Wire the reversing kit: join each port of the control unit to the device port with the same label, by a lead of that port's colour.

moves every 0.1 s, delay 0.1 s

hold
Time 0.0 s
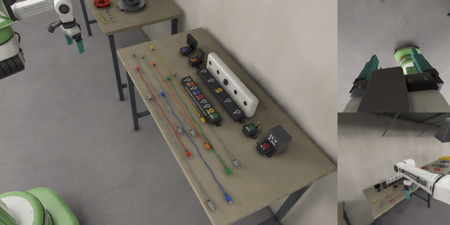C549 R384721550500600500571500430094e305672529

Re502506500
Re502513499
hold
hold
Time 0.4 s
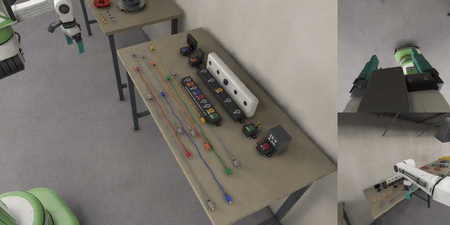C549 R384721550500600500571500430094e305675528

hold
B501499501
B504494504
B510486509
B516478514
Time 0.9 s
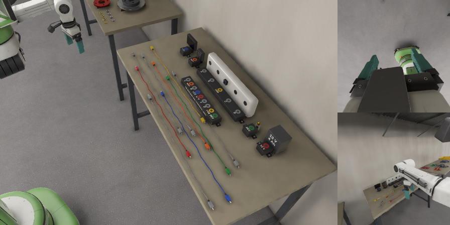C549 R384721550500600500572500430094e306676528

B521471520
B526464524
B530458528
B534454531
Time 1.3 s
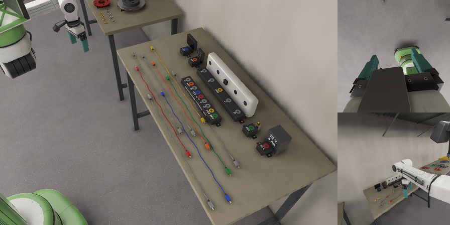C549 R390721553500600500576500434094e313676526

B537450534
B539447536
B541446537
B541446537
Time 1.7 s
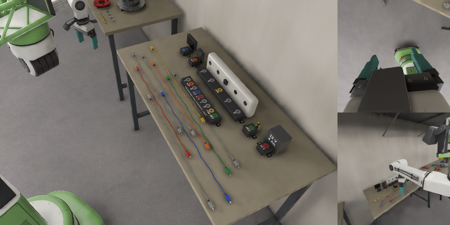C549 R400721558500600500582500442094e326676524

B539447536
B537449534
B535453532
B532457529
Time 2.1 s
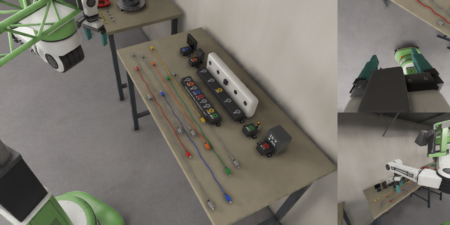C549 R410721565500600500588500452094e341676523

B527463525
B522469521
B517477516
B511484511
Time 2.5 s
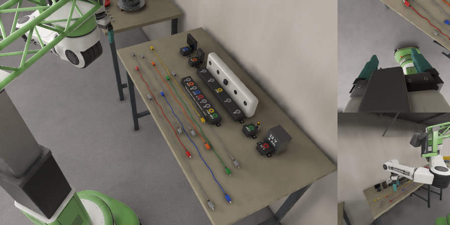C549 R417721570500600500591500459094e351676523

B505492505
hold
hold
hold
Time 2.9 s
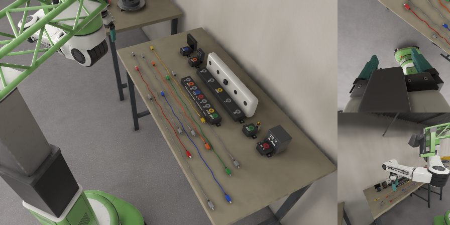C549 R418721572500600500592500461094e353676523

hold
R500501500
R500505500e500505500
R500512500e500513500
R500520500e500520500
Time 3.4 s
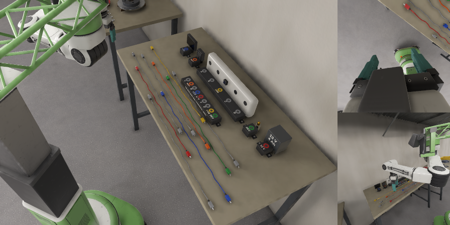C549 R418722572500600500592500461094e353676523

R500525500e500524499
R500524499e500523499
R500521499e500521500
R500521499e500521500
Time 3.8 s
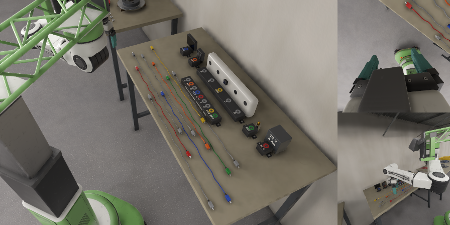C549 R418731572500600500592500461094e353685523

R500520500e500521500
R500520500e500521500
R500521500e500521500
R500520500e500520500
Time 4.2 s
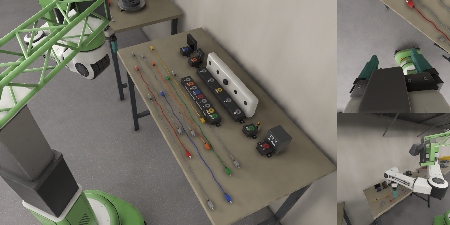C549 R418740572500600500592500461094e353694523

R500518500e500519500
R500513500e500516501
hold
R501501499
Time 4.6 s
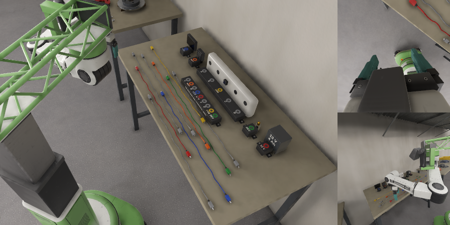C549 R418748572500600500592500461094e353702523

hold
R500501500
hold
hold
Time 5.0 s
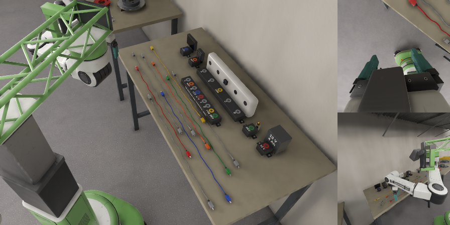C549 R418748572500600500592500461094e353703523

R511500502500506500460e505493509
R522499505500513500460e511490518
R534499507500520500460e520491527
R542498507500524500460e528498532
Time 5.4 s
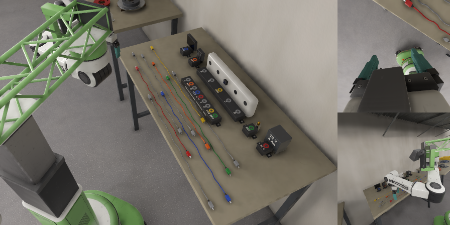C549 R423748573500600500588500453091e355700527

R548498506499528501460e534503535
R551499504499530501460e538502535
R551499502499530501460e539496533
R551498499499530501467
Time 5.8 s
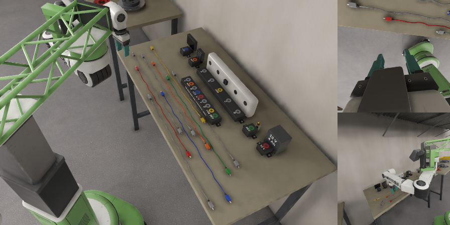C549 R442747575499600499564500423055e369700541

R550498495499530502500
R550498491500530502500
R548498487500530503500
R548498484500530504500e547487521
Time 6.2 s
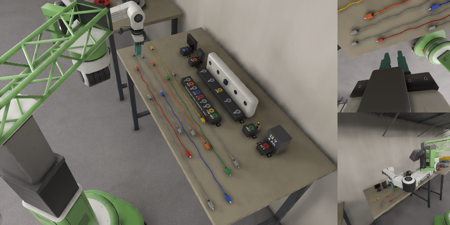C549 R463747574495600499525500403022e386698553

R548497480500530504500e549474519
R547496477500529504500e548473516
R545496472501528505500
R545495469502528505500
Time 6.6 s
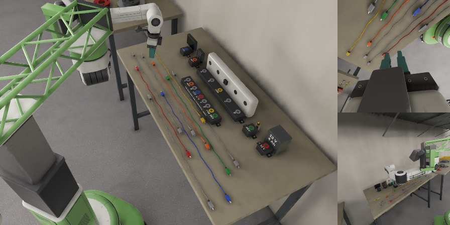C549 R483745566489599502482500402022e406690561

R544493466503528505500e558486505
R544493464503527506500e560475501
R543493462504526506500e560474497
R543493461504526505500e561480492
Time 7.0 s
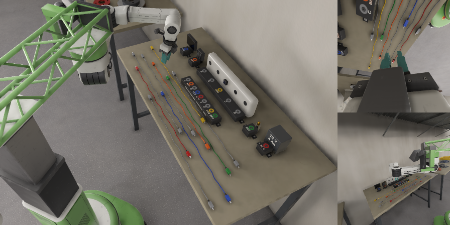C549 R501743552483598511445500417022e430683563

R542494460505526504500
R542495460505525504500
R538499464506523504500
R532503470505521503500
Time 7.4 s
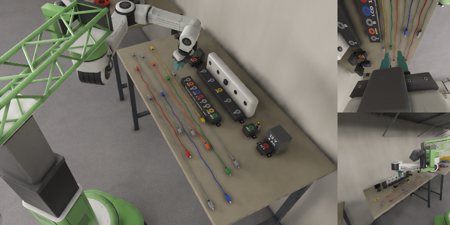C549 R519741536483596524418500443022e455677558

R522510480504516502500e530499487
R514516491503511501500
R506515499502506500500
R501510502
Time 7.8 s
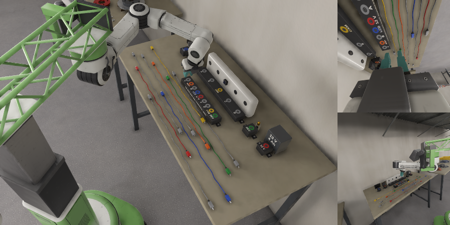C549 R529744527486593534407500464022e470677553

R499505502
R499502501500500500500
hold
hold
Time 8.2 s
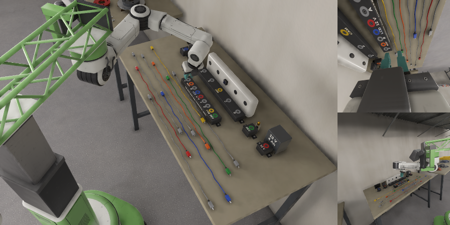C549 R529748527487593535406500466022e470678553

R500499500
hold
hold
R500499500
hold
R500499500
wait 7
R497500512502499501500
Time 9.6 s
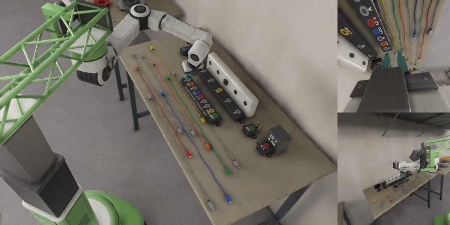C549 R529747527487593535406500466022e470678553

R494502525504498502500
R491508538508498503500
R489515544512498504500e493497503
R488523547515497506500
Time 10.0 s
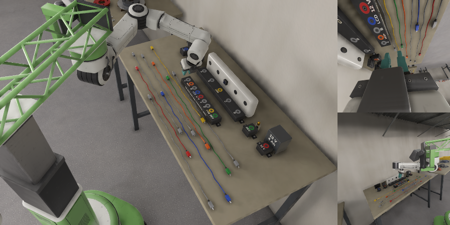C549 R526750539483589542407500464022e467678554

R487529545517497507500
R487534541518498508500
R487537537518498508500
R488536531516499507500
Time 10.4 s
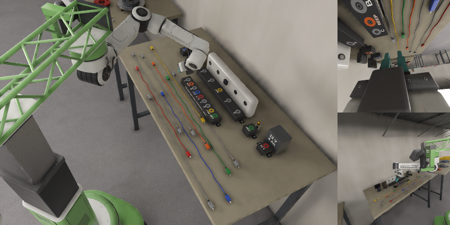C549 R521762557473574561408499460022e469681553

R490534525513499505500e513521494
R492528519509500503500e509516495
R494522514505500502500
R496515508
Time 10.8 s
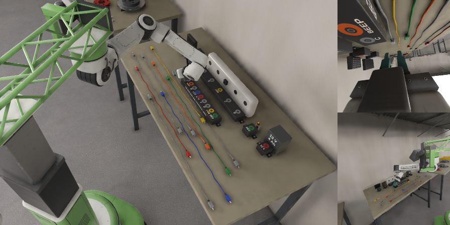C549 R517775568467561572409500459022e474690551

R498510504501500500500
R499504502
hold
hold
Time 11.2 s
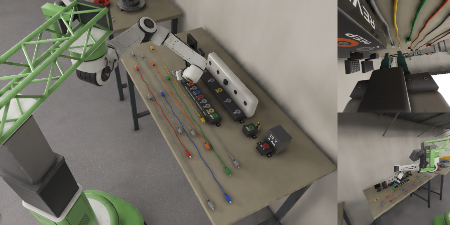C549 R516779569467560573409500459022e474693551

hold
R497504507500499500500
R493510515500498500500
R490515520500498500500
R491516519500498500500
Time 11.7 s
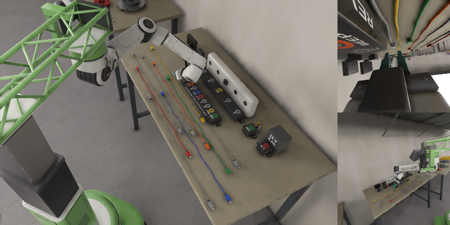C549 R515781572466560572410500457022e473695551

R493515515
R495512511
R497507506
R498504503
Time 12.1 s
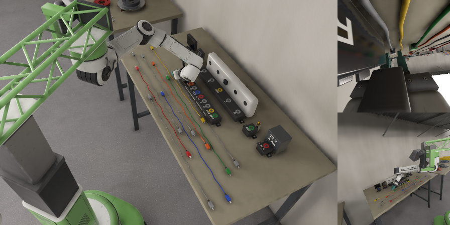C549 R512787579465560572410500456022e471699552

R498504503500500501478
R498503503501500501500
hold
hold
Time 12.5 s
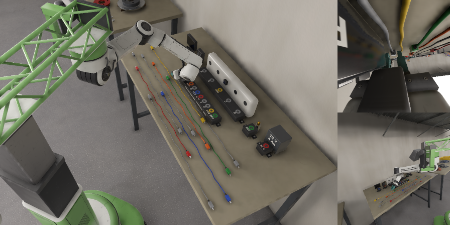C549 R512788579466562571410500456022e470699552

hold
hold
hold
hold
R499489498500498500500
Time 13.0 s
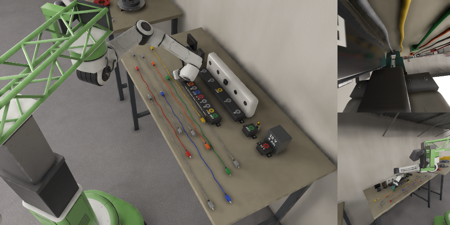C549 R512788579466562571410500456013e470699553

R501476493497496499500
R506464485491492495500e490475507
R507460481485487491500e486475508
R508462479481484488500e479480510
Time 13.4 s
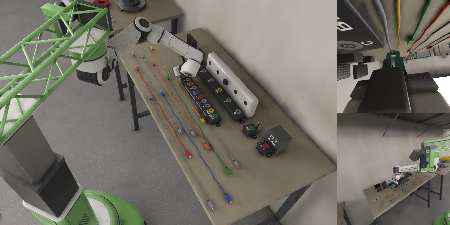C549 R513779577463567565413500451013e468693554

R507467479480482485500e474487511
R507472481480482483500
R507477484481481482500
R506481485482481480500
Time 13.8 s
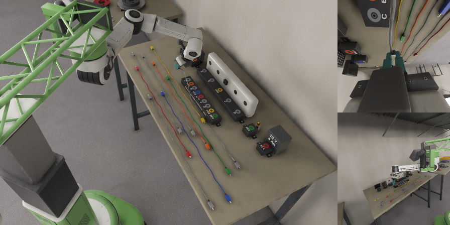C549 R516765568467588535427500431013e458687558

R506483487483481479500
R506484488485482478500
R508486489487482477500e460517505
R508489490488481476500e458518503
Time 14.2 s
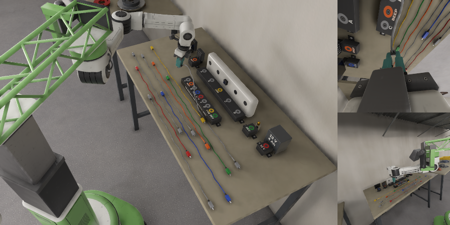C549 R519758563490599507448500414013e443692562

R508491491489481475500
R510495492491482475500
R511498492493482475500
R511503493496483476500
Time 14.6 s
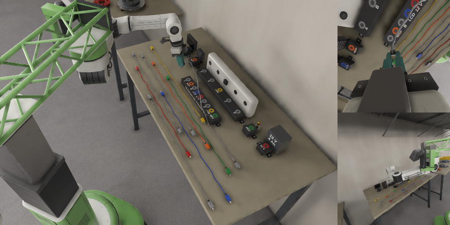C549 R522754559525597493473500404013e425701562

R510506493497485479500
R510509494498489483500
R509511495499492488500
R507509496500494492500e493515493
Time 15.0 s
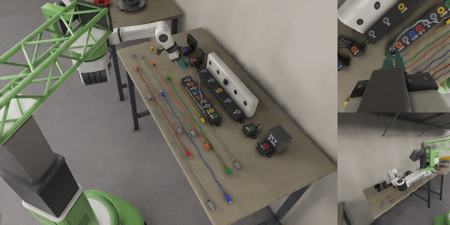C549 R527756556554584497494500400013e413716557

R504506497500496495500e496507496
R501503498e498504498
R500502499e500501500
Re501501500
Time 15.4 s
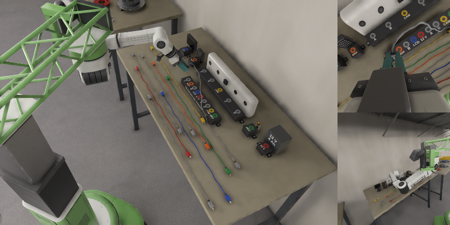C549 R529759555560580500501500400013e411721555

hold
hold
hold
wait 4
R501509503
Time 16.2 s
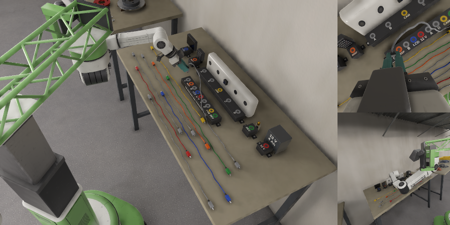C549 R529760555560580500501500400013e411721555

R503519506
R504527508
R504527507
R502524505e502509496
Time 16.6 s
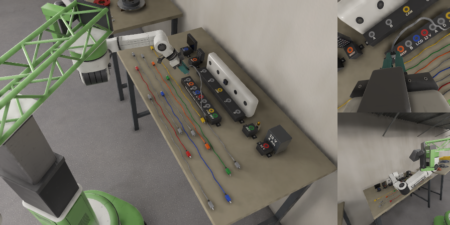C549 R530766557560580500500500400013e412725554

R501518504
R500511502
R500506500
R500502500
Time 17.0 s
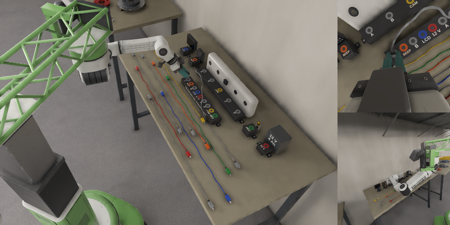C549 R530774559560580500500500400013e412728552

hold
hold
hold
R500501499
R500503500
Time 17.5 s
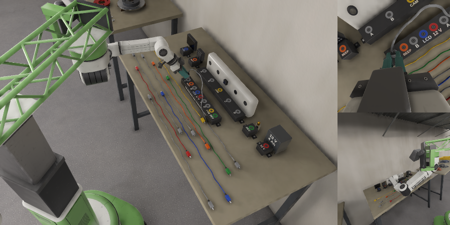C549 R530775559560580500501500400013e413729552

R500505500
R500505500
R500504500
R500504500
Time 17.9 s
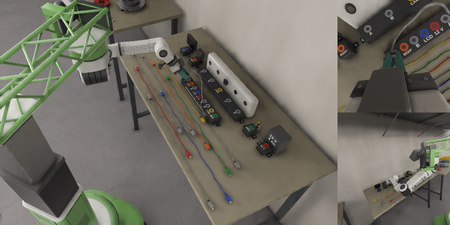C549 R530777559561580500501500400013e413730552

hold
hold
hold
R500507500
R500510500
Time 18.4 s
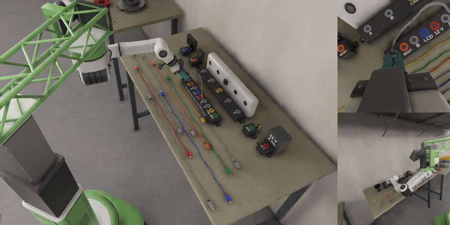C549 R530777559561579500500500400013e412730551

R500513500
R500515500
R500515500
hold
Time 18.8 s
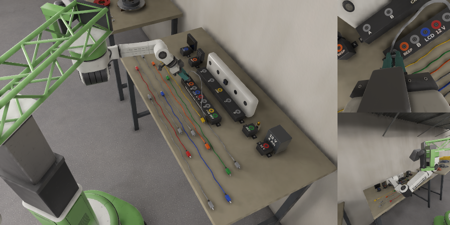C549 R530779559562578500500500400013e412732550

hold
R500507499
R500503499
R500500499
R500498499
hold
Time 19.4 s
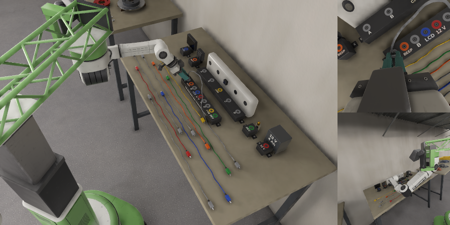C549 R530779559561579500501500400013e412732551

R500497499
hold
hold
R500497500500500500510
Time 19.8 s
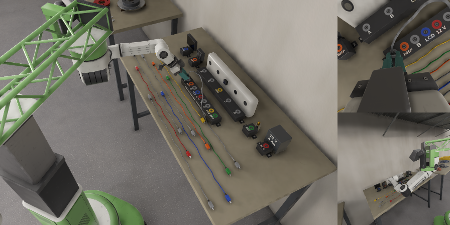C549 R531779559560580500501500400013e413731551

R500497500500500500509
hold
hold
hold
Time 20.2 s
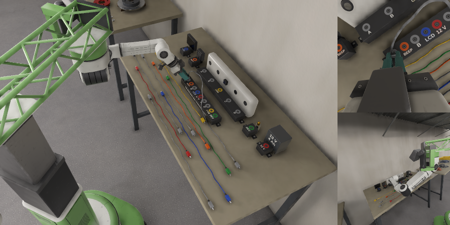C549 R531779559559580500501500400013e413731551

hold
R499501499
hold
hold
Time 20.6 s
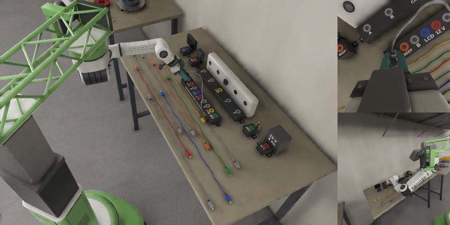C549 R531778559560580500501500400022e413731551

hold
hold
hold
R500501500
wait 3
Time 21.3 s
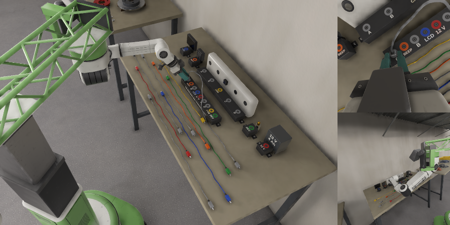C549 R530778559560580500501500400022e413731551

R495487500
R490472499500499501500e491482507
R488455496500496503500e493470513
R492447490500493506500e502462517
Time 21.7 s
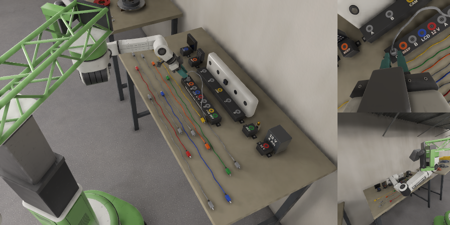C549 R528771558559581501502500400022e411728552

R499448478499488510500e520455520
R506456467498483514500
R511469458496480517500
R514481453495478518500
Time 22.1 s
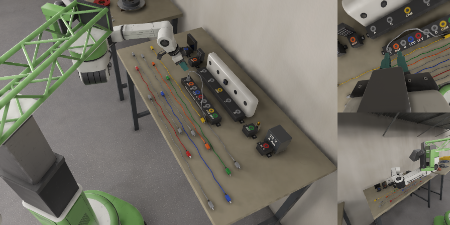C549 R528751548545589510521500402022e418710560

R517490451493477518500
R518495450492477517500e573483492
R518498450490477516500
R518499450489477516500
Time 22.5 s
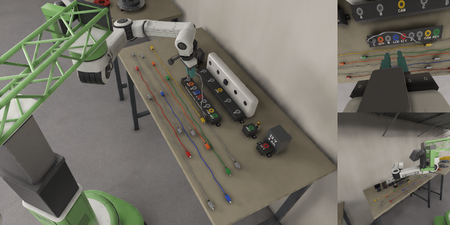C549 R535747528518598510551500414022e448700560

R519501450488477515500
R519502450487477514500
R519504450485477513500e542512475
R521504450484477511500
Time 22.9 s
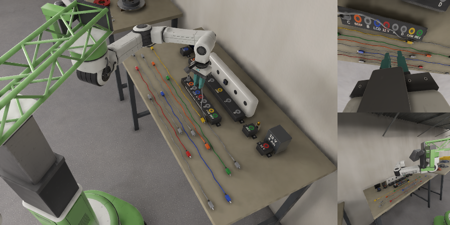C549 R542748507495600494577500436022e472702551

R522505450484476509500
R523506450483476508500
R523507450482477507500
R524509449481477505500
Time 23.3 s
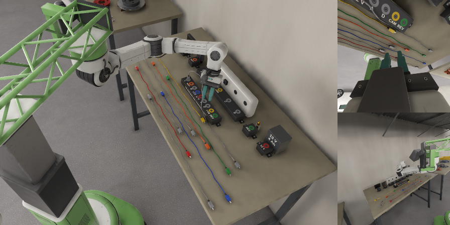C549 R552750486488594468594500465022e485710541

R525511449481477503500e507530481
R526513450481477502500e503531482
R526517451481478500500
R527522451482478498500
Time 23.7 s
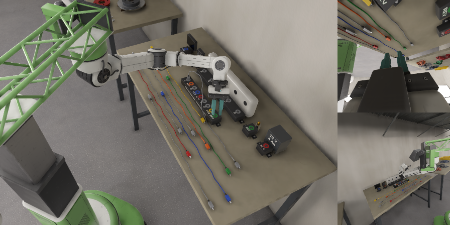C549 R562755465498581442600501498022e489722532

R527527452483479497500
R526532453484480496500
R522534458487483496500
R519533464490487496500
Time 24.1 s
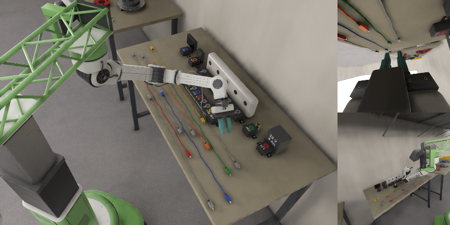C549 R573767446519565426597501526022e487739521

R514528472494491496500e496520479
R510523479497495497500e498512485
R507514487499497498500
R504509492499499499500
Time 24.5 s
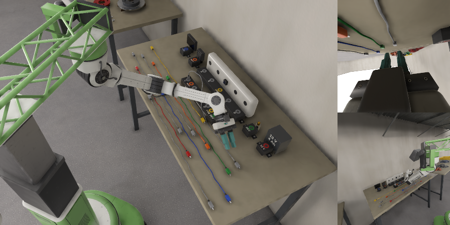C549 R578778435529558424593501537022e485748512

R502503496
hold
hold
hold
R505503491
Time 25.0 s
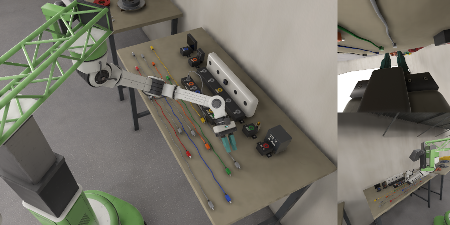C549 R579779433530557424593500537022e485749510

R509508481500499500500
R512513474
R511515475
R509514479
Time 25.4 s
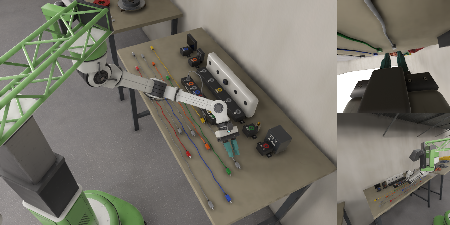C549 R582782427531557424593500538022e489749505

R506512485
R504508492
R502505496
R501502498
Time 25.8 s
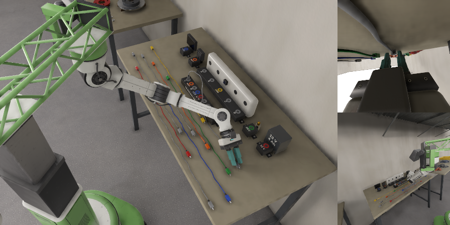C549 R585788420531557424593501538022e492749498

hold
hold
R500499500500500499478
hold
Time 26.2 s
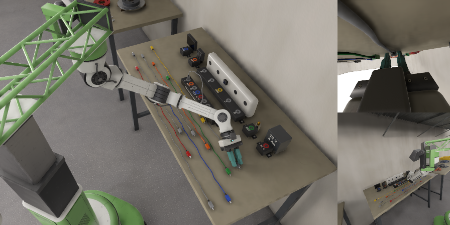C549 R585788419531557424593500538022e492749498

hold
hold
hold
hold
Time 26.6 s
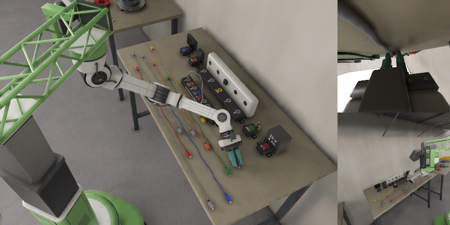C549 R585788419531557424593500538014e492750498

hold
hold
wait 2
R497487510502501501500
R494472521504502502500e502485524
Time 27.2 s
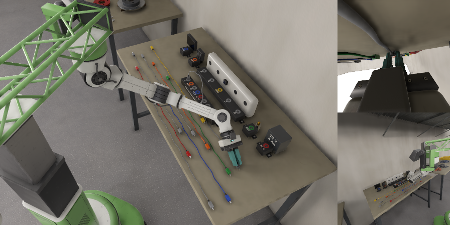C549 R585788419531557424593500538013e492750498

R495459527507503503500e509473530
R497454527510505504500
R497450534512506505500
R496448542513507505500
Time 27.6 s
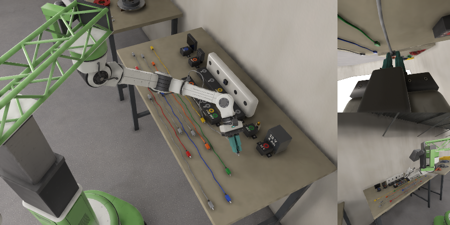C549 R584771431525567430594499533013e495740508

R494449547514508504500
R494449549515508504500e511448524
R493450550515508504500e509448521
R494450552515509504500e507448517
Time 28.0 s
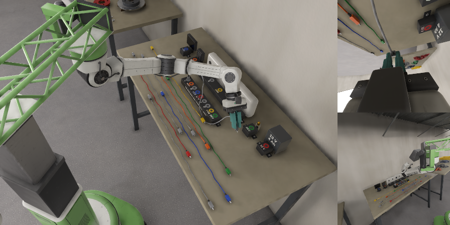C549 R581750450514581443597499523013e500721519

R493452552515510503500e506450513
R493451553515510502500e504450511
R493452553515510502500e502451508
R493452553515511502500e501451505
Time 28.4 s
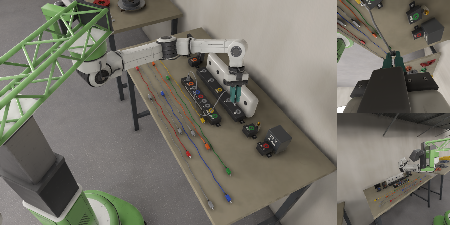C549 R578730472505592460600499510013e502701525

R493453553515511501500e497453505
R493453554515511500500
R493454555516512499500
R494454554516513499500e489451501
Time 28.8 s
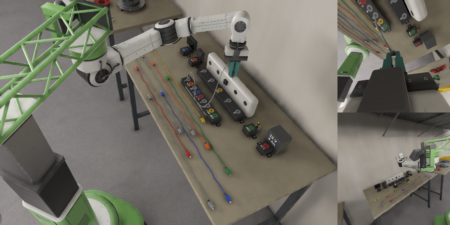C549 R576711495499598480600500494013e501681528

R494454554516513498500e488451500
R494454555515513497500e487456500
R494455556515513496500
R495456556515514496500
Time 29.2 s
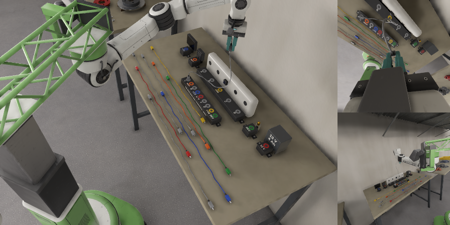C549 R573692517501600502597500475013e496662528

R496457556516515495500
R497457555516515494500
R498458556515516492500
R500460556515517491500
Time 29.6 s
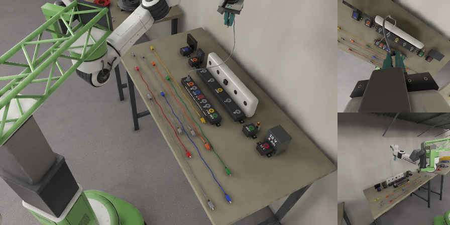C549 R572674541511597522589500455013e490650529

R502465557515518490500
R506471554515520489500
R514489547514521488500
R523511535513522488500
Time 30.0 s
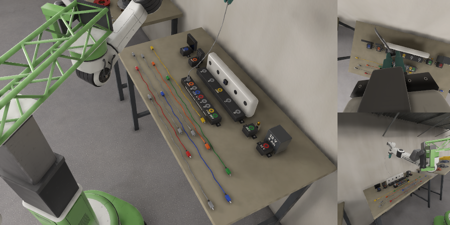C549 R573661564533587536574500433013e481645534

R528536514509518491500e488529524
R529553494504513494500e496533519
R527562479501509497500e503534513
R524564473500507499500e507534508
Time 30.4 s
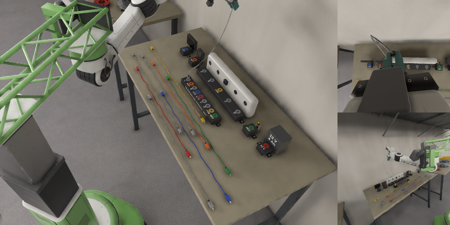C549 R584676568551579535556500417013e477656543

R520562469499505501500e510531503
R517562467499504502500e512529500
R514561465499503502500e513528498
R511561463499502502500e512528497
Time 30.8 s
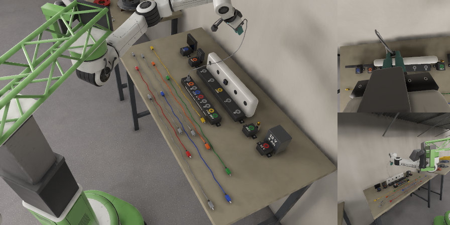C549 R592703555552580531551500414013e480669545

R507559461499502501500e509528498
R502558460499503501500e506526499
R496557459499503501500e505524499
R491556458499503501500
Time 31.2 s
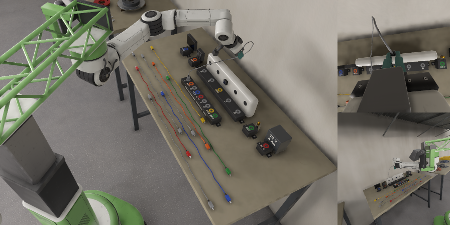C549 R595728539551581528548500412013e484680544

R485556459499503501500
R482555461499503501500e498526501
R483554468e501524498
R487551476500502500500e501525497
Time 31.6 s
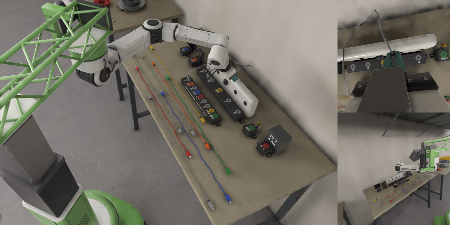C549 R589751522552582525544500410013e485691544

R491546486e500525497
R495539492e501522496
R498533497e501518496
R499526499
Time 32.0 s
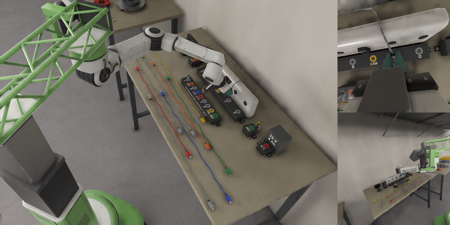C549 R586770517552582524543500410013e485701543

R499517500
R500511500
hold
R500501500
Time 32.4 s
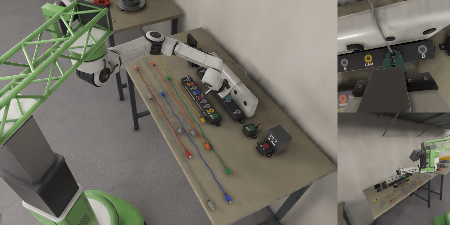C549 R586777517552582525543500410013e485706541

hold
hold
R500502500
R500505500
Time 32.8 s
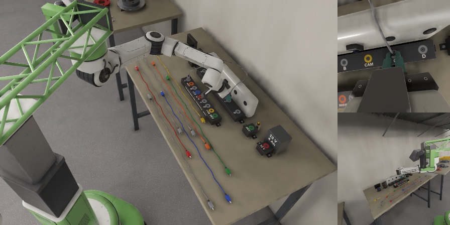C549 R585777517552582524543500410013e485706541

R499506500
R499507500
R499509500
R499511500
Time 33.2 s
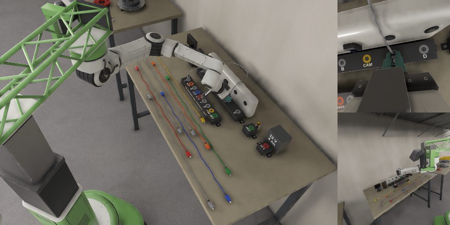C549 R586779517553581525543500410013e485708541

R499514500
R499516500
R499513500
hold
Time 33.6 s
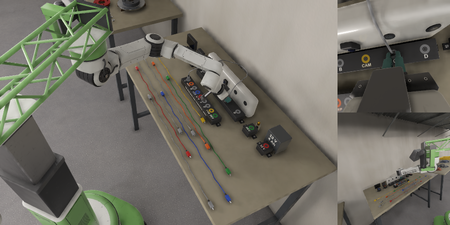C549 R586780517554581525543500410013e485709541

hold
R499509500
R499504500e504497498
R499501500
R499499499
R499498499
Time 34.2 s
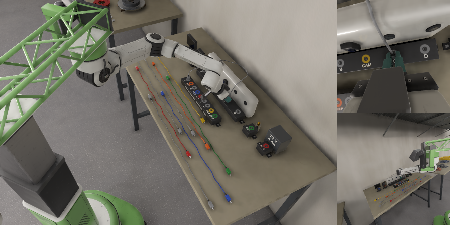C549 R586780517553581525543500410013e485708541

hold
hold
R499498499500500501510
R499498499500500501509
hold
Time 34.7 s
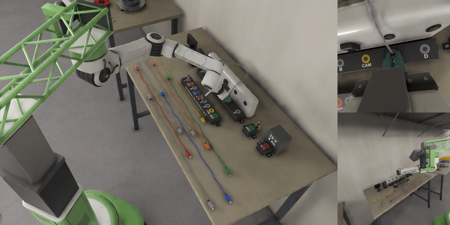C549 R586780517552582525543500410013e485708541

hold
hold
hold
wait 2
R496486498
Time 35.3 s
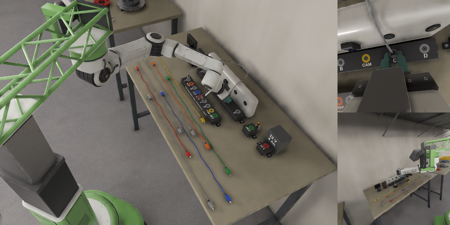C549 R585780517552582524543500410022e485708541

R491471495500499501500
R488454492499497503500e497473508
R488446488497494505500e504466503
R487442480495490509500e512466495
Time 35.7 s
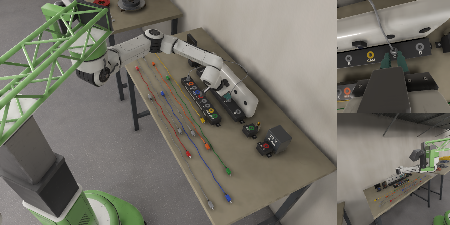C549 R582769515550583525544500410022e484702543

R486447470492485513500e520469487
R486459461489481515500e527477478
R485472455487479517500e529488474
R486482453484478517500e527497473
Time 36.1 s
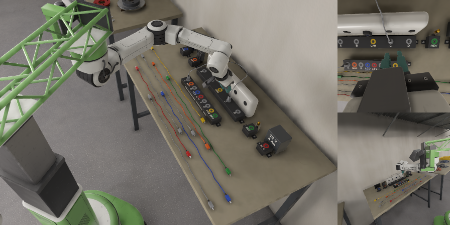C549 R577748504531592523561499421022e491689538

R486489453483477516500
R487494454482477514500
R488496455480477513500
R489500456479477511500
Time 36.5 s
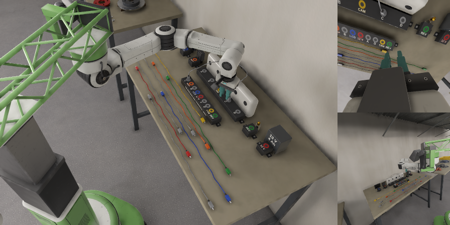C549 R571742485505600506583500444022e501691528

R490501456479477509500e501525494
R492504456478477507500e497527498
R493506456477477505500
R495511456477477503500
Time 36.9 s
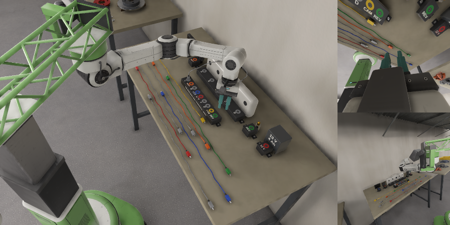C549 R567743466494597475597500475022e502701525

R496513457477477501500
R498521457477477499500
R499528457477478498500e474556497
R501537458479480497500
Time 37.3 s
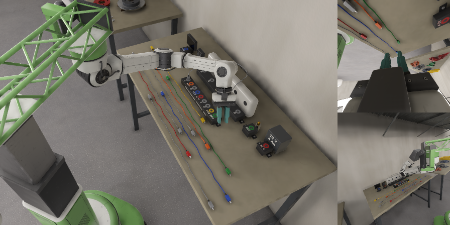C549 R565749448505583445600499508022e496720525

R502543460482482495500
R504547464486486495500
R505544470490489496500
R505537477494493497500e488526482
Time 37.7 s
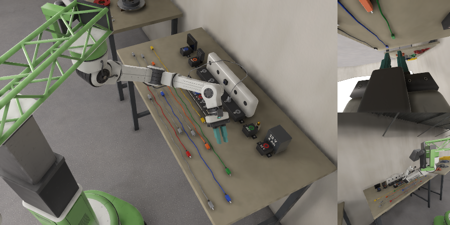C549 R566765432525566429594500534022e484743519

R504528482497496498500
R504518488499498499500
R503510492
R502504497
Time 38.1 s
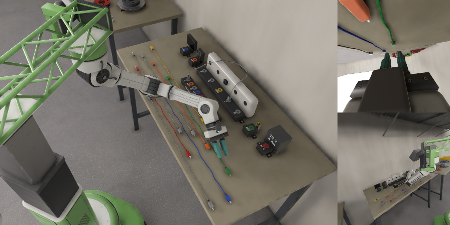C549 R568778424532560427591500540022e481751513

R500501498
hold
hold
hold
R504504492
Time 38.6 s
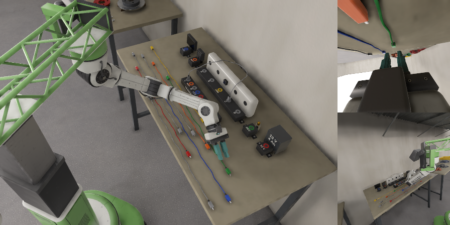C549 R568779423532560427591500541022e481752512

R508509484500501500500
R509515479
R509517480500501500500
R507515483
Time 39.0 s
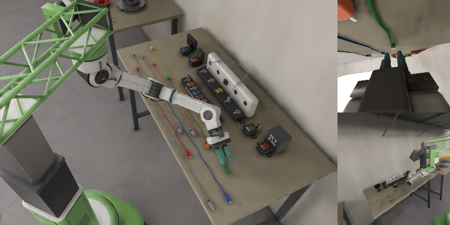C549 R571782417532560427592500540022e485752507

R506511488
R503508493
R502505497
hold
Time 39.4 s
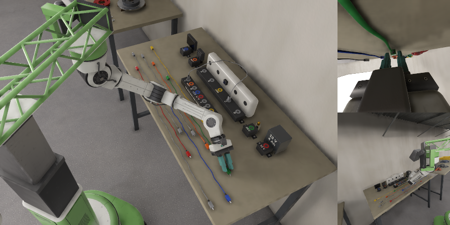C549 R573788412531560427592500539022e487752502

R500500500
R500500500500500500478
hold
R500499500
hold
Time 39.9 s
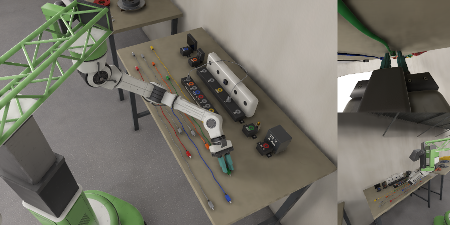C549 R574788412531560427592500539018e487752501

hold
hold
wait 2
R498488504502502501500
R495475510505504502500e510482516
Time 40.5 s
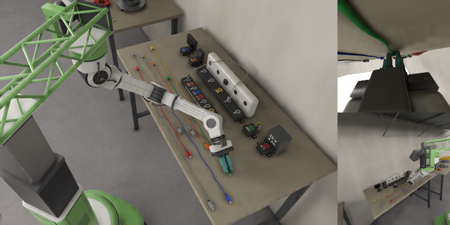C549 R574788412531560427592500539013e487752501

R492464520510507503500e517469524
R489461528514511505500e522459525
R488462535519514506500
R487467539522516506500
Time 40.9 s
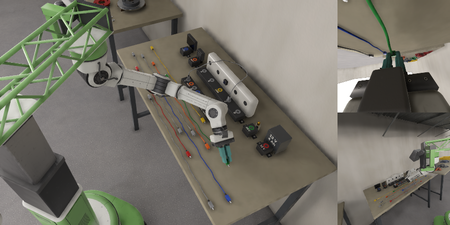C549 R571775419522570432595499530014e493741510

R487472542524517505500
R487476544525517504500
R488480546525517502500
R489483547525518501500e510455510
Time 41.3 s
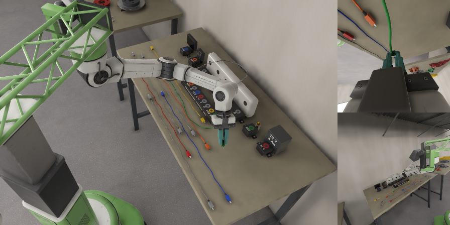C549 R565763436504590456600499508013e502721516

R490486548525518499500e507457510
R491487549526518497500
R492489549525517496500
R493490549525517495500
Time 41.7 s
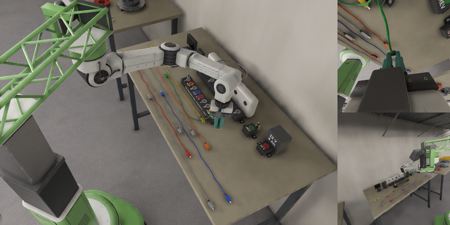C549 R561757456499600490598499482013e504704521

R494492548525517493500e494469514
R496494547524518491500e491469516
R498499544523518489500
R500506540522517488500
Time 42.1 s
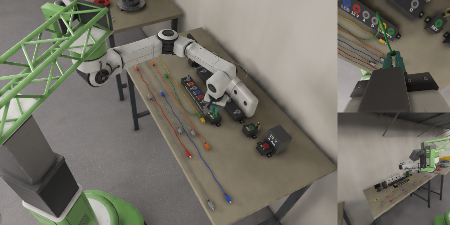C549 R559754476511596524591500458013e502692527

R503517529519515489500
R507528518515512490500
R509534508509508493500e503512496
R509534501505504496500e507514491
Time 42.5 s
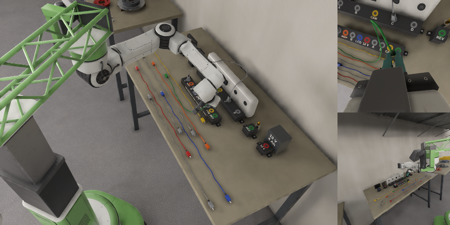C549 R560761489533583544580500439013e499689531

R508530498502502498500
R506525498
R504516499
R502511499
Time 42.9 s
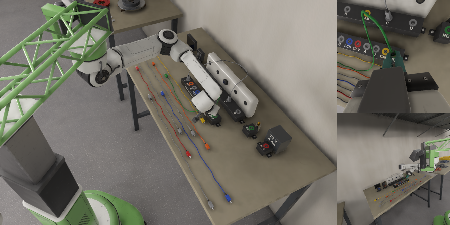C549 R564773489538580546577500436013e501696528

hold
hold
hold
hold
hold
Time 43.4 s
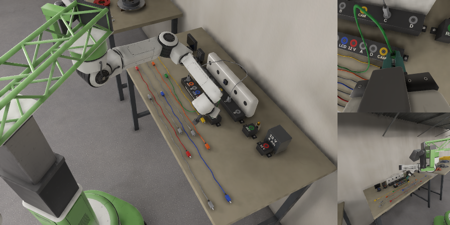C549 R564776489539580546577500436013e501698527

R500499499
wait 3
R500502500
R500505500
R500506500
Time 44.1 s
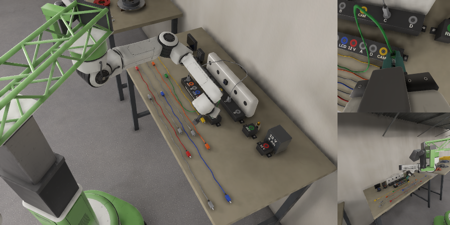C549 R564776489538580546577500436013e501698527

R500507500
R500509499
R500511499e502504496
R500513499
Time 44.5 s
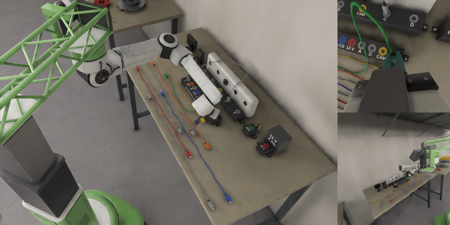C549 R564778489539579547577500436013e501700527

R500513499
R500513499
hold
hold
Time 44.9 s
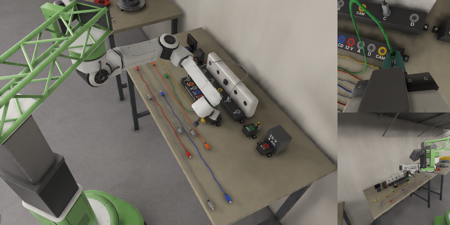C549 R564780489539578548577500437013e502700526

R500508500
R500504499
R500500499
R500498499
R500497499
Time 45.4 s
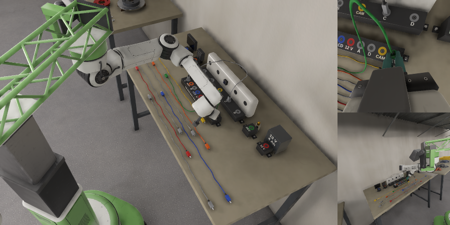C549 R564779489539579547577500436013e501700526

hold
hold
R500497499500500500510
hold
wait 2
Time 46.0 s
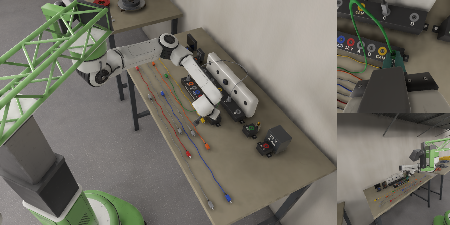C549 R564779489538580546577500436013e501700527

hold
hold
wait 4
R500501500
hold
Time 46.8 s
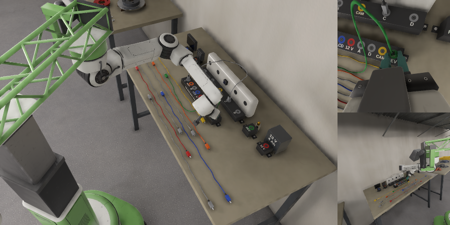C549 R564779489538580546577500436023e501699527

hold
hold
R496486496
R493471493500501500500e500482503
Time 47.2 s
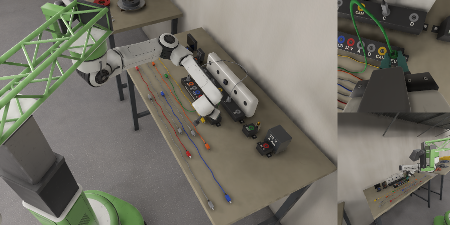C549 R564779489538580546577500436023e501700527

R490455492498504502500e495470511
R488447496496508504500e488464518
R483446505492513508500
R479453514490519512500
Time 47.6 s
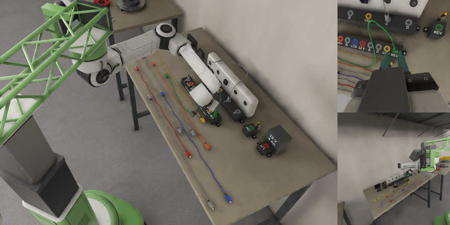C549 R560760487539583540572500430023e499689531

R475467522489522515500e452479541
R474480526489524516500
R473490528490525518500
R473496529491526519500
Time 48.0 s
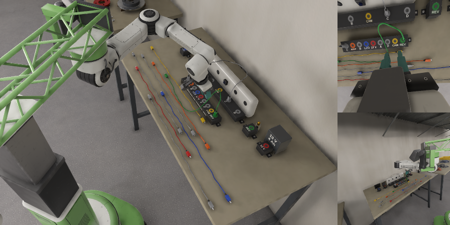C549 R550747496528595515546501411023e481680546

R474499529493526519500
R474501531495525520500e483503509
R474502531497525521500e492499504
R475503531499526521500e498497501
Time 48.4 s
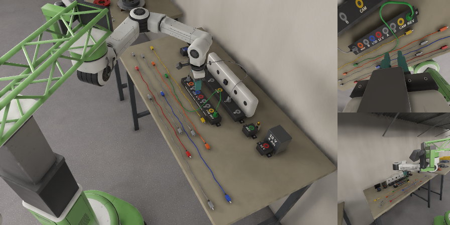C549 R539747508503600501511500401023e469682554

R475504532501526520500
R476504533503526520500
R476505534505525520500
R477507535507525520500
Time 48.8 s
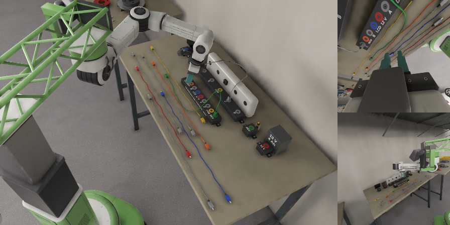C549 R528749522475597506474500403023e469681554

R478510535509526519500e512484492
R479512536510526518500e513477490
R479515538512525516500e510483492
R479520539513525515500
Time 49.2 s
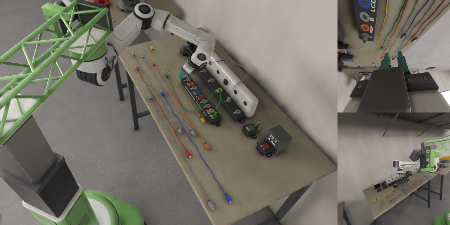C549 R519753537457585531441500419023e473676551

R480527539514524513500
R481533539514522512500
R482536536512518509500
R485536531509515506500
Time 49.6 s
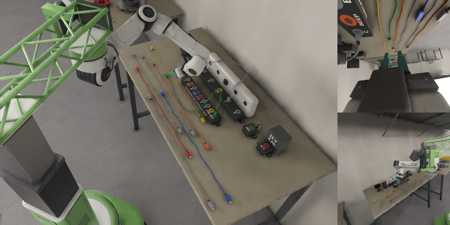C549 R511765553457568560418500442023e476677549

R488531524506510503500
R490524518504506502500
R493516512
R496509508501501500500
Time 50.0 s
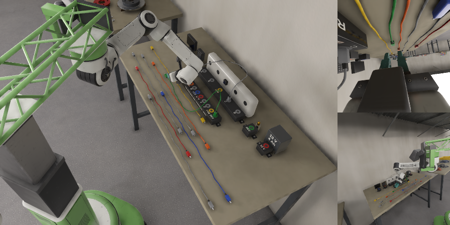C549 R506777563463560570412499453023e475684550

R498503504
hold
hold
hold
hold
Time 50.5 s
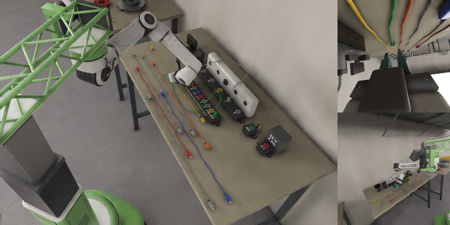C549 R505779565463560571411500454023e475686551

R497505507
R493510515500499500500
R490515520500498500500
R491516519
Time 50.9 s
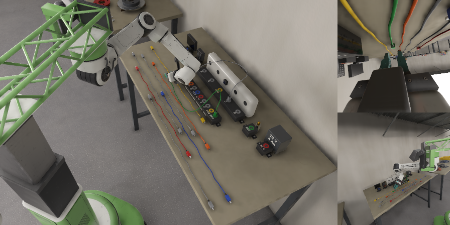C549 R503782569462560570412500453023e473687551

R493515515500499500500
R494512511e491513504
R496507506e491511504
R498504503e493508503
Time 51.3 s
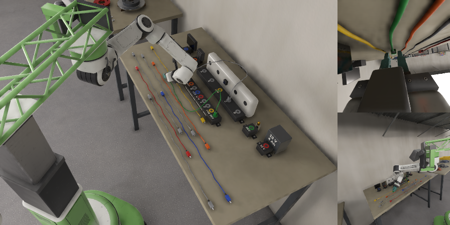C549 R500788574461560570413500451023e470692553

Re495505502
hold
R500500500
R500500500500500500477
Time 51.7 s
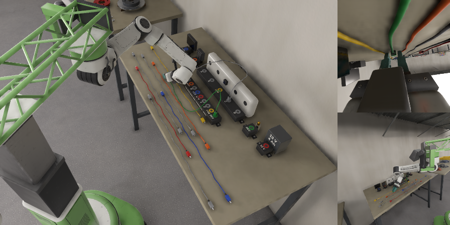C549 R500788575461560570413500452023e468694554

hold
hold
hold
hold
hold
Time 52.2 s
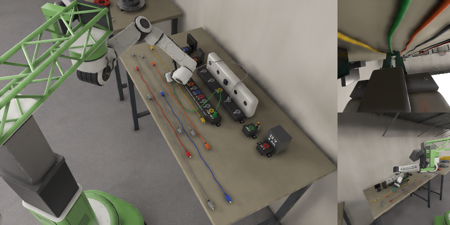C549 R500788575461560570413500451013e468694554

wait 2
R503487496499499499500
R508473492497498498500
R515459487493496496500e496471503
R521452484491495495500e495468502
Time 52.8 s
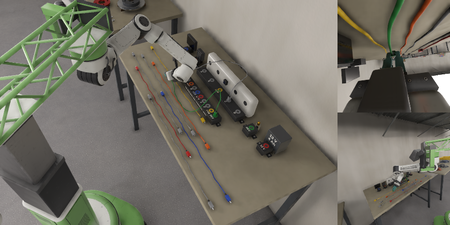C549 R502783573461562568413500451013e467691555

R527447481489494493500e497468500
R531447479488493492500e496471499
R533446477487492491500e499473497
R534447476487491490500
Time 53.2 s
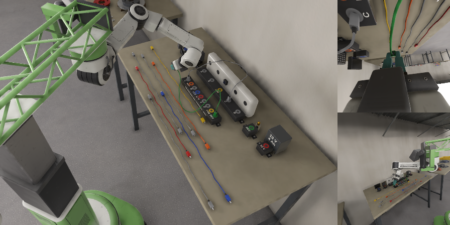C549 R512762566463575555417500444013e465678555

R535448476487491490500
R536449475487491490500
R536449475488490489500e510484492
R536449474489489488500e511484491
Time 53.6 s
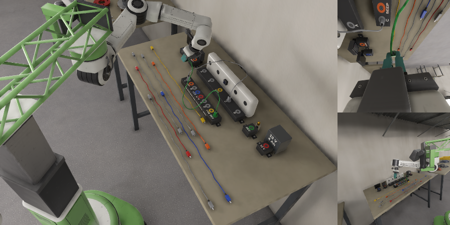C549 R527740556469589535425500433013e467670553

R537450474489488488500e512486490
R537450473489488488500e514488489
R537451473490488487500e515487488
R538451473491487486500e514487487
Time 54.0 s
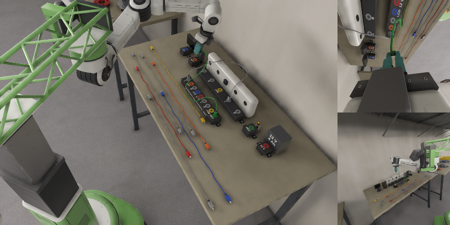C549 R542719545481597515438500422013e472664549

R539451473491486486500e515486485
R539451473492486485500
R539452472493486485500
R540453472493485484500
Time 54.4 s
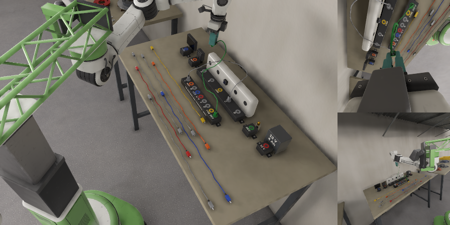C549 R558699533499600500454500411013e479658542

R541454472494485484500e515484480
R542455472495485483500e515483479
R543457471496484483500e515483477
R544459471497483483500e516486475
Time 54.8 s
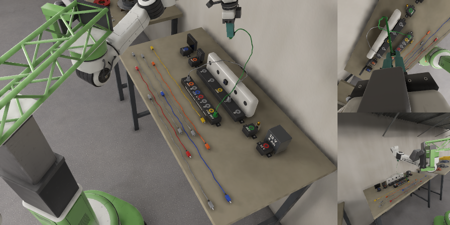C549 R575679522522597494474500403013e485652534

R546463470498483482500e520491474
R549469470499483482500e522494471
R552480469501483482500e525500469
R552493468502483483500
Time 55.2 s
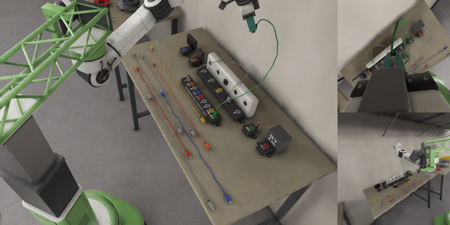C549 R594664510546589499498499400013e494647523

R550516470502486486500
R544535474502489490500
R536552478502493494500
R527561481501496497500e516527491
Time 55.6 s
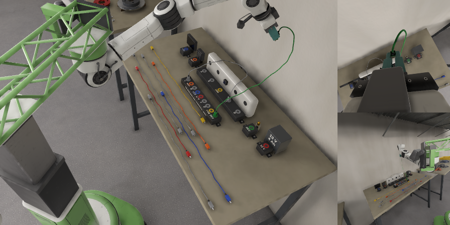C549 R615668497561578511519500402013e504652510

R519567485500498500500
R513568486
R508568486500501502500
R503568486500501502500e508531501
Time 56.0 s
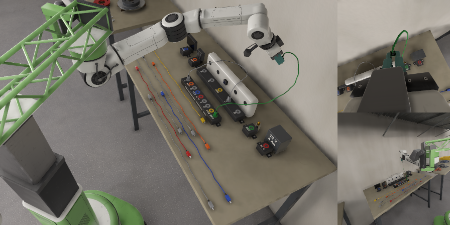C549 R624695490562577514523500403013e510664507

R497567485500501502500e504528504
R492566482500502502500e503528505
R486564480499502502500e501527507
R480562478e498523509
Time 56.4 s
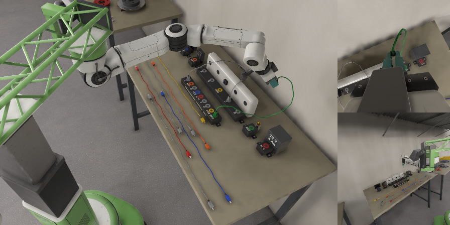C549 R623723483560579513521500402013e512676509

R474560477500500501500
R472558477
R476556481
R482551487e499522501
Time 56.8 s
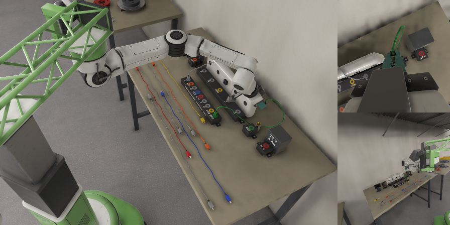C549 R614748474559580513520500402013e511686512

R489546492e501519496
R494539495
R497532498
R499525499
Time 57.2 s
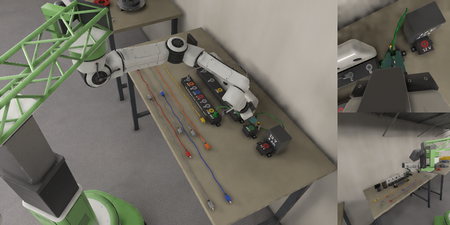C549 R608768470559580513521500402013e511695511

R500516500
R500510499
R500504500
R500501500
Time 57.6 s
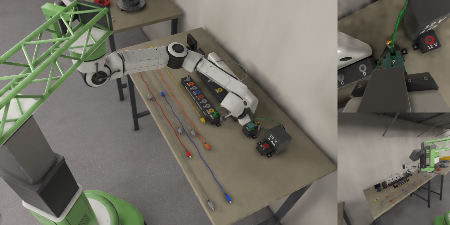C549 R608776470559580513520500402013e511700509

hold
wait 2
R500502500
R500504500
R500506500
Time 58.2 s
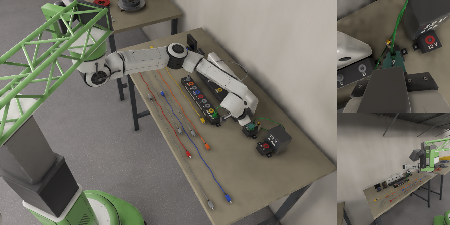C549 R608777470559580513521500402013e512701509

R500507500
R500510500
R500512500
R500515500e501506496
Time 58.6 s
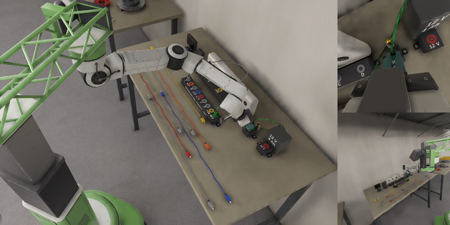C549 R608778470559579513521500402013e511702509

R500517500e501507495
R500514500e500506496
R500514500499501502500
hold
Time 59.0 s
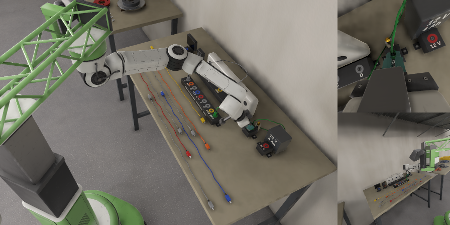C549 R608780470560579513521500402013e512702509

hold
R500509500
R500505500
R500501500
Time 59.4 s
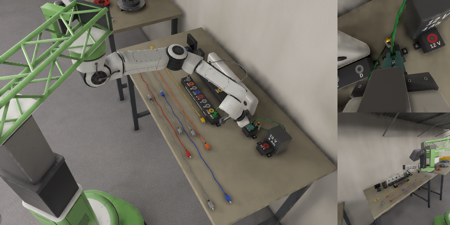C549 R608780470560579512520500402013e511702509

R500498500
hold
hold
R500498499500500500510
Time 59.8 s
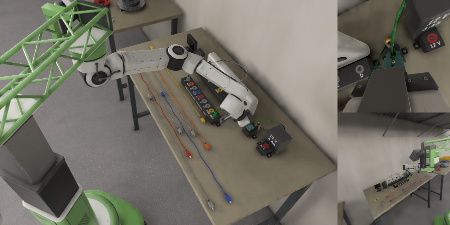C549 R608779470559580512520500402013e511702509

R500498500500500500509
hold
hold
hold
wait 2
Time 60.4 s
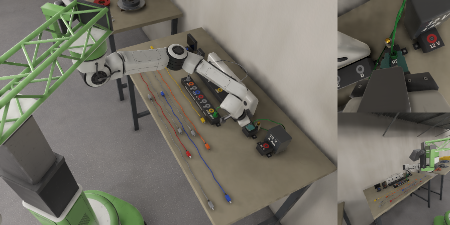C549 R608779470559580512520500402022e511702509

hold
R494487499
R489473498500501501500e498480511
R485457501500502503500e493470520
R480449505499504505500e489468525
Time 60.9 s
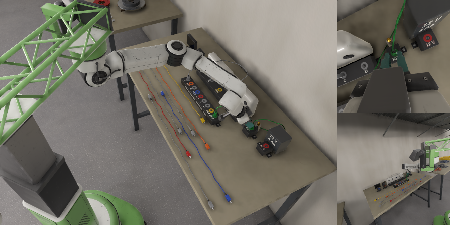C549 R605772470558580511519500402022e511698512

R472447514499507508500e482468533
R466451523498510512500
R459463532499512515500e470477539
R454472538499513516500e468484538
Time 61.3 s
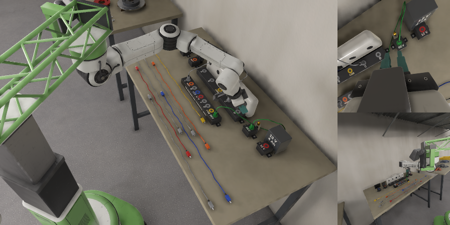C549 R593751477548587504508500400022e504685524

R451481541500514517500e467489535
R450486543500514517500e465492533
R450492544501515518500e467494528
R450494546502515518500e471495523
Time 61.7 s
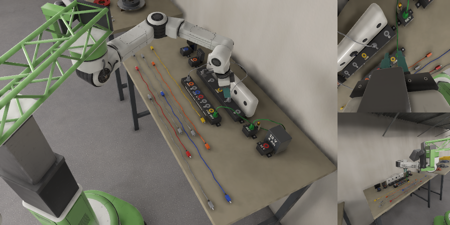C549 R573744494527596497488500401022e490680539

R450496546504515518500e473492519
R450497546505516518500e475491516
R450499546506516518500e478491513
R451500547507516518500e479489511
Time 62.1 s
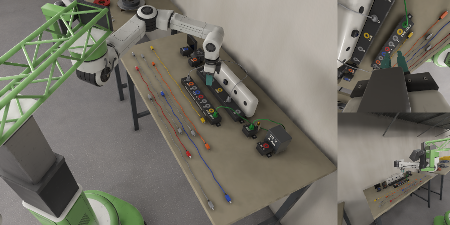C549 R553742513502600500467501406022e478677548

R452501548508516518500e481489509
R452502549509516518500e481489508
R452504549510516517500e481487507
R453506549511516516500e480488507
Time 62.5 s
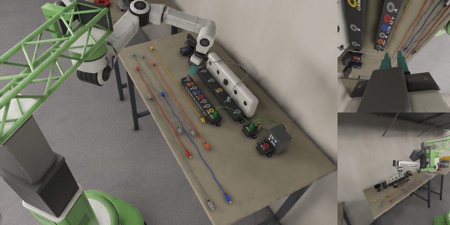C549 R533743532479597514446500416022e470672552

R454508549512515515500e481489506
R455510549512515515500e480490506
R456513549513515514500e482492505
R458518549513515513500e483495505
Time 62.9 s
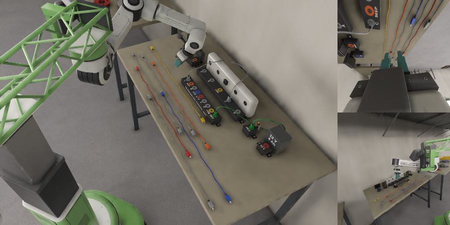C549 R514746553465587535429500430022e461668555

R460523547513515511500e485499505
R462528545513514509500e487504505
R464535543513512508500
R468539541511511507500
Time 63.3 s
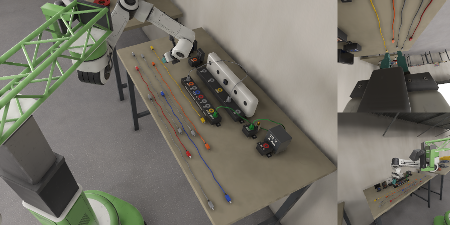C549 R497757572463572558416500446022e454667557

R473539536509509505500
R478537530507507503500
R485531523505505502500e489528506
R489523518503503501500e489524505
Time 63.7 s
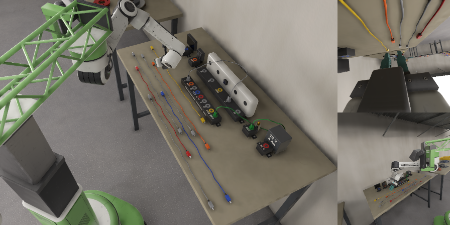C549 R487773587465562570410500456022e451676560

R492515512e490519504
R496508508501501500500e494511502
R498504503e497506501
Re498504501
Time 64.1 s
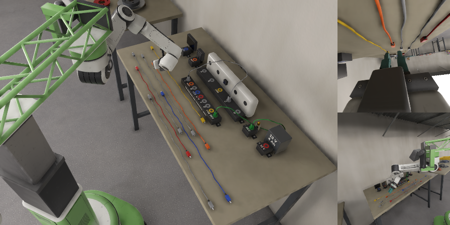C549 R484779592467560573409500458022e447684561

hold
hold
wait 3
R501499499
hold
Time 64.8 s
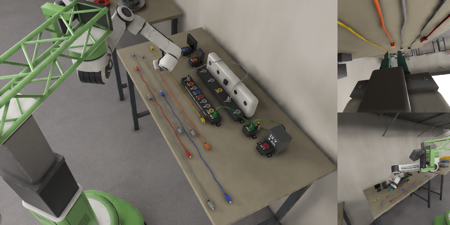C549 R484779592467560573409500458022e446685561

hold
hold
R496504508500499500500
R493509517
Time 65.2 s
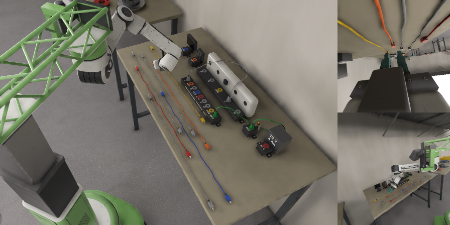C549 R484779592467560573409500458022e446685561

R491515522500499500500
R491516521500499500500e485521502
R492515516500499500500
R494512512
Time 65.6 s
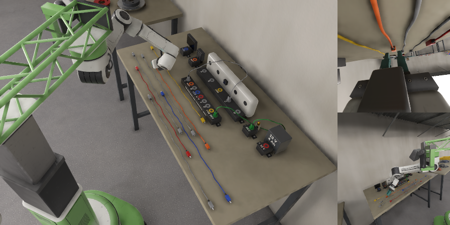C549 R480785600465560572410500456022e443690562

R498508507
R498505504
hold
hold
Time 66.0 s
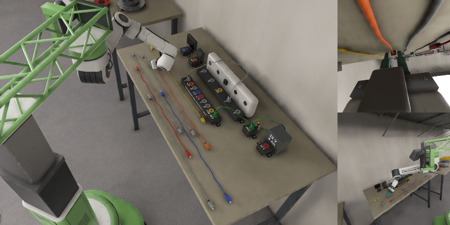C549 R479788603465560572410500456022e441694562

R500499500500500500478
hold
hold
hold
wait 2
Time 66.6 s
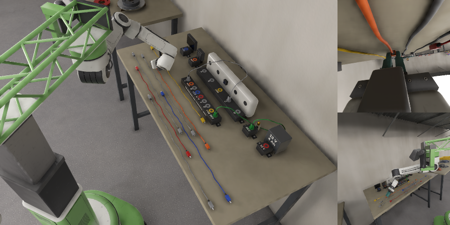C549 R479788603465560572410500456013e441694562

hold
hold
R502487495498498499500
R505474489496496498500
R510464481491493495500
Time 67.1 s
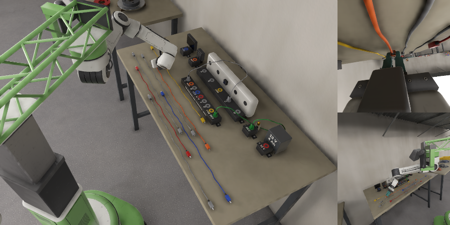C549 R480785602464562570411500455013e441693562

R514462475487489492500
R519463470483485489500
R523467467481484487500e490486500
R525472466481483485500e492492500
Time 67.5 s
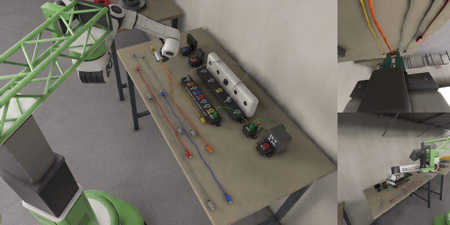C549 R486770591463578550419500441013e436684563

R527476464482482483500
R529481464482482482500
R531484465483482481500
R533486465485482480500
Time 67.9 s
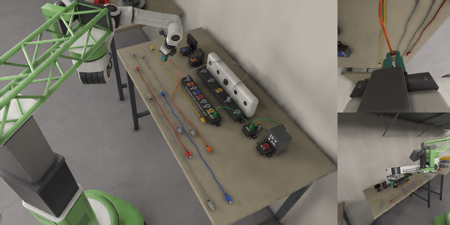C549 R498760576476595520437500423013e432683563

R533488466486482479500e488515501
R534490467487482478500
R535490468489482477500
R535492468491482476500
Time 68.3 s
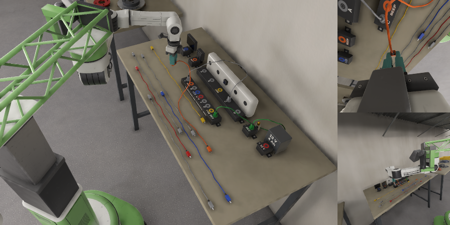C549 R512755562503600498459500409013e428690563

R535495470492483476500
R534500473494483475500e484530495
R532506476495482475500
R527518484497484478500
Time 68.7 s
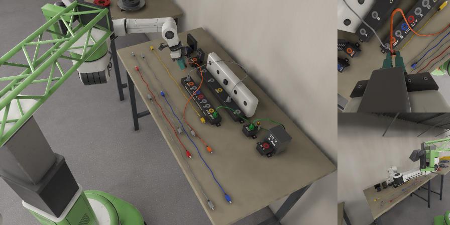C549 R526754551538592494484500401013e422702562

R521529492499487482500
R514534500500492488500
R508535504500496493500e495528490
R504531506e498519493
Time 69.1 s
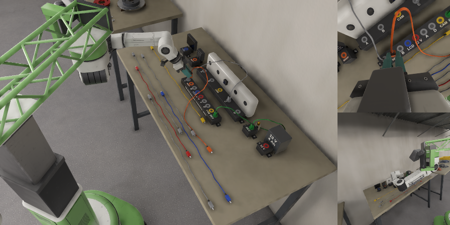C549 R534766548559581500500500400013e418718557

R502525505500499499500e500513495
R501517504
R501511503
R500504501
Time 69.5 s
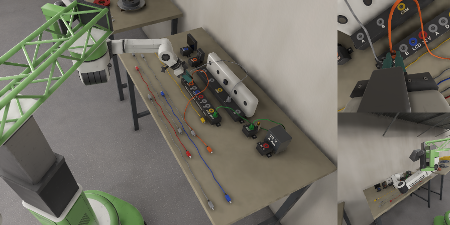C549 R535775550560580500501500400013e417724555

hold
hold
hold
R500502500
R500505500
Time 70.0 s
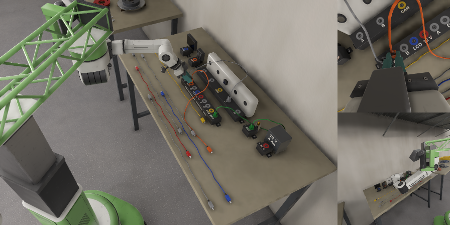C549 R535776550560580500501500400013e417725555

R500507500
R500507499
R500509500
R500512500
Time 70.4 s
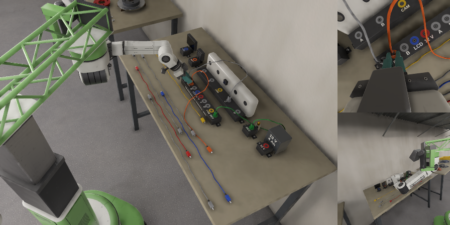C549 R535778550561580500501500400013e417726554

R500514500
R500516500
R500513499
hold
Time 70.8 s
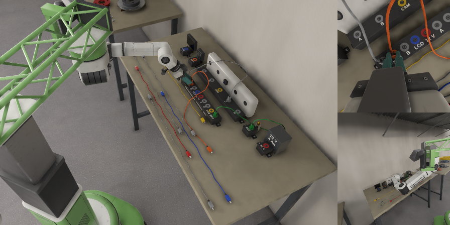C549 R535779550562579500501500400013e417728553

hold
R500509499
R500504499
R500500499
R500498499
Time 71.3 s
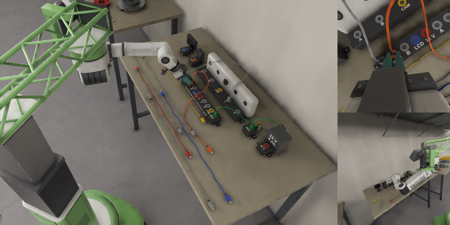C549 R535779550562579500501500400013e417728553

R500497499
hold
hold
R500497499500501500510
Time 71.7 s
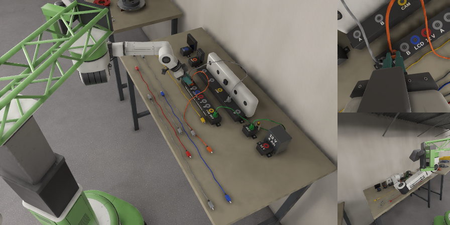C549 R535779550560580500501500400013e418727554

R500497499500501500509
hold
R500497499500500499500
R499499500
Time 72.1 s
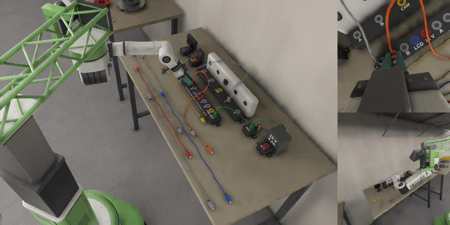C549 R535779550560580500500500400021e418727554

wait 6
R500500500
hold
hold
R494487500
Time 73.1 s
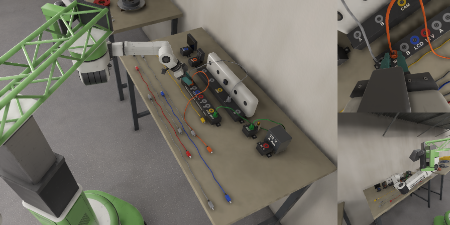C549 R535779550560580500501500400022e417727554

R489472499500499501500e492480507
R487455498500496503500
R489446493500492507500
R492446483499486511500
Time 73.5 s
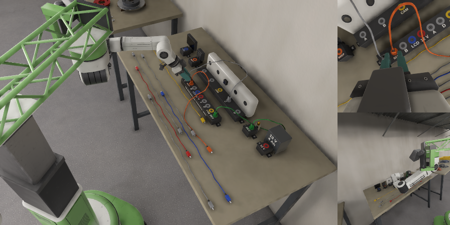C549 R532768550559581502503500400022e415720556

R495454474497481515500e538452515
R498468467496477518500
R500480463494475519500
R501490460492475519500
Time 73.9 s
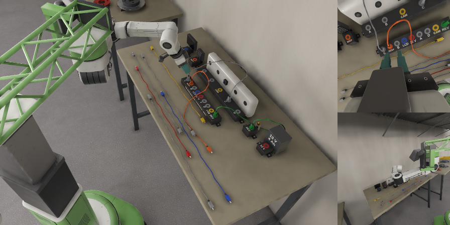C549 R529750541540591511528500404022e428702562

R501496460490475518500
R502499460489474517500e552494490
R503500460488474517500
R504501461486475515500
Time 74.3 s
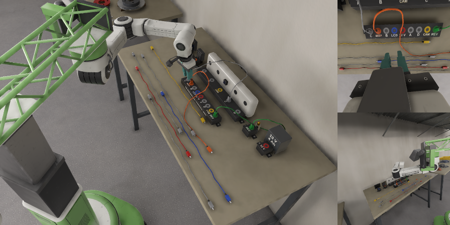C549 R529747524512599508561499420022e451697560

R504503461484475513500
R505504461483474512500
R506505460482474511500e516523489
R508506460481474508500
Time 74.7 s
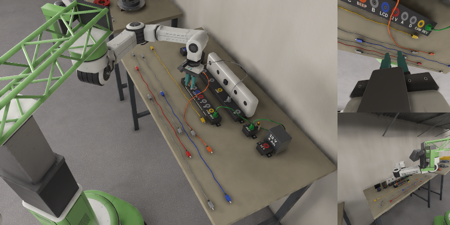C549 R531748508492599487585500448022e464703555

R508507461481474506500
R510509460480475505500
R511512460480475503500
R512517459480475501500
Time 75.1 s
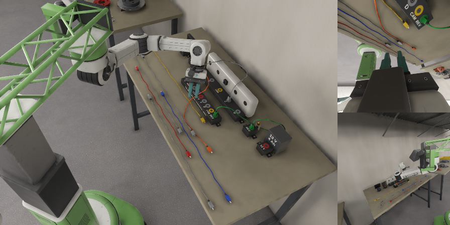C549 R535751491493590457598500482022e466716550

R513520460480475499500e480548485
R514527459481476497500e477551480
R515533460483477496500e474554474
R514537463486481496500e476551470
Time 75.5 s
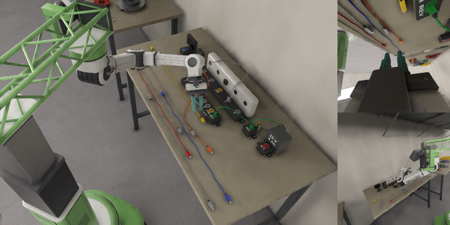C549 R540759475512575434598500518022e459735544

R513536469489485496500e481542470
R510531475493490497500
R508525480496494498500
R505516487
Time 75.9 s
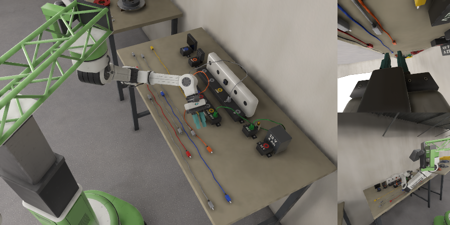C549 R545774461531562428592500540022e451753532

R504509492499499499500
hold
hold
R500500500
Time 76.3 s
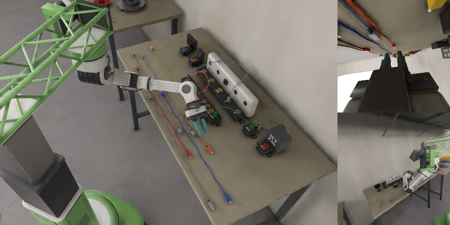C549 R547779457534560427591500542022e451757528

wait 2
R505504489
R510508478
R513513471500499500500
R513515472
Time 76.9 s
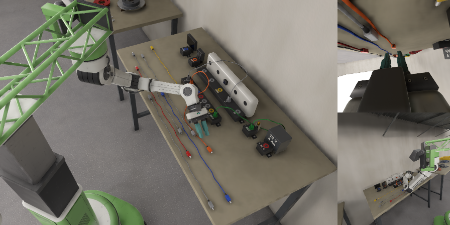C549 R549781453533560427591500542022e454757526

R510516477e513502489
R507513484e510501493
R504509491e505501495
R502505495e502502496
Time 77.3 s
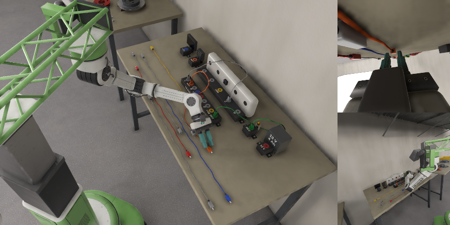C549 R554787443534560428590500543022e459759521

R501502498
hold
hold
R500499500500500500478
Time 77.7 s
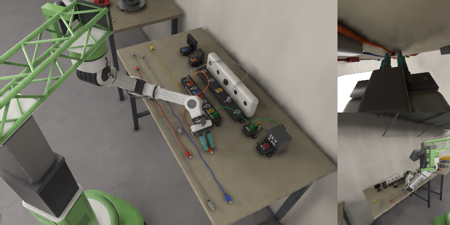C549 R554788442534560428590500543022e460759520

hold
hold
hold
hold
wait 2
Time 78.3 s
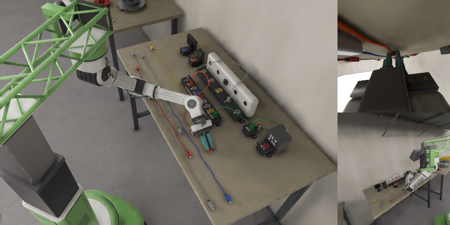C549 R554788442534560428590500543013e460759520

hold
R499487505502501501500
R499473511504502502500
R501459521507504503500
R503451528510506504500e527457530
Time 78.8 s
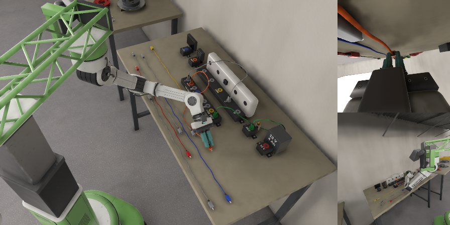C549 R554783444533562429591500542013e462756523

R504446535513507505500e532446532
R504446539514508506500e531442528
R505446542515509506500e529440523
R506446543515509505500e526439518
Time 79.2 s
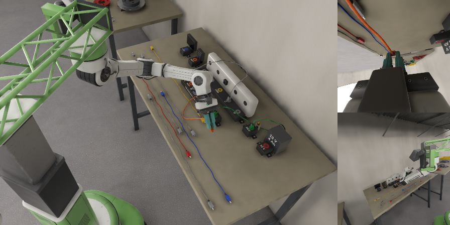C549 R555762458522576438594500533013e474736535

R506447544516510504500e522439514
R505448544516511503500e520439509
R505449545516511503500e517441505
R506449546516511503500e515442501
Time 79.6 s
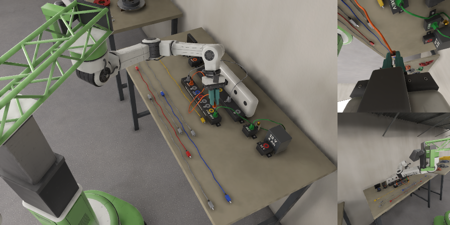C549 R558740476509589455598499519013e483711542

R505449547517512502500e511443499
R505449547517513501500
R505450548517514500500e502438496
R505452549517514499500e498432494
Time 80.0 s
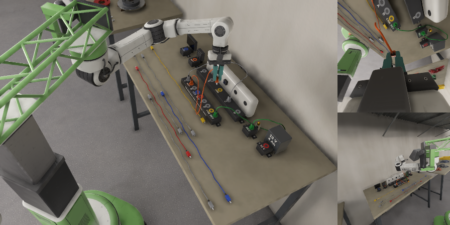C549 R560718496501597476600500502013e488687541

R505450549517515498500e493437492
R506451549517515497500e494449490
R506453550517515496500e493459491
R506453551517516496500e492465491
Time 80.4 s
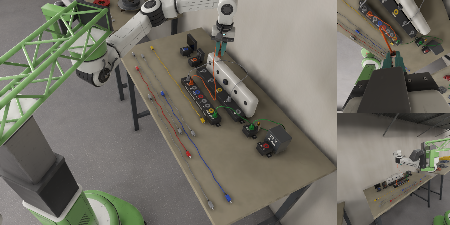C549 R562698516500600499598500480013e486662538

R506454552517516495500
R507456553516517493500
R508458554516517492500
R508460555516518491500
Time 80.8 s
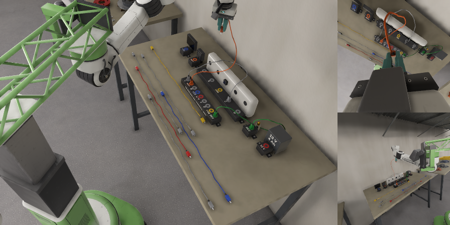C549 R565679537510597521591500458013e482649536

R508464556515518490500
R509470559514518490500
R510480562513518489500
R510493563512518489500
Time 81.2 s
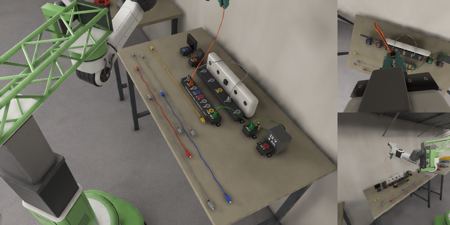C549 R568664561529589535577500436013e476645538

R508515562509515490500
R507534556507512492500
R504550548504509494500
R502558539502506497500
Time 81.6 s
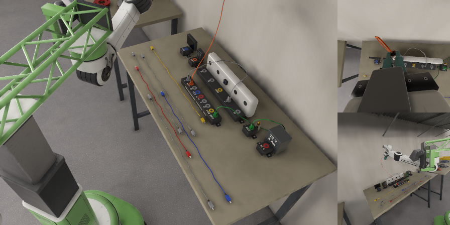C549 R572668586548579538561501421013e469654547

R499564531
R497567524499501500500
R492568520499500501500e488537512
R489568517499499502500e487534510
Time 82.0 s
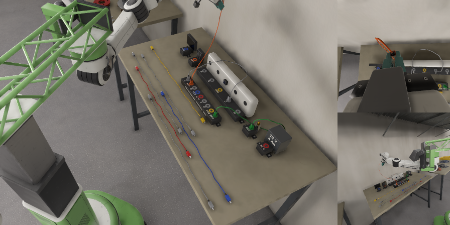C549 R571693600552577536557500418013e465672554

R484567513499499502500e483534510
R480567510498499502500e480537510
R473565507e472535510
R468562503499499501500e467534509
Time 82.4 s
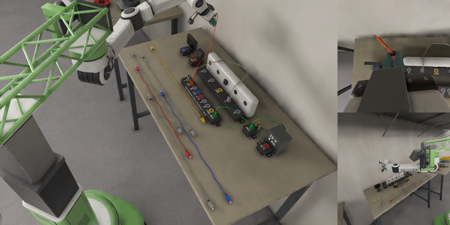C549 R565722606550579536558500419013e459686558

R463561499e461535507
R464558496e462533504
R469557495
R477552496
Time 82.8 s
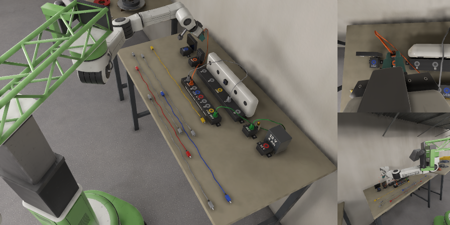C549 R551747606549580536559500419013e443701561

R485546497
R492541498e494521495
R496532499e499515496
R499525499e502510497
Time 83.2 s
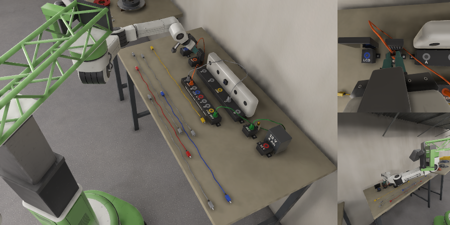C549 R544767605549580535559500419013e437712559

R499517500e501509497
R500511500e502506498
hold
hold
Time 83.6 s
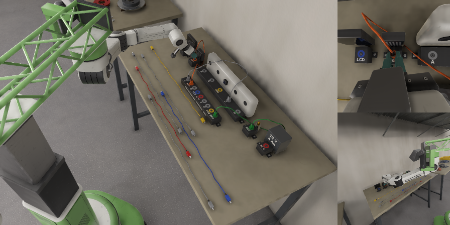C549 R544775605549580535559500419013e437716558

hold
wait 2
R500502500
R500505500
R500507500
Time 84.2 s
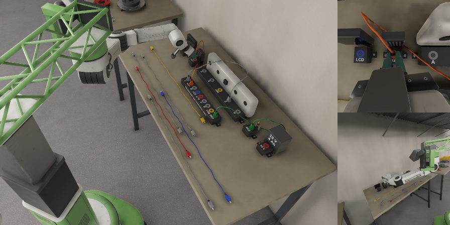C549 R544776605549580535559500419013e437716558

R500507499
R500509499
R500512499
R500515499
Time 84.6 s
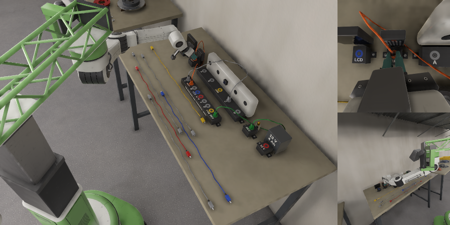C549 R544778605549579536559500419013e437718558

R500517499
hold
R500514499
hold
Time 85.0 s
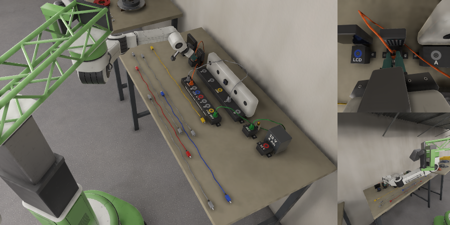C549 R544779605550578536559500419013e437719557

hold
R500509499
R500505499
R500501499
R500498499
hold
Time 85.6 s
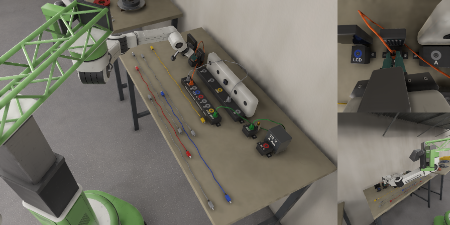C549 R544779605550579536559500419013e437719557

hold
R500498499500500500510
R500498499500500500509
hold
hold
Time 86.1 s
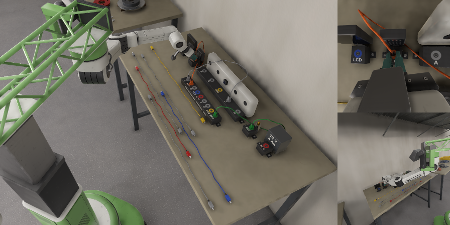C549 R544779605549580536559500419013e438718557

hold
hold
hold
hold
R495487497
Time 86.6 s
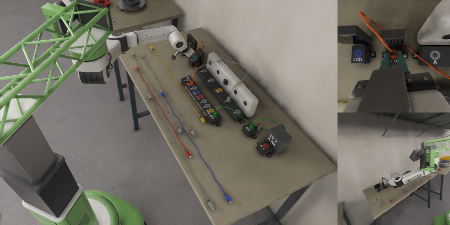C549 R544778605549580535559500419022e438718557

R491472493499499501500e488482507
R489456489498498503500e487472509
R490448483497496505500e492466509
R489446474494492507500e497463508
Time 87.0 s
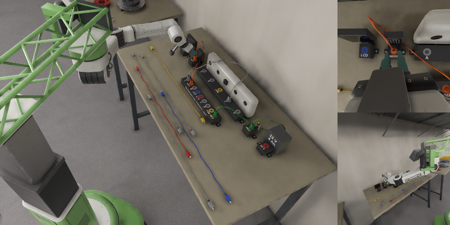C549 R540766601546581535560500420022e434712560

R489450464491488510500e508459507
R489461453488485512500e516463504
R489472445486484513500
R489481442484482513500
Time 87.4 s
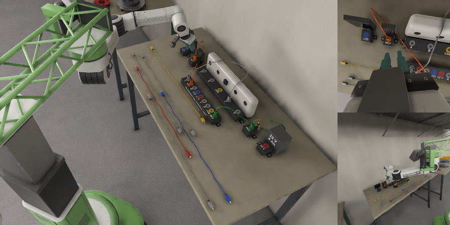C549 R535747585528591530574500432022e435697562

R490488441482481513500
R490492440481481512500e525497496
R491496440480481511500e521503496
R492498440479481510500e517509496
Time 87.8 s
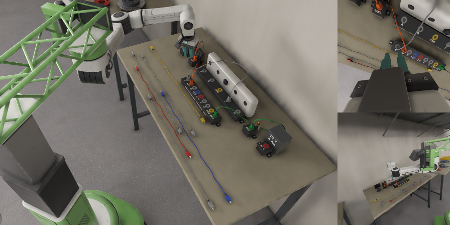C549 R531742562506599511589499454022e444692562

R492500441478481508500e513518496
R493500441478481507500e507523496
R494504442477480505500e502529496
R496506442477480503500
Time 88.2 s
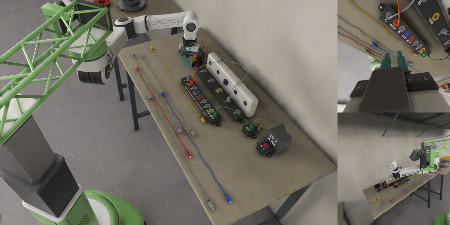C549 R528742537497598482598500480022e449698560

R496508442477480502500
R497512443477481500500
R499516445477481499500e482551487
R500523446478482497500e479554482
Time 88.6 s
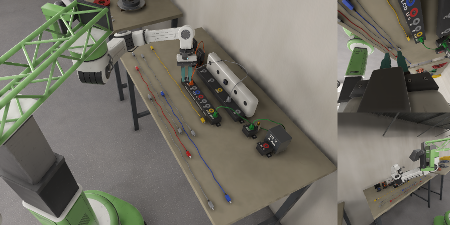C549 R526747514505587451600499508022e446715557

R501529447480483496500
R503537450482484496500
R504542454485486495500
R505543460488489495500
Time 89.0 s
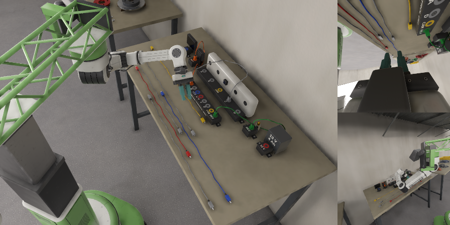C549 R527760493523570433595500532022e437738548

R505539467491492496500e484538467
R506532475494495498500
R505525481497497499500
R504516487
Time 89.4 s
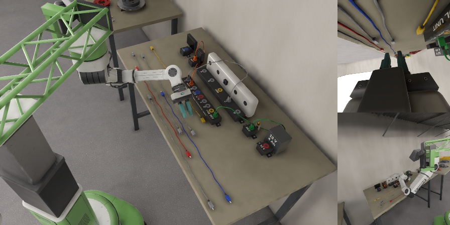C549 R530775480533561428591500542022e430755534

R503509492500499500500
R502504497
hold
hold
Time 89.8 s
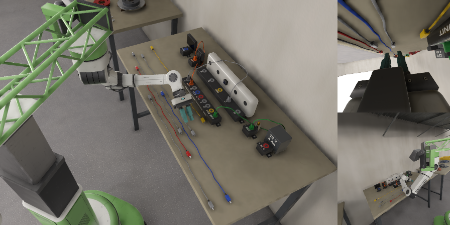C549 R531779477534560428590500543022e430759530

hold
R503504492
R507509484500501500500
R510515479
R510517480
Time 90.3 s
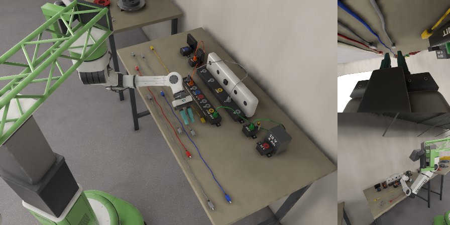C549 R532781474534560428591500542022e432759529

R508515483
R506512488
R504508493
R502504496
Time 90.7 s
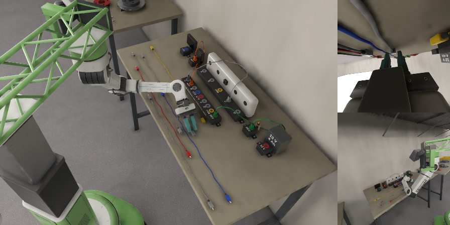C549 R535787467533560428591500542022e435762525

hold
hold
R500500500500501500478
hold
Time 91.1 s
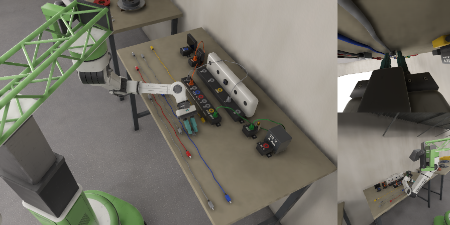C549 R536788466534560428591500542022e436763524

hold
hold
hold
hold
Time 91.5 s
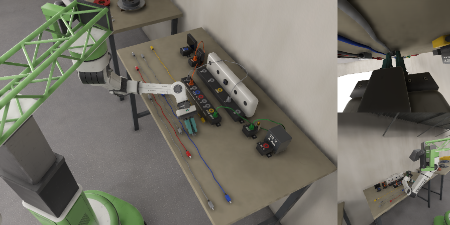C549 R536788466533560427591500541014e436763525

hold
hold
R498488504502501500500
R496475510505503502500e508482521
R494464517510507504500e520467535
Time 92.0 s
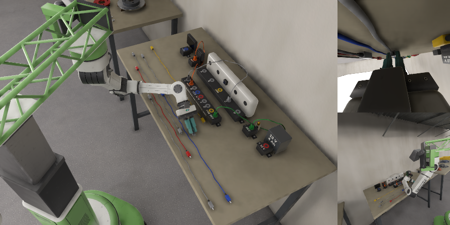C549 R536787466533561428591500541013e436762525

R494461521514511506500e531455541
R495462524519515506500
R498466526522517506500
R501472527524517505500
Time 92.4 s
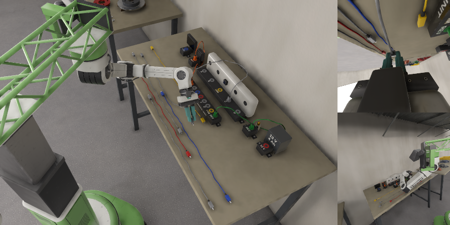C549 R533772475518576438596500527014e448745541

R503477526524517504500
R505481526525518502500
R508483526525518500500
R510485525525518498500e530451502
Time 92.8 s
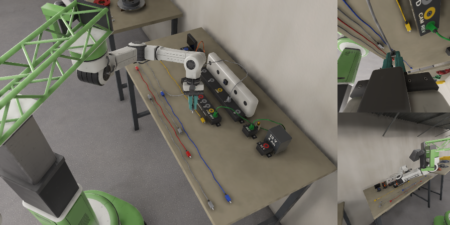C549 R534761486501594465600500502013e465722548

R511488525525518497500
R512490526525517496500
R514491525525517494500
R515492524524518492500
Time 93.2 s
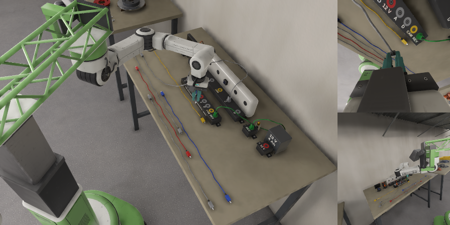C549 R539756496500600501597500476013e475704549

R515495524523518491500e507471499
R514500526523518489500e502476500
R513506525522517488500
R511518523518515488500
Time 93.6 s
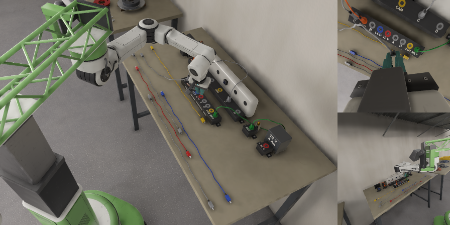C549 R545754507517593532588500452013e479692548

R509530520514512490500e494506504
R508535512508508494500
R508533505504504497500
R507528500502501498500
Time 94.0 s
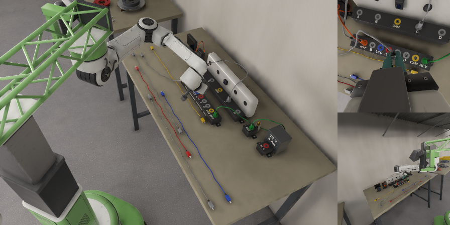C549 R549765515536581545578500437013e477694549

R505524499e505514495
R503516499e504508496
R502510499
R501505499
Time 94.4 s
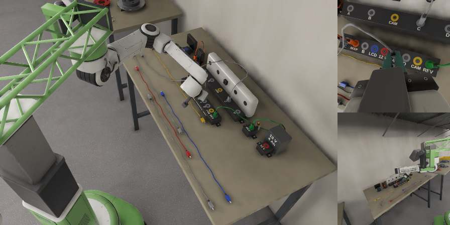C549 R552775515538580547577500437013e479700547

hold
hold
R499502500
R499504500
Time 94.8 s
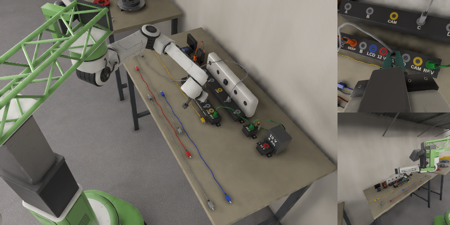C549 R552777515538580547577500437013e479701547

R500506500
R500507499
R500509499
R499512499
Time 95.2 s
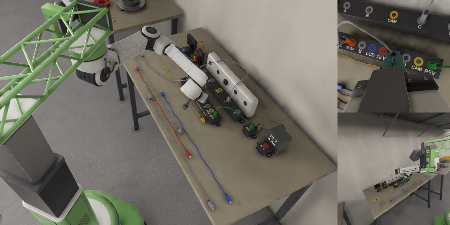C549 R552778515539579547577500437013e479702547

R499515499499501501500
R499516499
hold
R500514500
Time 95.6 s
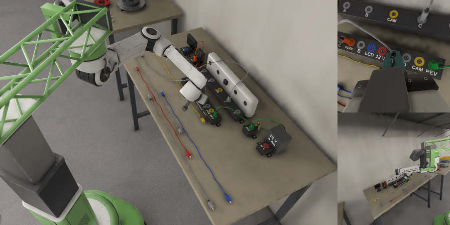C549 R552780515540578548577500436013e479704546

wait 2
R499509500e500500500
R499505500
R500501500
R500499499
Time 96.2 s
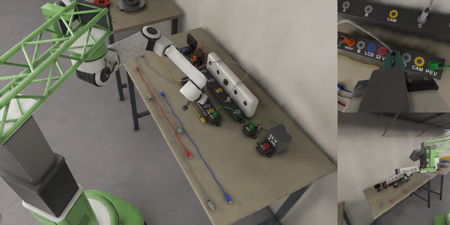C549 R552780515539579548577500436013e480703546

R500498499
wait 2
R500498499500500500510
R499498499500500500509
hold
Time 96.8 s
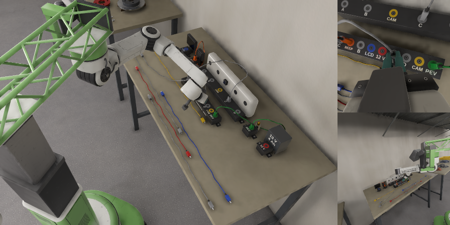C549 R552780515538580546577500436013e479703546

hold
R500499500
hold
hold
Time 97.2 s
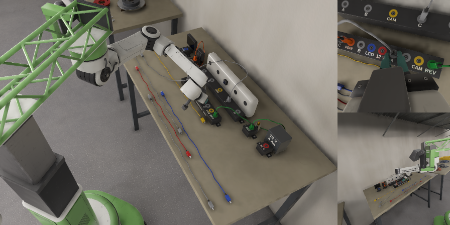C549 R552779515538580546577500436022e479702547

hold
R496487496
R493472493499501501500e498483504
R490456493497504502500e492472508
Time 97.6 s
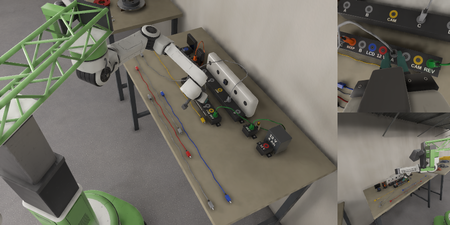C549 R551776514538580546577500436022e479702547

R486448498496507504500e482464514
R479447508493511507500e465463522
R474454518491516510500
R469467526489520513500
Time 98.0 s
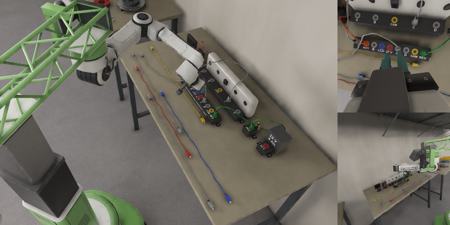C549 R544755515537586535568500427022e471688553

R465479531489522515500
R464489535489522517500
R464495537491522517500e454495509
R465498537492523518500
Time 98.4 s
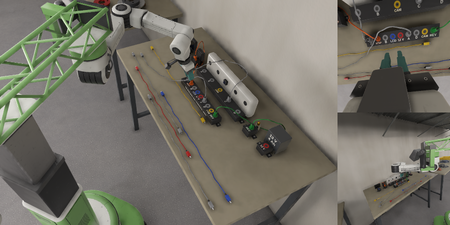C549 R530747528524596512543500410022e447682561

R464500537494523519500
R465502537496523520500
R465503537498523520500
R465503538499524520500e501490499
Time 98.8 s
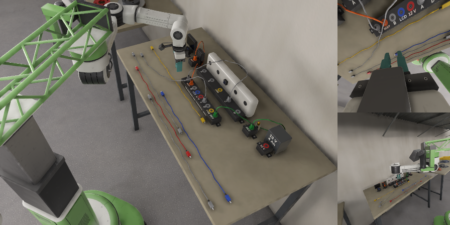C549 R515747543499600500511500401022e436681562

R466504539500524520500e502489499
R467505540503523520500e507488498
R468507541505523520500e507489498
R468507542506523519500e507490498
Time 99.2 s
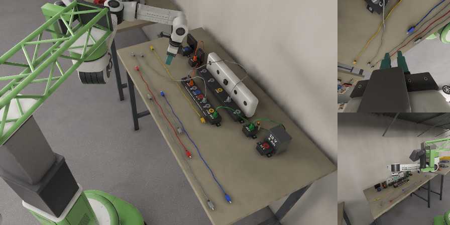C549 R501750560472596506478500402022e437677562

R468508543507523518500e506490498
R469511543509524518500
R470513543511524517500
R471518543512523516500
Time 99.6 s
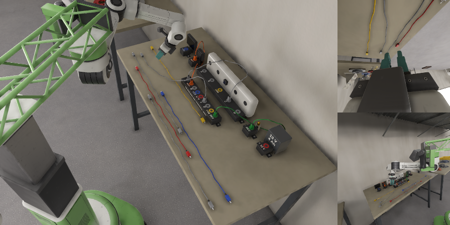C549 R488754578453584529447499415022e439673561

R471522544513522514500
R472528544513521512500e500506501
R474532543512520511500
R478534538511517508500
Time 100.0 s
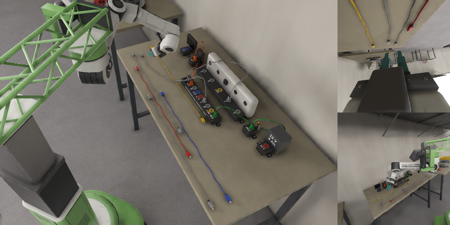C549 R476764596451566557424500435022e438674562

R480534533509513506500e491530504
R484529526506509503500e487530504
R489523519504506501500e487525503
R493514513
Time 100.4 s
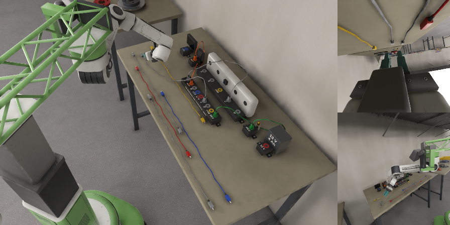C549 R468776609456556571415499448022e435684563

R496509507501501500500e491513501
R499503503e493508501
hold
R500499500
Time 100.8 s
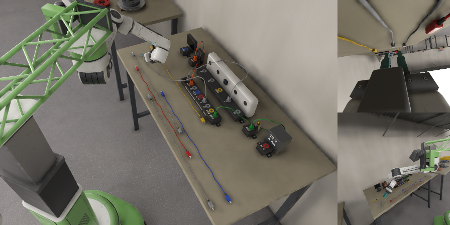C549 R466779612457554572414500450022e432690563

R500500500
hold
R497502505
R492505514500501500500
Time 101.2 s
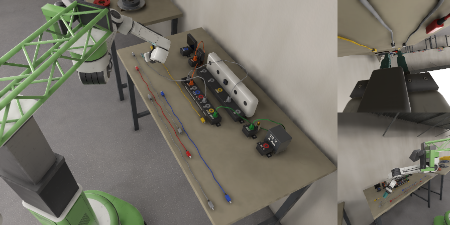C549 R466780612458554572414500450022e432690563

R487509521
R486513525500501500500
R487515523
R490514517e489517498
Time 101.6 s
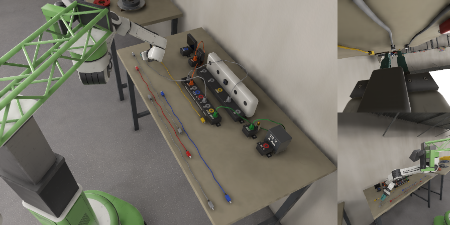C549 R461784621458554573413500450022e429692563

R494510511e489516498
R496506506
R498503503
hold
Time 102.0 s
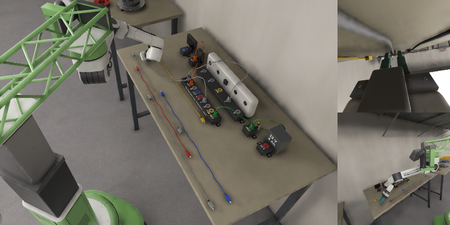C549 R459788625458554573413500451022e427698562

hold
R500500499500500500478
hold
hold
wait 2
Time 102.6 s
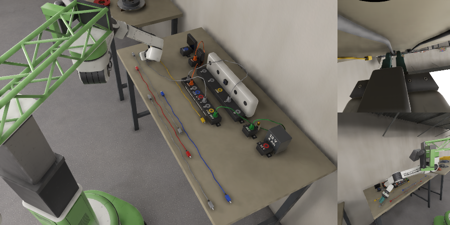C549 R459788625458554573413500451014e426699562

hold
hold
hold
R504487496498499499500
R510474491496498498500
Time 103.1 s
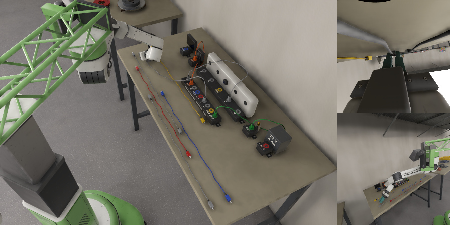C549 R459788625458555573413500450013e426699562

R518460486494497496500
R525455481492495495500
R531450477490494494500
R535450474489493493500e508469499
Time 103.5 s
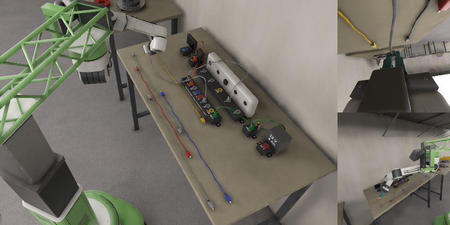C549 R467771619458564565416500446013e425689563

R537450473489492492500e513473499
R539451472489492492500e514477498
R540452471489491491500e517482498
R540453471489491491500e518483497
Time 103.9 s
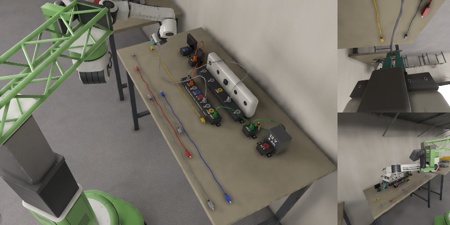C549 R483751607460577549422500437013e429678563

R540453471489491490500e520485497
R540454470489490490500e522486496
R541454469490490489500e523486495
R541455469490490489500e524486494
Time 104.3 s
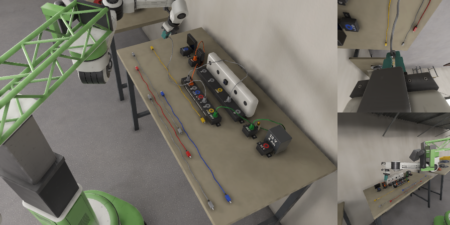C549 R500731595467589531431500427013e437671561

R540455469491489489500e524478491
R541455469491488489500e526476489
R542455468492488488500
R542456468492488488500
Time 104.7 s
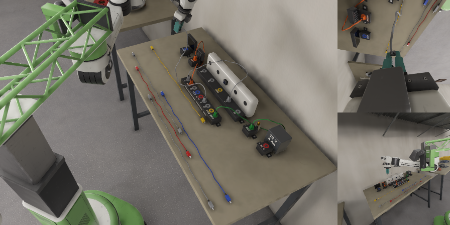C549 R517712582478596515444500417013e447663558

R542456468493487487500
R542456468494486487500e524486488
R543456469494486487500e523484485
R544457469495486486500
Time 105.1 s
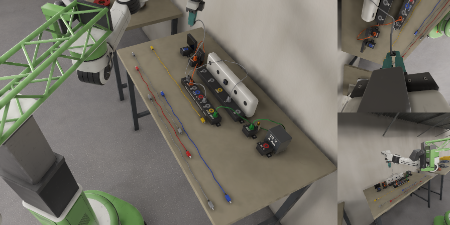C549 R534694569495600502461500408013e458658553

R544458469496486485500
R544458469496486485500
R545458470497485485500
R547460471498484484500
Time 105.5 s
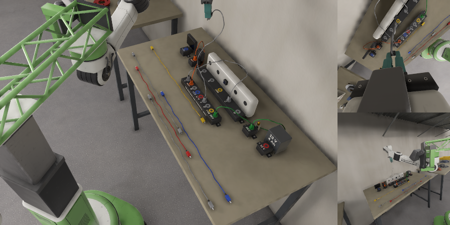C549 R553676556516599497480500402013e468652547

R548462473499483484500
R549465474499482483500
R550470477501481482500
R551480483502480482500
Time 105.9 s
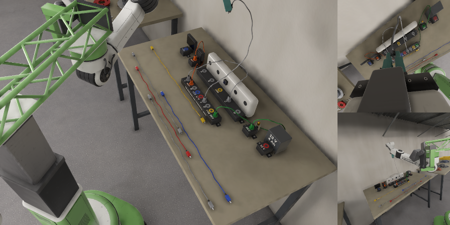C549 R573661545538593502506500400013e477647538

R547503495503480484500e517509492
R540527509504482487500
R526547522503486491500
R512558528502491495500
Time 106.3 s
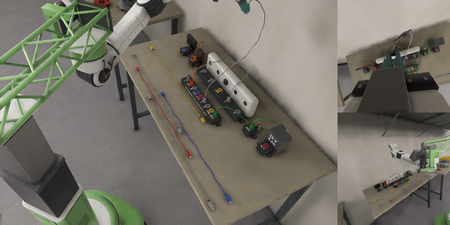C549 R591665544553583518532500405013e484649534

R501564532501495498500
R494564532500497500500e486532524
R490562531500498501500e484531522
R487561530500499502500e483533520
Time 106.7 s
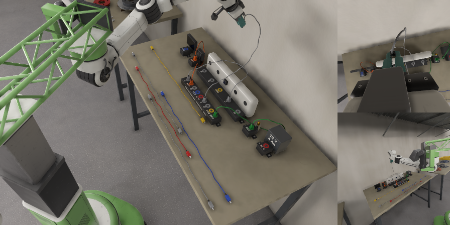C549 R592691557554581523539500408013e481663543

R483562528499499502500e482533519
R480561526499499502500e481531517
R475559525499500502500e477531517
R472558523499500502500
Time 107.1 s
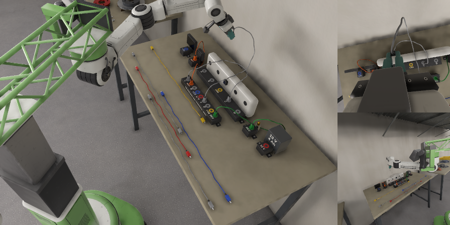C549 R584716568551583523541500409013e473676551

R467557519
R463556514500499501500
R460555511500498501500e461526513
R460554508e462524510
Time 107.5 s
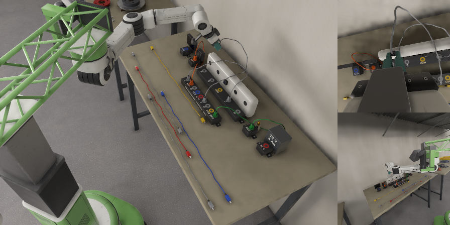C549 R570740576550584523541500409013e460690557

R467553504e469526506
R476551502e479527502
R486545501
R492538501500499500500
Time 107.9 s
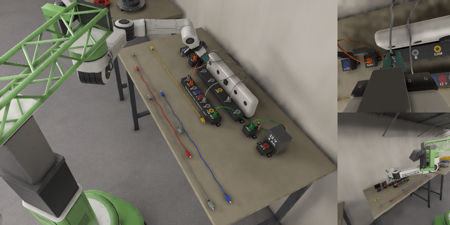C549 R558762578549584523542500409013e448701560

R496532500
R498525500
R499517500
R500510500
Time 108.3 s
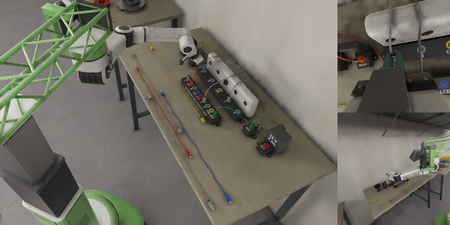C549 R556775578549584524543500410013e446709559

R500504500
hold
hold
hold
R500502499
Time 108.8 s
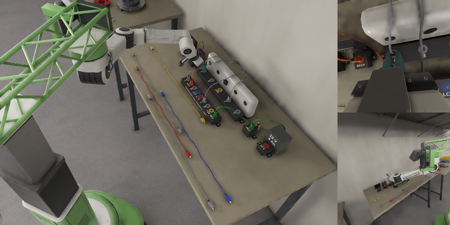C549 R556777578549584524543500410013e447711558

R500504500
R500506500
R500507500e501501499
R500509499e502502499
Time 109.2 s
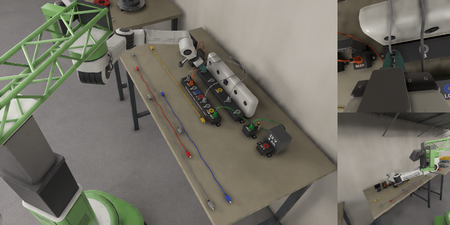C549 R556778578549584524543500410013e447712558

R500511499e502505498
R500514499e502506498
R500514499
R500513499
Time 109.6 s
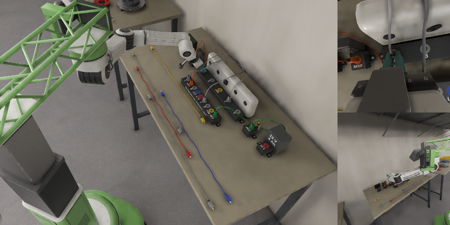C549 R556780578550583524543500410013e447712558

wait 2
R500508499
R500504499
R500501499
R500498499
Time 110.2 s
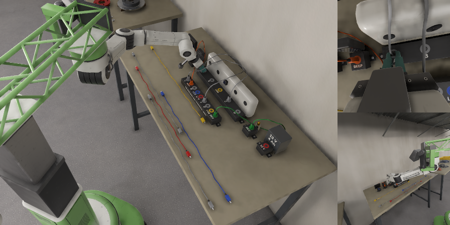C549 R556780578550583524543500410013e447712558

hold
hold
R500498499499500500510
R500498499499500500509
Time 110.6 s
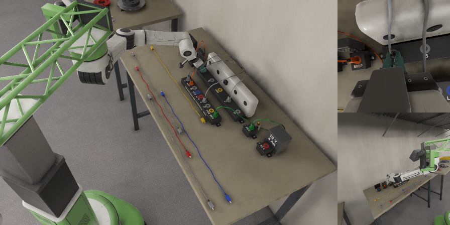C549 R556780578549584524543500410013e447712558

hold
hold
hold
hold
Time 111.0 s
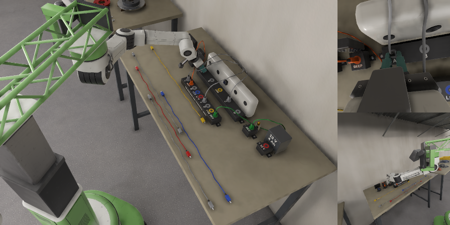C549 R557779578549584523543500410022e447712558

hold
hold
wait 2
R496486498
R491471495500501501500
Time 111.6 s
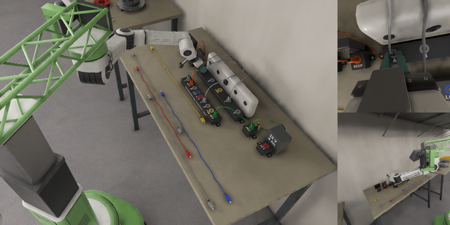C549 R556779578549584523543500410022e447712558

R487454493499503503500e487473508
R486446490498506505500e488466508
R482443484497511509500e492463507
R477448477495515514500e495464505
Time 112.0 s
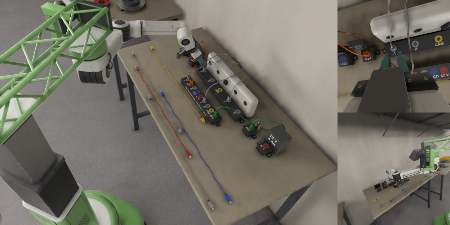C549 R551760574546587519538500407022e442702561

R473459470495519518500e500465503
R471471466495522520500
R470482464497523522500
R471487464498523523500
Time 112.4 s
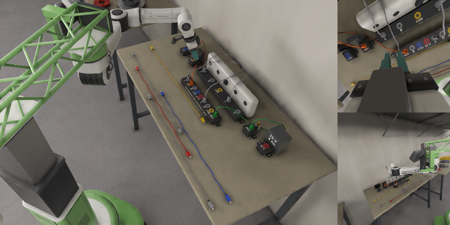C549 R540745562526597503511500401022e441689562

R472493463500524523500e519480496
R473497464502524523500e523478494
R474499465504524522500
R474502466506524522500
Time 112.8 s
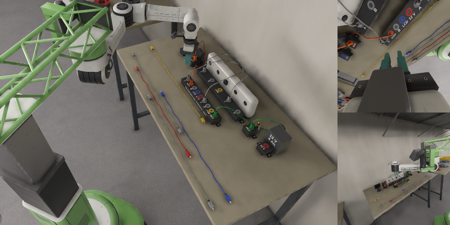C549 R528742547495600502478501403022e449680561

R475502467508523522500
R477505468510523521500e535486486
R478509470511523520500e537477482
R478512471513523518500e539480479
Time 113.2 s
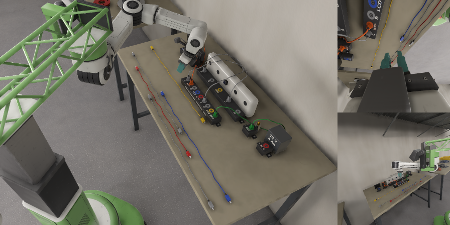C549 R518744534469593520446500416022e461674556

R479518473514523517500e543486475
R479525476515522516500e545493472
R480535482515521513500e545509472
R481544487515520511500e542527474
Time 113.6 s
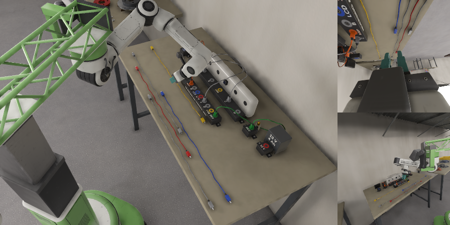C549 R509753524460577550422500437022e478668546

R483548494512516509500e533535480
R485545499509512506500e523536485
R488538505506507503500e513528491
R491529507504504501500
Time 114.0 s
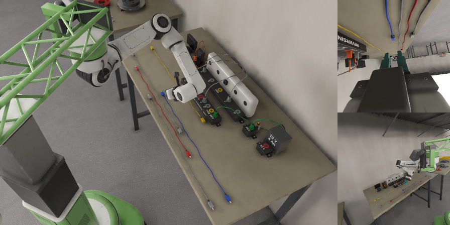C549 R502772522465562570410499455022e492680537

R494518508502502501500
R496510506
R498504503
hold
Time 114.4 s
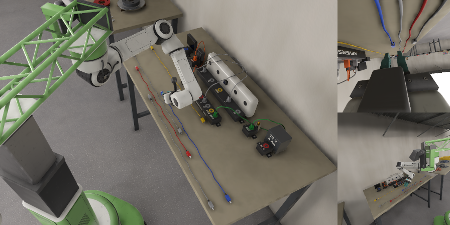C549 R500779525466560573409499458022e494687536

hold
R497504508500499500500
R493509516500498500500
R490514522
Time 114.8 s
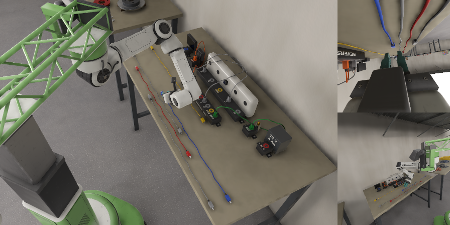C549 R499780527465560572410500457022e493687537

R490516521500499500500
R492515517500499499500
R495512512
R497508507
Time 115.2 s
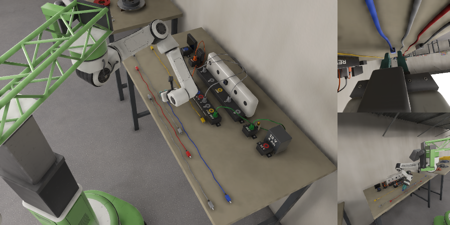C549 R495786535464560572411500455022e488690541

R498505503
R499502501
hold
R500499500500500500478
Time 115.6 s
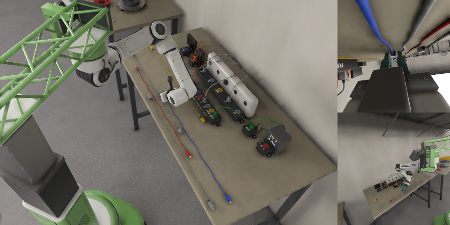C549 R495788536464560571411500455022e487692542

hold
hold
hold
hold
hold
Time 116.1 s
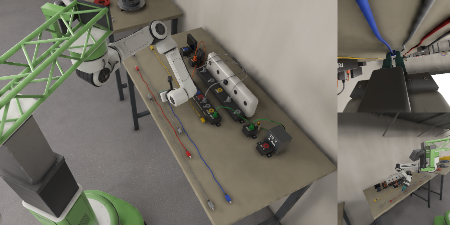C549 R495788536464560571411500455014e487692542

hold
hold
R498488504498499500500
R496474508496497499500e486473511
R496461511492493496500e473457518
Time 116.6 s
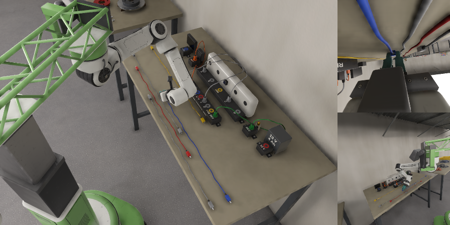C549 R495787537464561571411500455013e486690543

R499455510488490493500
R505456507484486489500
R511462502482484487500
R518469498481483485500
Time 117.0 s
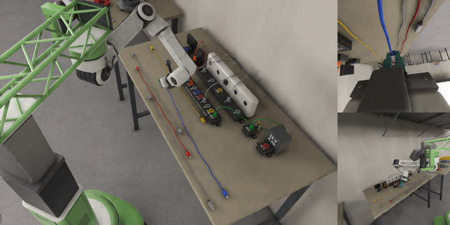C549 R494769541462575555418500443013e471672551

R522476496482482483500e458489513
R526481494483482481500e463497511
R529485493483482480500e467505510
R531488492484482479500e469512510
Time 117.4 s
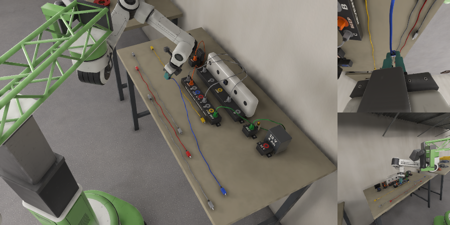C549 R503759539472593524435500424013e453666557

R533491491486482478500e472516509
R534493491488482477500e477518507
R535494492489482477500e479519506
R536496492491482476500e482522505
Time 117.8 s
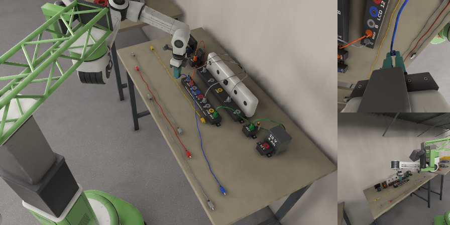C549 R517754536500600500456500410013e442672561

R537499492492482475500e484522504
R536504491494482475500
R534510492496483475500
R530521493497485478500
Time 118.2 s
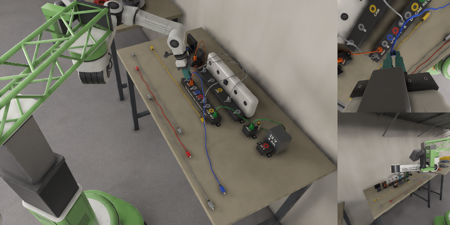C549 R532754533534594494481500402013e435680563

R523531495498488482500
R515536499500492488500
R509536502500495493500e501530498
R505532504
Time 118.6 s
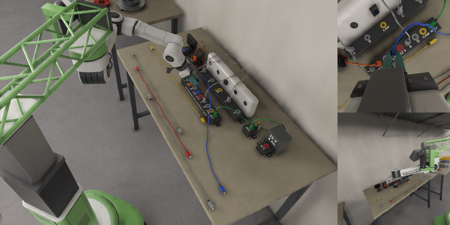C549 R542764531558581499499500400013e434695563

R502525504
R501517503501500500500
R501510502
R500505500
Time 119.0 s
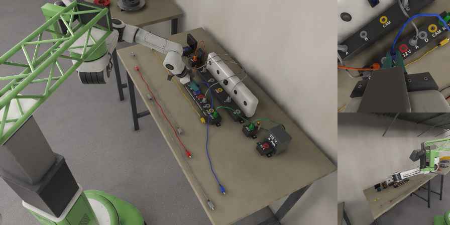C549 R543775533560580500501500400013e435702562

hold
hold
hold
R500502500
R500504500
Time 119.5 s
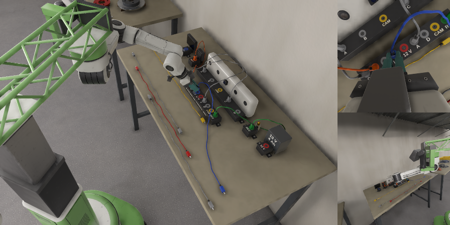C549 R543776533560580501501500400013e435703562

R500506500
R500507500
R500509500
R500511500
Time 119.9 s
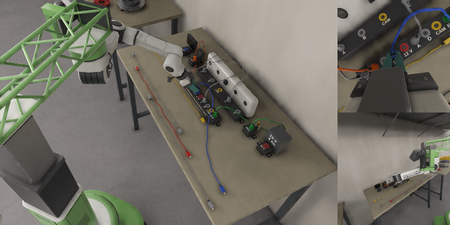C549 R543778533560580501501500400013e435705561

R500513500
R500513500
R500514500
hold
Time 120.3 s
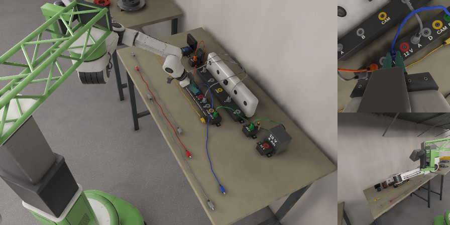C549 R543780533562579500501500400013e434706561

hold
R500509500e507498500
R500504499
R500501499
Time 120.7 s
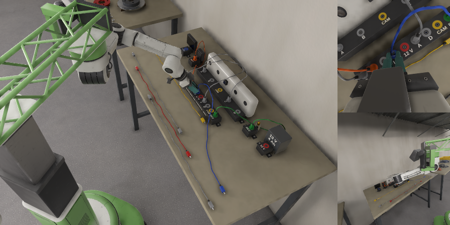C549 R543780533562578501501500400013e434706561

R500498499
hold
hold
R500498499500500500510
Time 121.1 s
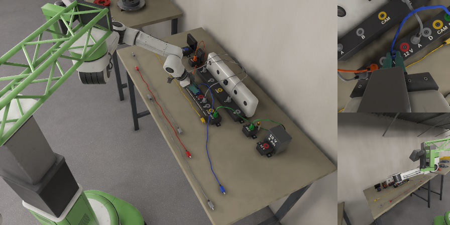C549 R543780533560580501501500400013e436705561

R500498499500500500509
hold
hold
hold
hold
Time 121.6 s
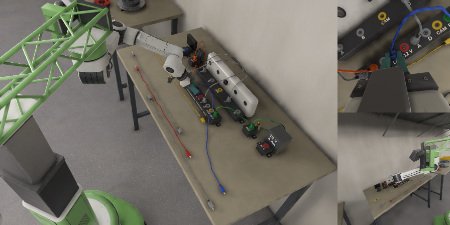C549 R544779533560580501501500400022e436705561

hold
hold
R495487500
R490473499500499501500
R488457497500497503500e492468505
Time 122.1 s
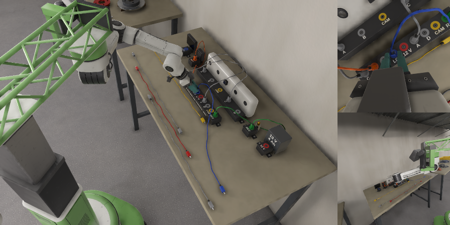C549 R542776533560580501501500400022e435704562

R489449491499494505500e500459504
R493447480499490509500e519457501
R497454468498485513500e539459496
R501466458497482516500e556466490
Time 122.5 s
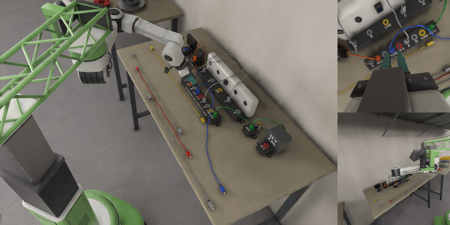C549 R538756527552585506512500401022e435689563

R502477452496480517500e566474483
R504488448494479518500e568485478
R505494447493479518500e564492475
R505498446492479517500
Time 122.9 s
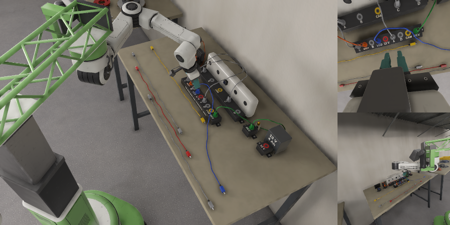C549 R539747507527596511540499408022e460677557

R506499446490479516500
R507500447489479515500
R507502447487479515500e539515473
R508503447486478514500
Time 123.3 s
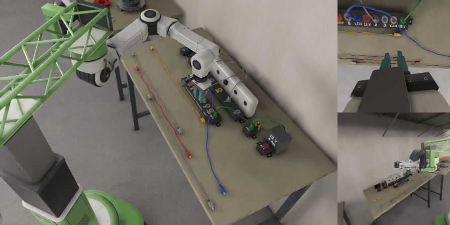C549 R542747485502600501566500425022e482680546

R509504447485478512500
R510504447484479511500
R510506447484479510500
R511507446483478508500e514527483
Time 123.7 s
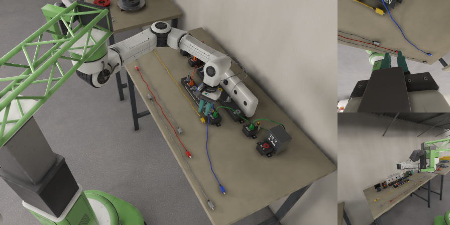C549 R545749463487597478586500449022e494690536

R512508446482478507500
R513510447482479505500
R514514447481479504500
R514518447481479502500
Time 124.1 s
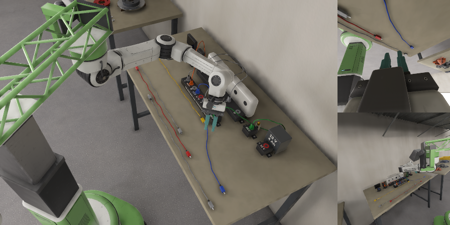C549 R551752441489586451597500478022e499702529

R515522448482479501500e497541486
R515528448483481499500e496541483
R514533450484482498500
R512535456487485498500
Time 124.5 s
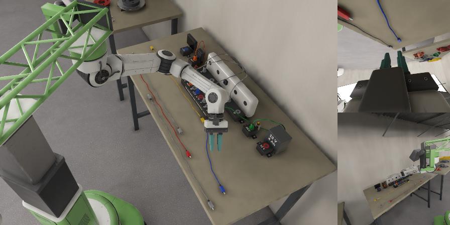C549 R557763419504571430600501506022e499719522

R510533463490489498500
R508528472493492497500
R506522479496495497500
R504514486
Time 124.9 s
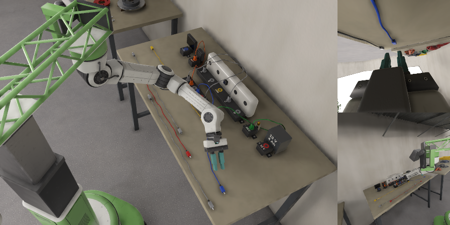C549 R560775405516561422598501521022e496735512

R502509491
hold
hold
R500499500
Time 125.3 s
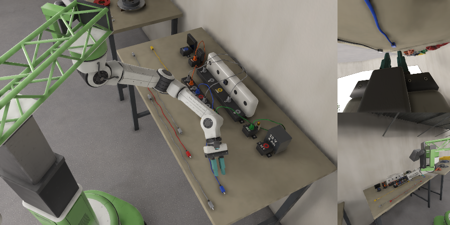C549 R561779401518560422598500522022e496738509

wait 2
R502504492500497500500e504498496
R504509484500494500500e506498491
R504515478500493500500e507501485
R505517478500494500500e506504482
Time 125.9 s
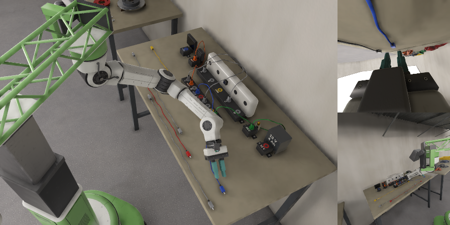C549 R562781398521560423597500526022e498737507

R505516482500496500500e504505483
R504512488e503505487
R502507493e501503492
R501504496e500502495
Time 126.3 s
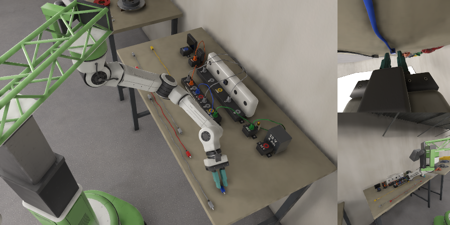C549 R564787391525560424595500531022e500739500

R501501498e500501498
Re500501500
hold
R500499500500500500478
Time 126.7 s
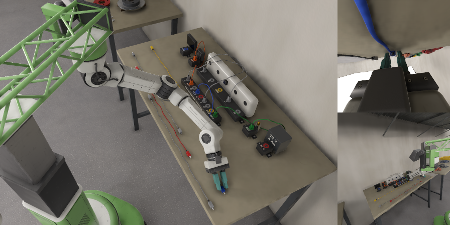C549 R564788390525560424595500531022e500740499

hold
hold
hold
hold
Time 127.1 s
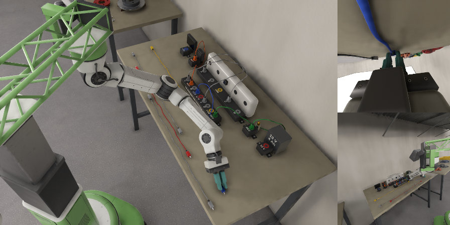C549 R564788390525560424595500531014e500740499

hold
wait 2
R499487506501501501500
R499473513504502501500
R501460525507503502500e514462522
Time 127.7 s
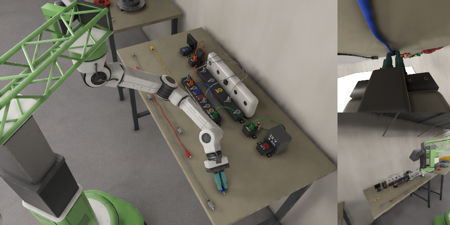C549 R564786390525561424595500531013e500739500

R502454533510505503500e514454525
R504450542512506504500e512450525
R504450546514507504500e510450522
R504449549514508504500e507450520
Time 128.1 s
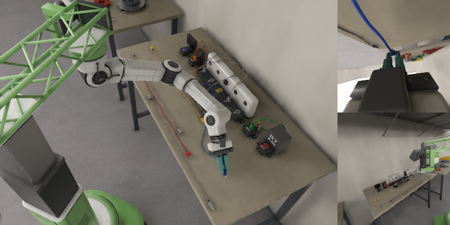C549 R565768403518571432597500526013e505721510

R504450550515509503500e505449517
R504451551515509503500e503452513
R505452553515509502500e501453511
R504452554515510502500e498453510
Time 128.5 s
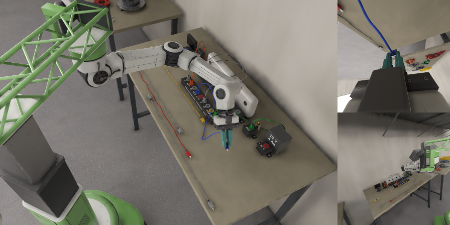C549 R567748424508584446599499514013e507701517

R504452554515510501500
R504453554516511501500
R504453555516511501500
R504453555516512500500e494456500
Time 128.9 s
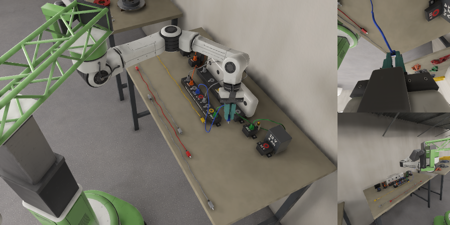C549 R569729446501594465600499500013e506683521

R504454556515512499500e492456500
R504454556515513498500
R504454557515513497500
R503455556515513497500
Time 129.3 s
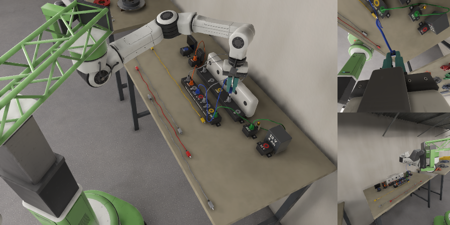C549 R570710469498599486599500483013e503666521

R503456557515513496500e486466501
R504457558515514495500e483467502
R504458559515514495500e482470503
R504460560515513494500e480474506
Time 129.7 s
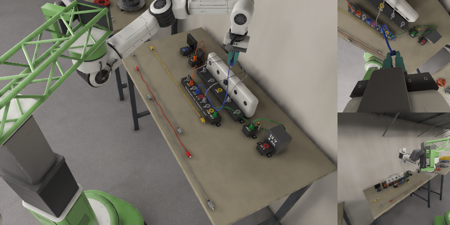C549 R572691493503600507593499464013e497652522

R503461560514513493500e479477508
R503462561513514492500e476482512
R503464562513514492500e479491515
R503467563512514492500e480498519
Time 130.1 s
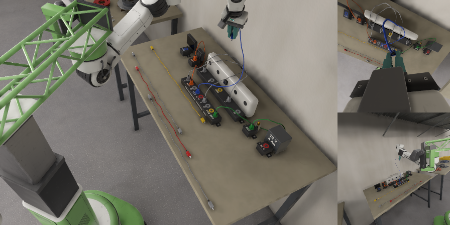C549 R573675518516596524585499447013e488643525

R503472565511513491500e479504522
R503477567511512491500e480510523
R502483568510512491500e480513524
R500493569509510491500e478514525
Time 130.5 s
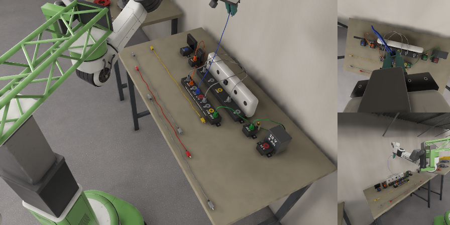C549 R575663545533588534573500432013e480644534

R498503570508508491500e478517525
R497516568506506493500e480522524
R495526564504504495500e484525522
R493536559503501497500e486528519
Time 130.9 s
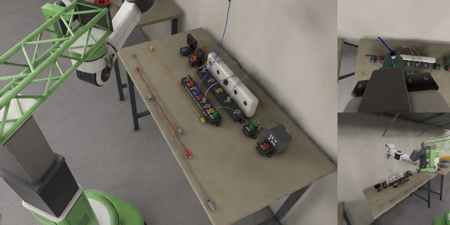C549 R574664574547580538564500423013e472651544

R491543555502499498500e489530517
R490549549501497499500e491531515
R488553546500496499500e492530514
R487556541500495500500e491530511
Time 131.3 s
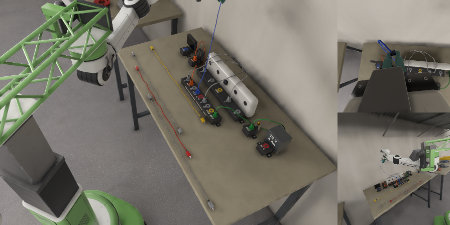C549 R571681598549577541564500423013e467663551

R484557539500495501500e493530510
R482559535499495502500e493530508
R478560533498494501500e492530509
R474559530499493501500e487530509
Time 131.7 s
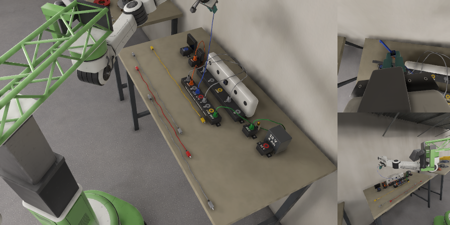C549 R565705614545578543569500428013e464676555

R470558527499493501500e483530509
R466557523499494501500e476528509
R461557519499494501500
R458555514499495501500
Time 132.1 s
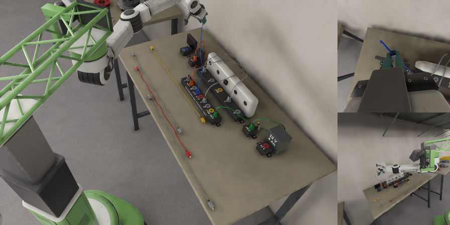C549 R552730626540579546576500435013e457688559

R458555510500495500500
R465554507500496500500
R474551504e480526499
R484546502500499500500e491521498
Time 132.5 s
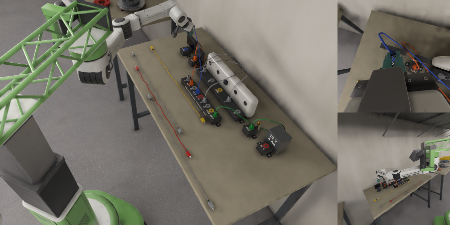C549 R536753631536580548580500440013e443701561

R491540501500499500500
R496533500
R499525500
R499517500
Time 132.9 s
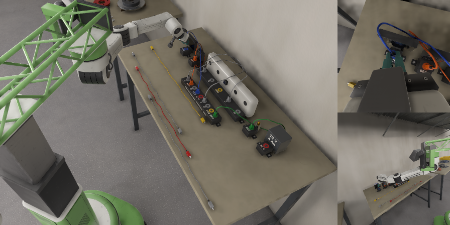C549 R531771631535580549581500441013e441709560

R500511499
hold
hold
R500500500
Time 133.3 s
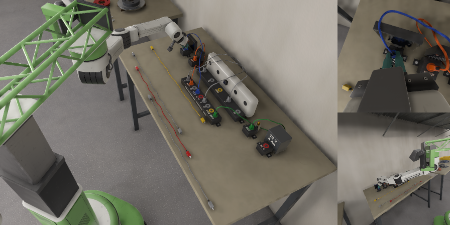C549 R531776631535580549581500441013e442712559

hold
hold
hold
R500501499
R500504500
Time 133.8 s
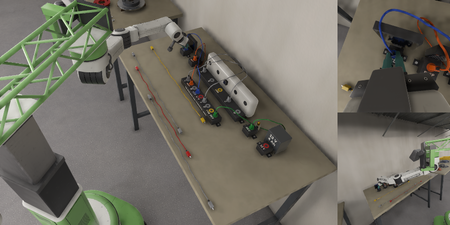C549 R531776631535580549581500441013e442713559

R500506500
R500507500
R500509499
R500512499
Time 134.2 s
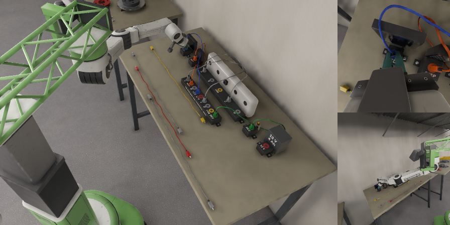C549 R531778631536580549581500442013e443714558

R500514499
R500516499
hold
hold
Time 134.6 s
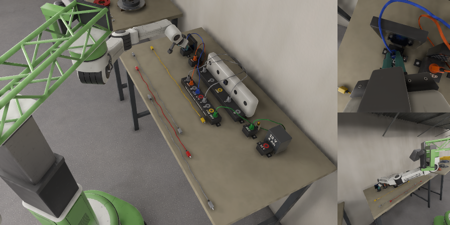C549 R531779631536579550581500442013e443715558

hold
hold
R500509499
R500504499
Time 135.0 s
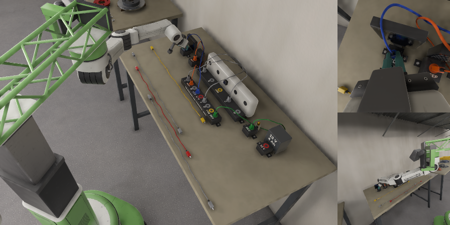C549 R531779631536579550581500442013e443715558

R500501499
R500498499
hold
hold
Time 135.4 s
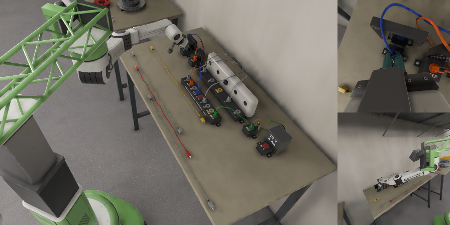C549 R531779631536580549581500441013e443715558

R500498499500500500510
R500498499500500500509
hold
hold
hold
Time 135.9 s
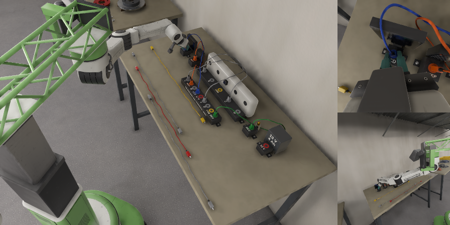C549 R531779631536580549581500441023e443715558

hold
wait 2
R497486495e492489505
R494471490499499501500
R491454485497498502500
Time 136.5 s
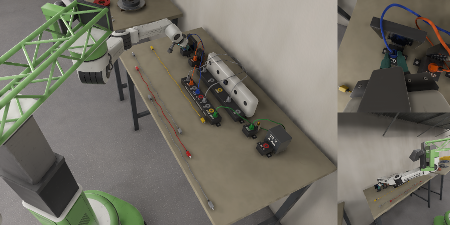C549 R531777631535580549581500442022e442713559

R491448479495497503500
R491445468492494505500e487464507
R490450455489491507500e495462506
R489461444485489509500e498469503
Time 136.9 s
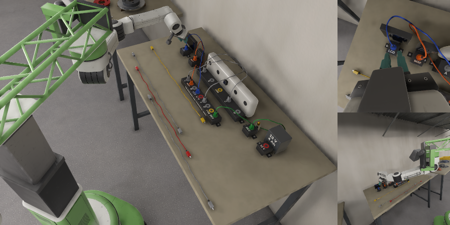C549 R527757622530584545584500446022e434701562

R488472437483488509500e501478501
R489481432481487508500e505484501
R489488430480486508500e506492500
R488494429479486508500e505499500
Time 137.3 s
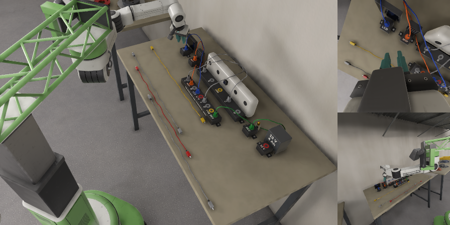C549 R522744597513595529592499461022e434690563

R489494429479486507500
R489498429478485506500
R490498430477485504500e499518499
R490501430476485503500e496525498
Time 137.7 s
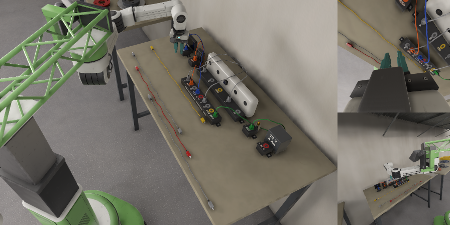C549 R517742569501600502598500481022e435692563

R491503431476485502500e492530497
R492506431476485501500
R493508431476485499500
R494512432476485498500e483550488
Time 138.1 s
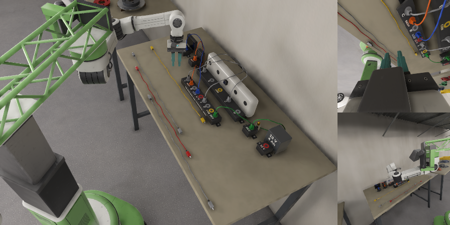C549 R513743540501596470600500502022e432704562

R495516433477485497500e481554483
R497522435478486496500e479558477
R499529437479486495500e477562470
R500536441481488495500e476562463
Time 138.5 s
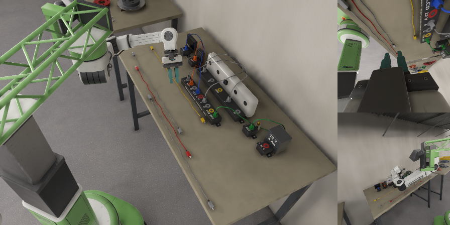C549 R511750513513582444597500523022e424725555

R501542446484489495500
R503542454488491495500
R504539462491494496500
R505532472494496498500
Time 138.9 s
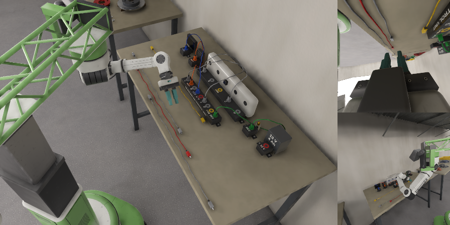C549 R511767491529565430592500538022e415749538

R505526479497498499500
R504517486499499499500
R502510492
R501503497
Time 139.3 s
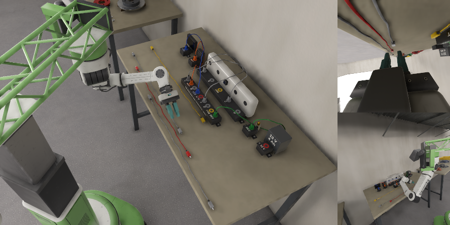C549 R513778481533560427591500541022e413758528

hold
hold
R500500500
hold
R502503496
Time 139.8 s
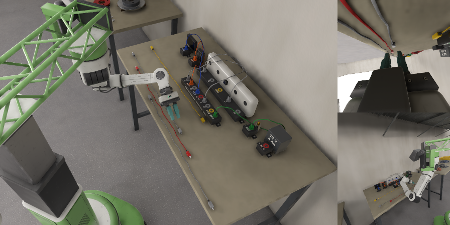C549 R514779480533560428591500542022e413759528

R506507488500501500500
R509512481e511505497
R510515478500501500500
R509516481
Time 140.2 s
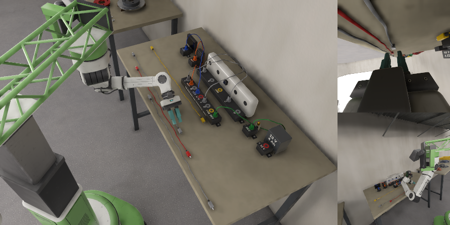C549 R516782475533560427591500541022e416760527

R507514485
R504510491500500500500
R502505495
R501503497
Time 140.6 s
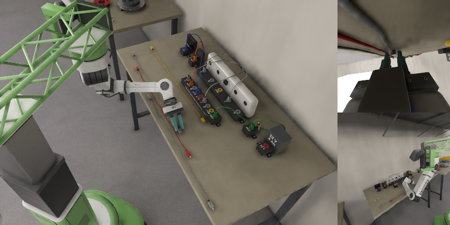C549 R519788470532560427592500540022e419763524

hold
hold
R500499500500500500478
hold
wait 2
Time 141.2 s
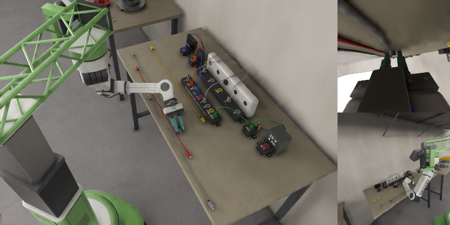C549 R519788469532560427592500540021e419763524

hold
hold
hold
hold
R498488505502502501500
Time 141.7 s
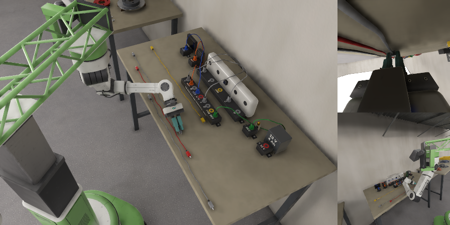C549 R519788469532560427592500540013e419763524

R496475511505504502500
R495465519510507504500
R496461525514511505500e531460545
R498462531519514506500
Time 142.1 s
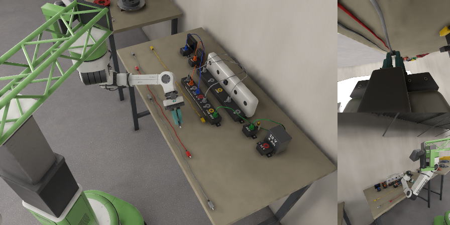C549 R517777475524568431594500533013e423758531

R500467534522516506500
R503472536524517504500
R506476537524517503500
R510481538525517502500
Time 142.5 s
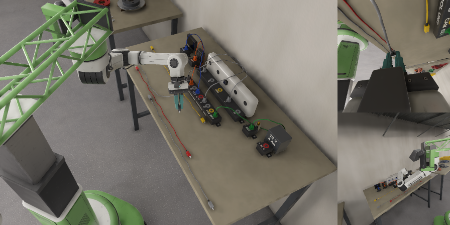C549 R518764489505588453599499511013e440735549

R512484539525517500500e532446515
R514486539525518498500
R515487540525518497500
R516489539525517495500
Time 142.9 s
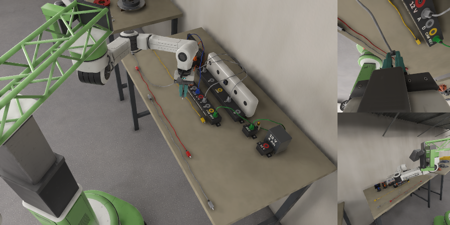C549 R523758505498599487599500485013e453713556

R517491540525517493500e509464504
R518493540524517492500e503469504
R518495540524517491500e498474504
R517500540523517489500e492481504
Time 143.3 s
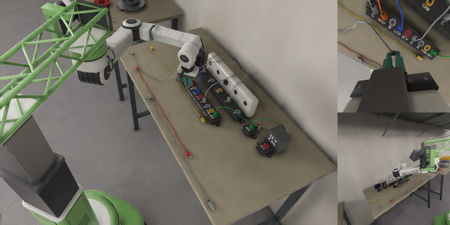C549 R531754522509597521592500461013e458699558

R515507539522517488500e484490506
R512518535518515489500e481500506
R509528528514512490500e482511504
R507535517509508493500e490517501
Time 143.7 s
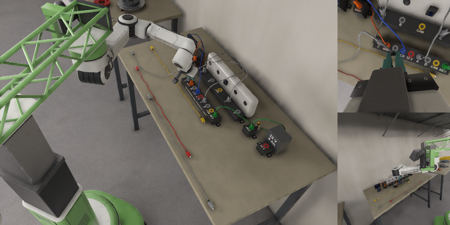C549 R536759538531585543581500441013e453694560

R506535507504504496500
R506531501501502498500
R505525499
R503517498
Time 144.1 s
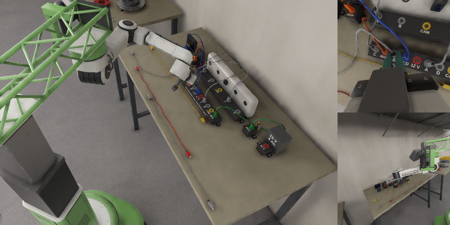C549 R539773541538580546577500436013e451702559

R502510499
hold
hold
hold
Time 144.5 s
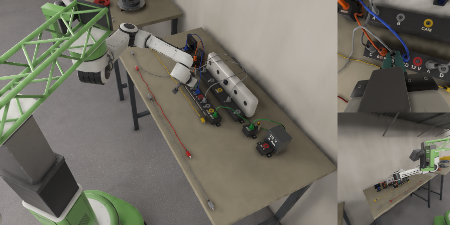C549 R540777541539580546577500436013e451706558

hold
R500502500
R500505500
R500507499e503501499
R500507500501500500500
R500509500
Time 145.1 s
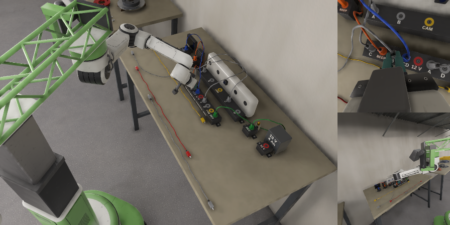C549 R540778541538580546577500436013e452706558

R500511500
R500514500
R500513500
R500514500
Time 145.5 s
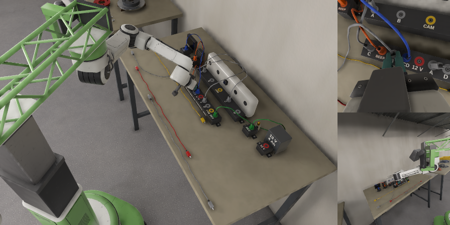C549 R540780540539579547577500436013e452707558

hold
hold
R500509500
R500505500
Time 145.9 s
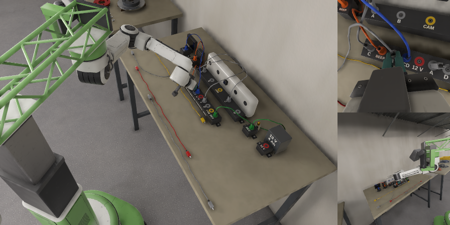C549 R540780540540578548577500437013e452708558

R500501500
R500499500
R500498499
hold
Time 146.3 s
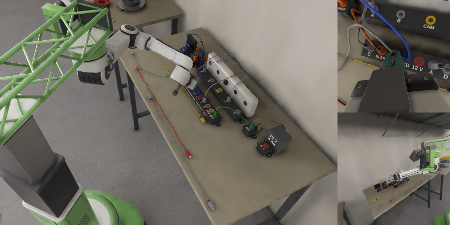C549 R540780541538580547577500436013e452707558

hold
R500498499500500500510
hold
hold
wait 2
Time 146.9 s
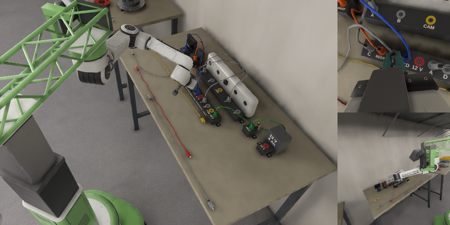C549 R540779540538580547577500436019e452707558

hold
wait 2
R497487496e499489503
R493472493499501500500e497481504
R489456493498504502500e488472508
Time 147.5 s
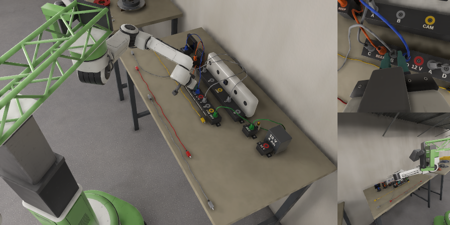C549 R539778540538580546577500436023e452706558

R486449496496507504500e481464509
R480447503493512507500e467459510
R473453511490517510500e454462509
R467466519489521513500e449470505
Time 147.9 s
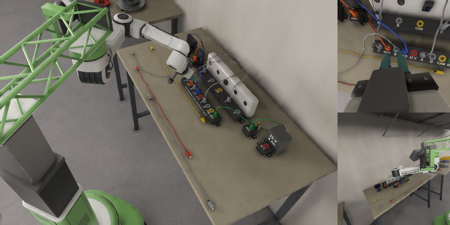C549 R534758538538584538570500429023e444692562

R464478522489523515500
R462489525490523517500
R462494526491523517500
R462498527493524518500
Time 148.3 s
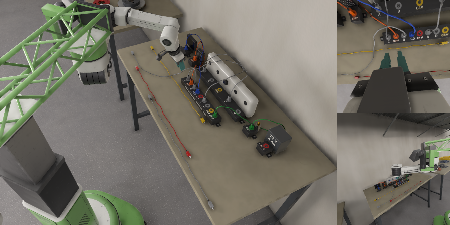C549 R519748547527595514545501411023e425683563

R462500527494525519500e490493499
R462502527496524520500e499489499
R462503528498524520500e502488499
R463503528500524520500
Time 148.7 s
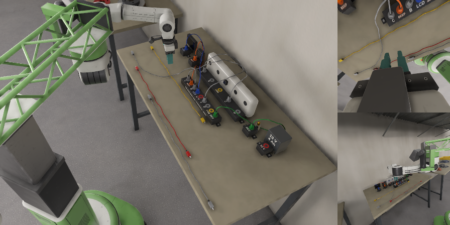C549 R503747558503600500512500401023e419680562

R464503529502525520500
R465505530504525520500
R465506531505524519500e507486499
R466507532507524519500e507486499
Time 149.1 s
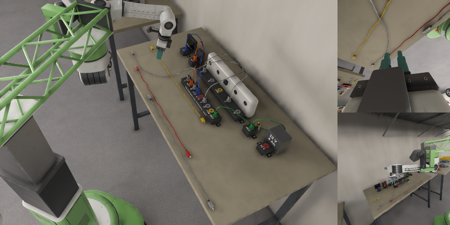C549 R488749570476597506477500403023e421676562

R466509533509524518500e504486498
R467511533510524517500
R468513534511524516500
R469516535512524515500
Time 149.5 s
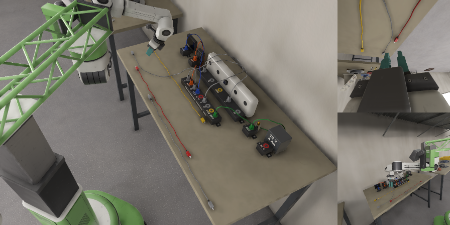C549 R474753584457586528445500416023e423671561

R470521536513523514500e497499500
R471527536514522512500e497505501
R473532535514521510500e497512502
R476535533512517507500e495521503
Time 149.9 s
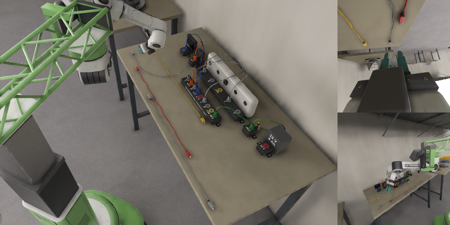C549 R461762599455569557421499439023e422671561

R480534529510513505500e485530502
R485529524507509503500e484531501
R489523518504506501500e485527500
R494514513502503500500e488519500
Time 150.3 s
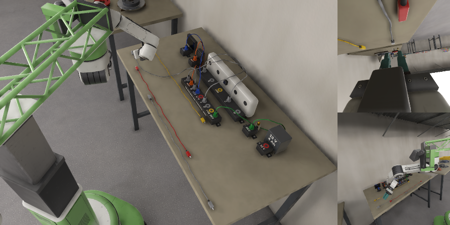C549 R452775611463556574410499456023e417682562

R496509508e491514499
R498504504e495507500
hold
hold
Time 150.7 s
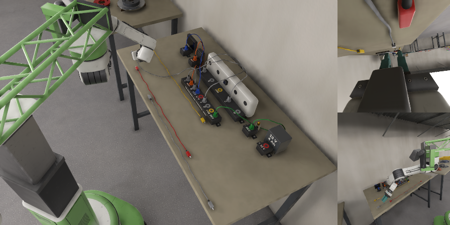C549 R450780616465555576409500458023e414688562

hold
hold
R495503509
R490507520500499500500
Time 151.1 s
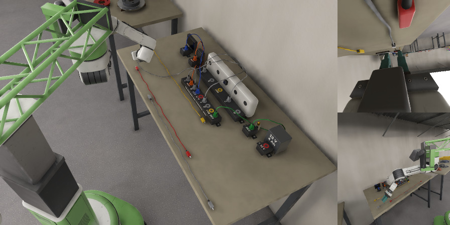C549 R450780616465555576409500458023e414687562

R487512527500498500500
R488514528
R489514523
R492511516e498515499
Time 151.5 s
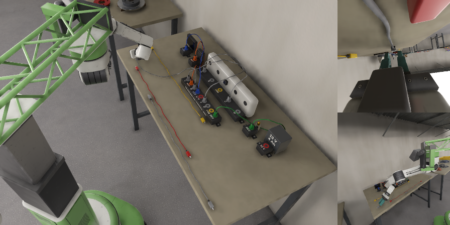C549 R445785627463555575410500456023e413692562

R496507509e494514498
R498504504e494511498
R498501502e497506499
Re498505499
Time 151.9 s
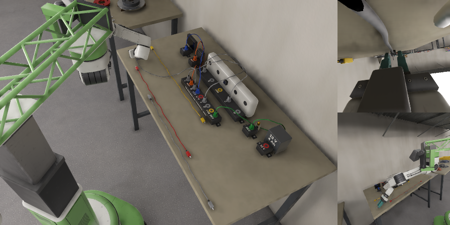C549 R443788630463555575410500456023e411697561

hold
R500499499500499500477
hold
hold
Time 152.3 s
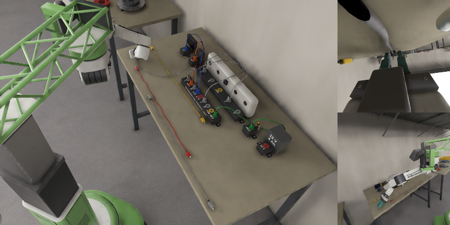C549 R443788630463555575410500456023e410698561

hold
hold
hold
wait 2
R504487497499499499500
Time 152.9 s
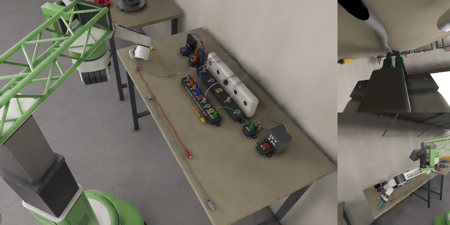C549 R443788630463555575410500456013e411698561

R509473493497498498500
R518460488494496497500
R526455484491494495500
R534450481489493494500e510467502
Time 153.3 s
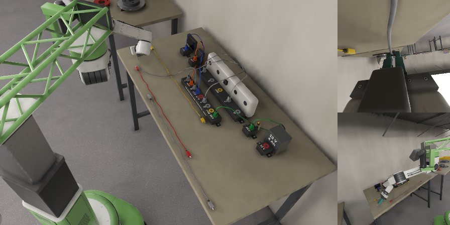C549 R447779628462559571412500453013e410691561

R537448479488492493500e512468501
R540449477488491492500e516473501
R541450477488490492500
R543451477488490491500
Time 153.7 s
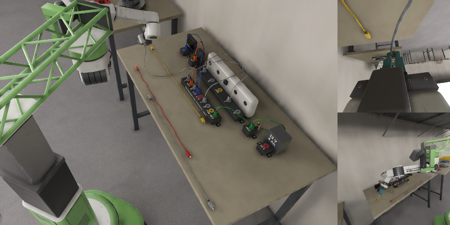C549 R462758619462573557417501444013e414679562

R543451476488490491500
R543453475488489490500
R543453475489488490500e528485499
R543453475490488489500e528485498
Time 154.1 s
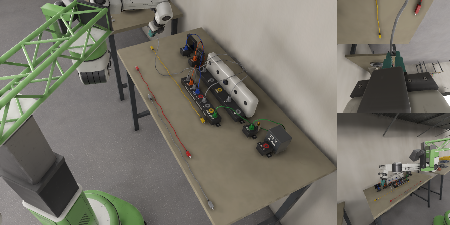C549 R480738609465586537427500432013e423672562

R544453475490487489500e529485496
R544454474491486488500e529487496
R544454474491486488500e530488495
R544454474492486487500e528488494
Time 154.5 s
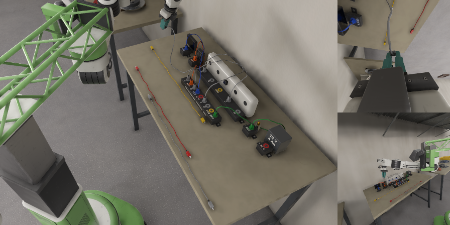C549 R498718599475595519441500419013e435666560

R544455474493485487500e527487492
R545455474493485487500e527487490
R545456474494485486500
R546457474495484486500
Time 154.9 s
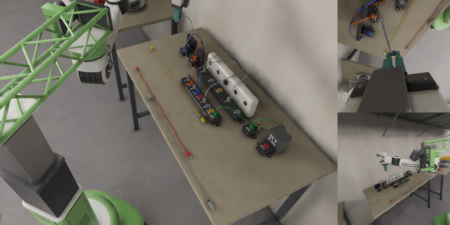C549 R516699588491599504459500409013e447660557

R546457474496483485500
R547457474497483485500
R547459475498483485500e521484486
R549460475499482484500e520483485
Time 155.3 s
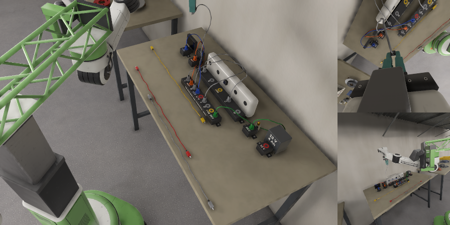C549 R536681577511599498482500402013e458656552

R549462476499482484500e519484484
R551465476500481483500
R552469477502480484500
R554477478503480484500
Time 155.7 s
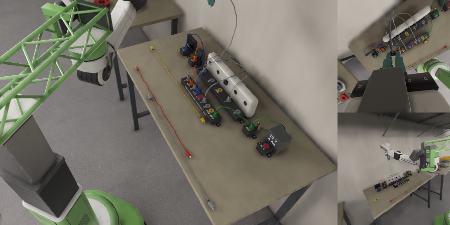C549 R556666567533594503509500400013e467649545

R556488480504480484500
R553511486505482486500
R547534492505485489500
R534554499503490493500
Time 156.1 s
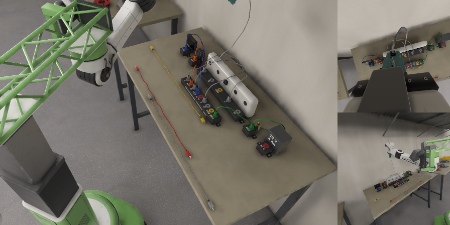C549 R579661559549585519536500407013e476648539

R522564503502494497500
R511570507
R505571508500499501500
R499570508499500502500e494535514
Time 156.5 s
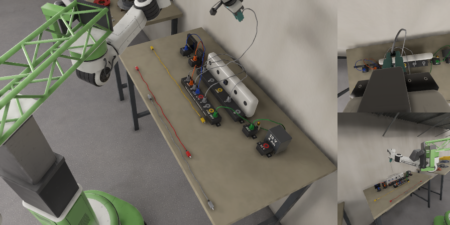C549 R590686559552581527546500411013e479660543

R494569506498501502500e492533514
R488568504499502502500e487533515
R483568502499502502500e481535516
R477566499e479532516
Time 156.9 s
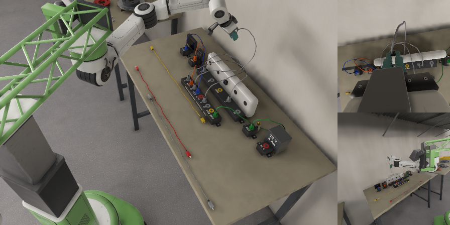C549 R588715562550583525545500411013e476675549

R471563496499501501500e474530516
R467561493e470529515
R466558491499501501500e471528512
R471556491e477526508
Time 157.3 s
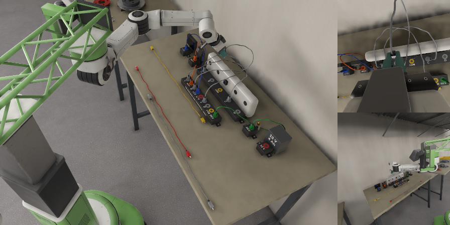C549 R577742561550583524544500410013e465688555

R478552493
R486547495
R493539497
R497531499e501517497
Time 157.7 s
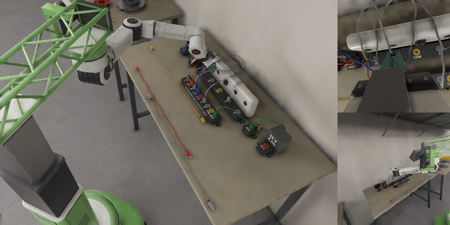C549 R567764558549584523543500410013e458699557

R498525500e503512497
R499517500e502508498
R500511499
R500505500
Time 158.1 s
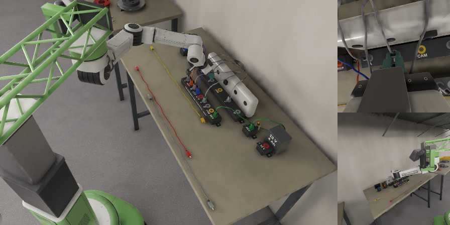C549 R566775557549584523543500410013e458705556

hold
hold
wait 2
R500501500
R500504500
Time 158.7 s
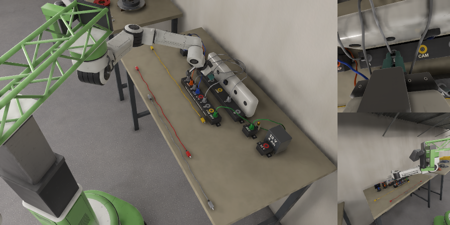C549 R566776557549584523543500410013e458706556

R500506500
R500507499
R500509499
R500511499
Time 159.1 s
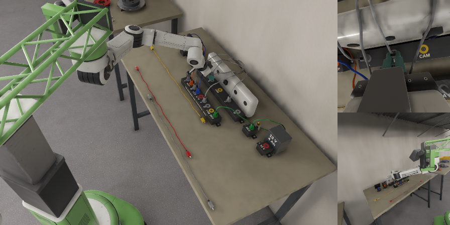C549 R566778558549584523543500410013e458707556

R500513499
R500513499
R500513500
hold
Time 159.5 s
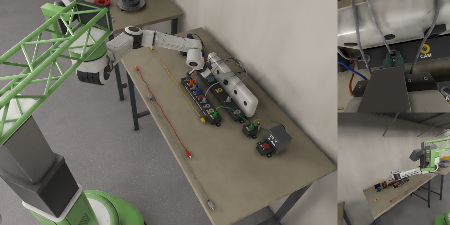C549 R566780558550583524543500410013e458708556

hold
R500508499
R500504499
R500501499
R500498499e503495500
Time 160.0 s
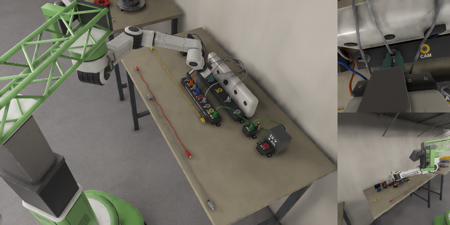C549 R566780558550583524543500410013e458709556

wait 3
R500498499500500500510
R500498499500500500509
hold
hold
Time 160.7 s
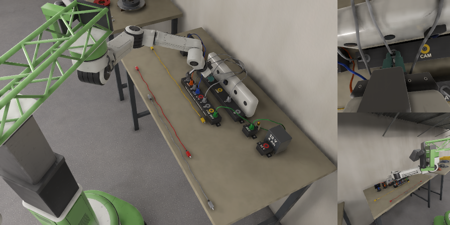C549 R566779558549584524543500410013e459707556

hold
hold
hold
hold
R496487498
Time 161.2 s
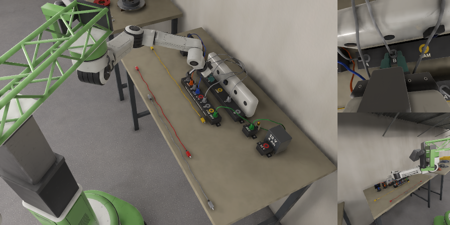C549 R566779557549584523543500410022e459707556

R491472496500499500500
R488455492499497502500e491471508
R486448488497495505500e497465506
R484445478495491508500e505462502
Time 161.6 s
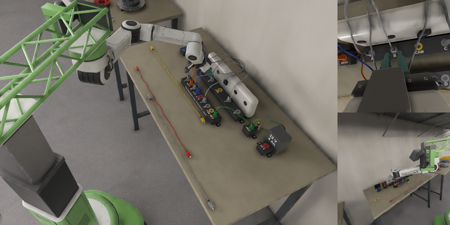C549 R562766555547585524546500411022e456701558

R481450469493487511500e511463499
R479460459491484513500
R476472453489481515500
R474481450487480515500e522484491
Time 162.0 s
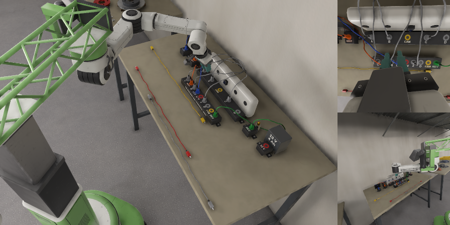C549 R554747542529593522562499421022e459687558

R474487448486479515500
R474492448484479514500
R476495448482478513500e512511495
R476498449481478512500e506514498
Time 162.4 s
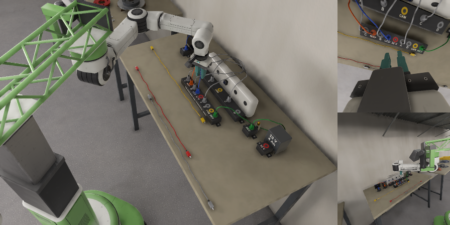C549 R544742521505600506582499443022e467684555

R477500449481478510500
R477502449480478508500
R479502450479478507500
R480505450479479505500e486533503
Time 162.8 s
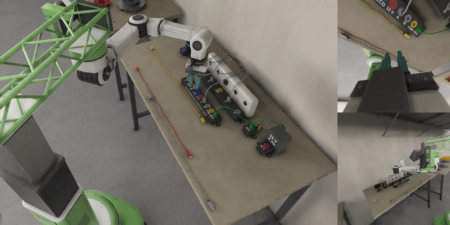C549 R534742500494598479596499472022e467691554

R482508450479479504500
R483512451479478502500
R484517451479478500500
R486522452479479498500e468554494
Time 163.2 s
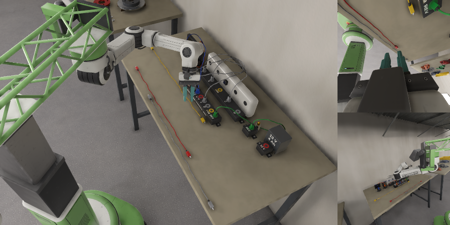C549 R527746480501587450600500503022e460707555

R489528452480481497500
R492537455482482496500
R494542457485484496500
R497543463488487496500
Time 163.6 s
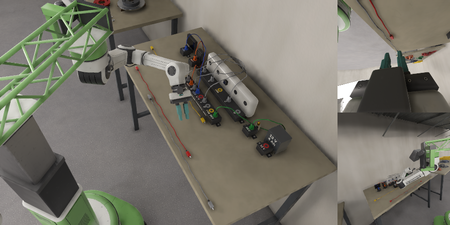C549 R522760460521570432595500530022e447731550

R500540469492491496500e477540474
R502534476495494497500e487527480
R503526482497496499500
R503517488
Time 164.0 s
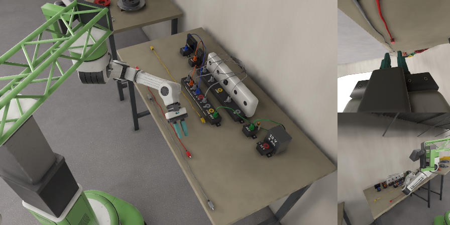C549 R522775448533561428591500541022e437749540

R502509493
R501504496500500500500
hold
hold
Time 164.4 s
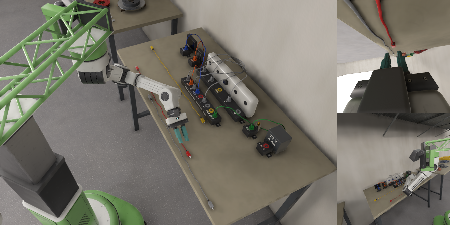C549 R523779445534560428591500542022e438752537

hold
R504504493500501500500
R508510485
R509515480500502500500
R509516481
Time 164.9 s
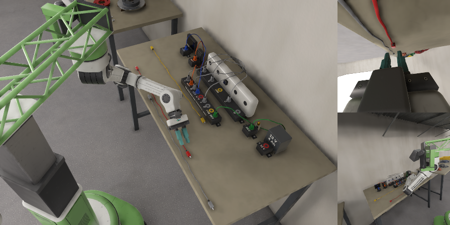C549 R525781442533560427591500541022e440754535

R508515484
R505511488
R503508493
R502504497
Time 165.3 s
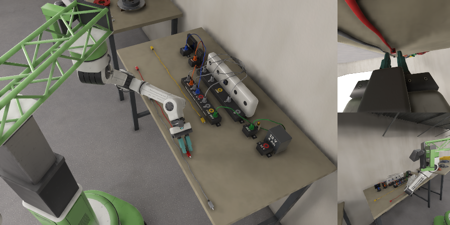C549 R528787435532560427592500540022e445757530

R501502499
hold
hold
R500499500500500500478
hold
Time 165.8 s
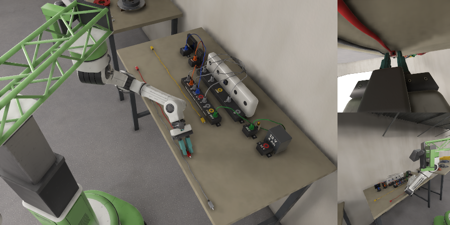C549 R528788435532560427592500540022e445758529

hold
hold
hold
hold
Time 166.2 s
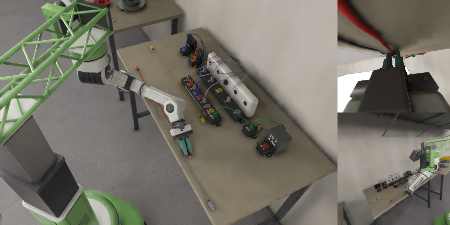C549 R528788435532560427592500540013e445758529

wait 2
R498488505502502501500e507490509
R496474511505504502500e514480517
R495464521510508503500e526466526
R495461529515511505500e535454530
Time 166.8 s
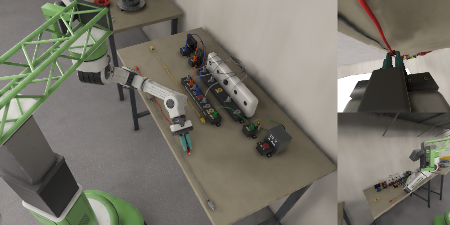C549 R527781438528564429593500537013e448754532

R497463537519514506500e541443529
R500467541522516506500e541438524
R503473545524517505500e539437518
R505477547525518503500e534439513
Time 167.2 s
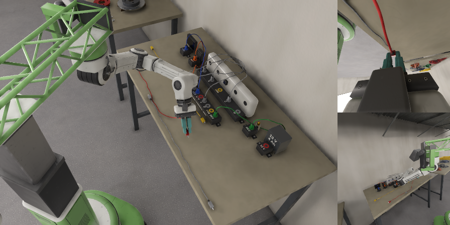C549 R527767454510584446599500517013e463732544

R508480549525518501500e528443508
R511483550525517500500e523446504
R513486551525517499500e517452502
R514488551525517498500e513455501
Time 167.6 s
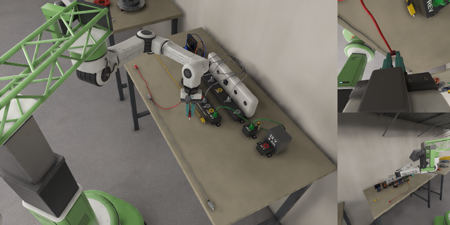C549 R530759474499598478600499492013e475708548

R515490552525517495500e508457501
R516491552524517494500
R517492552524517492500
R517494552523517491500e493470504
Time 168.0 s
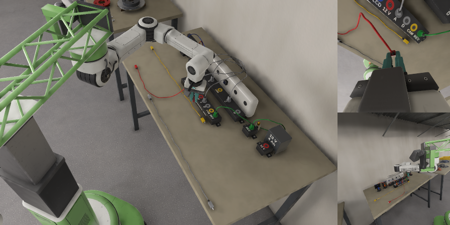C549 R537755496505599513594500467013e478691548

R516499551523517489500
R515506548522517488500
R512517541519515489500
R509527532514512490500e490506506
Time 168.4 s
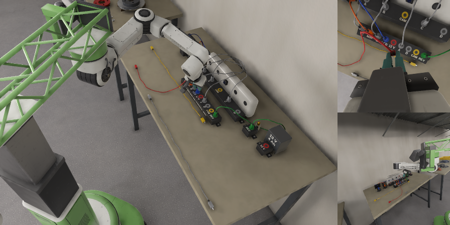C549 R543756516526588540584500445013e474682551

R507535519509508493500e498514502
R507536508505505495500e503519499
R506532501
R505525499
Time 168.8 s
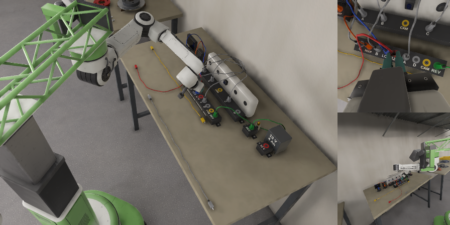C549 R547769524538580546577500436013e473687552

R503517498500500500500
R502511498
hold
hold
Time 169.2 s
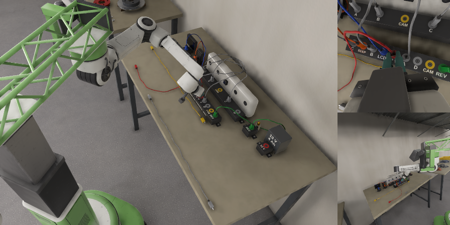C549 R548776523538580547577500436013e474693551

hold
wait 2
R500502500
R500505500
R500507500
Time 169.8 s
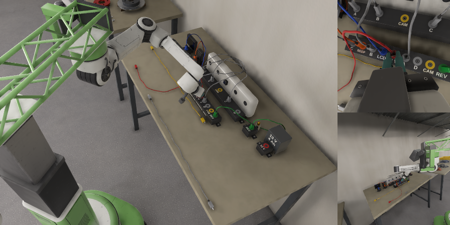C549 R548777523538580547577500436013e475693551

R499507500
R500509500e501504499
R500511500e502505498
R500513500e502507498
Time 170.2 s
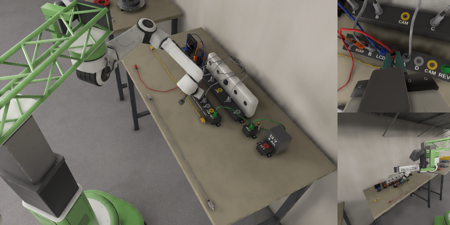C549 R548779523539579547577500436013e475695550

R500513500e500509499
R500513500e500508499
hold
hold
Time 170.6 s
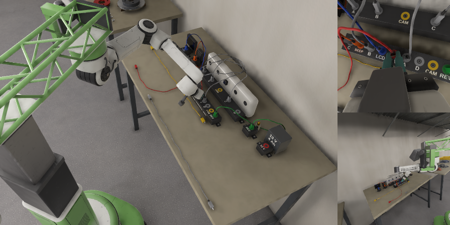C549 R548780523539578548577500437013e475696550

R500509500
R500504500
R500501500
R500498500
hold
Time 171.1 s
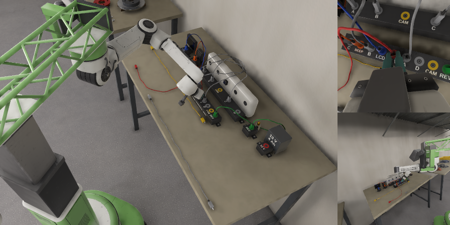C549 R548780523539579547577500436013e475695550

hold
R500498499500500500510
hold
hold
hold
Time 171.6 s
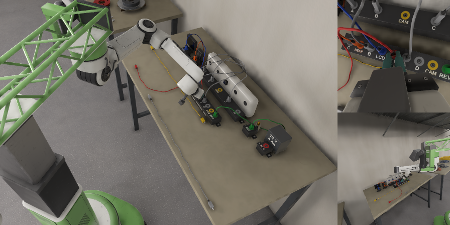C549 R548780523538580546577500436013e475695550

hold
hold
hold
hold
R497487496e500490501
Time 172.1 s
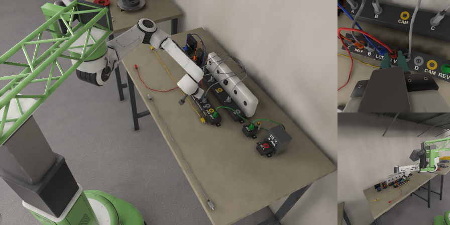C549 R548779523538580546577500436023e475695550

R493473493499501500500e496481503
R489457492498504502500e490469507
R486449495496507504500e480463510
R480448500493512507500e465458514
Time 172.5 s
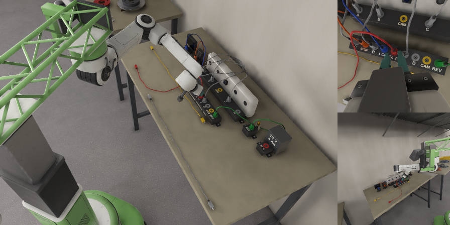C549 R545769521539581544576500435023e473688552

R473453506491517510500
R467465513490521512500
R463478516490523514500
R461488518490524516500
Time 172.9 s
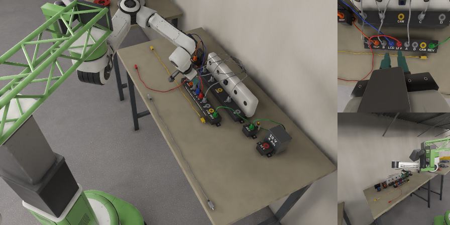C549 R535750523535590527559501420023e454672558

R461494519491524517500
R462497521493524518500e466499504
R461500521494524518500e477499501
R462501520496524518500e485497500
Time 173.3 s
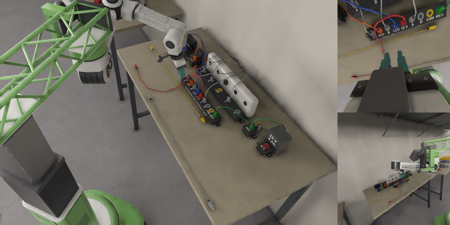C549 R519747531518598506529501404023e435670561

R462502521498525519500
R463502522500525519500
R463503523502525519500
R463504523504524519500e503490498
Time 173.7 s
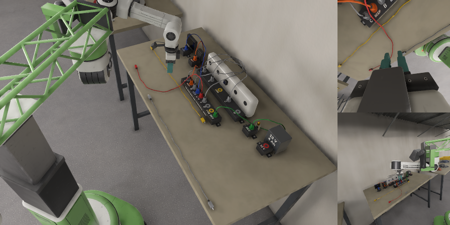C549 R503747540493600500494500400023e430669561

R464505524505524519500e505487497
R465506525507525518500e505488497
R465508526508525517500e504489497
R466510527510524517500e506489497
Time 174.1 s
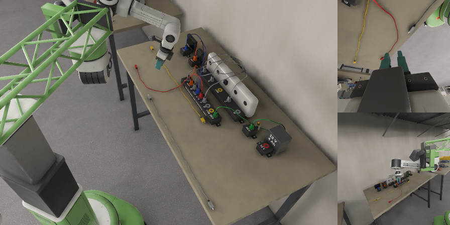C549 R488750550469594514459500409023e431665560

R467512528511524516500
R469516528512524514500
R469521529513523513500
R470527531513522511500e500513503
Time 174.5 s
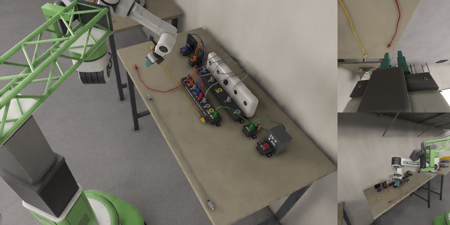C549 R474755562458581540430500428023e433662559

R472532531513521509500e494524506
R475535528512518507500
R480535525510514505500
R486530521506509503500e492527504
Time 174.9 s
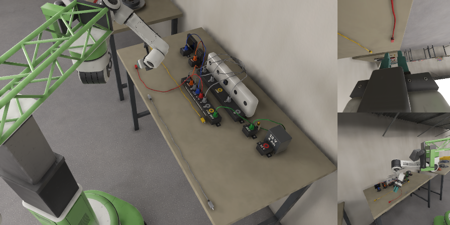C549 R462768574464566566412500452023e431670561

R490523517504505501500e486527503
R493515512e487518502
R495508508501501500500e493508501
R498503504
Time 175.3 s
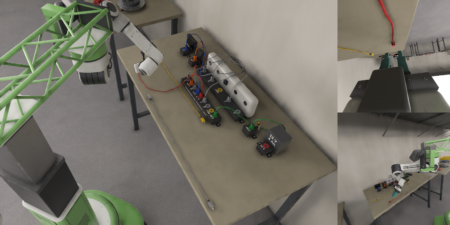C549 R458778582468560573408500460023e427680563

hold
hold
hold
hold
R497504508e490508500
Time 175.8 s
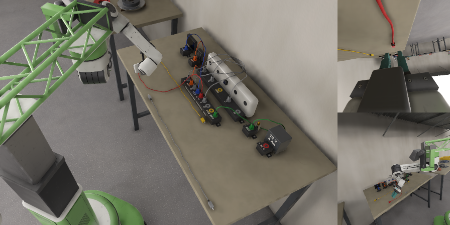C549 R457779583468560573408500460023e427680563

R493509517e481514500
R490515523500501500500e477519500
R491516523e476520499
R493515518
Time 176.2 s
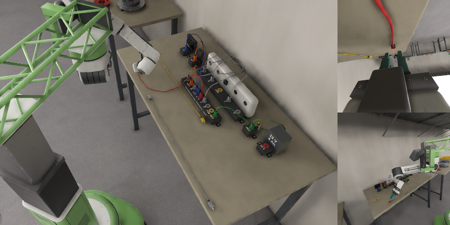C549 R454783590469560573408500461023e421685563

R495512513
R497508507
R498505504
hold
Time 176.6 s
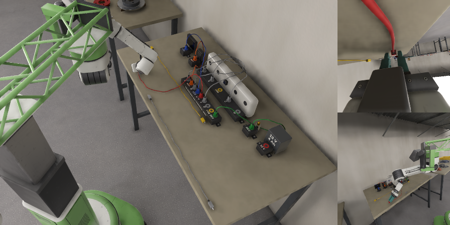C549 R452788595469560573408500461023e416690562

hold
R500500500500500500477
hold
hold
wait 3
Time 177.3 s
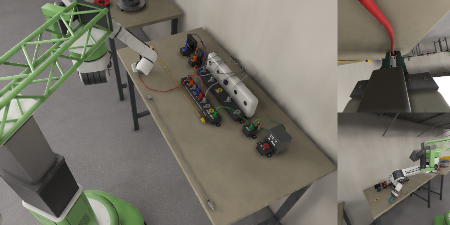C549 R452788595469560574408500461014e416690562

hold
hold
R504486496498499499500
R510472493496497498500
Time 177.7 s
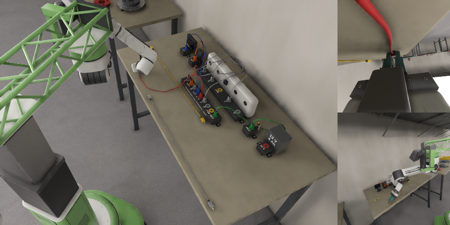C549 R452788595469560573408500461013e416690562

R518460490493495497500
R527454487491494496500
R534449485489493494500
R538449483488492493500
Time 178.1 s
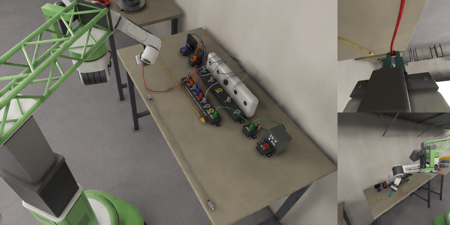C549 R461771590467569564411500455013e416680562

R541450483487491493500
R543450482487490492500
R543450482487490491500e517482498
R543451482488489491500e519484498
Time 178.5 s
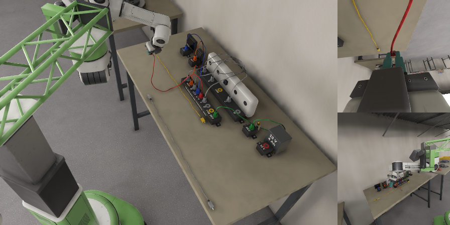C549 R478750583469583546418500443013e420671561

R544452481488489491500e522487498
R545453480488488490500e523490498
R545453480489487489500e524491498
R545453480489487489500e525492497
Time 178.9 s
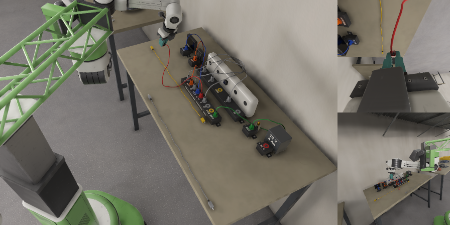C549 R497730575475593526428500430013e428665560

R545454480490487488500e526492496
R546454479491486488500e526492495
R546454478491485487500e526490494
R546454478492484487500e526489492
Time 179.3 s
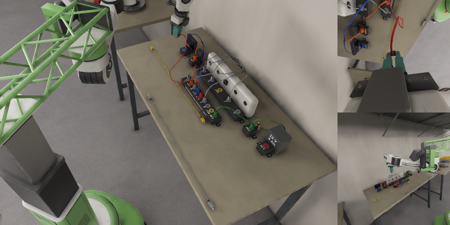C549 R516710566488599508444500417013e439661559

R546455478493484486500e525489491
R548456477493484485500e525488490
R549457477494484485500
R549457477495484485500
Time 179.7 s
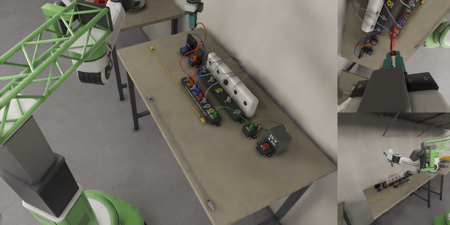C549 R535691557508600497464500407013e450656555

R550459476496484485500
R550461475497483485500e524485484
R551463474499483484500e525487484
R552465473499483484500e528493483
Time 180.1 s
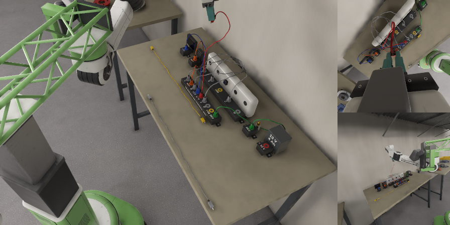C549 R556675547529596496488500401013e461651549

R554469471500484484500e534499482
R556474468501485485500e535498478
R557482465502486486500e537501475
R556491463502487487500e539502472
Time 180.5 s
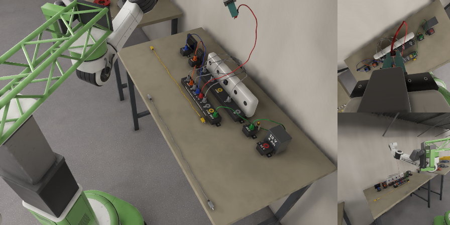C549 R579663534549587505510500401013e475649541

R555504461502490489500e536505472
R553514459502493491500e535507470
R549526459502496493500e533512472
R544535459502499495500e531517474
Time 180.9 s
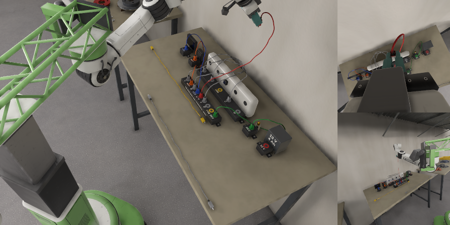C549 R601665518560579514523499403013e491650528

R538543459502501497500e528521476
R534547459501503499500e526524476
R530551460501504500500e524525476
R526553461500505500500
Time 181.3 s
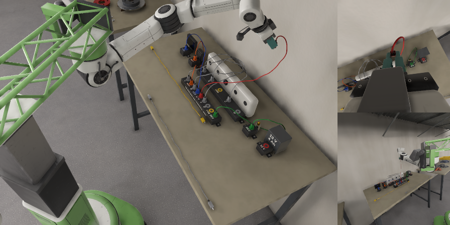C549 R617682501563577514522500402013e503658517

R522555461500506501500
R519555461500507502500
R516556460500507502500
R512556459500507501500
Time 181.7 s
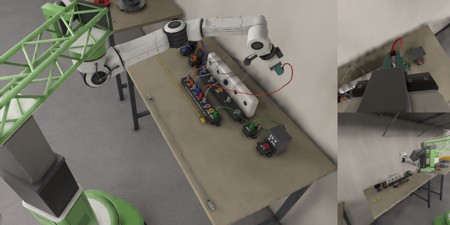C549 R626705484562578508513500401013e512670507

R508555458500507501500e510526480
R503554456500507502500
R498553455500507502500
R492554454499507501500
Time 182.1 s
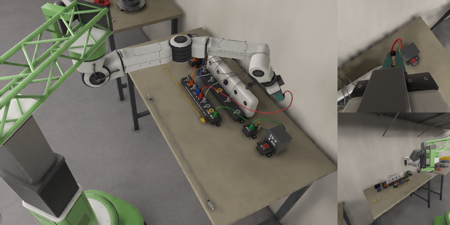C549 R629729467561580502503500400013e517682498

R487553456499506500500
R485553459500505500500e500524493
R486552467500504500500e501521491
R488550475500503500500
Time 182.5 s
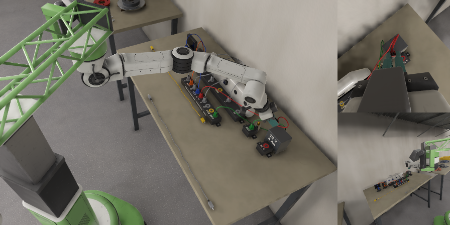C549 R624751449560580497495500400013e518694494

R492545486500502500500
R495540492
R498532497
R499525498
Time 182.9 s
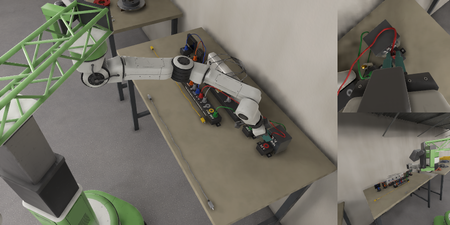C549 R621769443560580495492500400013e518703490

R500517500
R500510500
R500504500
hold
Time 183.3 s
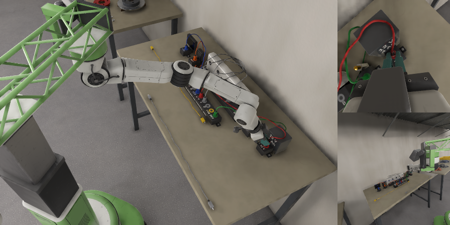C549 R621776443560580496493500400013e517708488

hold
hold
hold
R500502500
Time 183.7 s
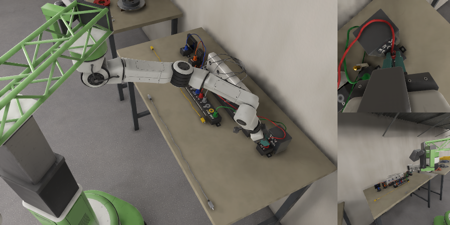C549 R621776443560580496493500400013e517708487

R500504500
R500506500
R500507500
R500509500500501500500
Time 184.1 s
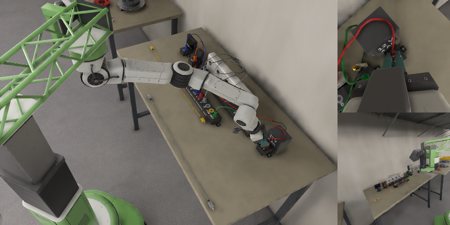C549 R621778443560580496493500400013e517709487

R500511500
R500513500
R500514499500500501500
R500513500
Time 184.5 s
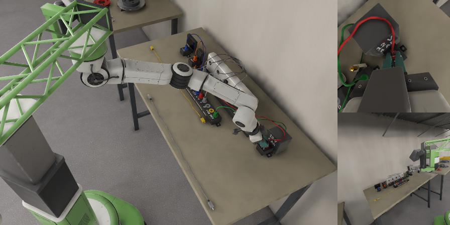C549 R621779443561579495492500400013e517710487

hold
R500513500
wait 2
R500508500
R500504500e501498496
R500501499
R500498499
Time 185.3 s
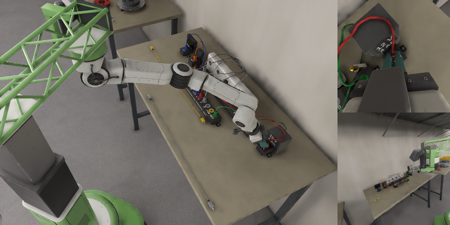C549 R621779443561579495492500400013e517710487

hold
hold
hold
hold
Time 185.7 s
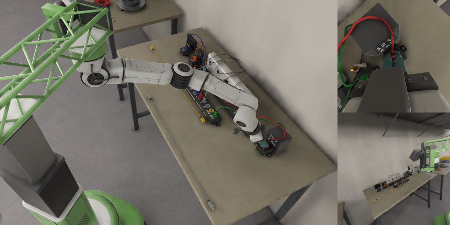C549 R621779443560580495492500400013e517709486

hold
hold
R500498499500500500510
hold
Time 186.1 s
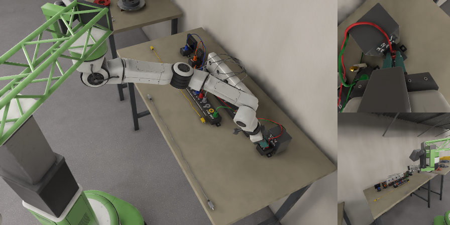C549 R621779443560580496492500400013e517709486

hold
hold
hold
hold
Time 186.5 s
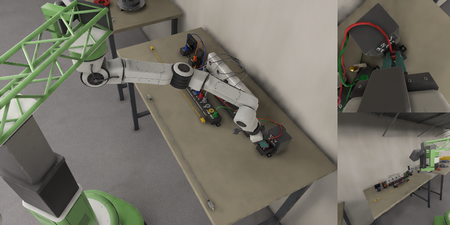C549 R621779443560580496492500400019e517709486

hold
hold
hold
hold
R495487501
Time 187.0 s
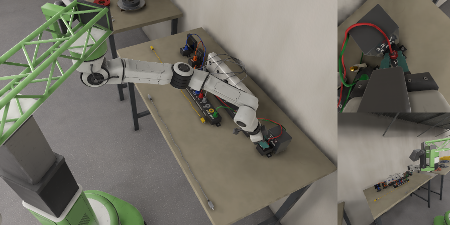C549 R621779443560580495492500400023e517709486

R489472502500501501500
R483457504500502502500
R479450505500503505500e497469530
R470447510501505509500e493466534
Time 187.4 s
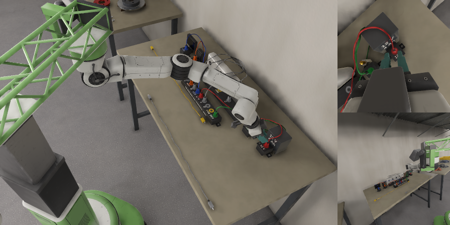C549 R616766444558581494490500400023e517704494

R461450515502508512500e489469537
R451461520502510515500e486475538
R445471524503511517500e484479537
R441480526504512518500e483484534
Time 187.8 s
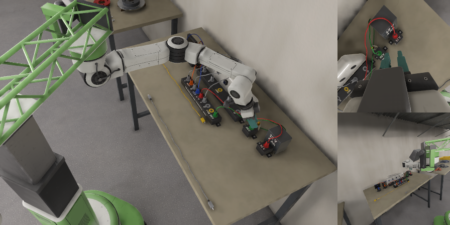C549 R599748451543590491479500402023e513691509

R439486527505513519500
R438491528506513519500e482489528
R438495528507513519500e483487524
R438496528508514519500
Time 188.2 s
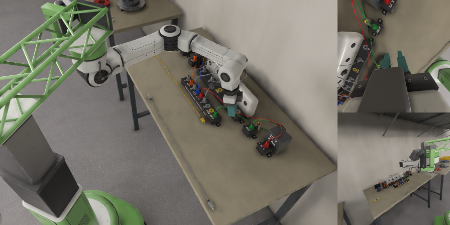C549 R574743463518598493462501407023e505685522

R437498528509514520500
R438499529510514519500e486490516
R439501529512514519500e487489514
R440502530513514518500e488489512
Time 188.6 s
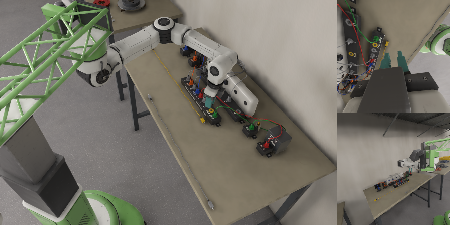C549 R549742474492600506445500417023e498681531

R441504529513514517500e488482510
R441507530514514517500e490476506
R442509530515514516500e493469500
R443513531515514515500e495477499
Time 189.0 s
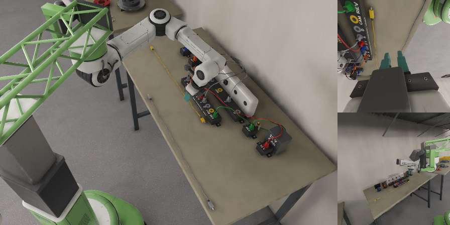C549 R524744487473592528429501430023e493674535

R445517531515513514500e498491499
R448523531515512513500e501505500
R451529531515512511500e503514501
R455536530514511510500e507522499
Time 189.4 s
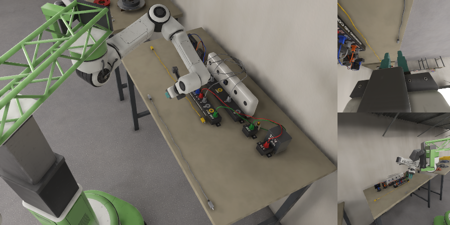C549 R502753500465577553417501444023e492669535

R460541529512510508500
R467541526510508506500
R473538523508506504500
R481531519505504503500
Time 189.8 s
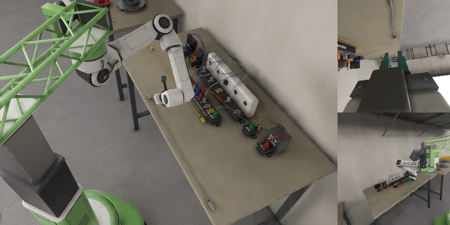C549 R487769512466564569410500455023e494680536

R487524515503502502500
R492515511e499508502
R495509507
hold
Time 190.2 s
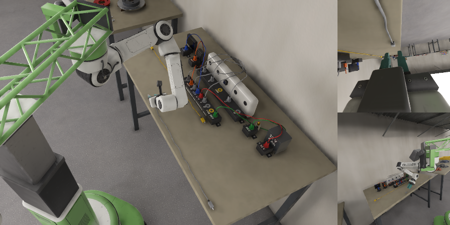C549 R482778518466560572409500458023e494688536

hold
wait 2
R500500500
R498502504
R495507512500499500500
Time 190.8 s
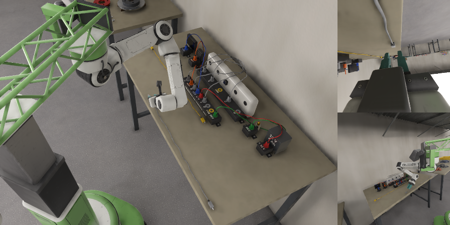C549 R481779518466560572409500458023e493688537

R492512518500498500500
R491516521500498500500
R491516518500498500500
R493513513
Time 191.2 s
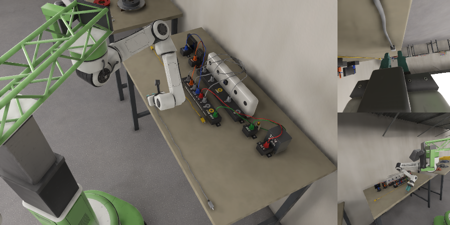C549 R478784526464560571410500456023e489690540

R496509509
R498506505
R499503502
hold
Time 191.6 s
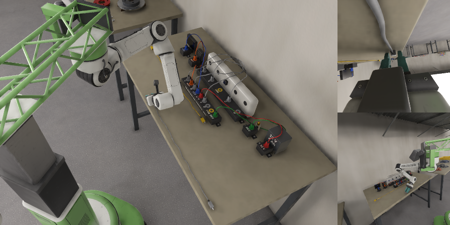C549 R477788529464560571411500455023e487692542

hold
R500500500500500500477
hold
hold
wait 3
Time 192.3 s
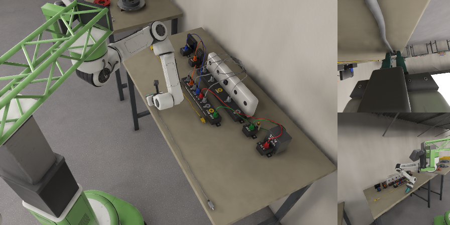C549 R477788529464560571411500455014e487692542

hold
hold
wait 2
R502487496498499499500
R506474491496496497500
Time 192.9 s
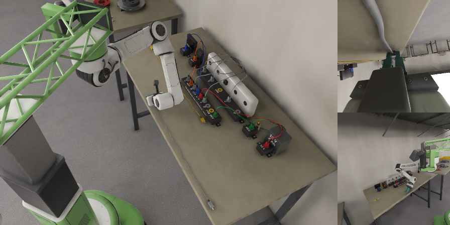C549 R477788529464560571411500455013e487692542

R513464485491492494500e487461509
R519461481487489492500
R526462480483486489500
R531467481481484487500
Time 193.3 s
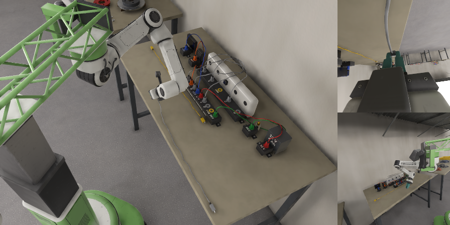C549 R483773522462573557417500444013e481678546

R536472484481483484500
R540477485482482483500e466486515
R542481487483482482500e470494513
R545484489484482480500e473502512
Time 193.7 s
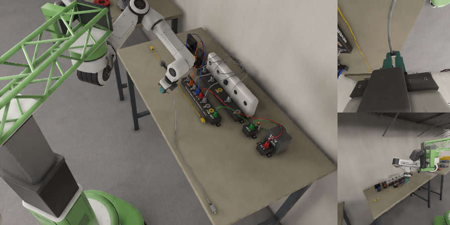C549 R498762515471592526433500426013e467669553

R547486491485482479500e476508511
R548488492486482478500e478510510
R549490493488482477500
R550491494489482477500
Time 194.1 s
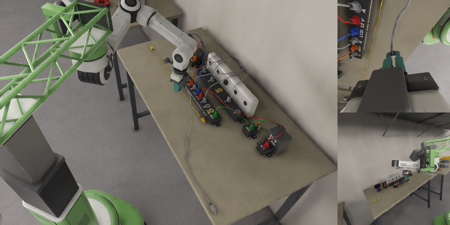C549 R517756512496600502454500411013e457671557

R551493495491482476500
R551496495493482475500e497516503
R550501493494482475500e503516501
R547507491495483475500
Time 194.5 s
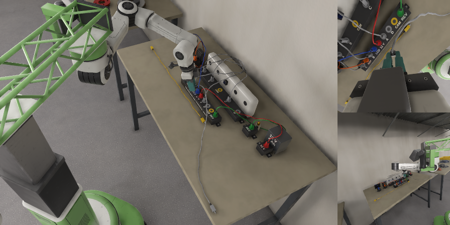C549 R538753510530595494478501402013e454677559

R540518490497485478500
R532529489499488482500
R521535494500492488500
R512536499500495493500e506533496
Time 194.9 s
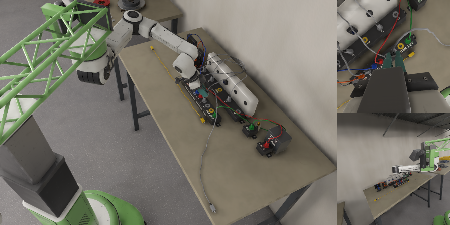C549 R553762506556583499497500400013e459688558

R506532503500497496500e502525497
R503526504
R501518504
R500511502
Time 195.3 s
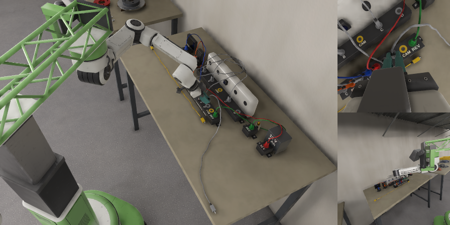C549 R556774507560580501501500400013e460699557

R500505501
hold
hold
hold
R500502499
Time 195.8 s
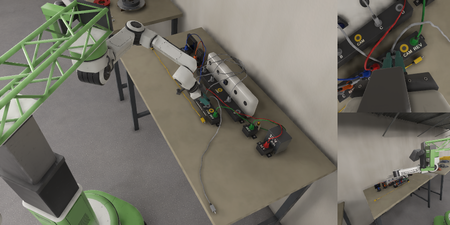C549 R556776507560580501501500400013e460702556

R500505500
R500506500
R500507500
R500509500
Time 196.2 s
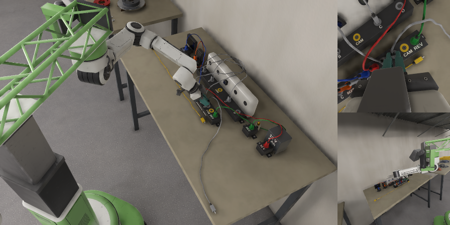C549 R556777507560580501501500400013e460703556

R500511500
R500513500
R500515500
R500512499
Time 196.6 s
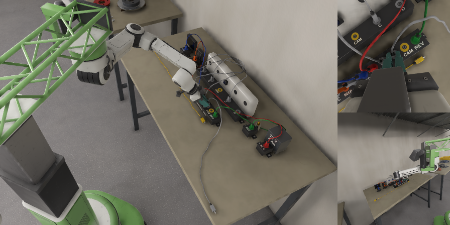C549 R556779507561579501501500400013e459705556

hold
hold
R500508500e505498499
R500504499
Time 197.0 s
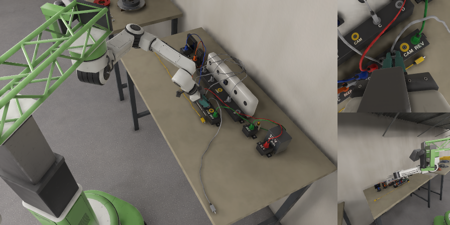C549 R556779507562579501501500400013e459706556

R500500499
R501498499
hold
hold
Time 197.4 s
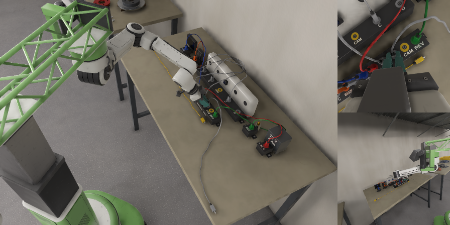C549 R556779507560580501501500400013e460704556

R500498499500501500510
R500498499500501500509
hold
hold
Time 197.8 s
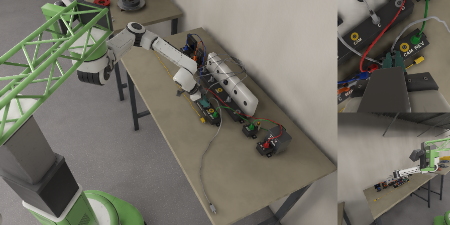C549 R556779507559580501501500400013e460703556

hold
hold
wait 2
R495487500500499500500
R490472499
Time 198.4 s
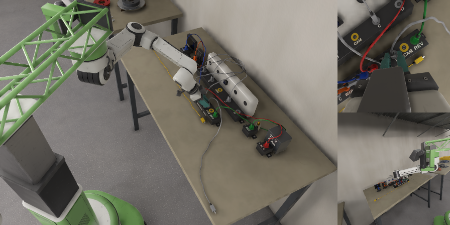C549 R556779507560580500500500400022e460703556

R487456496500496503500e496469506
R487448491499493506500e506461501
R488447479499488510500
R489454468498484514500
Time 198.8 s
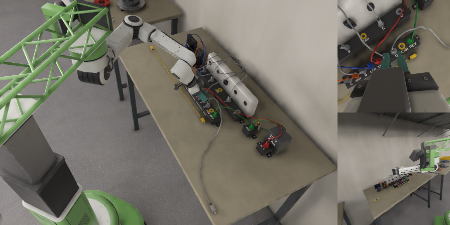C549 R551763506557582503506500400022e459692558

R490467458496480517500e551472475
R490479453495478518500e555481469
R491489450494477518500e553492466
R492495449492477518500e547503466
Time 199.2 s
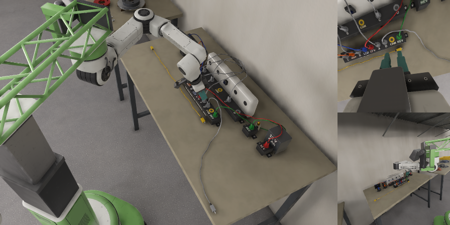C549 R547748490535593511532499405022e477681549

R492498448490477517500e541508466
R492500448489477516500
R493502449488477516500
R494502449486477515500
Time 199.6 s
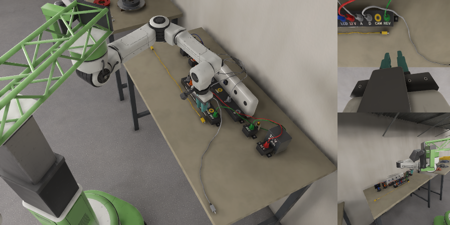C549 R543747469508600506562499421022e494684535

R495504449485477513500e517525479
R495505449484477511500e511526484
R497505449483476510500e507529487
R498506449482476508500e503532490
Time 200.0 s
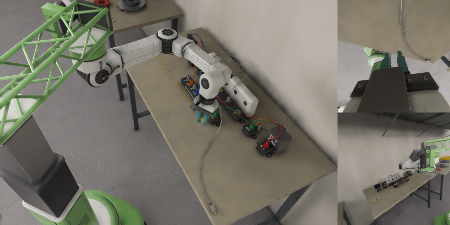C549 R541748447490598484584500446022e502694526

R499508449481477507500e500534491
R499509449481477505500
R501511449481477503500
R502513448480477502500
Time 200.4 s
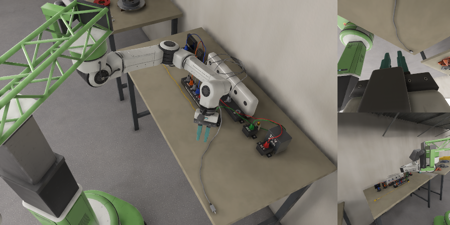C549 R540752426490589456597500478022e503708522

R503517449480477500500e490542490
R504521449481477498500e488542488
R505527450482479497500e487544484
R507532452483480496500e486545479
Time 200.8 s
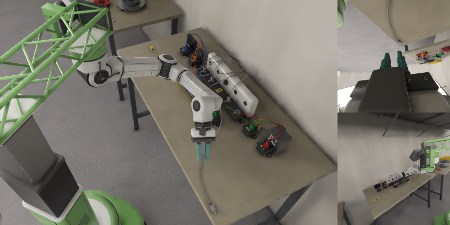C549 R541759405507574433599500511022e499725517

R507535457486483495500e485545475
R507532462489487495500e478550469
R507528471493491496500e476547468
R506523479496494497500e479536472
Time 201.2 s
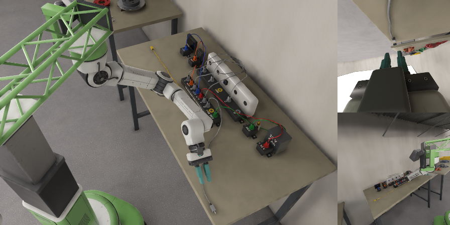C549 R544772387527558423594501534022e493744506

R506515486498497498500e486523480
R504508491e492513486
R502503496
hold
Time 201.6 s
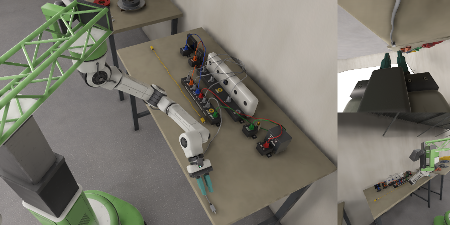C549 R546779380532554423592500539022e487755497

hold
hold
R504504492e499505489
R508508483e499509478
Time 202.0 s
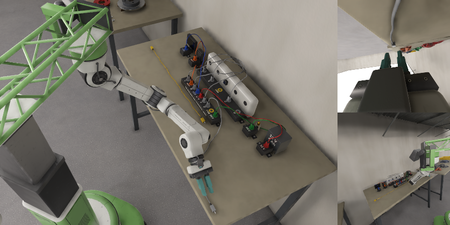C549 R547779379533554423592500539022e487755497

R509513477
R509515478
R508514482
R506511487
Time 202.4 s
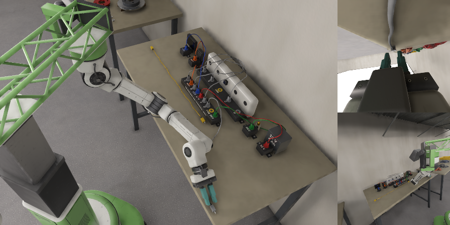C549 R550785370532555423592500539022e488757487

R503507493
R501504496
hold
hold
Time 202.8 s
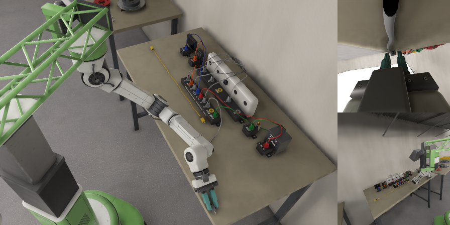C549 R552788367533554423592500539022e489757484

R500500500
R500500500500500500478
hold
hold
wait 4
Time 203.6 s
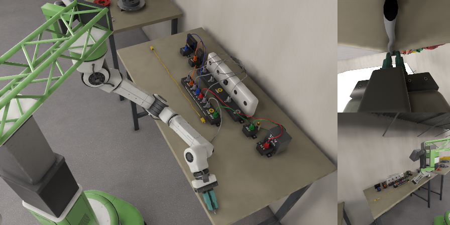C549 R552788367533554423592500539014e489757483

hold
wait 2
R500487506502501501500
R501473513504503502500e513486512
R505460523507504502500e521475519
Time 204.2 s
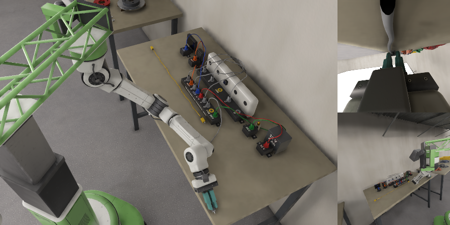C549 R551786368532555423592500538013e490756484

R507455532509506503500e525467522
R509450540512507504500e526460524
R511449544513508505500e527455523
R511450546514509505500e525452521
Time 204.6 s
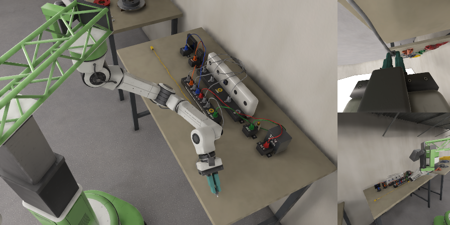C549 R554768381524566428595499531013e499744493

R512451548514509504500e522451519
R512451549514510503500e519450517
R513452550515510503500
R513452551515511503500
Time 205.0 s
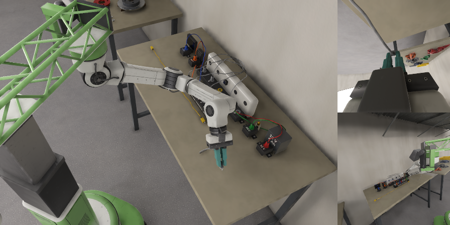C549 R559748400512579441598499519013e508724501

R512453551515512502500
R512453552515512501500
R512453552515513500500e507447506
R511453553516513500500
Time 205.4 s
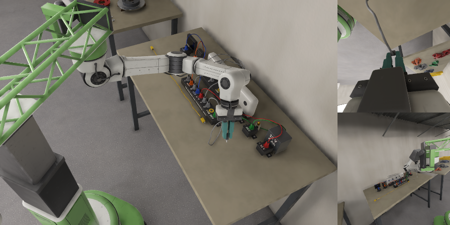C549 R564729421502591458600500503013e513704505

R511454553516513499500
R512455553515514498500e497443505
R512455554515515498500e492434505
R512454555515515497500e487434504
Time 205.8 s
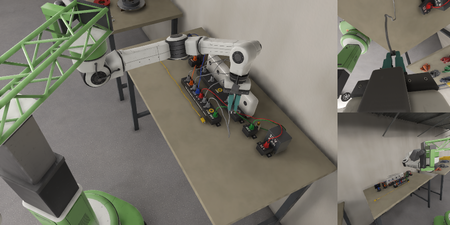C549 R569710443497598478599500484013e513682507

R512455554515515496500e486444500
R513456554514516494500
R513457554514516494500
R514458554514517493500
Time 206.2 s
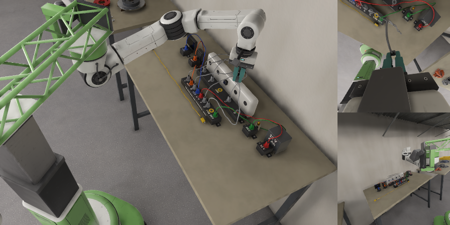C549 R574691466500600499593500462013e508659508

R515458554514517492500
R516460555514517491500
R517462554513518490500
R519464555513519489500
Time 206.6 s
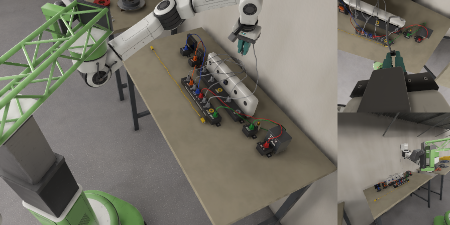C549 R580674489513598517581500441013e502648509

R521468555512520488500
R524476555511520487500e484494520
R528488553510520487500e487506524
R532512544509518488500e494522527
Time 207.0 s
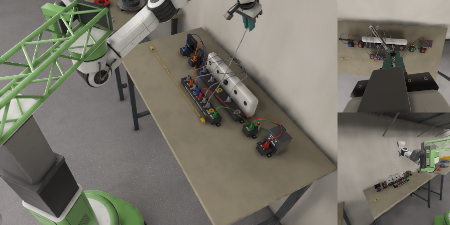C549 R589661511534590526561499421013e496643515

R535536532506516489500
R532555516504511493500
R525563503501507496500
R520569491500503499500e508537509
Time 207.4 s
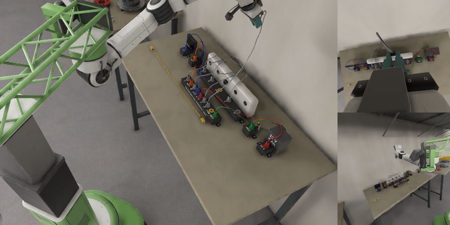C549 R602672526552582525543500410013e495654525

R515570487e508534505
R511569481499500502500e509532500
R506568480499499502500e509531499
R501566477499499502500
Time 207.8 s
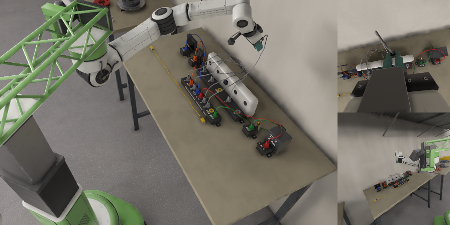C549 R609701521553582523540500408013e499669527

R496566474499499502500
R490564472499499502500
R484562470499499501500e499528504
R478560470e496523506
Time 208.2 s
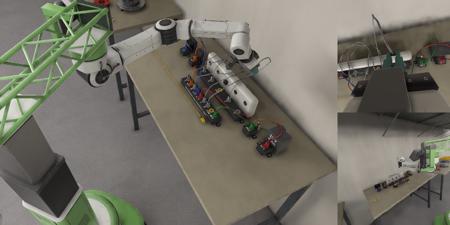C549 R607729511550583523542500409013e501682528

R475559472
R478557478500499501500
R483551483
R489546489e500522497
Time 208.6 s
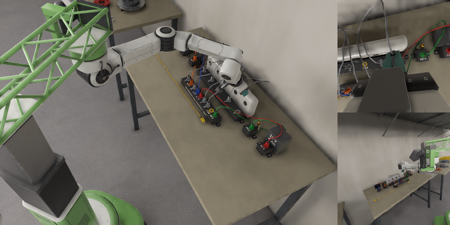C549 R598754500550584524543500410013e500693529

R494540494e499520497
R497532498e499517497
R499526499e499514497
R500517500e500510497
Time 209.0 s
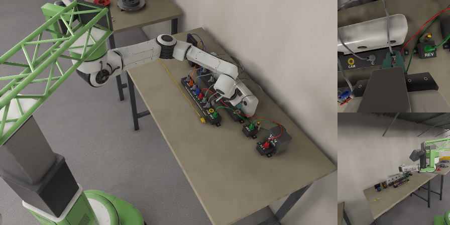C549 R595771497549584524543500410013e500702528

R500511500e500506498
R500505500e499502500
hold
hold
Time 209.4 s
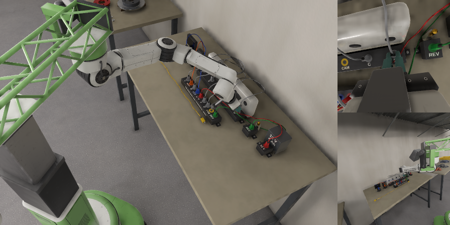C549 R595777497549584524543500410013e500705527

hold
hold
hold
hold
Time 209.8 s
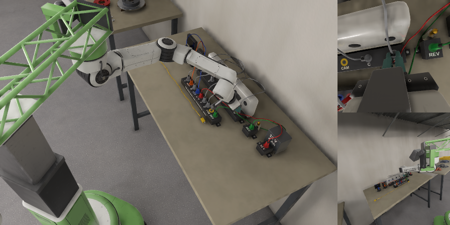C549 R595777497549584524543500410013e500705527

R500501500
R500503500
R500505499
R500505499
R500505500
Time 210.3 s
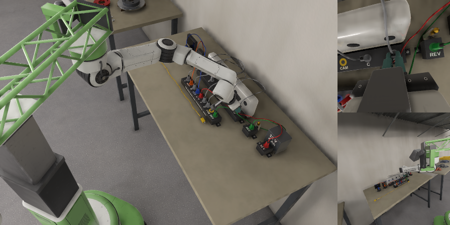C549 R595778497549584524543501410013e500706527

R500505500
hold
hold
R500508500
R500512500
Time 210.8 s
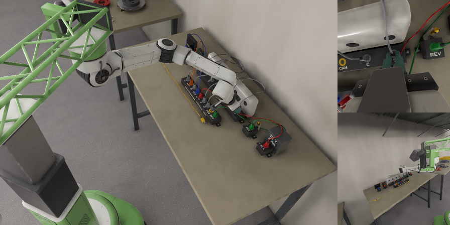C549 R595778497549584524543500410013e500706527

R500514500
R500516500499501501500
R500514500
hold
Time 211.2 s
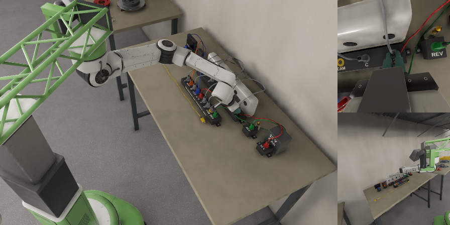C549 R595780497550583524543500410013e499708527

hold
hold
R500508500
R500504500
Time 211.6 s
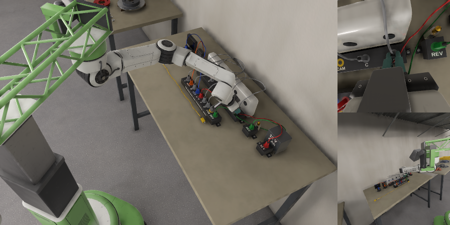C549 R595780497551583524543500410013e499708527

R500501500
R501498500
Re502495499
hold
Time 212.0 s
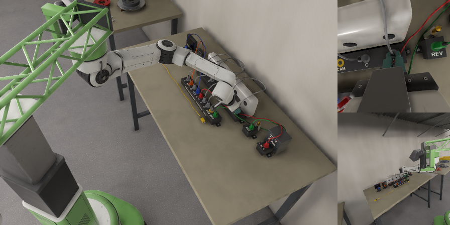C549 R595780497549584523542500409013e499708527

hold
R500498500500500500510
R500498500500500500509
hold
hold
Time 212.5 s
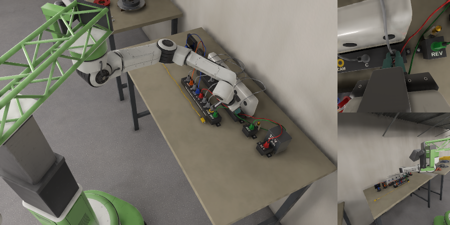C549 R595780497549584523542500409013e500707527

hold
hold
hold
R500500499
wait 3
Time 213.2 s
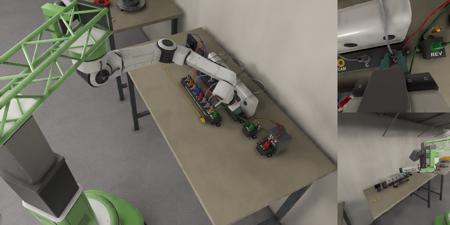C549 R595779497549584523542500409022e500707526

R495486498
R490471497
R486454500499503502500e491475517
R482447506498506505500e487468521
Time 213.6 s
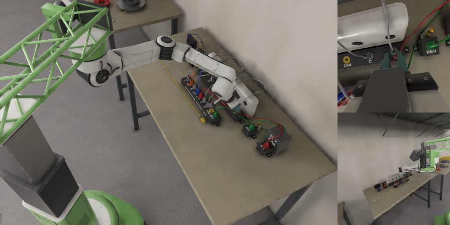C549 R592772496549584523542500409022e499704529

R475446517497509508500e479467527
R467452527496512511500
R460462538496514514500
R457472543496516515500
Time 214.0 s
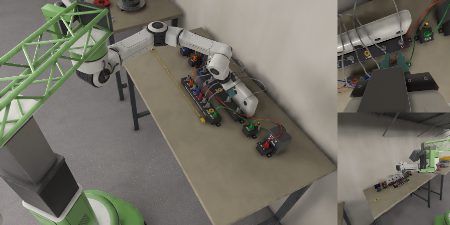C549 R581751504541590512529500404022e490692540

R455482547497516516500e463491527
R454488549497517516500e466491522
R454492551498517517500
R453495552499517518500
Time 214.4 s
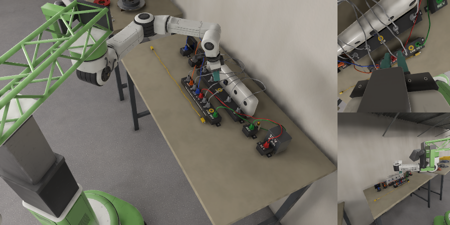C549 R563743523521598501506500400022e475687551

R454496551501518518500
R454497552502518517500e482488508
R455499553503518517500e482486507
R455499554505518517500e487487505
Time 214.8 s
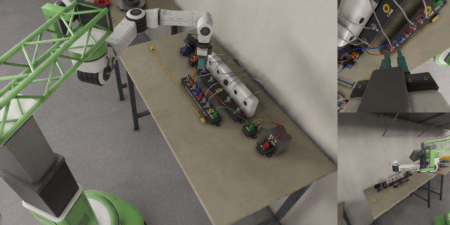C549 R544742545497600501480500402022e465684556

R456500553506518517500e488488504
R456503554507518517500e489488503
R456503555508518516500
R457505554509518516500
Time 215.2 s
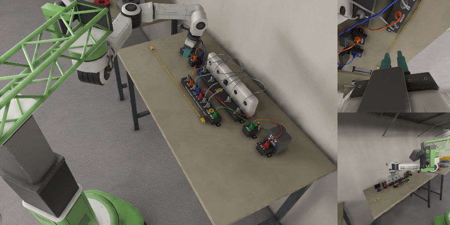C549 R525743567475596512456500410022e459679558

R458507555510518515500
R460510554510518514500e485491503
R460513554511518513500
R462516554512518512500
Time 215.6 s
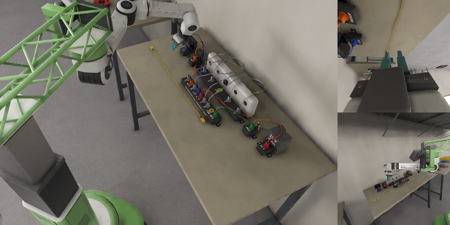C549 R508746590462586533434500425022e452676559

R463523553512517511500
R465529551512516510500e484507504
R468535549512515508500
R470539546511514506500
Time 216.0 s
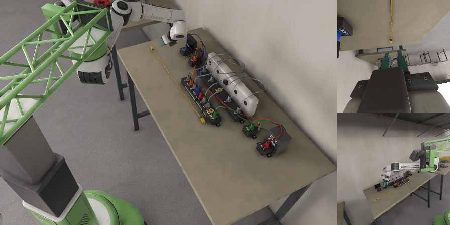C549 R493756612460572556418499442022e445677561

R475541540509511505500
R479538533508508503500
R486532525505506502500
R490525519503504501500
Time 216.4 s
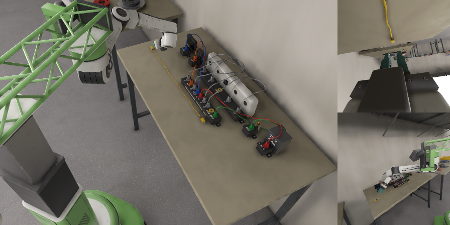C549 R482772628464562570411499455022e441687562

R494516513502502500500e502509499
R496509507e502505500
R499503503
hold
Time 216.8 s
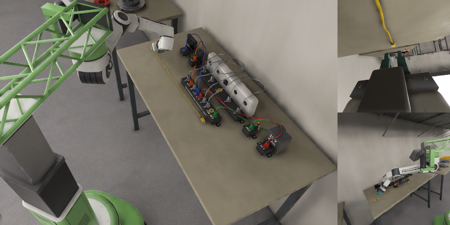C549 R480779633465560572410500457022e441692562

hold
hold
hold
R496504508
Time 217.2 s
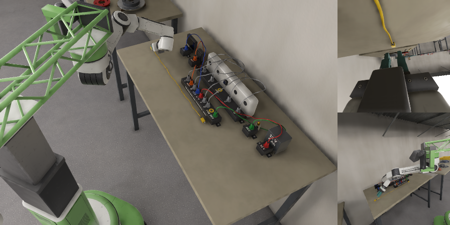C549 R480779633466560572410500457022e441692562

R493510517500499500500
R490515522
R491517520
R492515517
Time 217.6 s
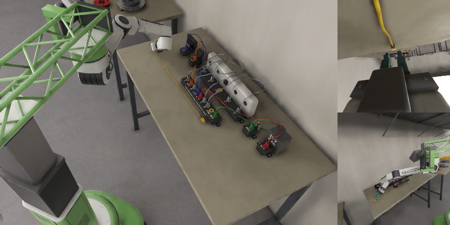C549 R477783640465560572410500456022e442697562

R495512512
R497507507
R498504503
hold
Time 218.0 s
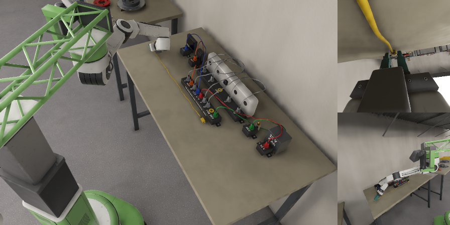C549 R475788645465560572410500456022e443703561

R500500500
R500499500500500500478
hold
hold
hold
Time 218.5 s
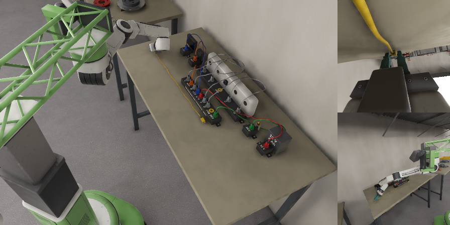C549 R475788645465560572410500456018e443703561

hold
hold
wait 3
R500500500e494507500
Re488512499
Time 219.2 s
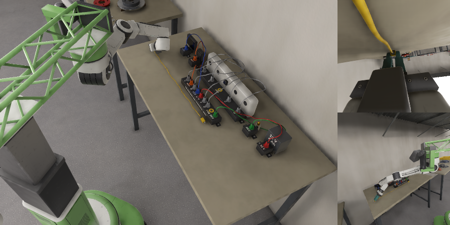C549 R475788645465560572410500456013e443703561

Re487515499
Re487515498
Re489516498
R499498500e489514498
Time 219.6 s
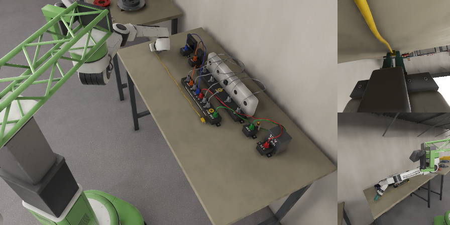C549 R475788645465560572410500456013e439709560

R496487496500499499500e484502501
R489474491498498499500
R477465483496496498500
R464463476494493497500
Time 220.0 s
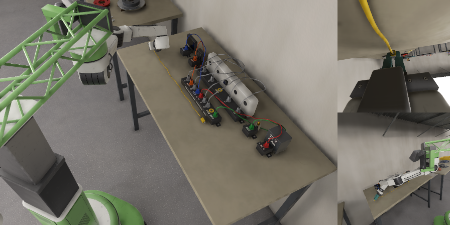C549 R473783643465561571411500455013e431709561

R453464470492491495500
R447467467491491495500
R443471466490490495500
R443474465490490494500e437500480
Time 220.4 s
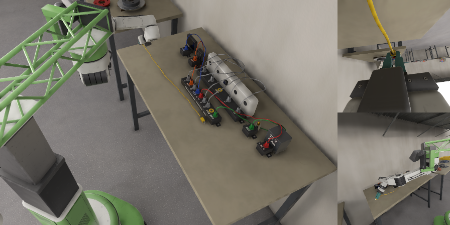C549 R455768632462570561416501446013e408699560

R442475464490490493500e435509473
R441476463491490493500e439510469
R442477462492490493500e446507467
R443479461491490493500e449505464
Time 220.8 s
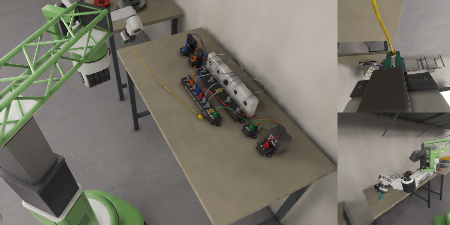C549 R432758617462581546424501435013e382700550

R444480459491490493500
R446480457492490492500e456505458
R449481453492490491500e458504454
R454482449491489490500e461496453
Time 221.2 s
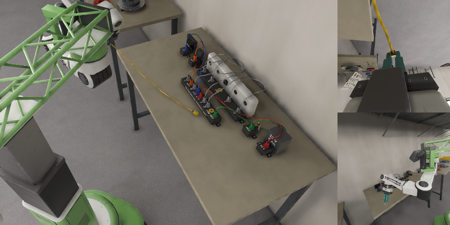C549 R409749601466589531433501425013e362702534

R464482443491488489500e464487452
R477483438491488488500e468480452
R498486435491488487500e475470459
R520490436491489486500e483465470
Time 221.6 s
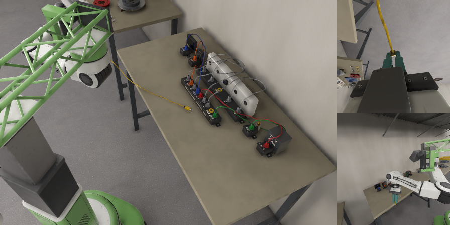C549 R394741578476596517446501416013e346698514

R539493441491490487500
R551495447493491487500e502501502
R559499453494492488500e509518517
R563499457495493489500e516526529
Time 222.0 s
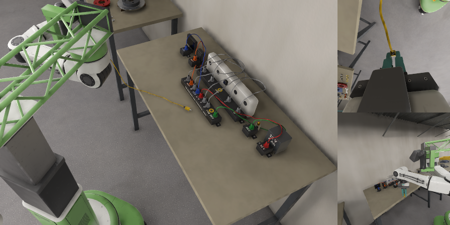C549 R407738554492600504459501409013e343691507

R565501461495493490500e523532539
R566500463495494490500e530525544
R567501465496494490500e535515547
R568501467497495491500e540500551
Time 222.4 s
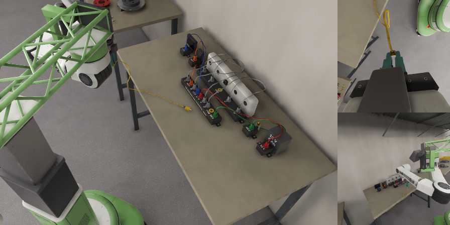C549 R433738537506600498468500405013e351701521

R568502468497495491500e548497552
R569503469497495491500e557500552
R569503470497495491500e566503549
R570503471497495491500e574504544
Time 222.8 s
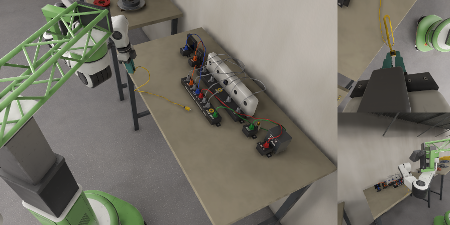C549 R460739525518598496475501403013e371701543

R570503472497495491500e577505537
R570504473498495491500e578505530
R571505474498495491500e581505521
R571506475498495491500e579515512
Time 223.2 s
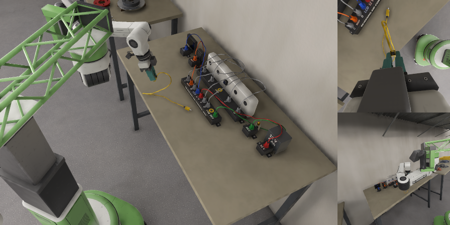C549 R488740513530595495482500402013e402702558

R571507477498495491500e576520503
R571509478499495490500e570518497
R572511480499495490500e564515493
R571514482499495490500e558516489
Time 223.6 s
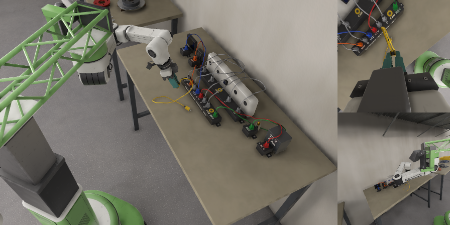C549 R517743504542591495489500401013e433708561

R570520486499494490500e551519485
R566527490499494490500e541523483
R555535496500495491500e528526483
R542541499500496493500e516528485
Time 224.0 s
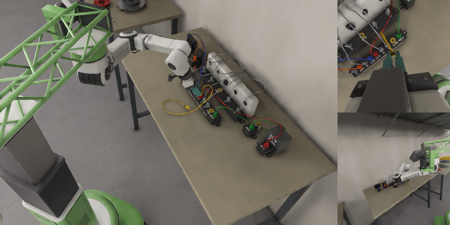C549 R546751498554584498497500400013e454715555

R528542501500498495500e507526487
R517539501500499497500e501523490
R509533501e498518492
R504527501e498514494
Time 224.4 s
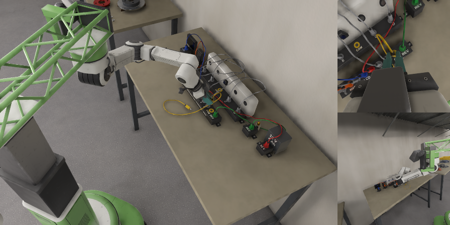C549 R559768498560580500500500400013e459726550

R502519501e498509496
R501512500
hold
hold
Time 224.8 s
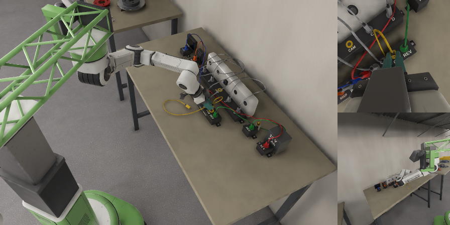C549 R560776499560580500500500400013e458730548

hold
hold
hold
hold
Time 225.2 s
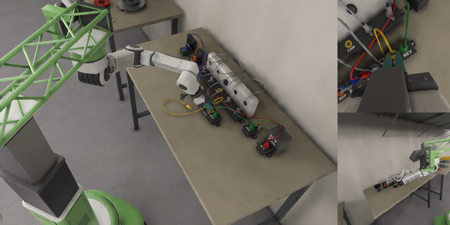C549 R560776499560580500500500400013e458730548

hold
R500502500
R500505500
R500507500
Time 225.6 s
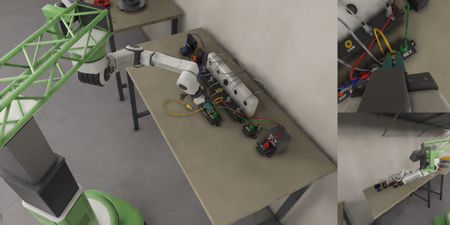C549 R560777499560580500500500400013e458730548

R500507500
R500509500
R500510500
R500513500
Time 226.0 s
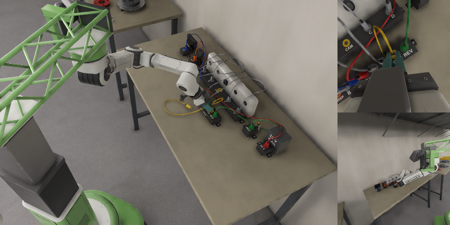C549 R560779499560580500501500400013e457732547

R500513500
R500513500
hold
hold
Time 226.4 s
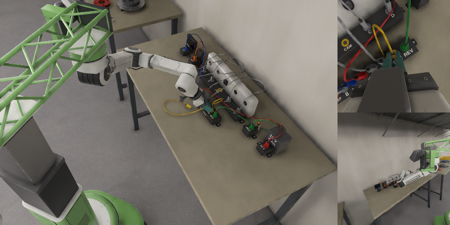C549 R560780499562579500500500400013e456733547

hold
R501508500
R501504500
R501501500
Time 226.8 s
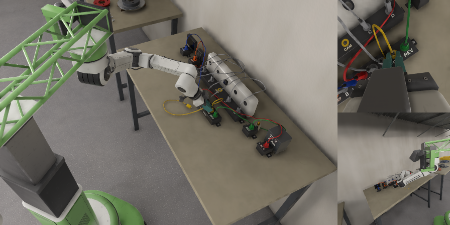C549 R560780499562579500500500400013e456733547

R501498500
hold
hold
hold
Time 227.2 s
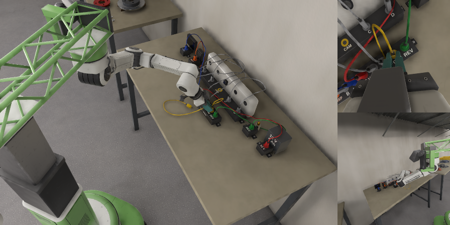C549 R560780499560580500500500400013e457732547

hold
R500498500
hold
hold
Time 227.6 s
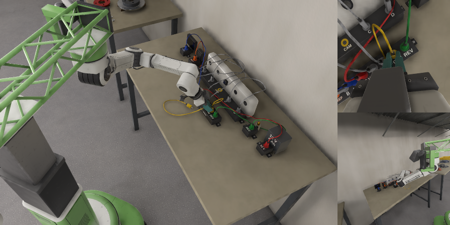C549 R560780499559580500500500400013e457732547

R500498500500500499510
R500498500500500499509
hold
hold
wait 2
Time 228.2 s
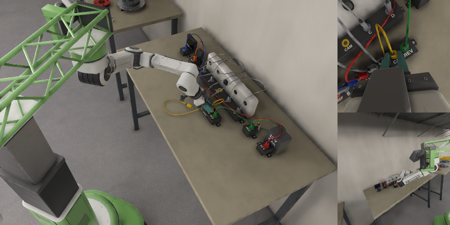C549 R560779499560580500500500400023e457732547

hold
R500500499
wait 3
R495487500e500491505
R490473500500498501500e500484509
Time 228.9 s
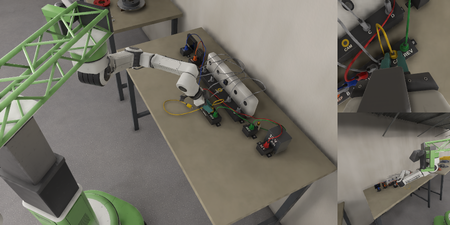C549 R560779499560580500501500400022e457732547

R486457502500496503500e504477510
R485449503500493506500e510471509
R483447506499487510500e518466507
R482452509498481513500e523464504
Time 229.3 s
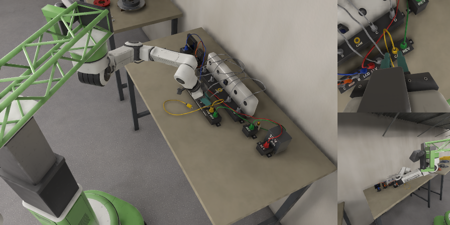C549 R555764500557582503506500400022e458724551

R480465511496477516500
R479477513495475518500
R478488514493475518500e512487498
R479494514492475517500e507477502
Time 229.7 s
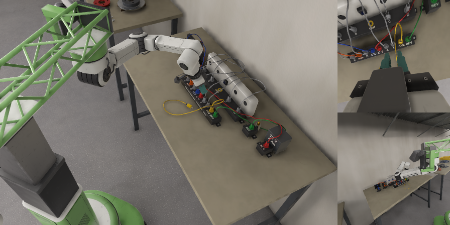C549 R547749504536592513536499407022e467712552

R479498514490474516500e500472506
R480499514489474515500e494474508
R481501514487474514500e490486507
R482502513486474513500e488496506
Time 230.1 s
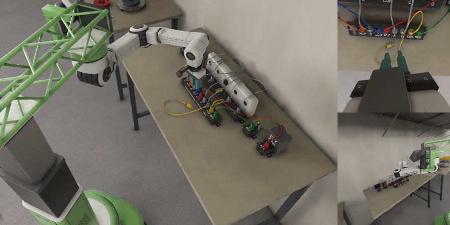C549 R538747510509599508567500426022e467702554

R482503512485475511500e482497508
R483503512484475510500e478504508
R484503512483475508500e474514507
R485505512482475506500
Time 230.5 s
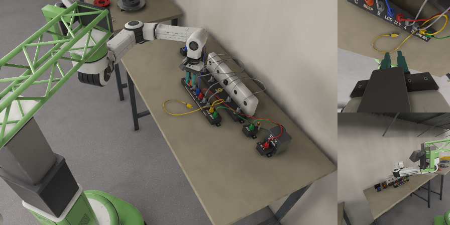C549 R531748515494599487589500455022e460701557

R486507512482475505500
R488508511482475503500
R490509511482474501500
R490511511482474500500
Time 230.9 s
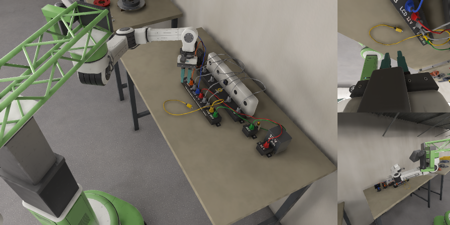C549 R525751520496591459600500490022e447713558

R492515510482475498500
R493519509482475496500
R496525507482475495500
R498531505483476494500
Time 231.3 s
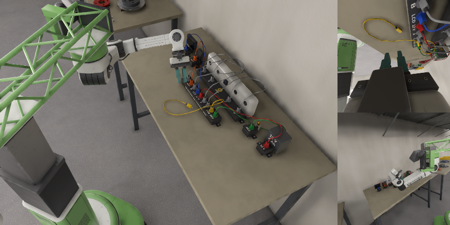C549 R521757524517578439596500527022e431729554

R501536501486479493500
R504537497490483493500
R507533493494488495500
R507526492496493497500
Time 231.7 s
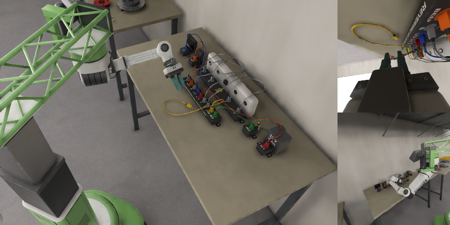C549 R522771525544561434583500555022e418750540

R506517492498497499500
R505509494
R503503497500499500500
hold
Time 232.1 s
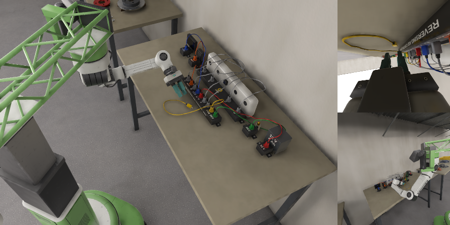C549 R524779522550557435580500560022e418756534

R499500499500500500500
hold
hold
R504503495500495500500
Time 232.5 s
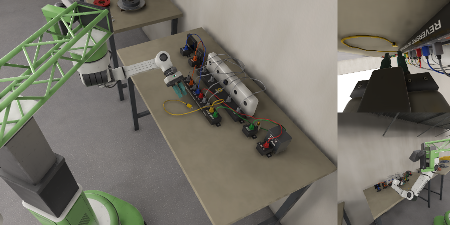C549 R524779522550557435579500561022e418756533

R509506490500490500500
R514511485500487500500
R516514484500487500500
R515515485500491500500e500511485
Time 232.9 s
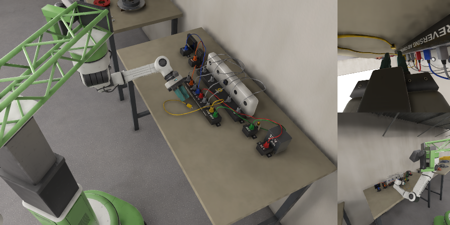C549 R529783517558557442570500571022e416760529

R512513489501495500500e502506492
R507510493
R504506496500499500500
hold
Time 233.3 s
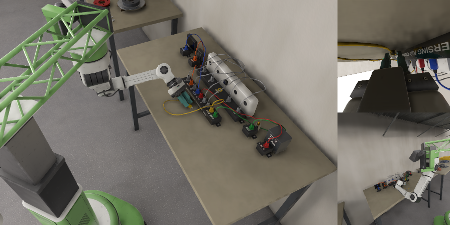C549 R533788513562558447565500576022e417764524

hold
hold
R500500500500500500478
hold
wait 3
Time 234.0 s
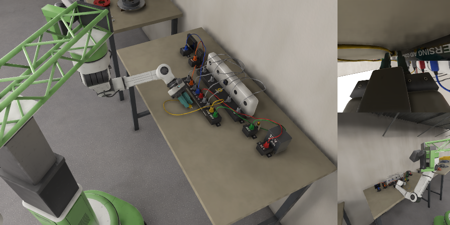C549 R533788513562557447565500576019e417764524

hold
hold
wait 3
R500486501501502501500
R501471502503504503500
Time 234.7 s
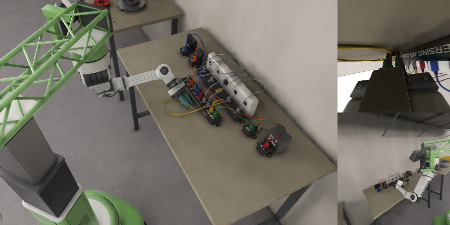C549 R533788513562557447565500576013e417764524

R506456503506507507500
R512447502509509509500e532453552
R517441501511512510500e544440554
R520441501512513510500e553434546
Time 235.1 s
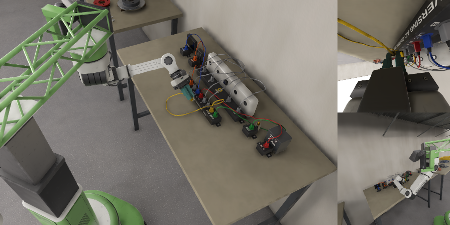C549 R535772514552567447571500570014e425752539

R523441500513514510500e559430535
R523442500514516510500
R524442500515517509500
R524443500516518508500
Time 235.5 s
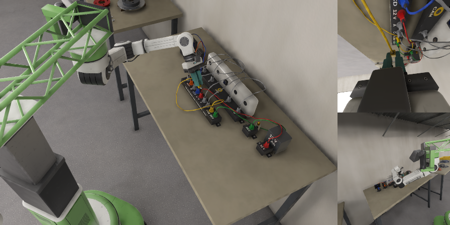C549 R544748514530582452584500554013e449723554

R524444500517519507500
R523446501517520506500e553431485
R523447502517521505500
R523447502517522503500
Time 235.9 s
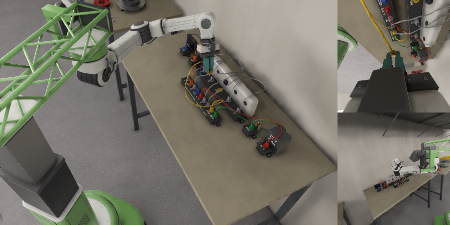C549 R554724514510594468596500529013e473695552

R524449502517522502500e535436468
R524449503518523500500e529438465
R525449503518524498500e524447463
R525451503517524497500
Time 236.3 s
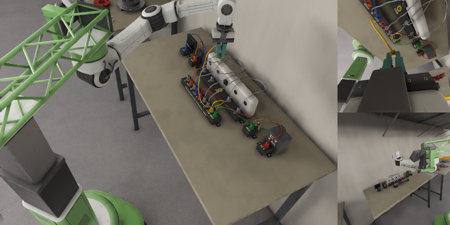C549 R564703515500600490600500496013e488669539

R526452504517525496500
R527454504517526494500
R528456504516526493500
R528458504516526491500
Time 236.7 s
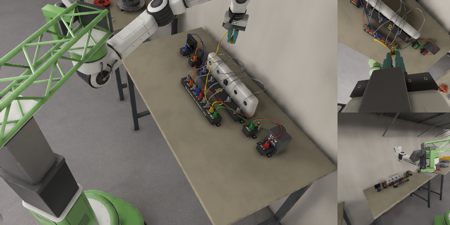C549 R575682517506599513592500461013e496653523

R529461504515527490500
R531464505514527488500
R532471507512528487500
R532481509510528486500
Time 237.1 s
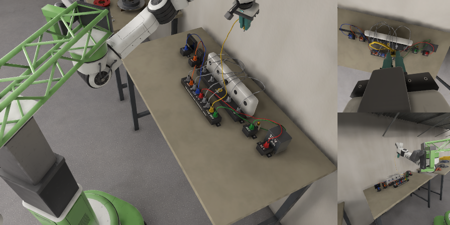C549 R587666518527592527571500430013e497645515

R532503515509526487500
R530526519507523488500
R522548522504516491500
R512562523501509495500
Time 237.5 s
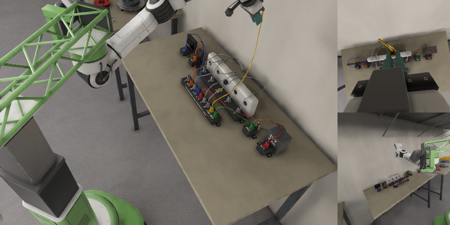C549 R600665524553582524541501409013e495650522

R505568521e489540530
R499569519499500500500e491535524
R494569517499498501500
R490570516499497502500
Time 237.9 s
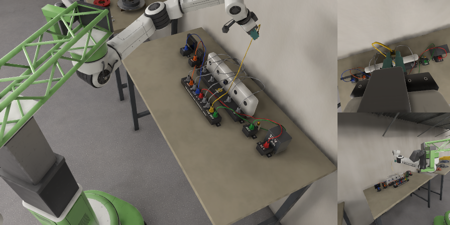C549 R603692532558579521534500406013e491667535

R485569514499496503500e486532518
R480567510499496503500e485530517
R473565507499496502500e480529519
R468564503499497501500
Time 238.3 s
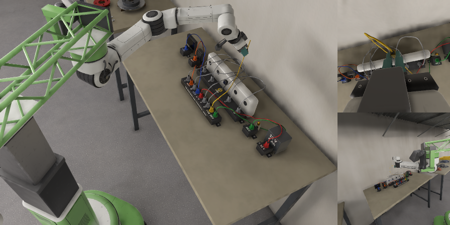C549 R598721538554581523538500408013e485681543

R464561499500497501500
R463560496500498501500e473528516
R468556495e478526511
R476553496499499501500e485525506
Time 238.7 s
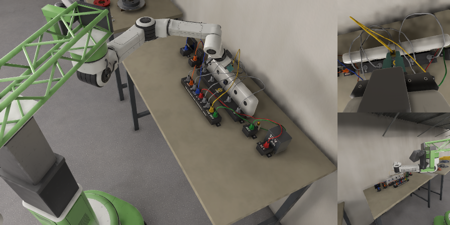C549 R584747538552582524542500409013e475693551

R485547497e491523502
R492541499e496522499
R497532500e498517498
R498526500
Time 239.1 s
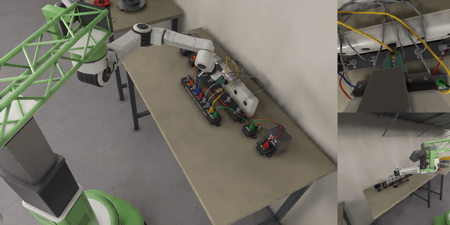C549 R576767537552582524543500410013e470703552

R499517499
R500511500
R500505500
hold
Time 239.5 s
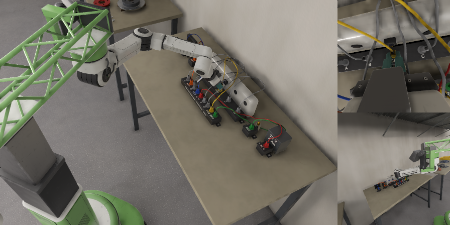C549 R576776537552582524543500410013e470708551

hold
hold
hold
R500502500
R500504500
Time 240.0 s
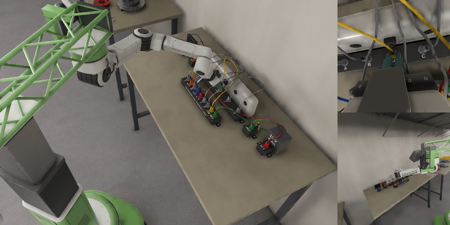C549 R576776537552582524543500410013e470708551

R500506500
R500507500
R500509499
R499512499
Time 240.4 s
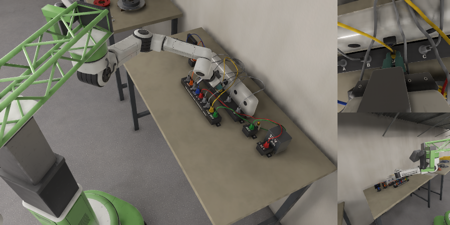C549 R576778537552582524543500410013e470709551

R499513499500500501500
R499516499
R499516499
hold
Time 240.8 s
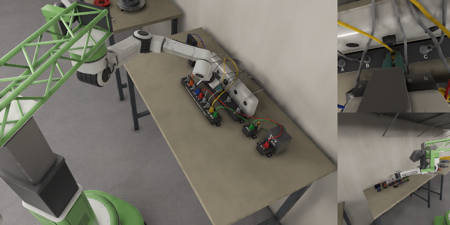C549 R576779537553581525543500410013e470711550

hold
R499508499
R499504499
R499501499e504496499
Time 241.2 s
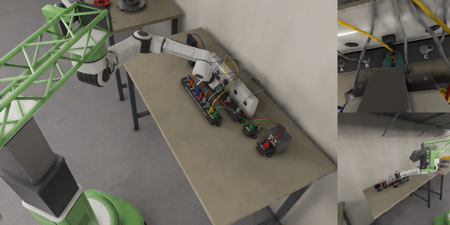C549 R576779537554580526543500410013e469711550

R499498499
hold
hold
R500498499499500501510
R500498499499500501509
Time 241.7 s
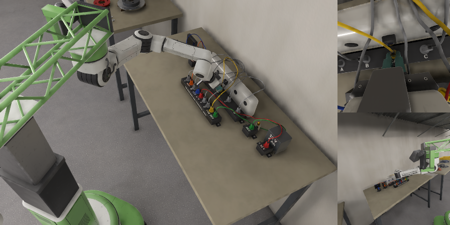C549 R576779537552581525543500410013e470710550

hold
hold
hold
R499500500
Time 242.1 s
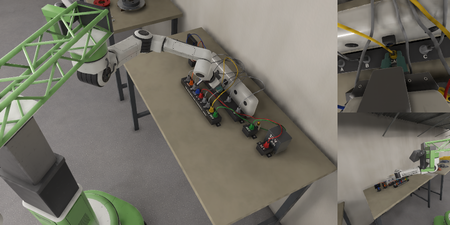C549 R576779537552582524543500410022e470710550

hold
hold
R495487498
R491471496500500500540
R489454495500500500540e493473509
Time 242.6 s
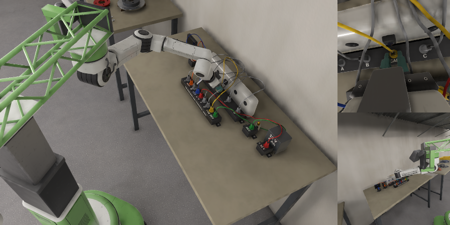C549 R575777537552582524543500410022e470709551

R490445495500500501540e493466509
R491436496500500502540e495462507
R490433495499500503540e495460506
R485433492497500505540e495459503
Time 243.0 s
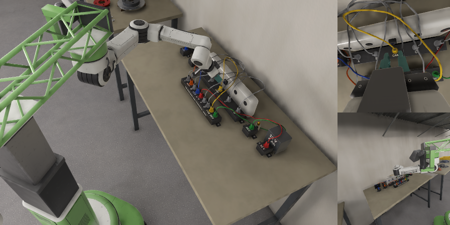C549 R571755535551583524543500410030e466696555

R477437489496500507500e493460502
R464448483495500510500
R453461477494500512500
R448476475494500513500
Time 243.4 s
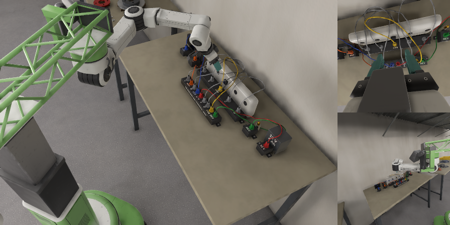C549 R561730530543588520543500410066e463680556

R451486476495500512500e484487504
R459494480496500510500e487490503
R468498485496500508500e490493502
R479500490e492497502
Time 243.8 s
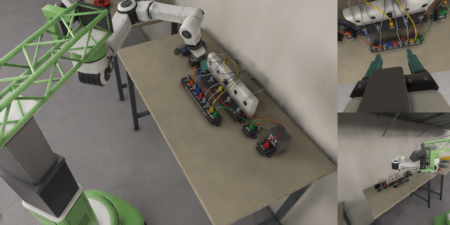C549 R542722521528595514543500410070e456674558

R488501494498500503500e497501501
R494500497
R498500499
hold
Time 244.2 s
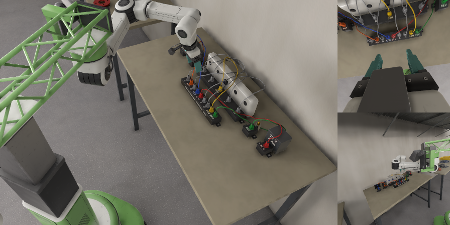C549 R536722518524597511543500410070e454673558

hold
hold
hold
hold
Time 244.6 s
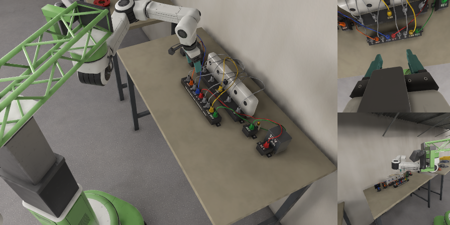C549 R535722518523597511543500410070e454673558

hold
hold
hold
hold
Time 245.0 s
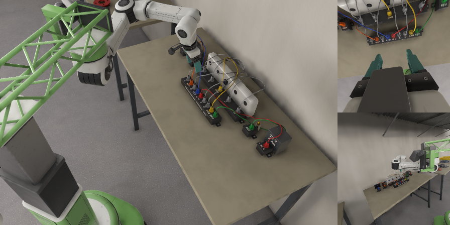C549 R535723518523597511543500410070e454673558

done
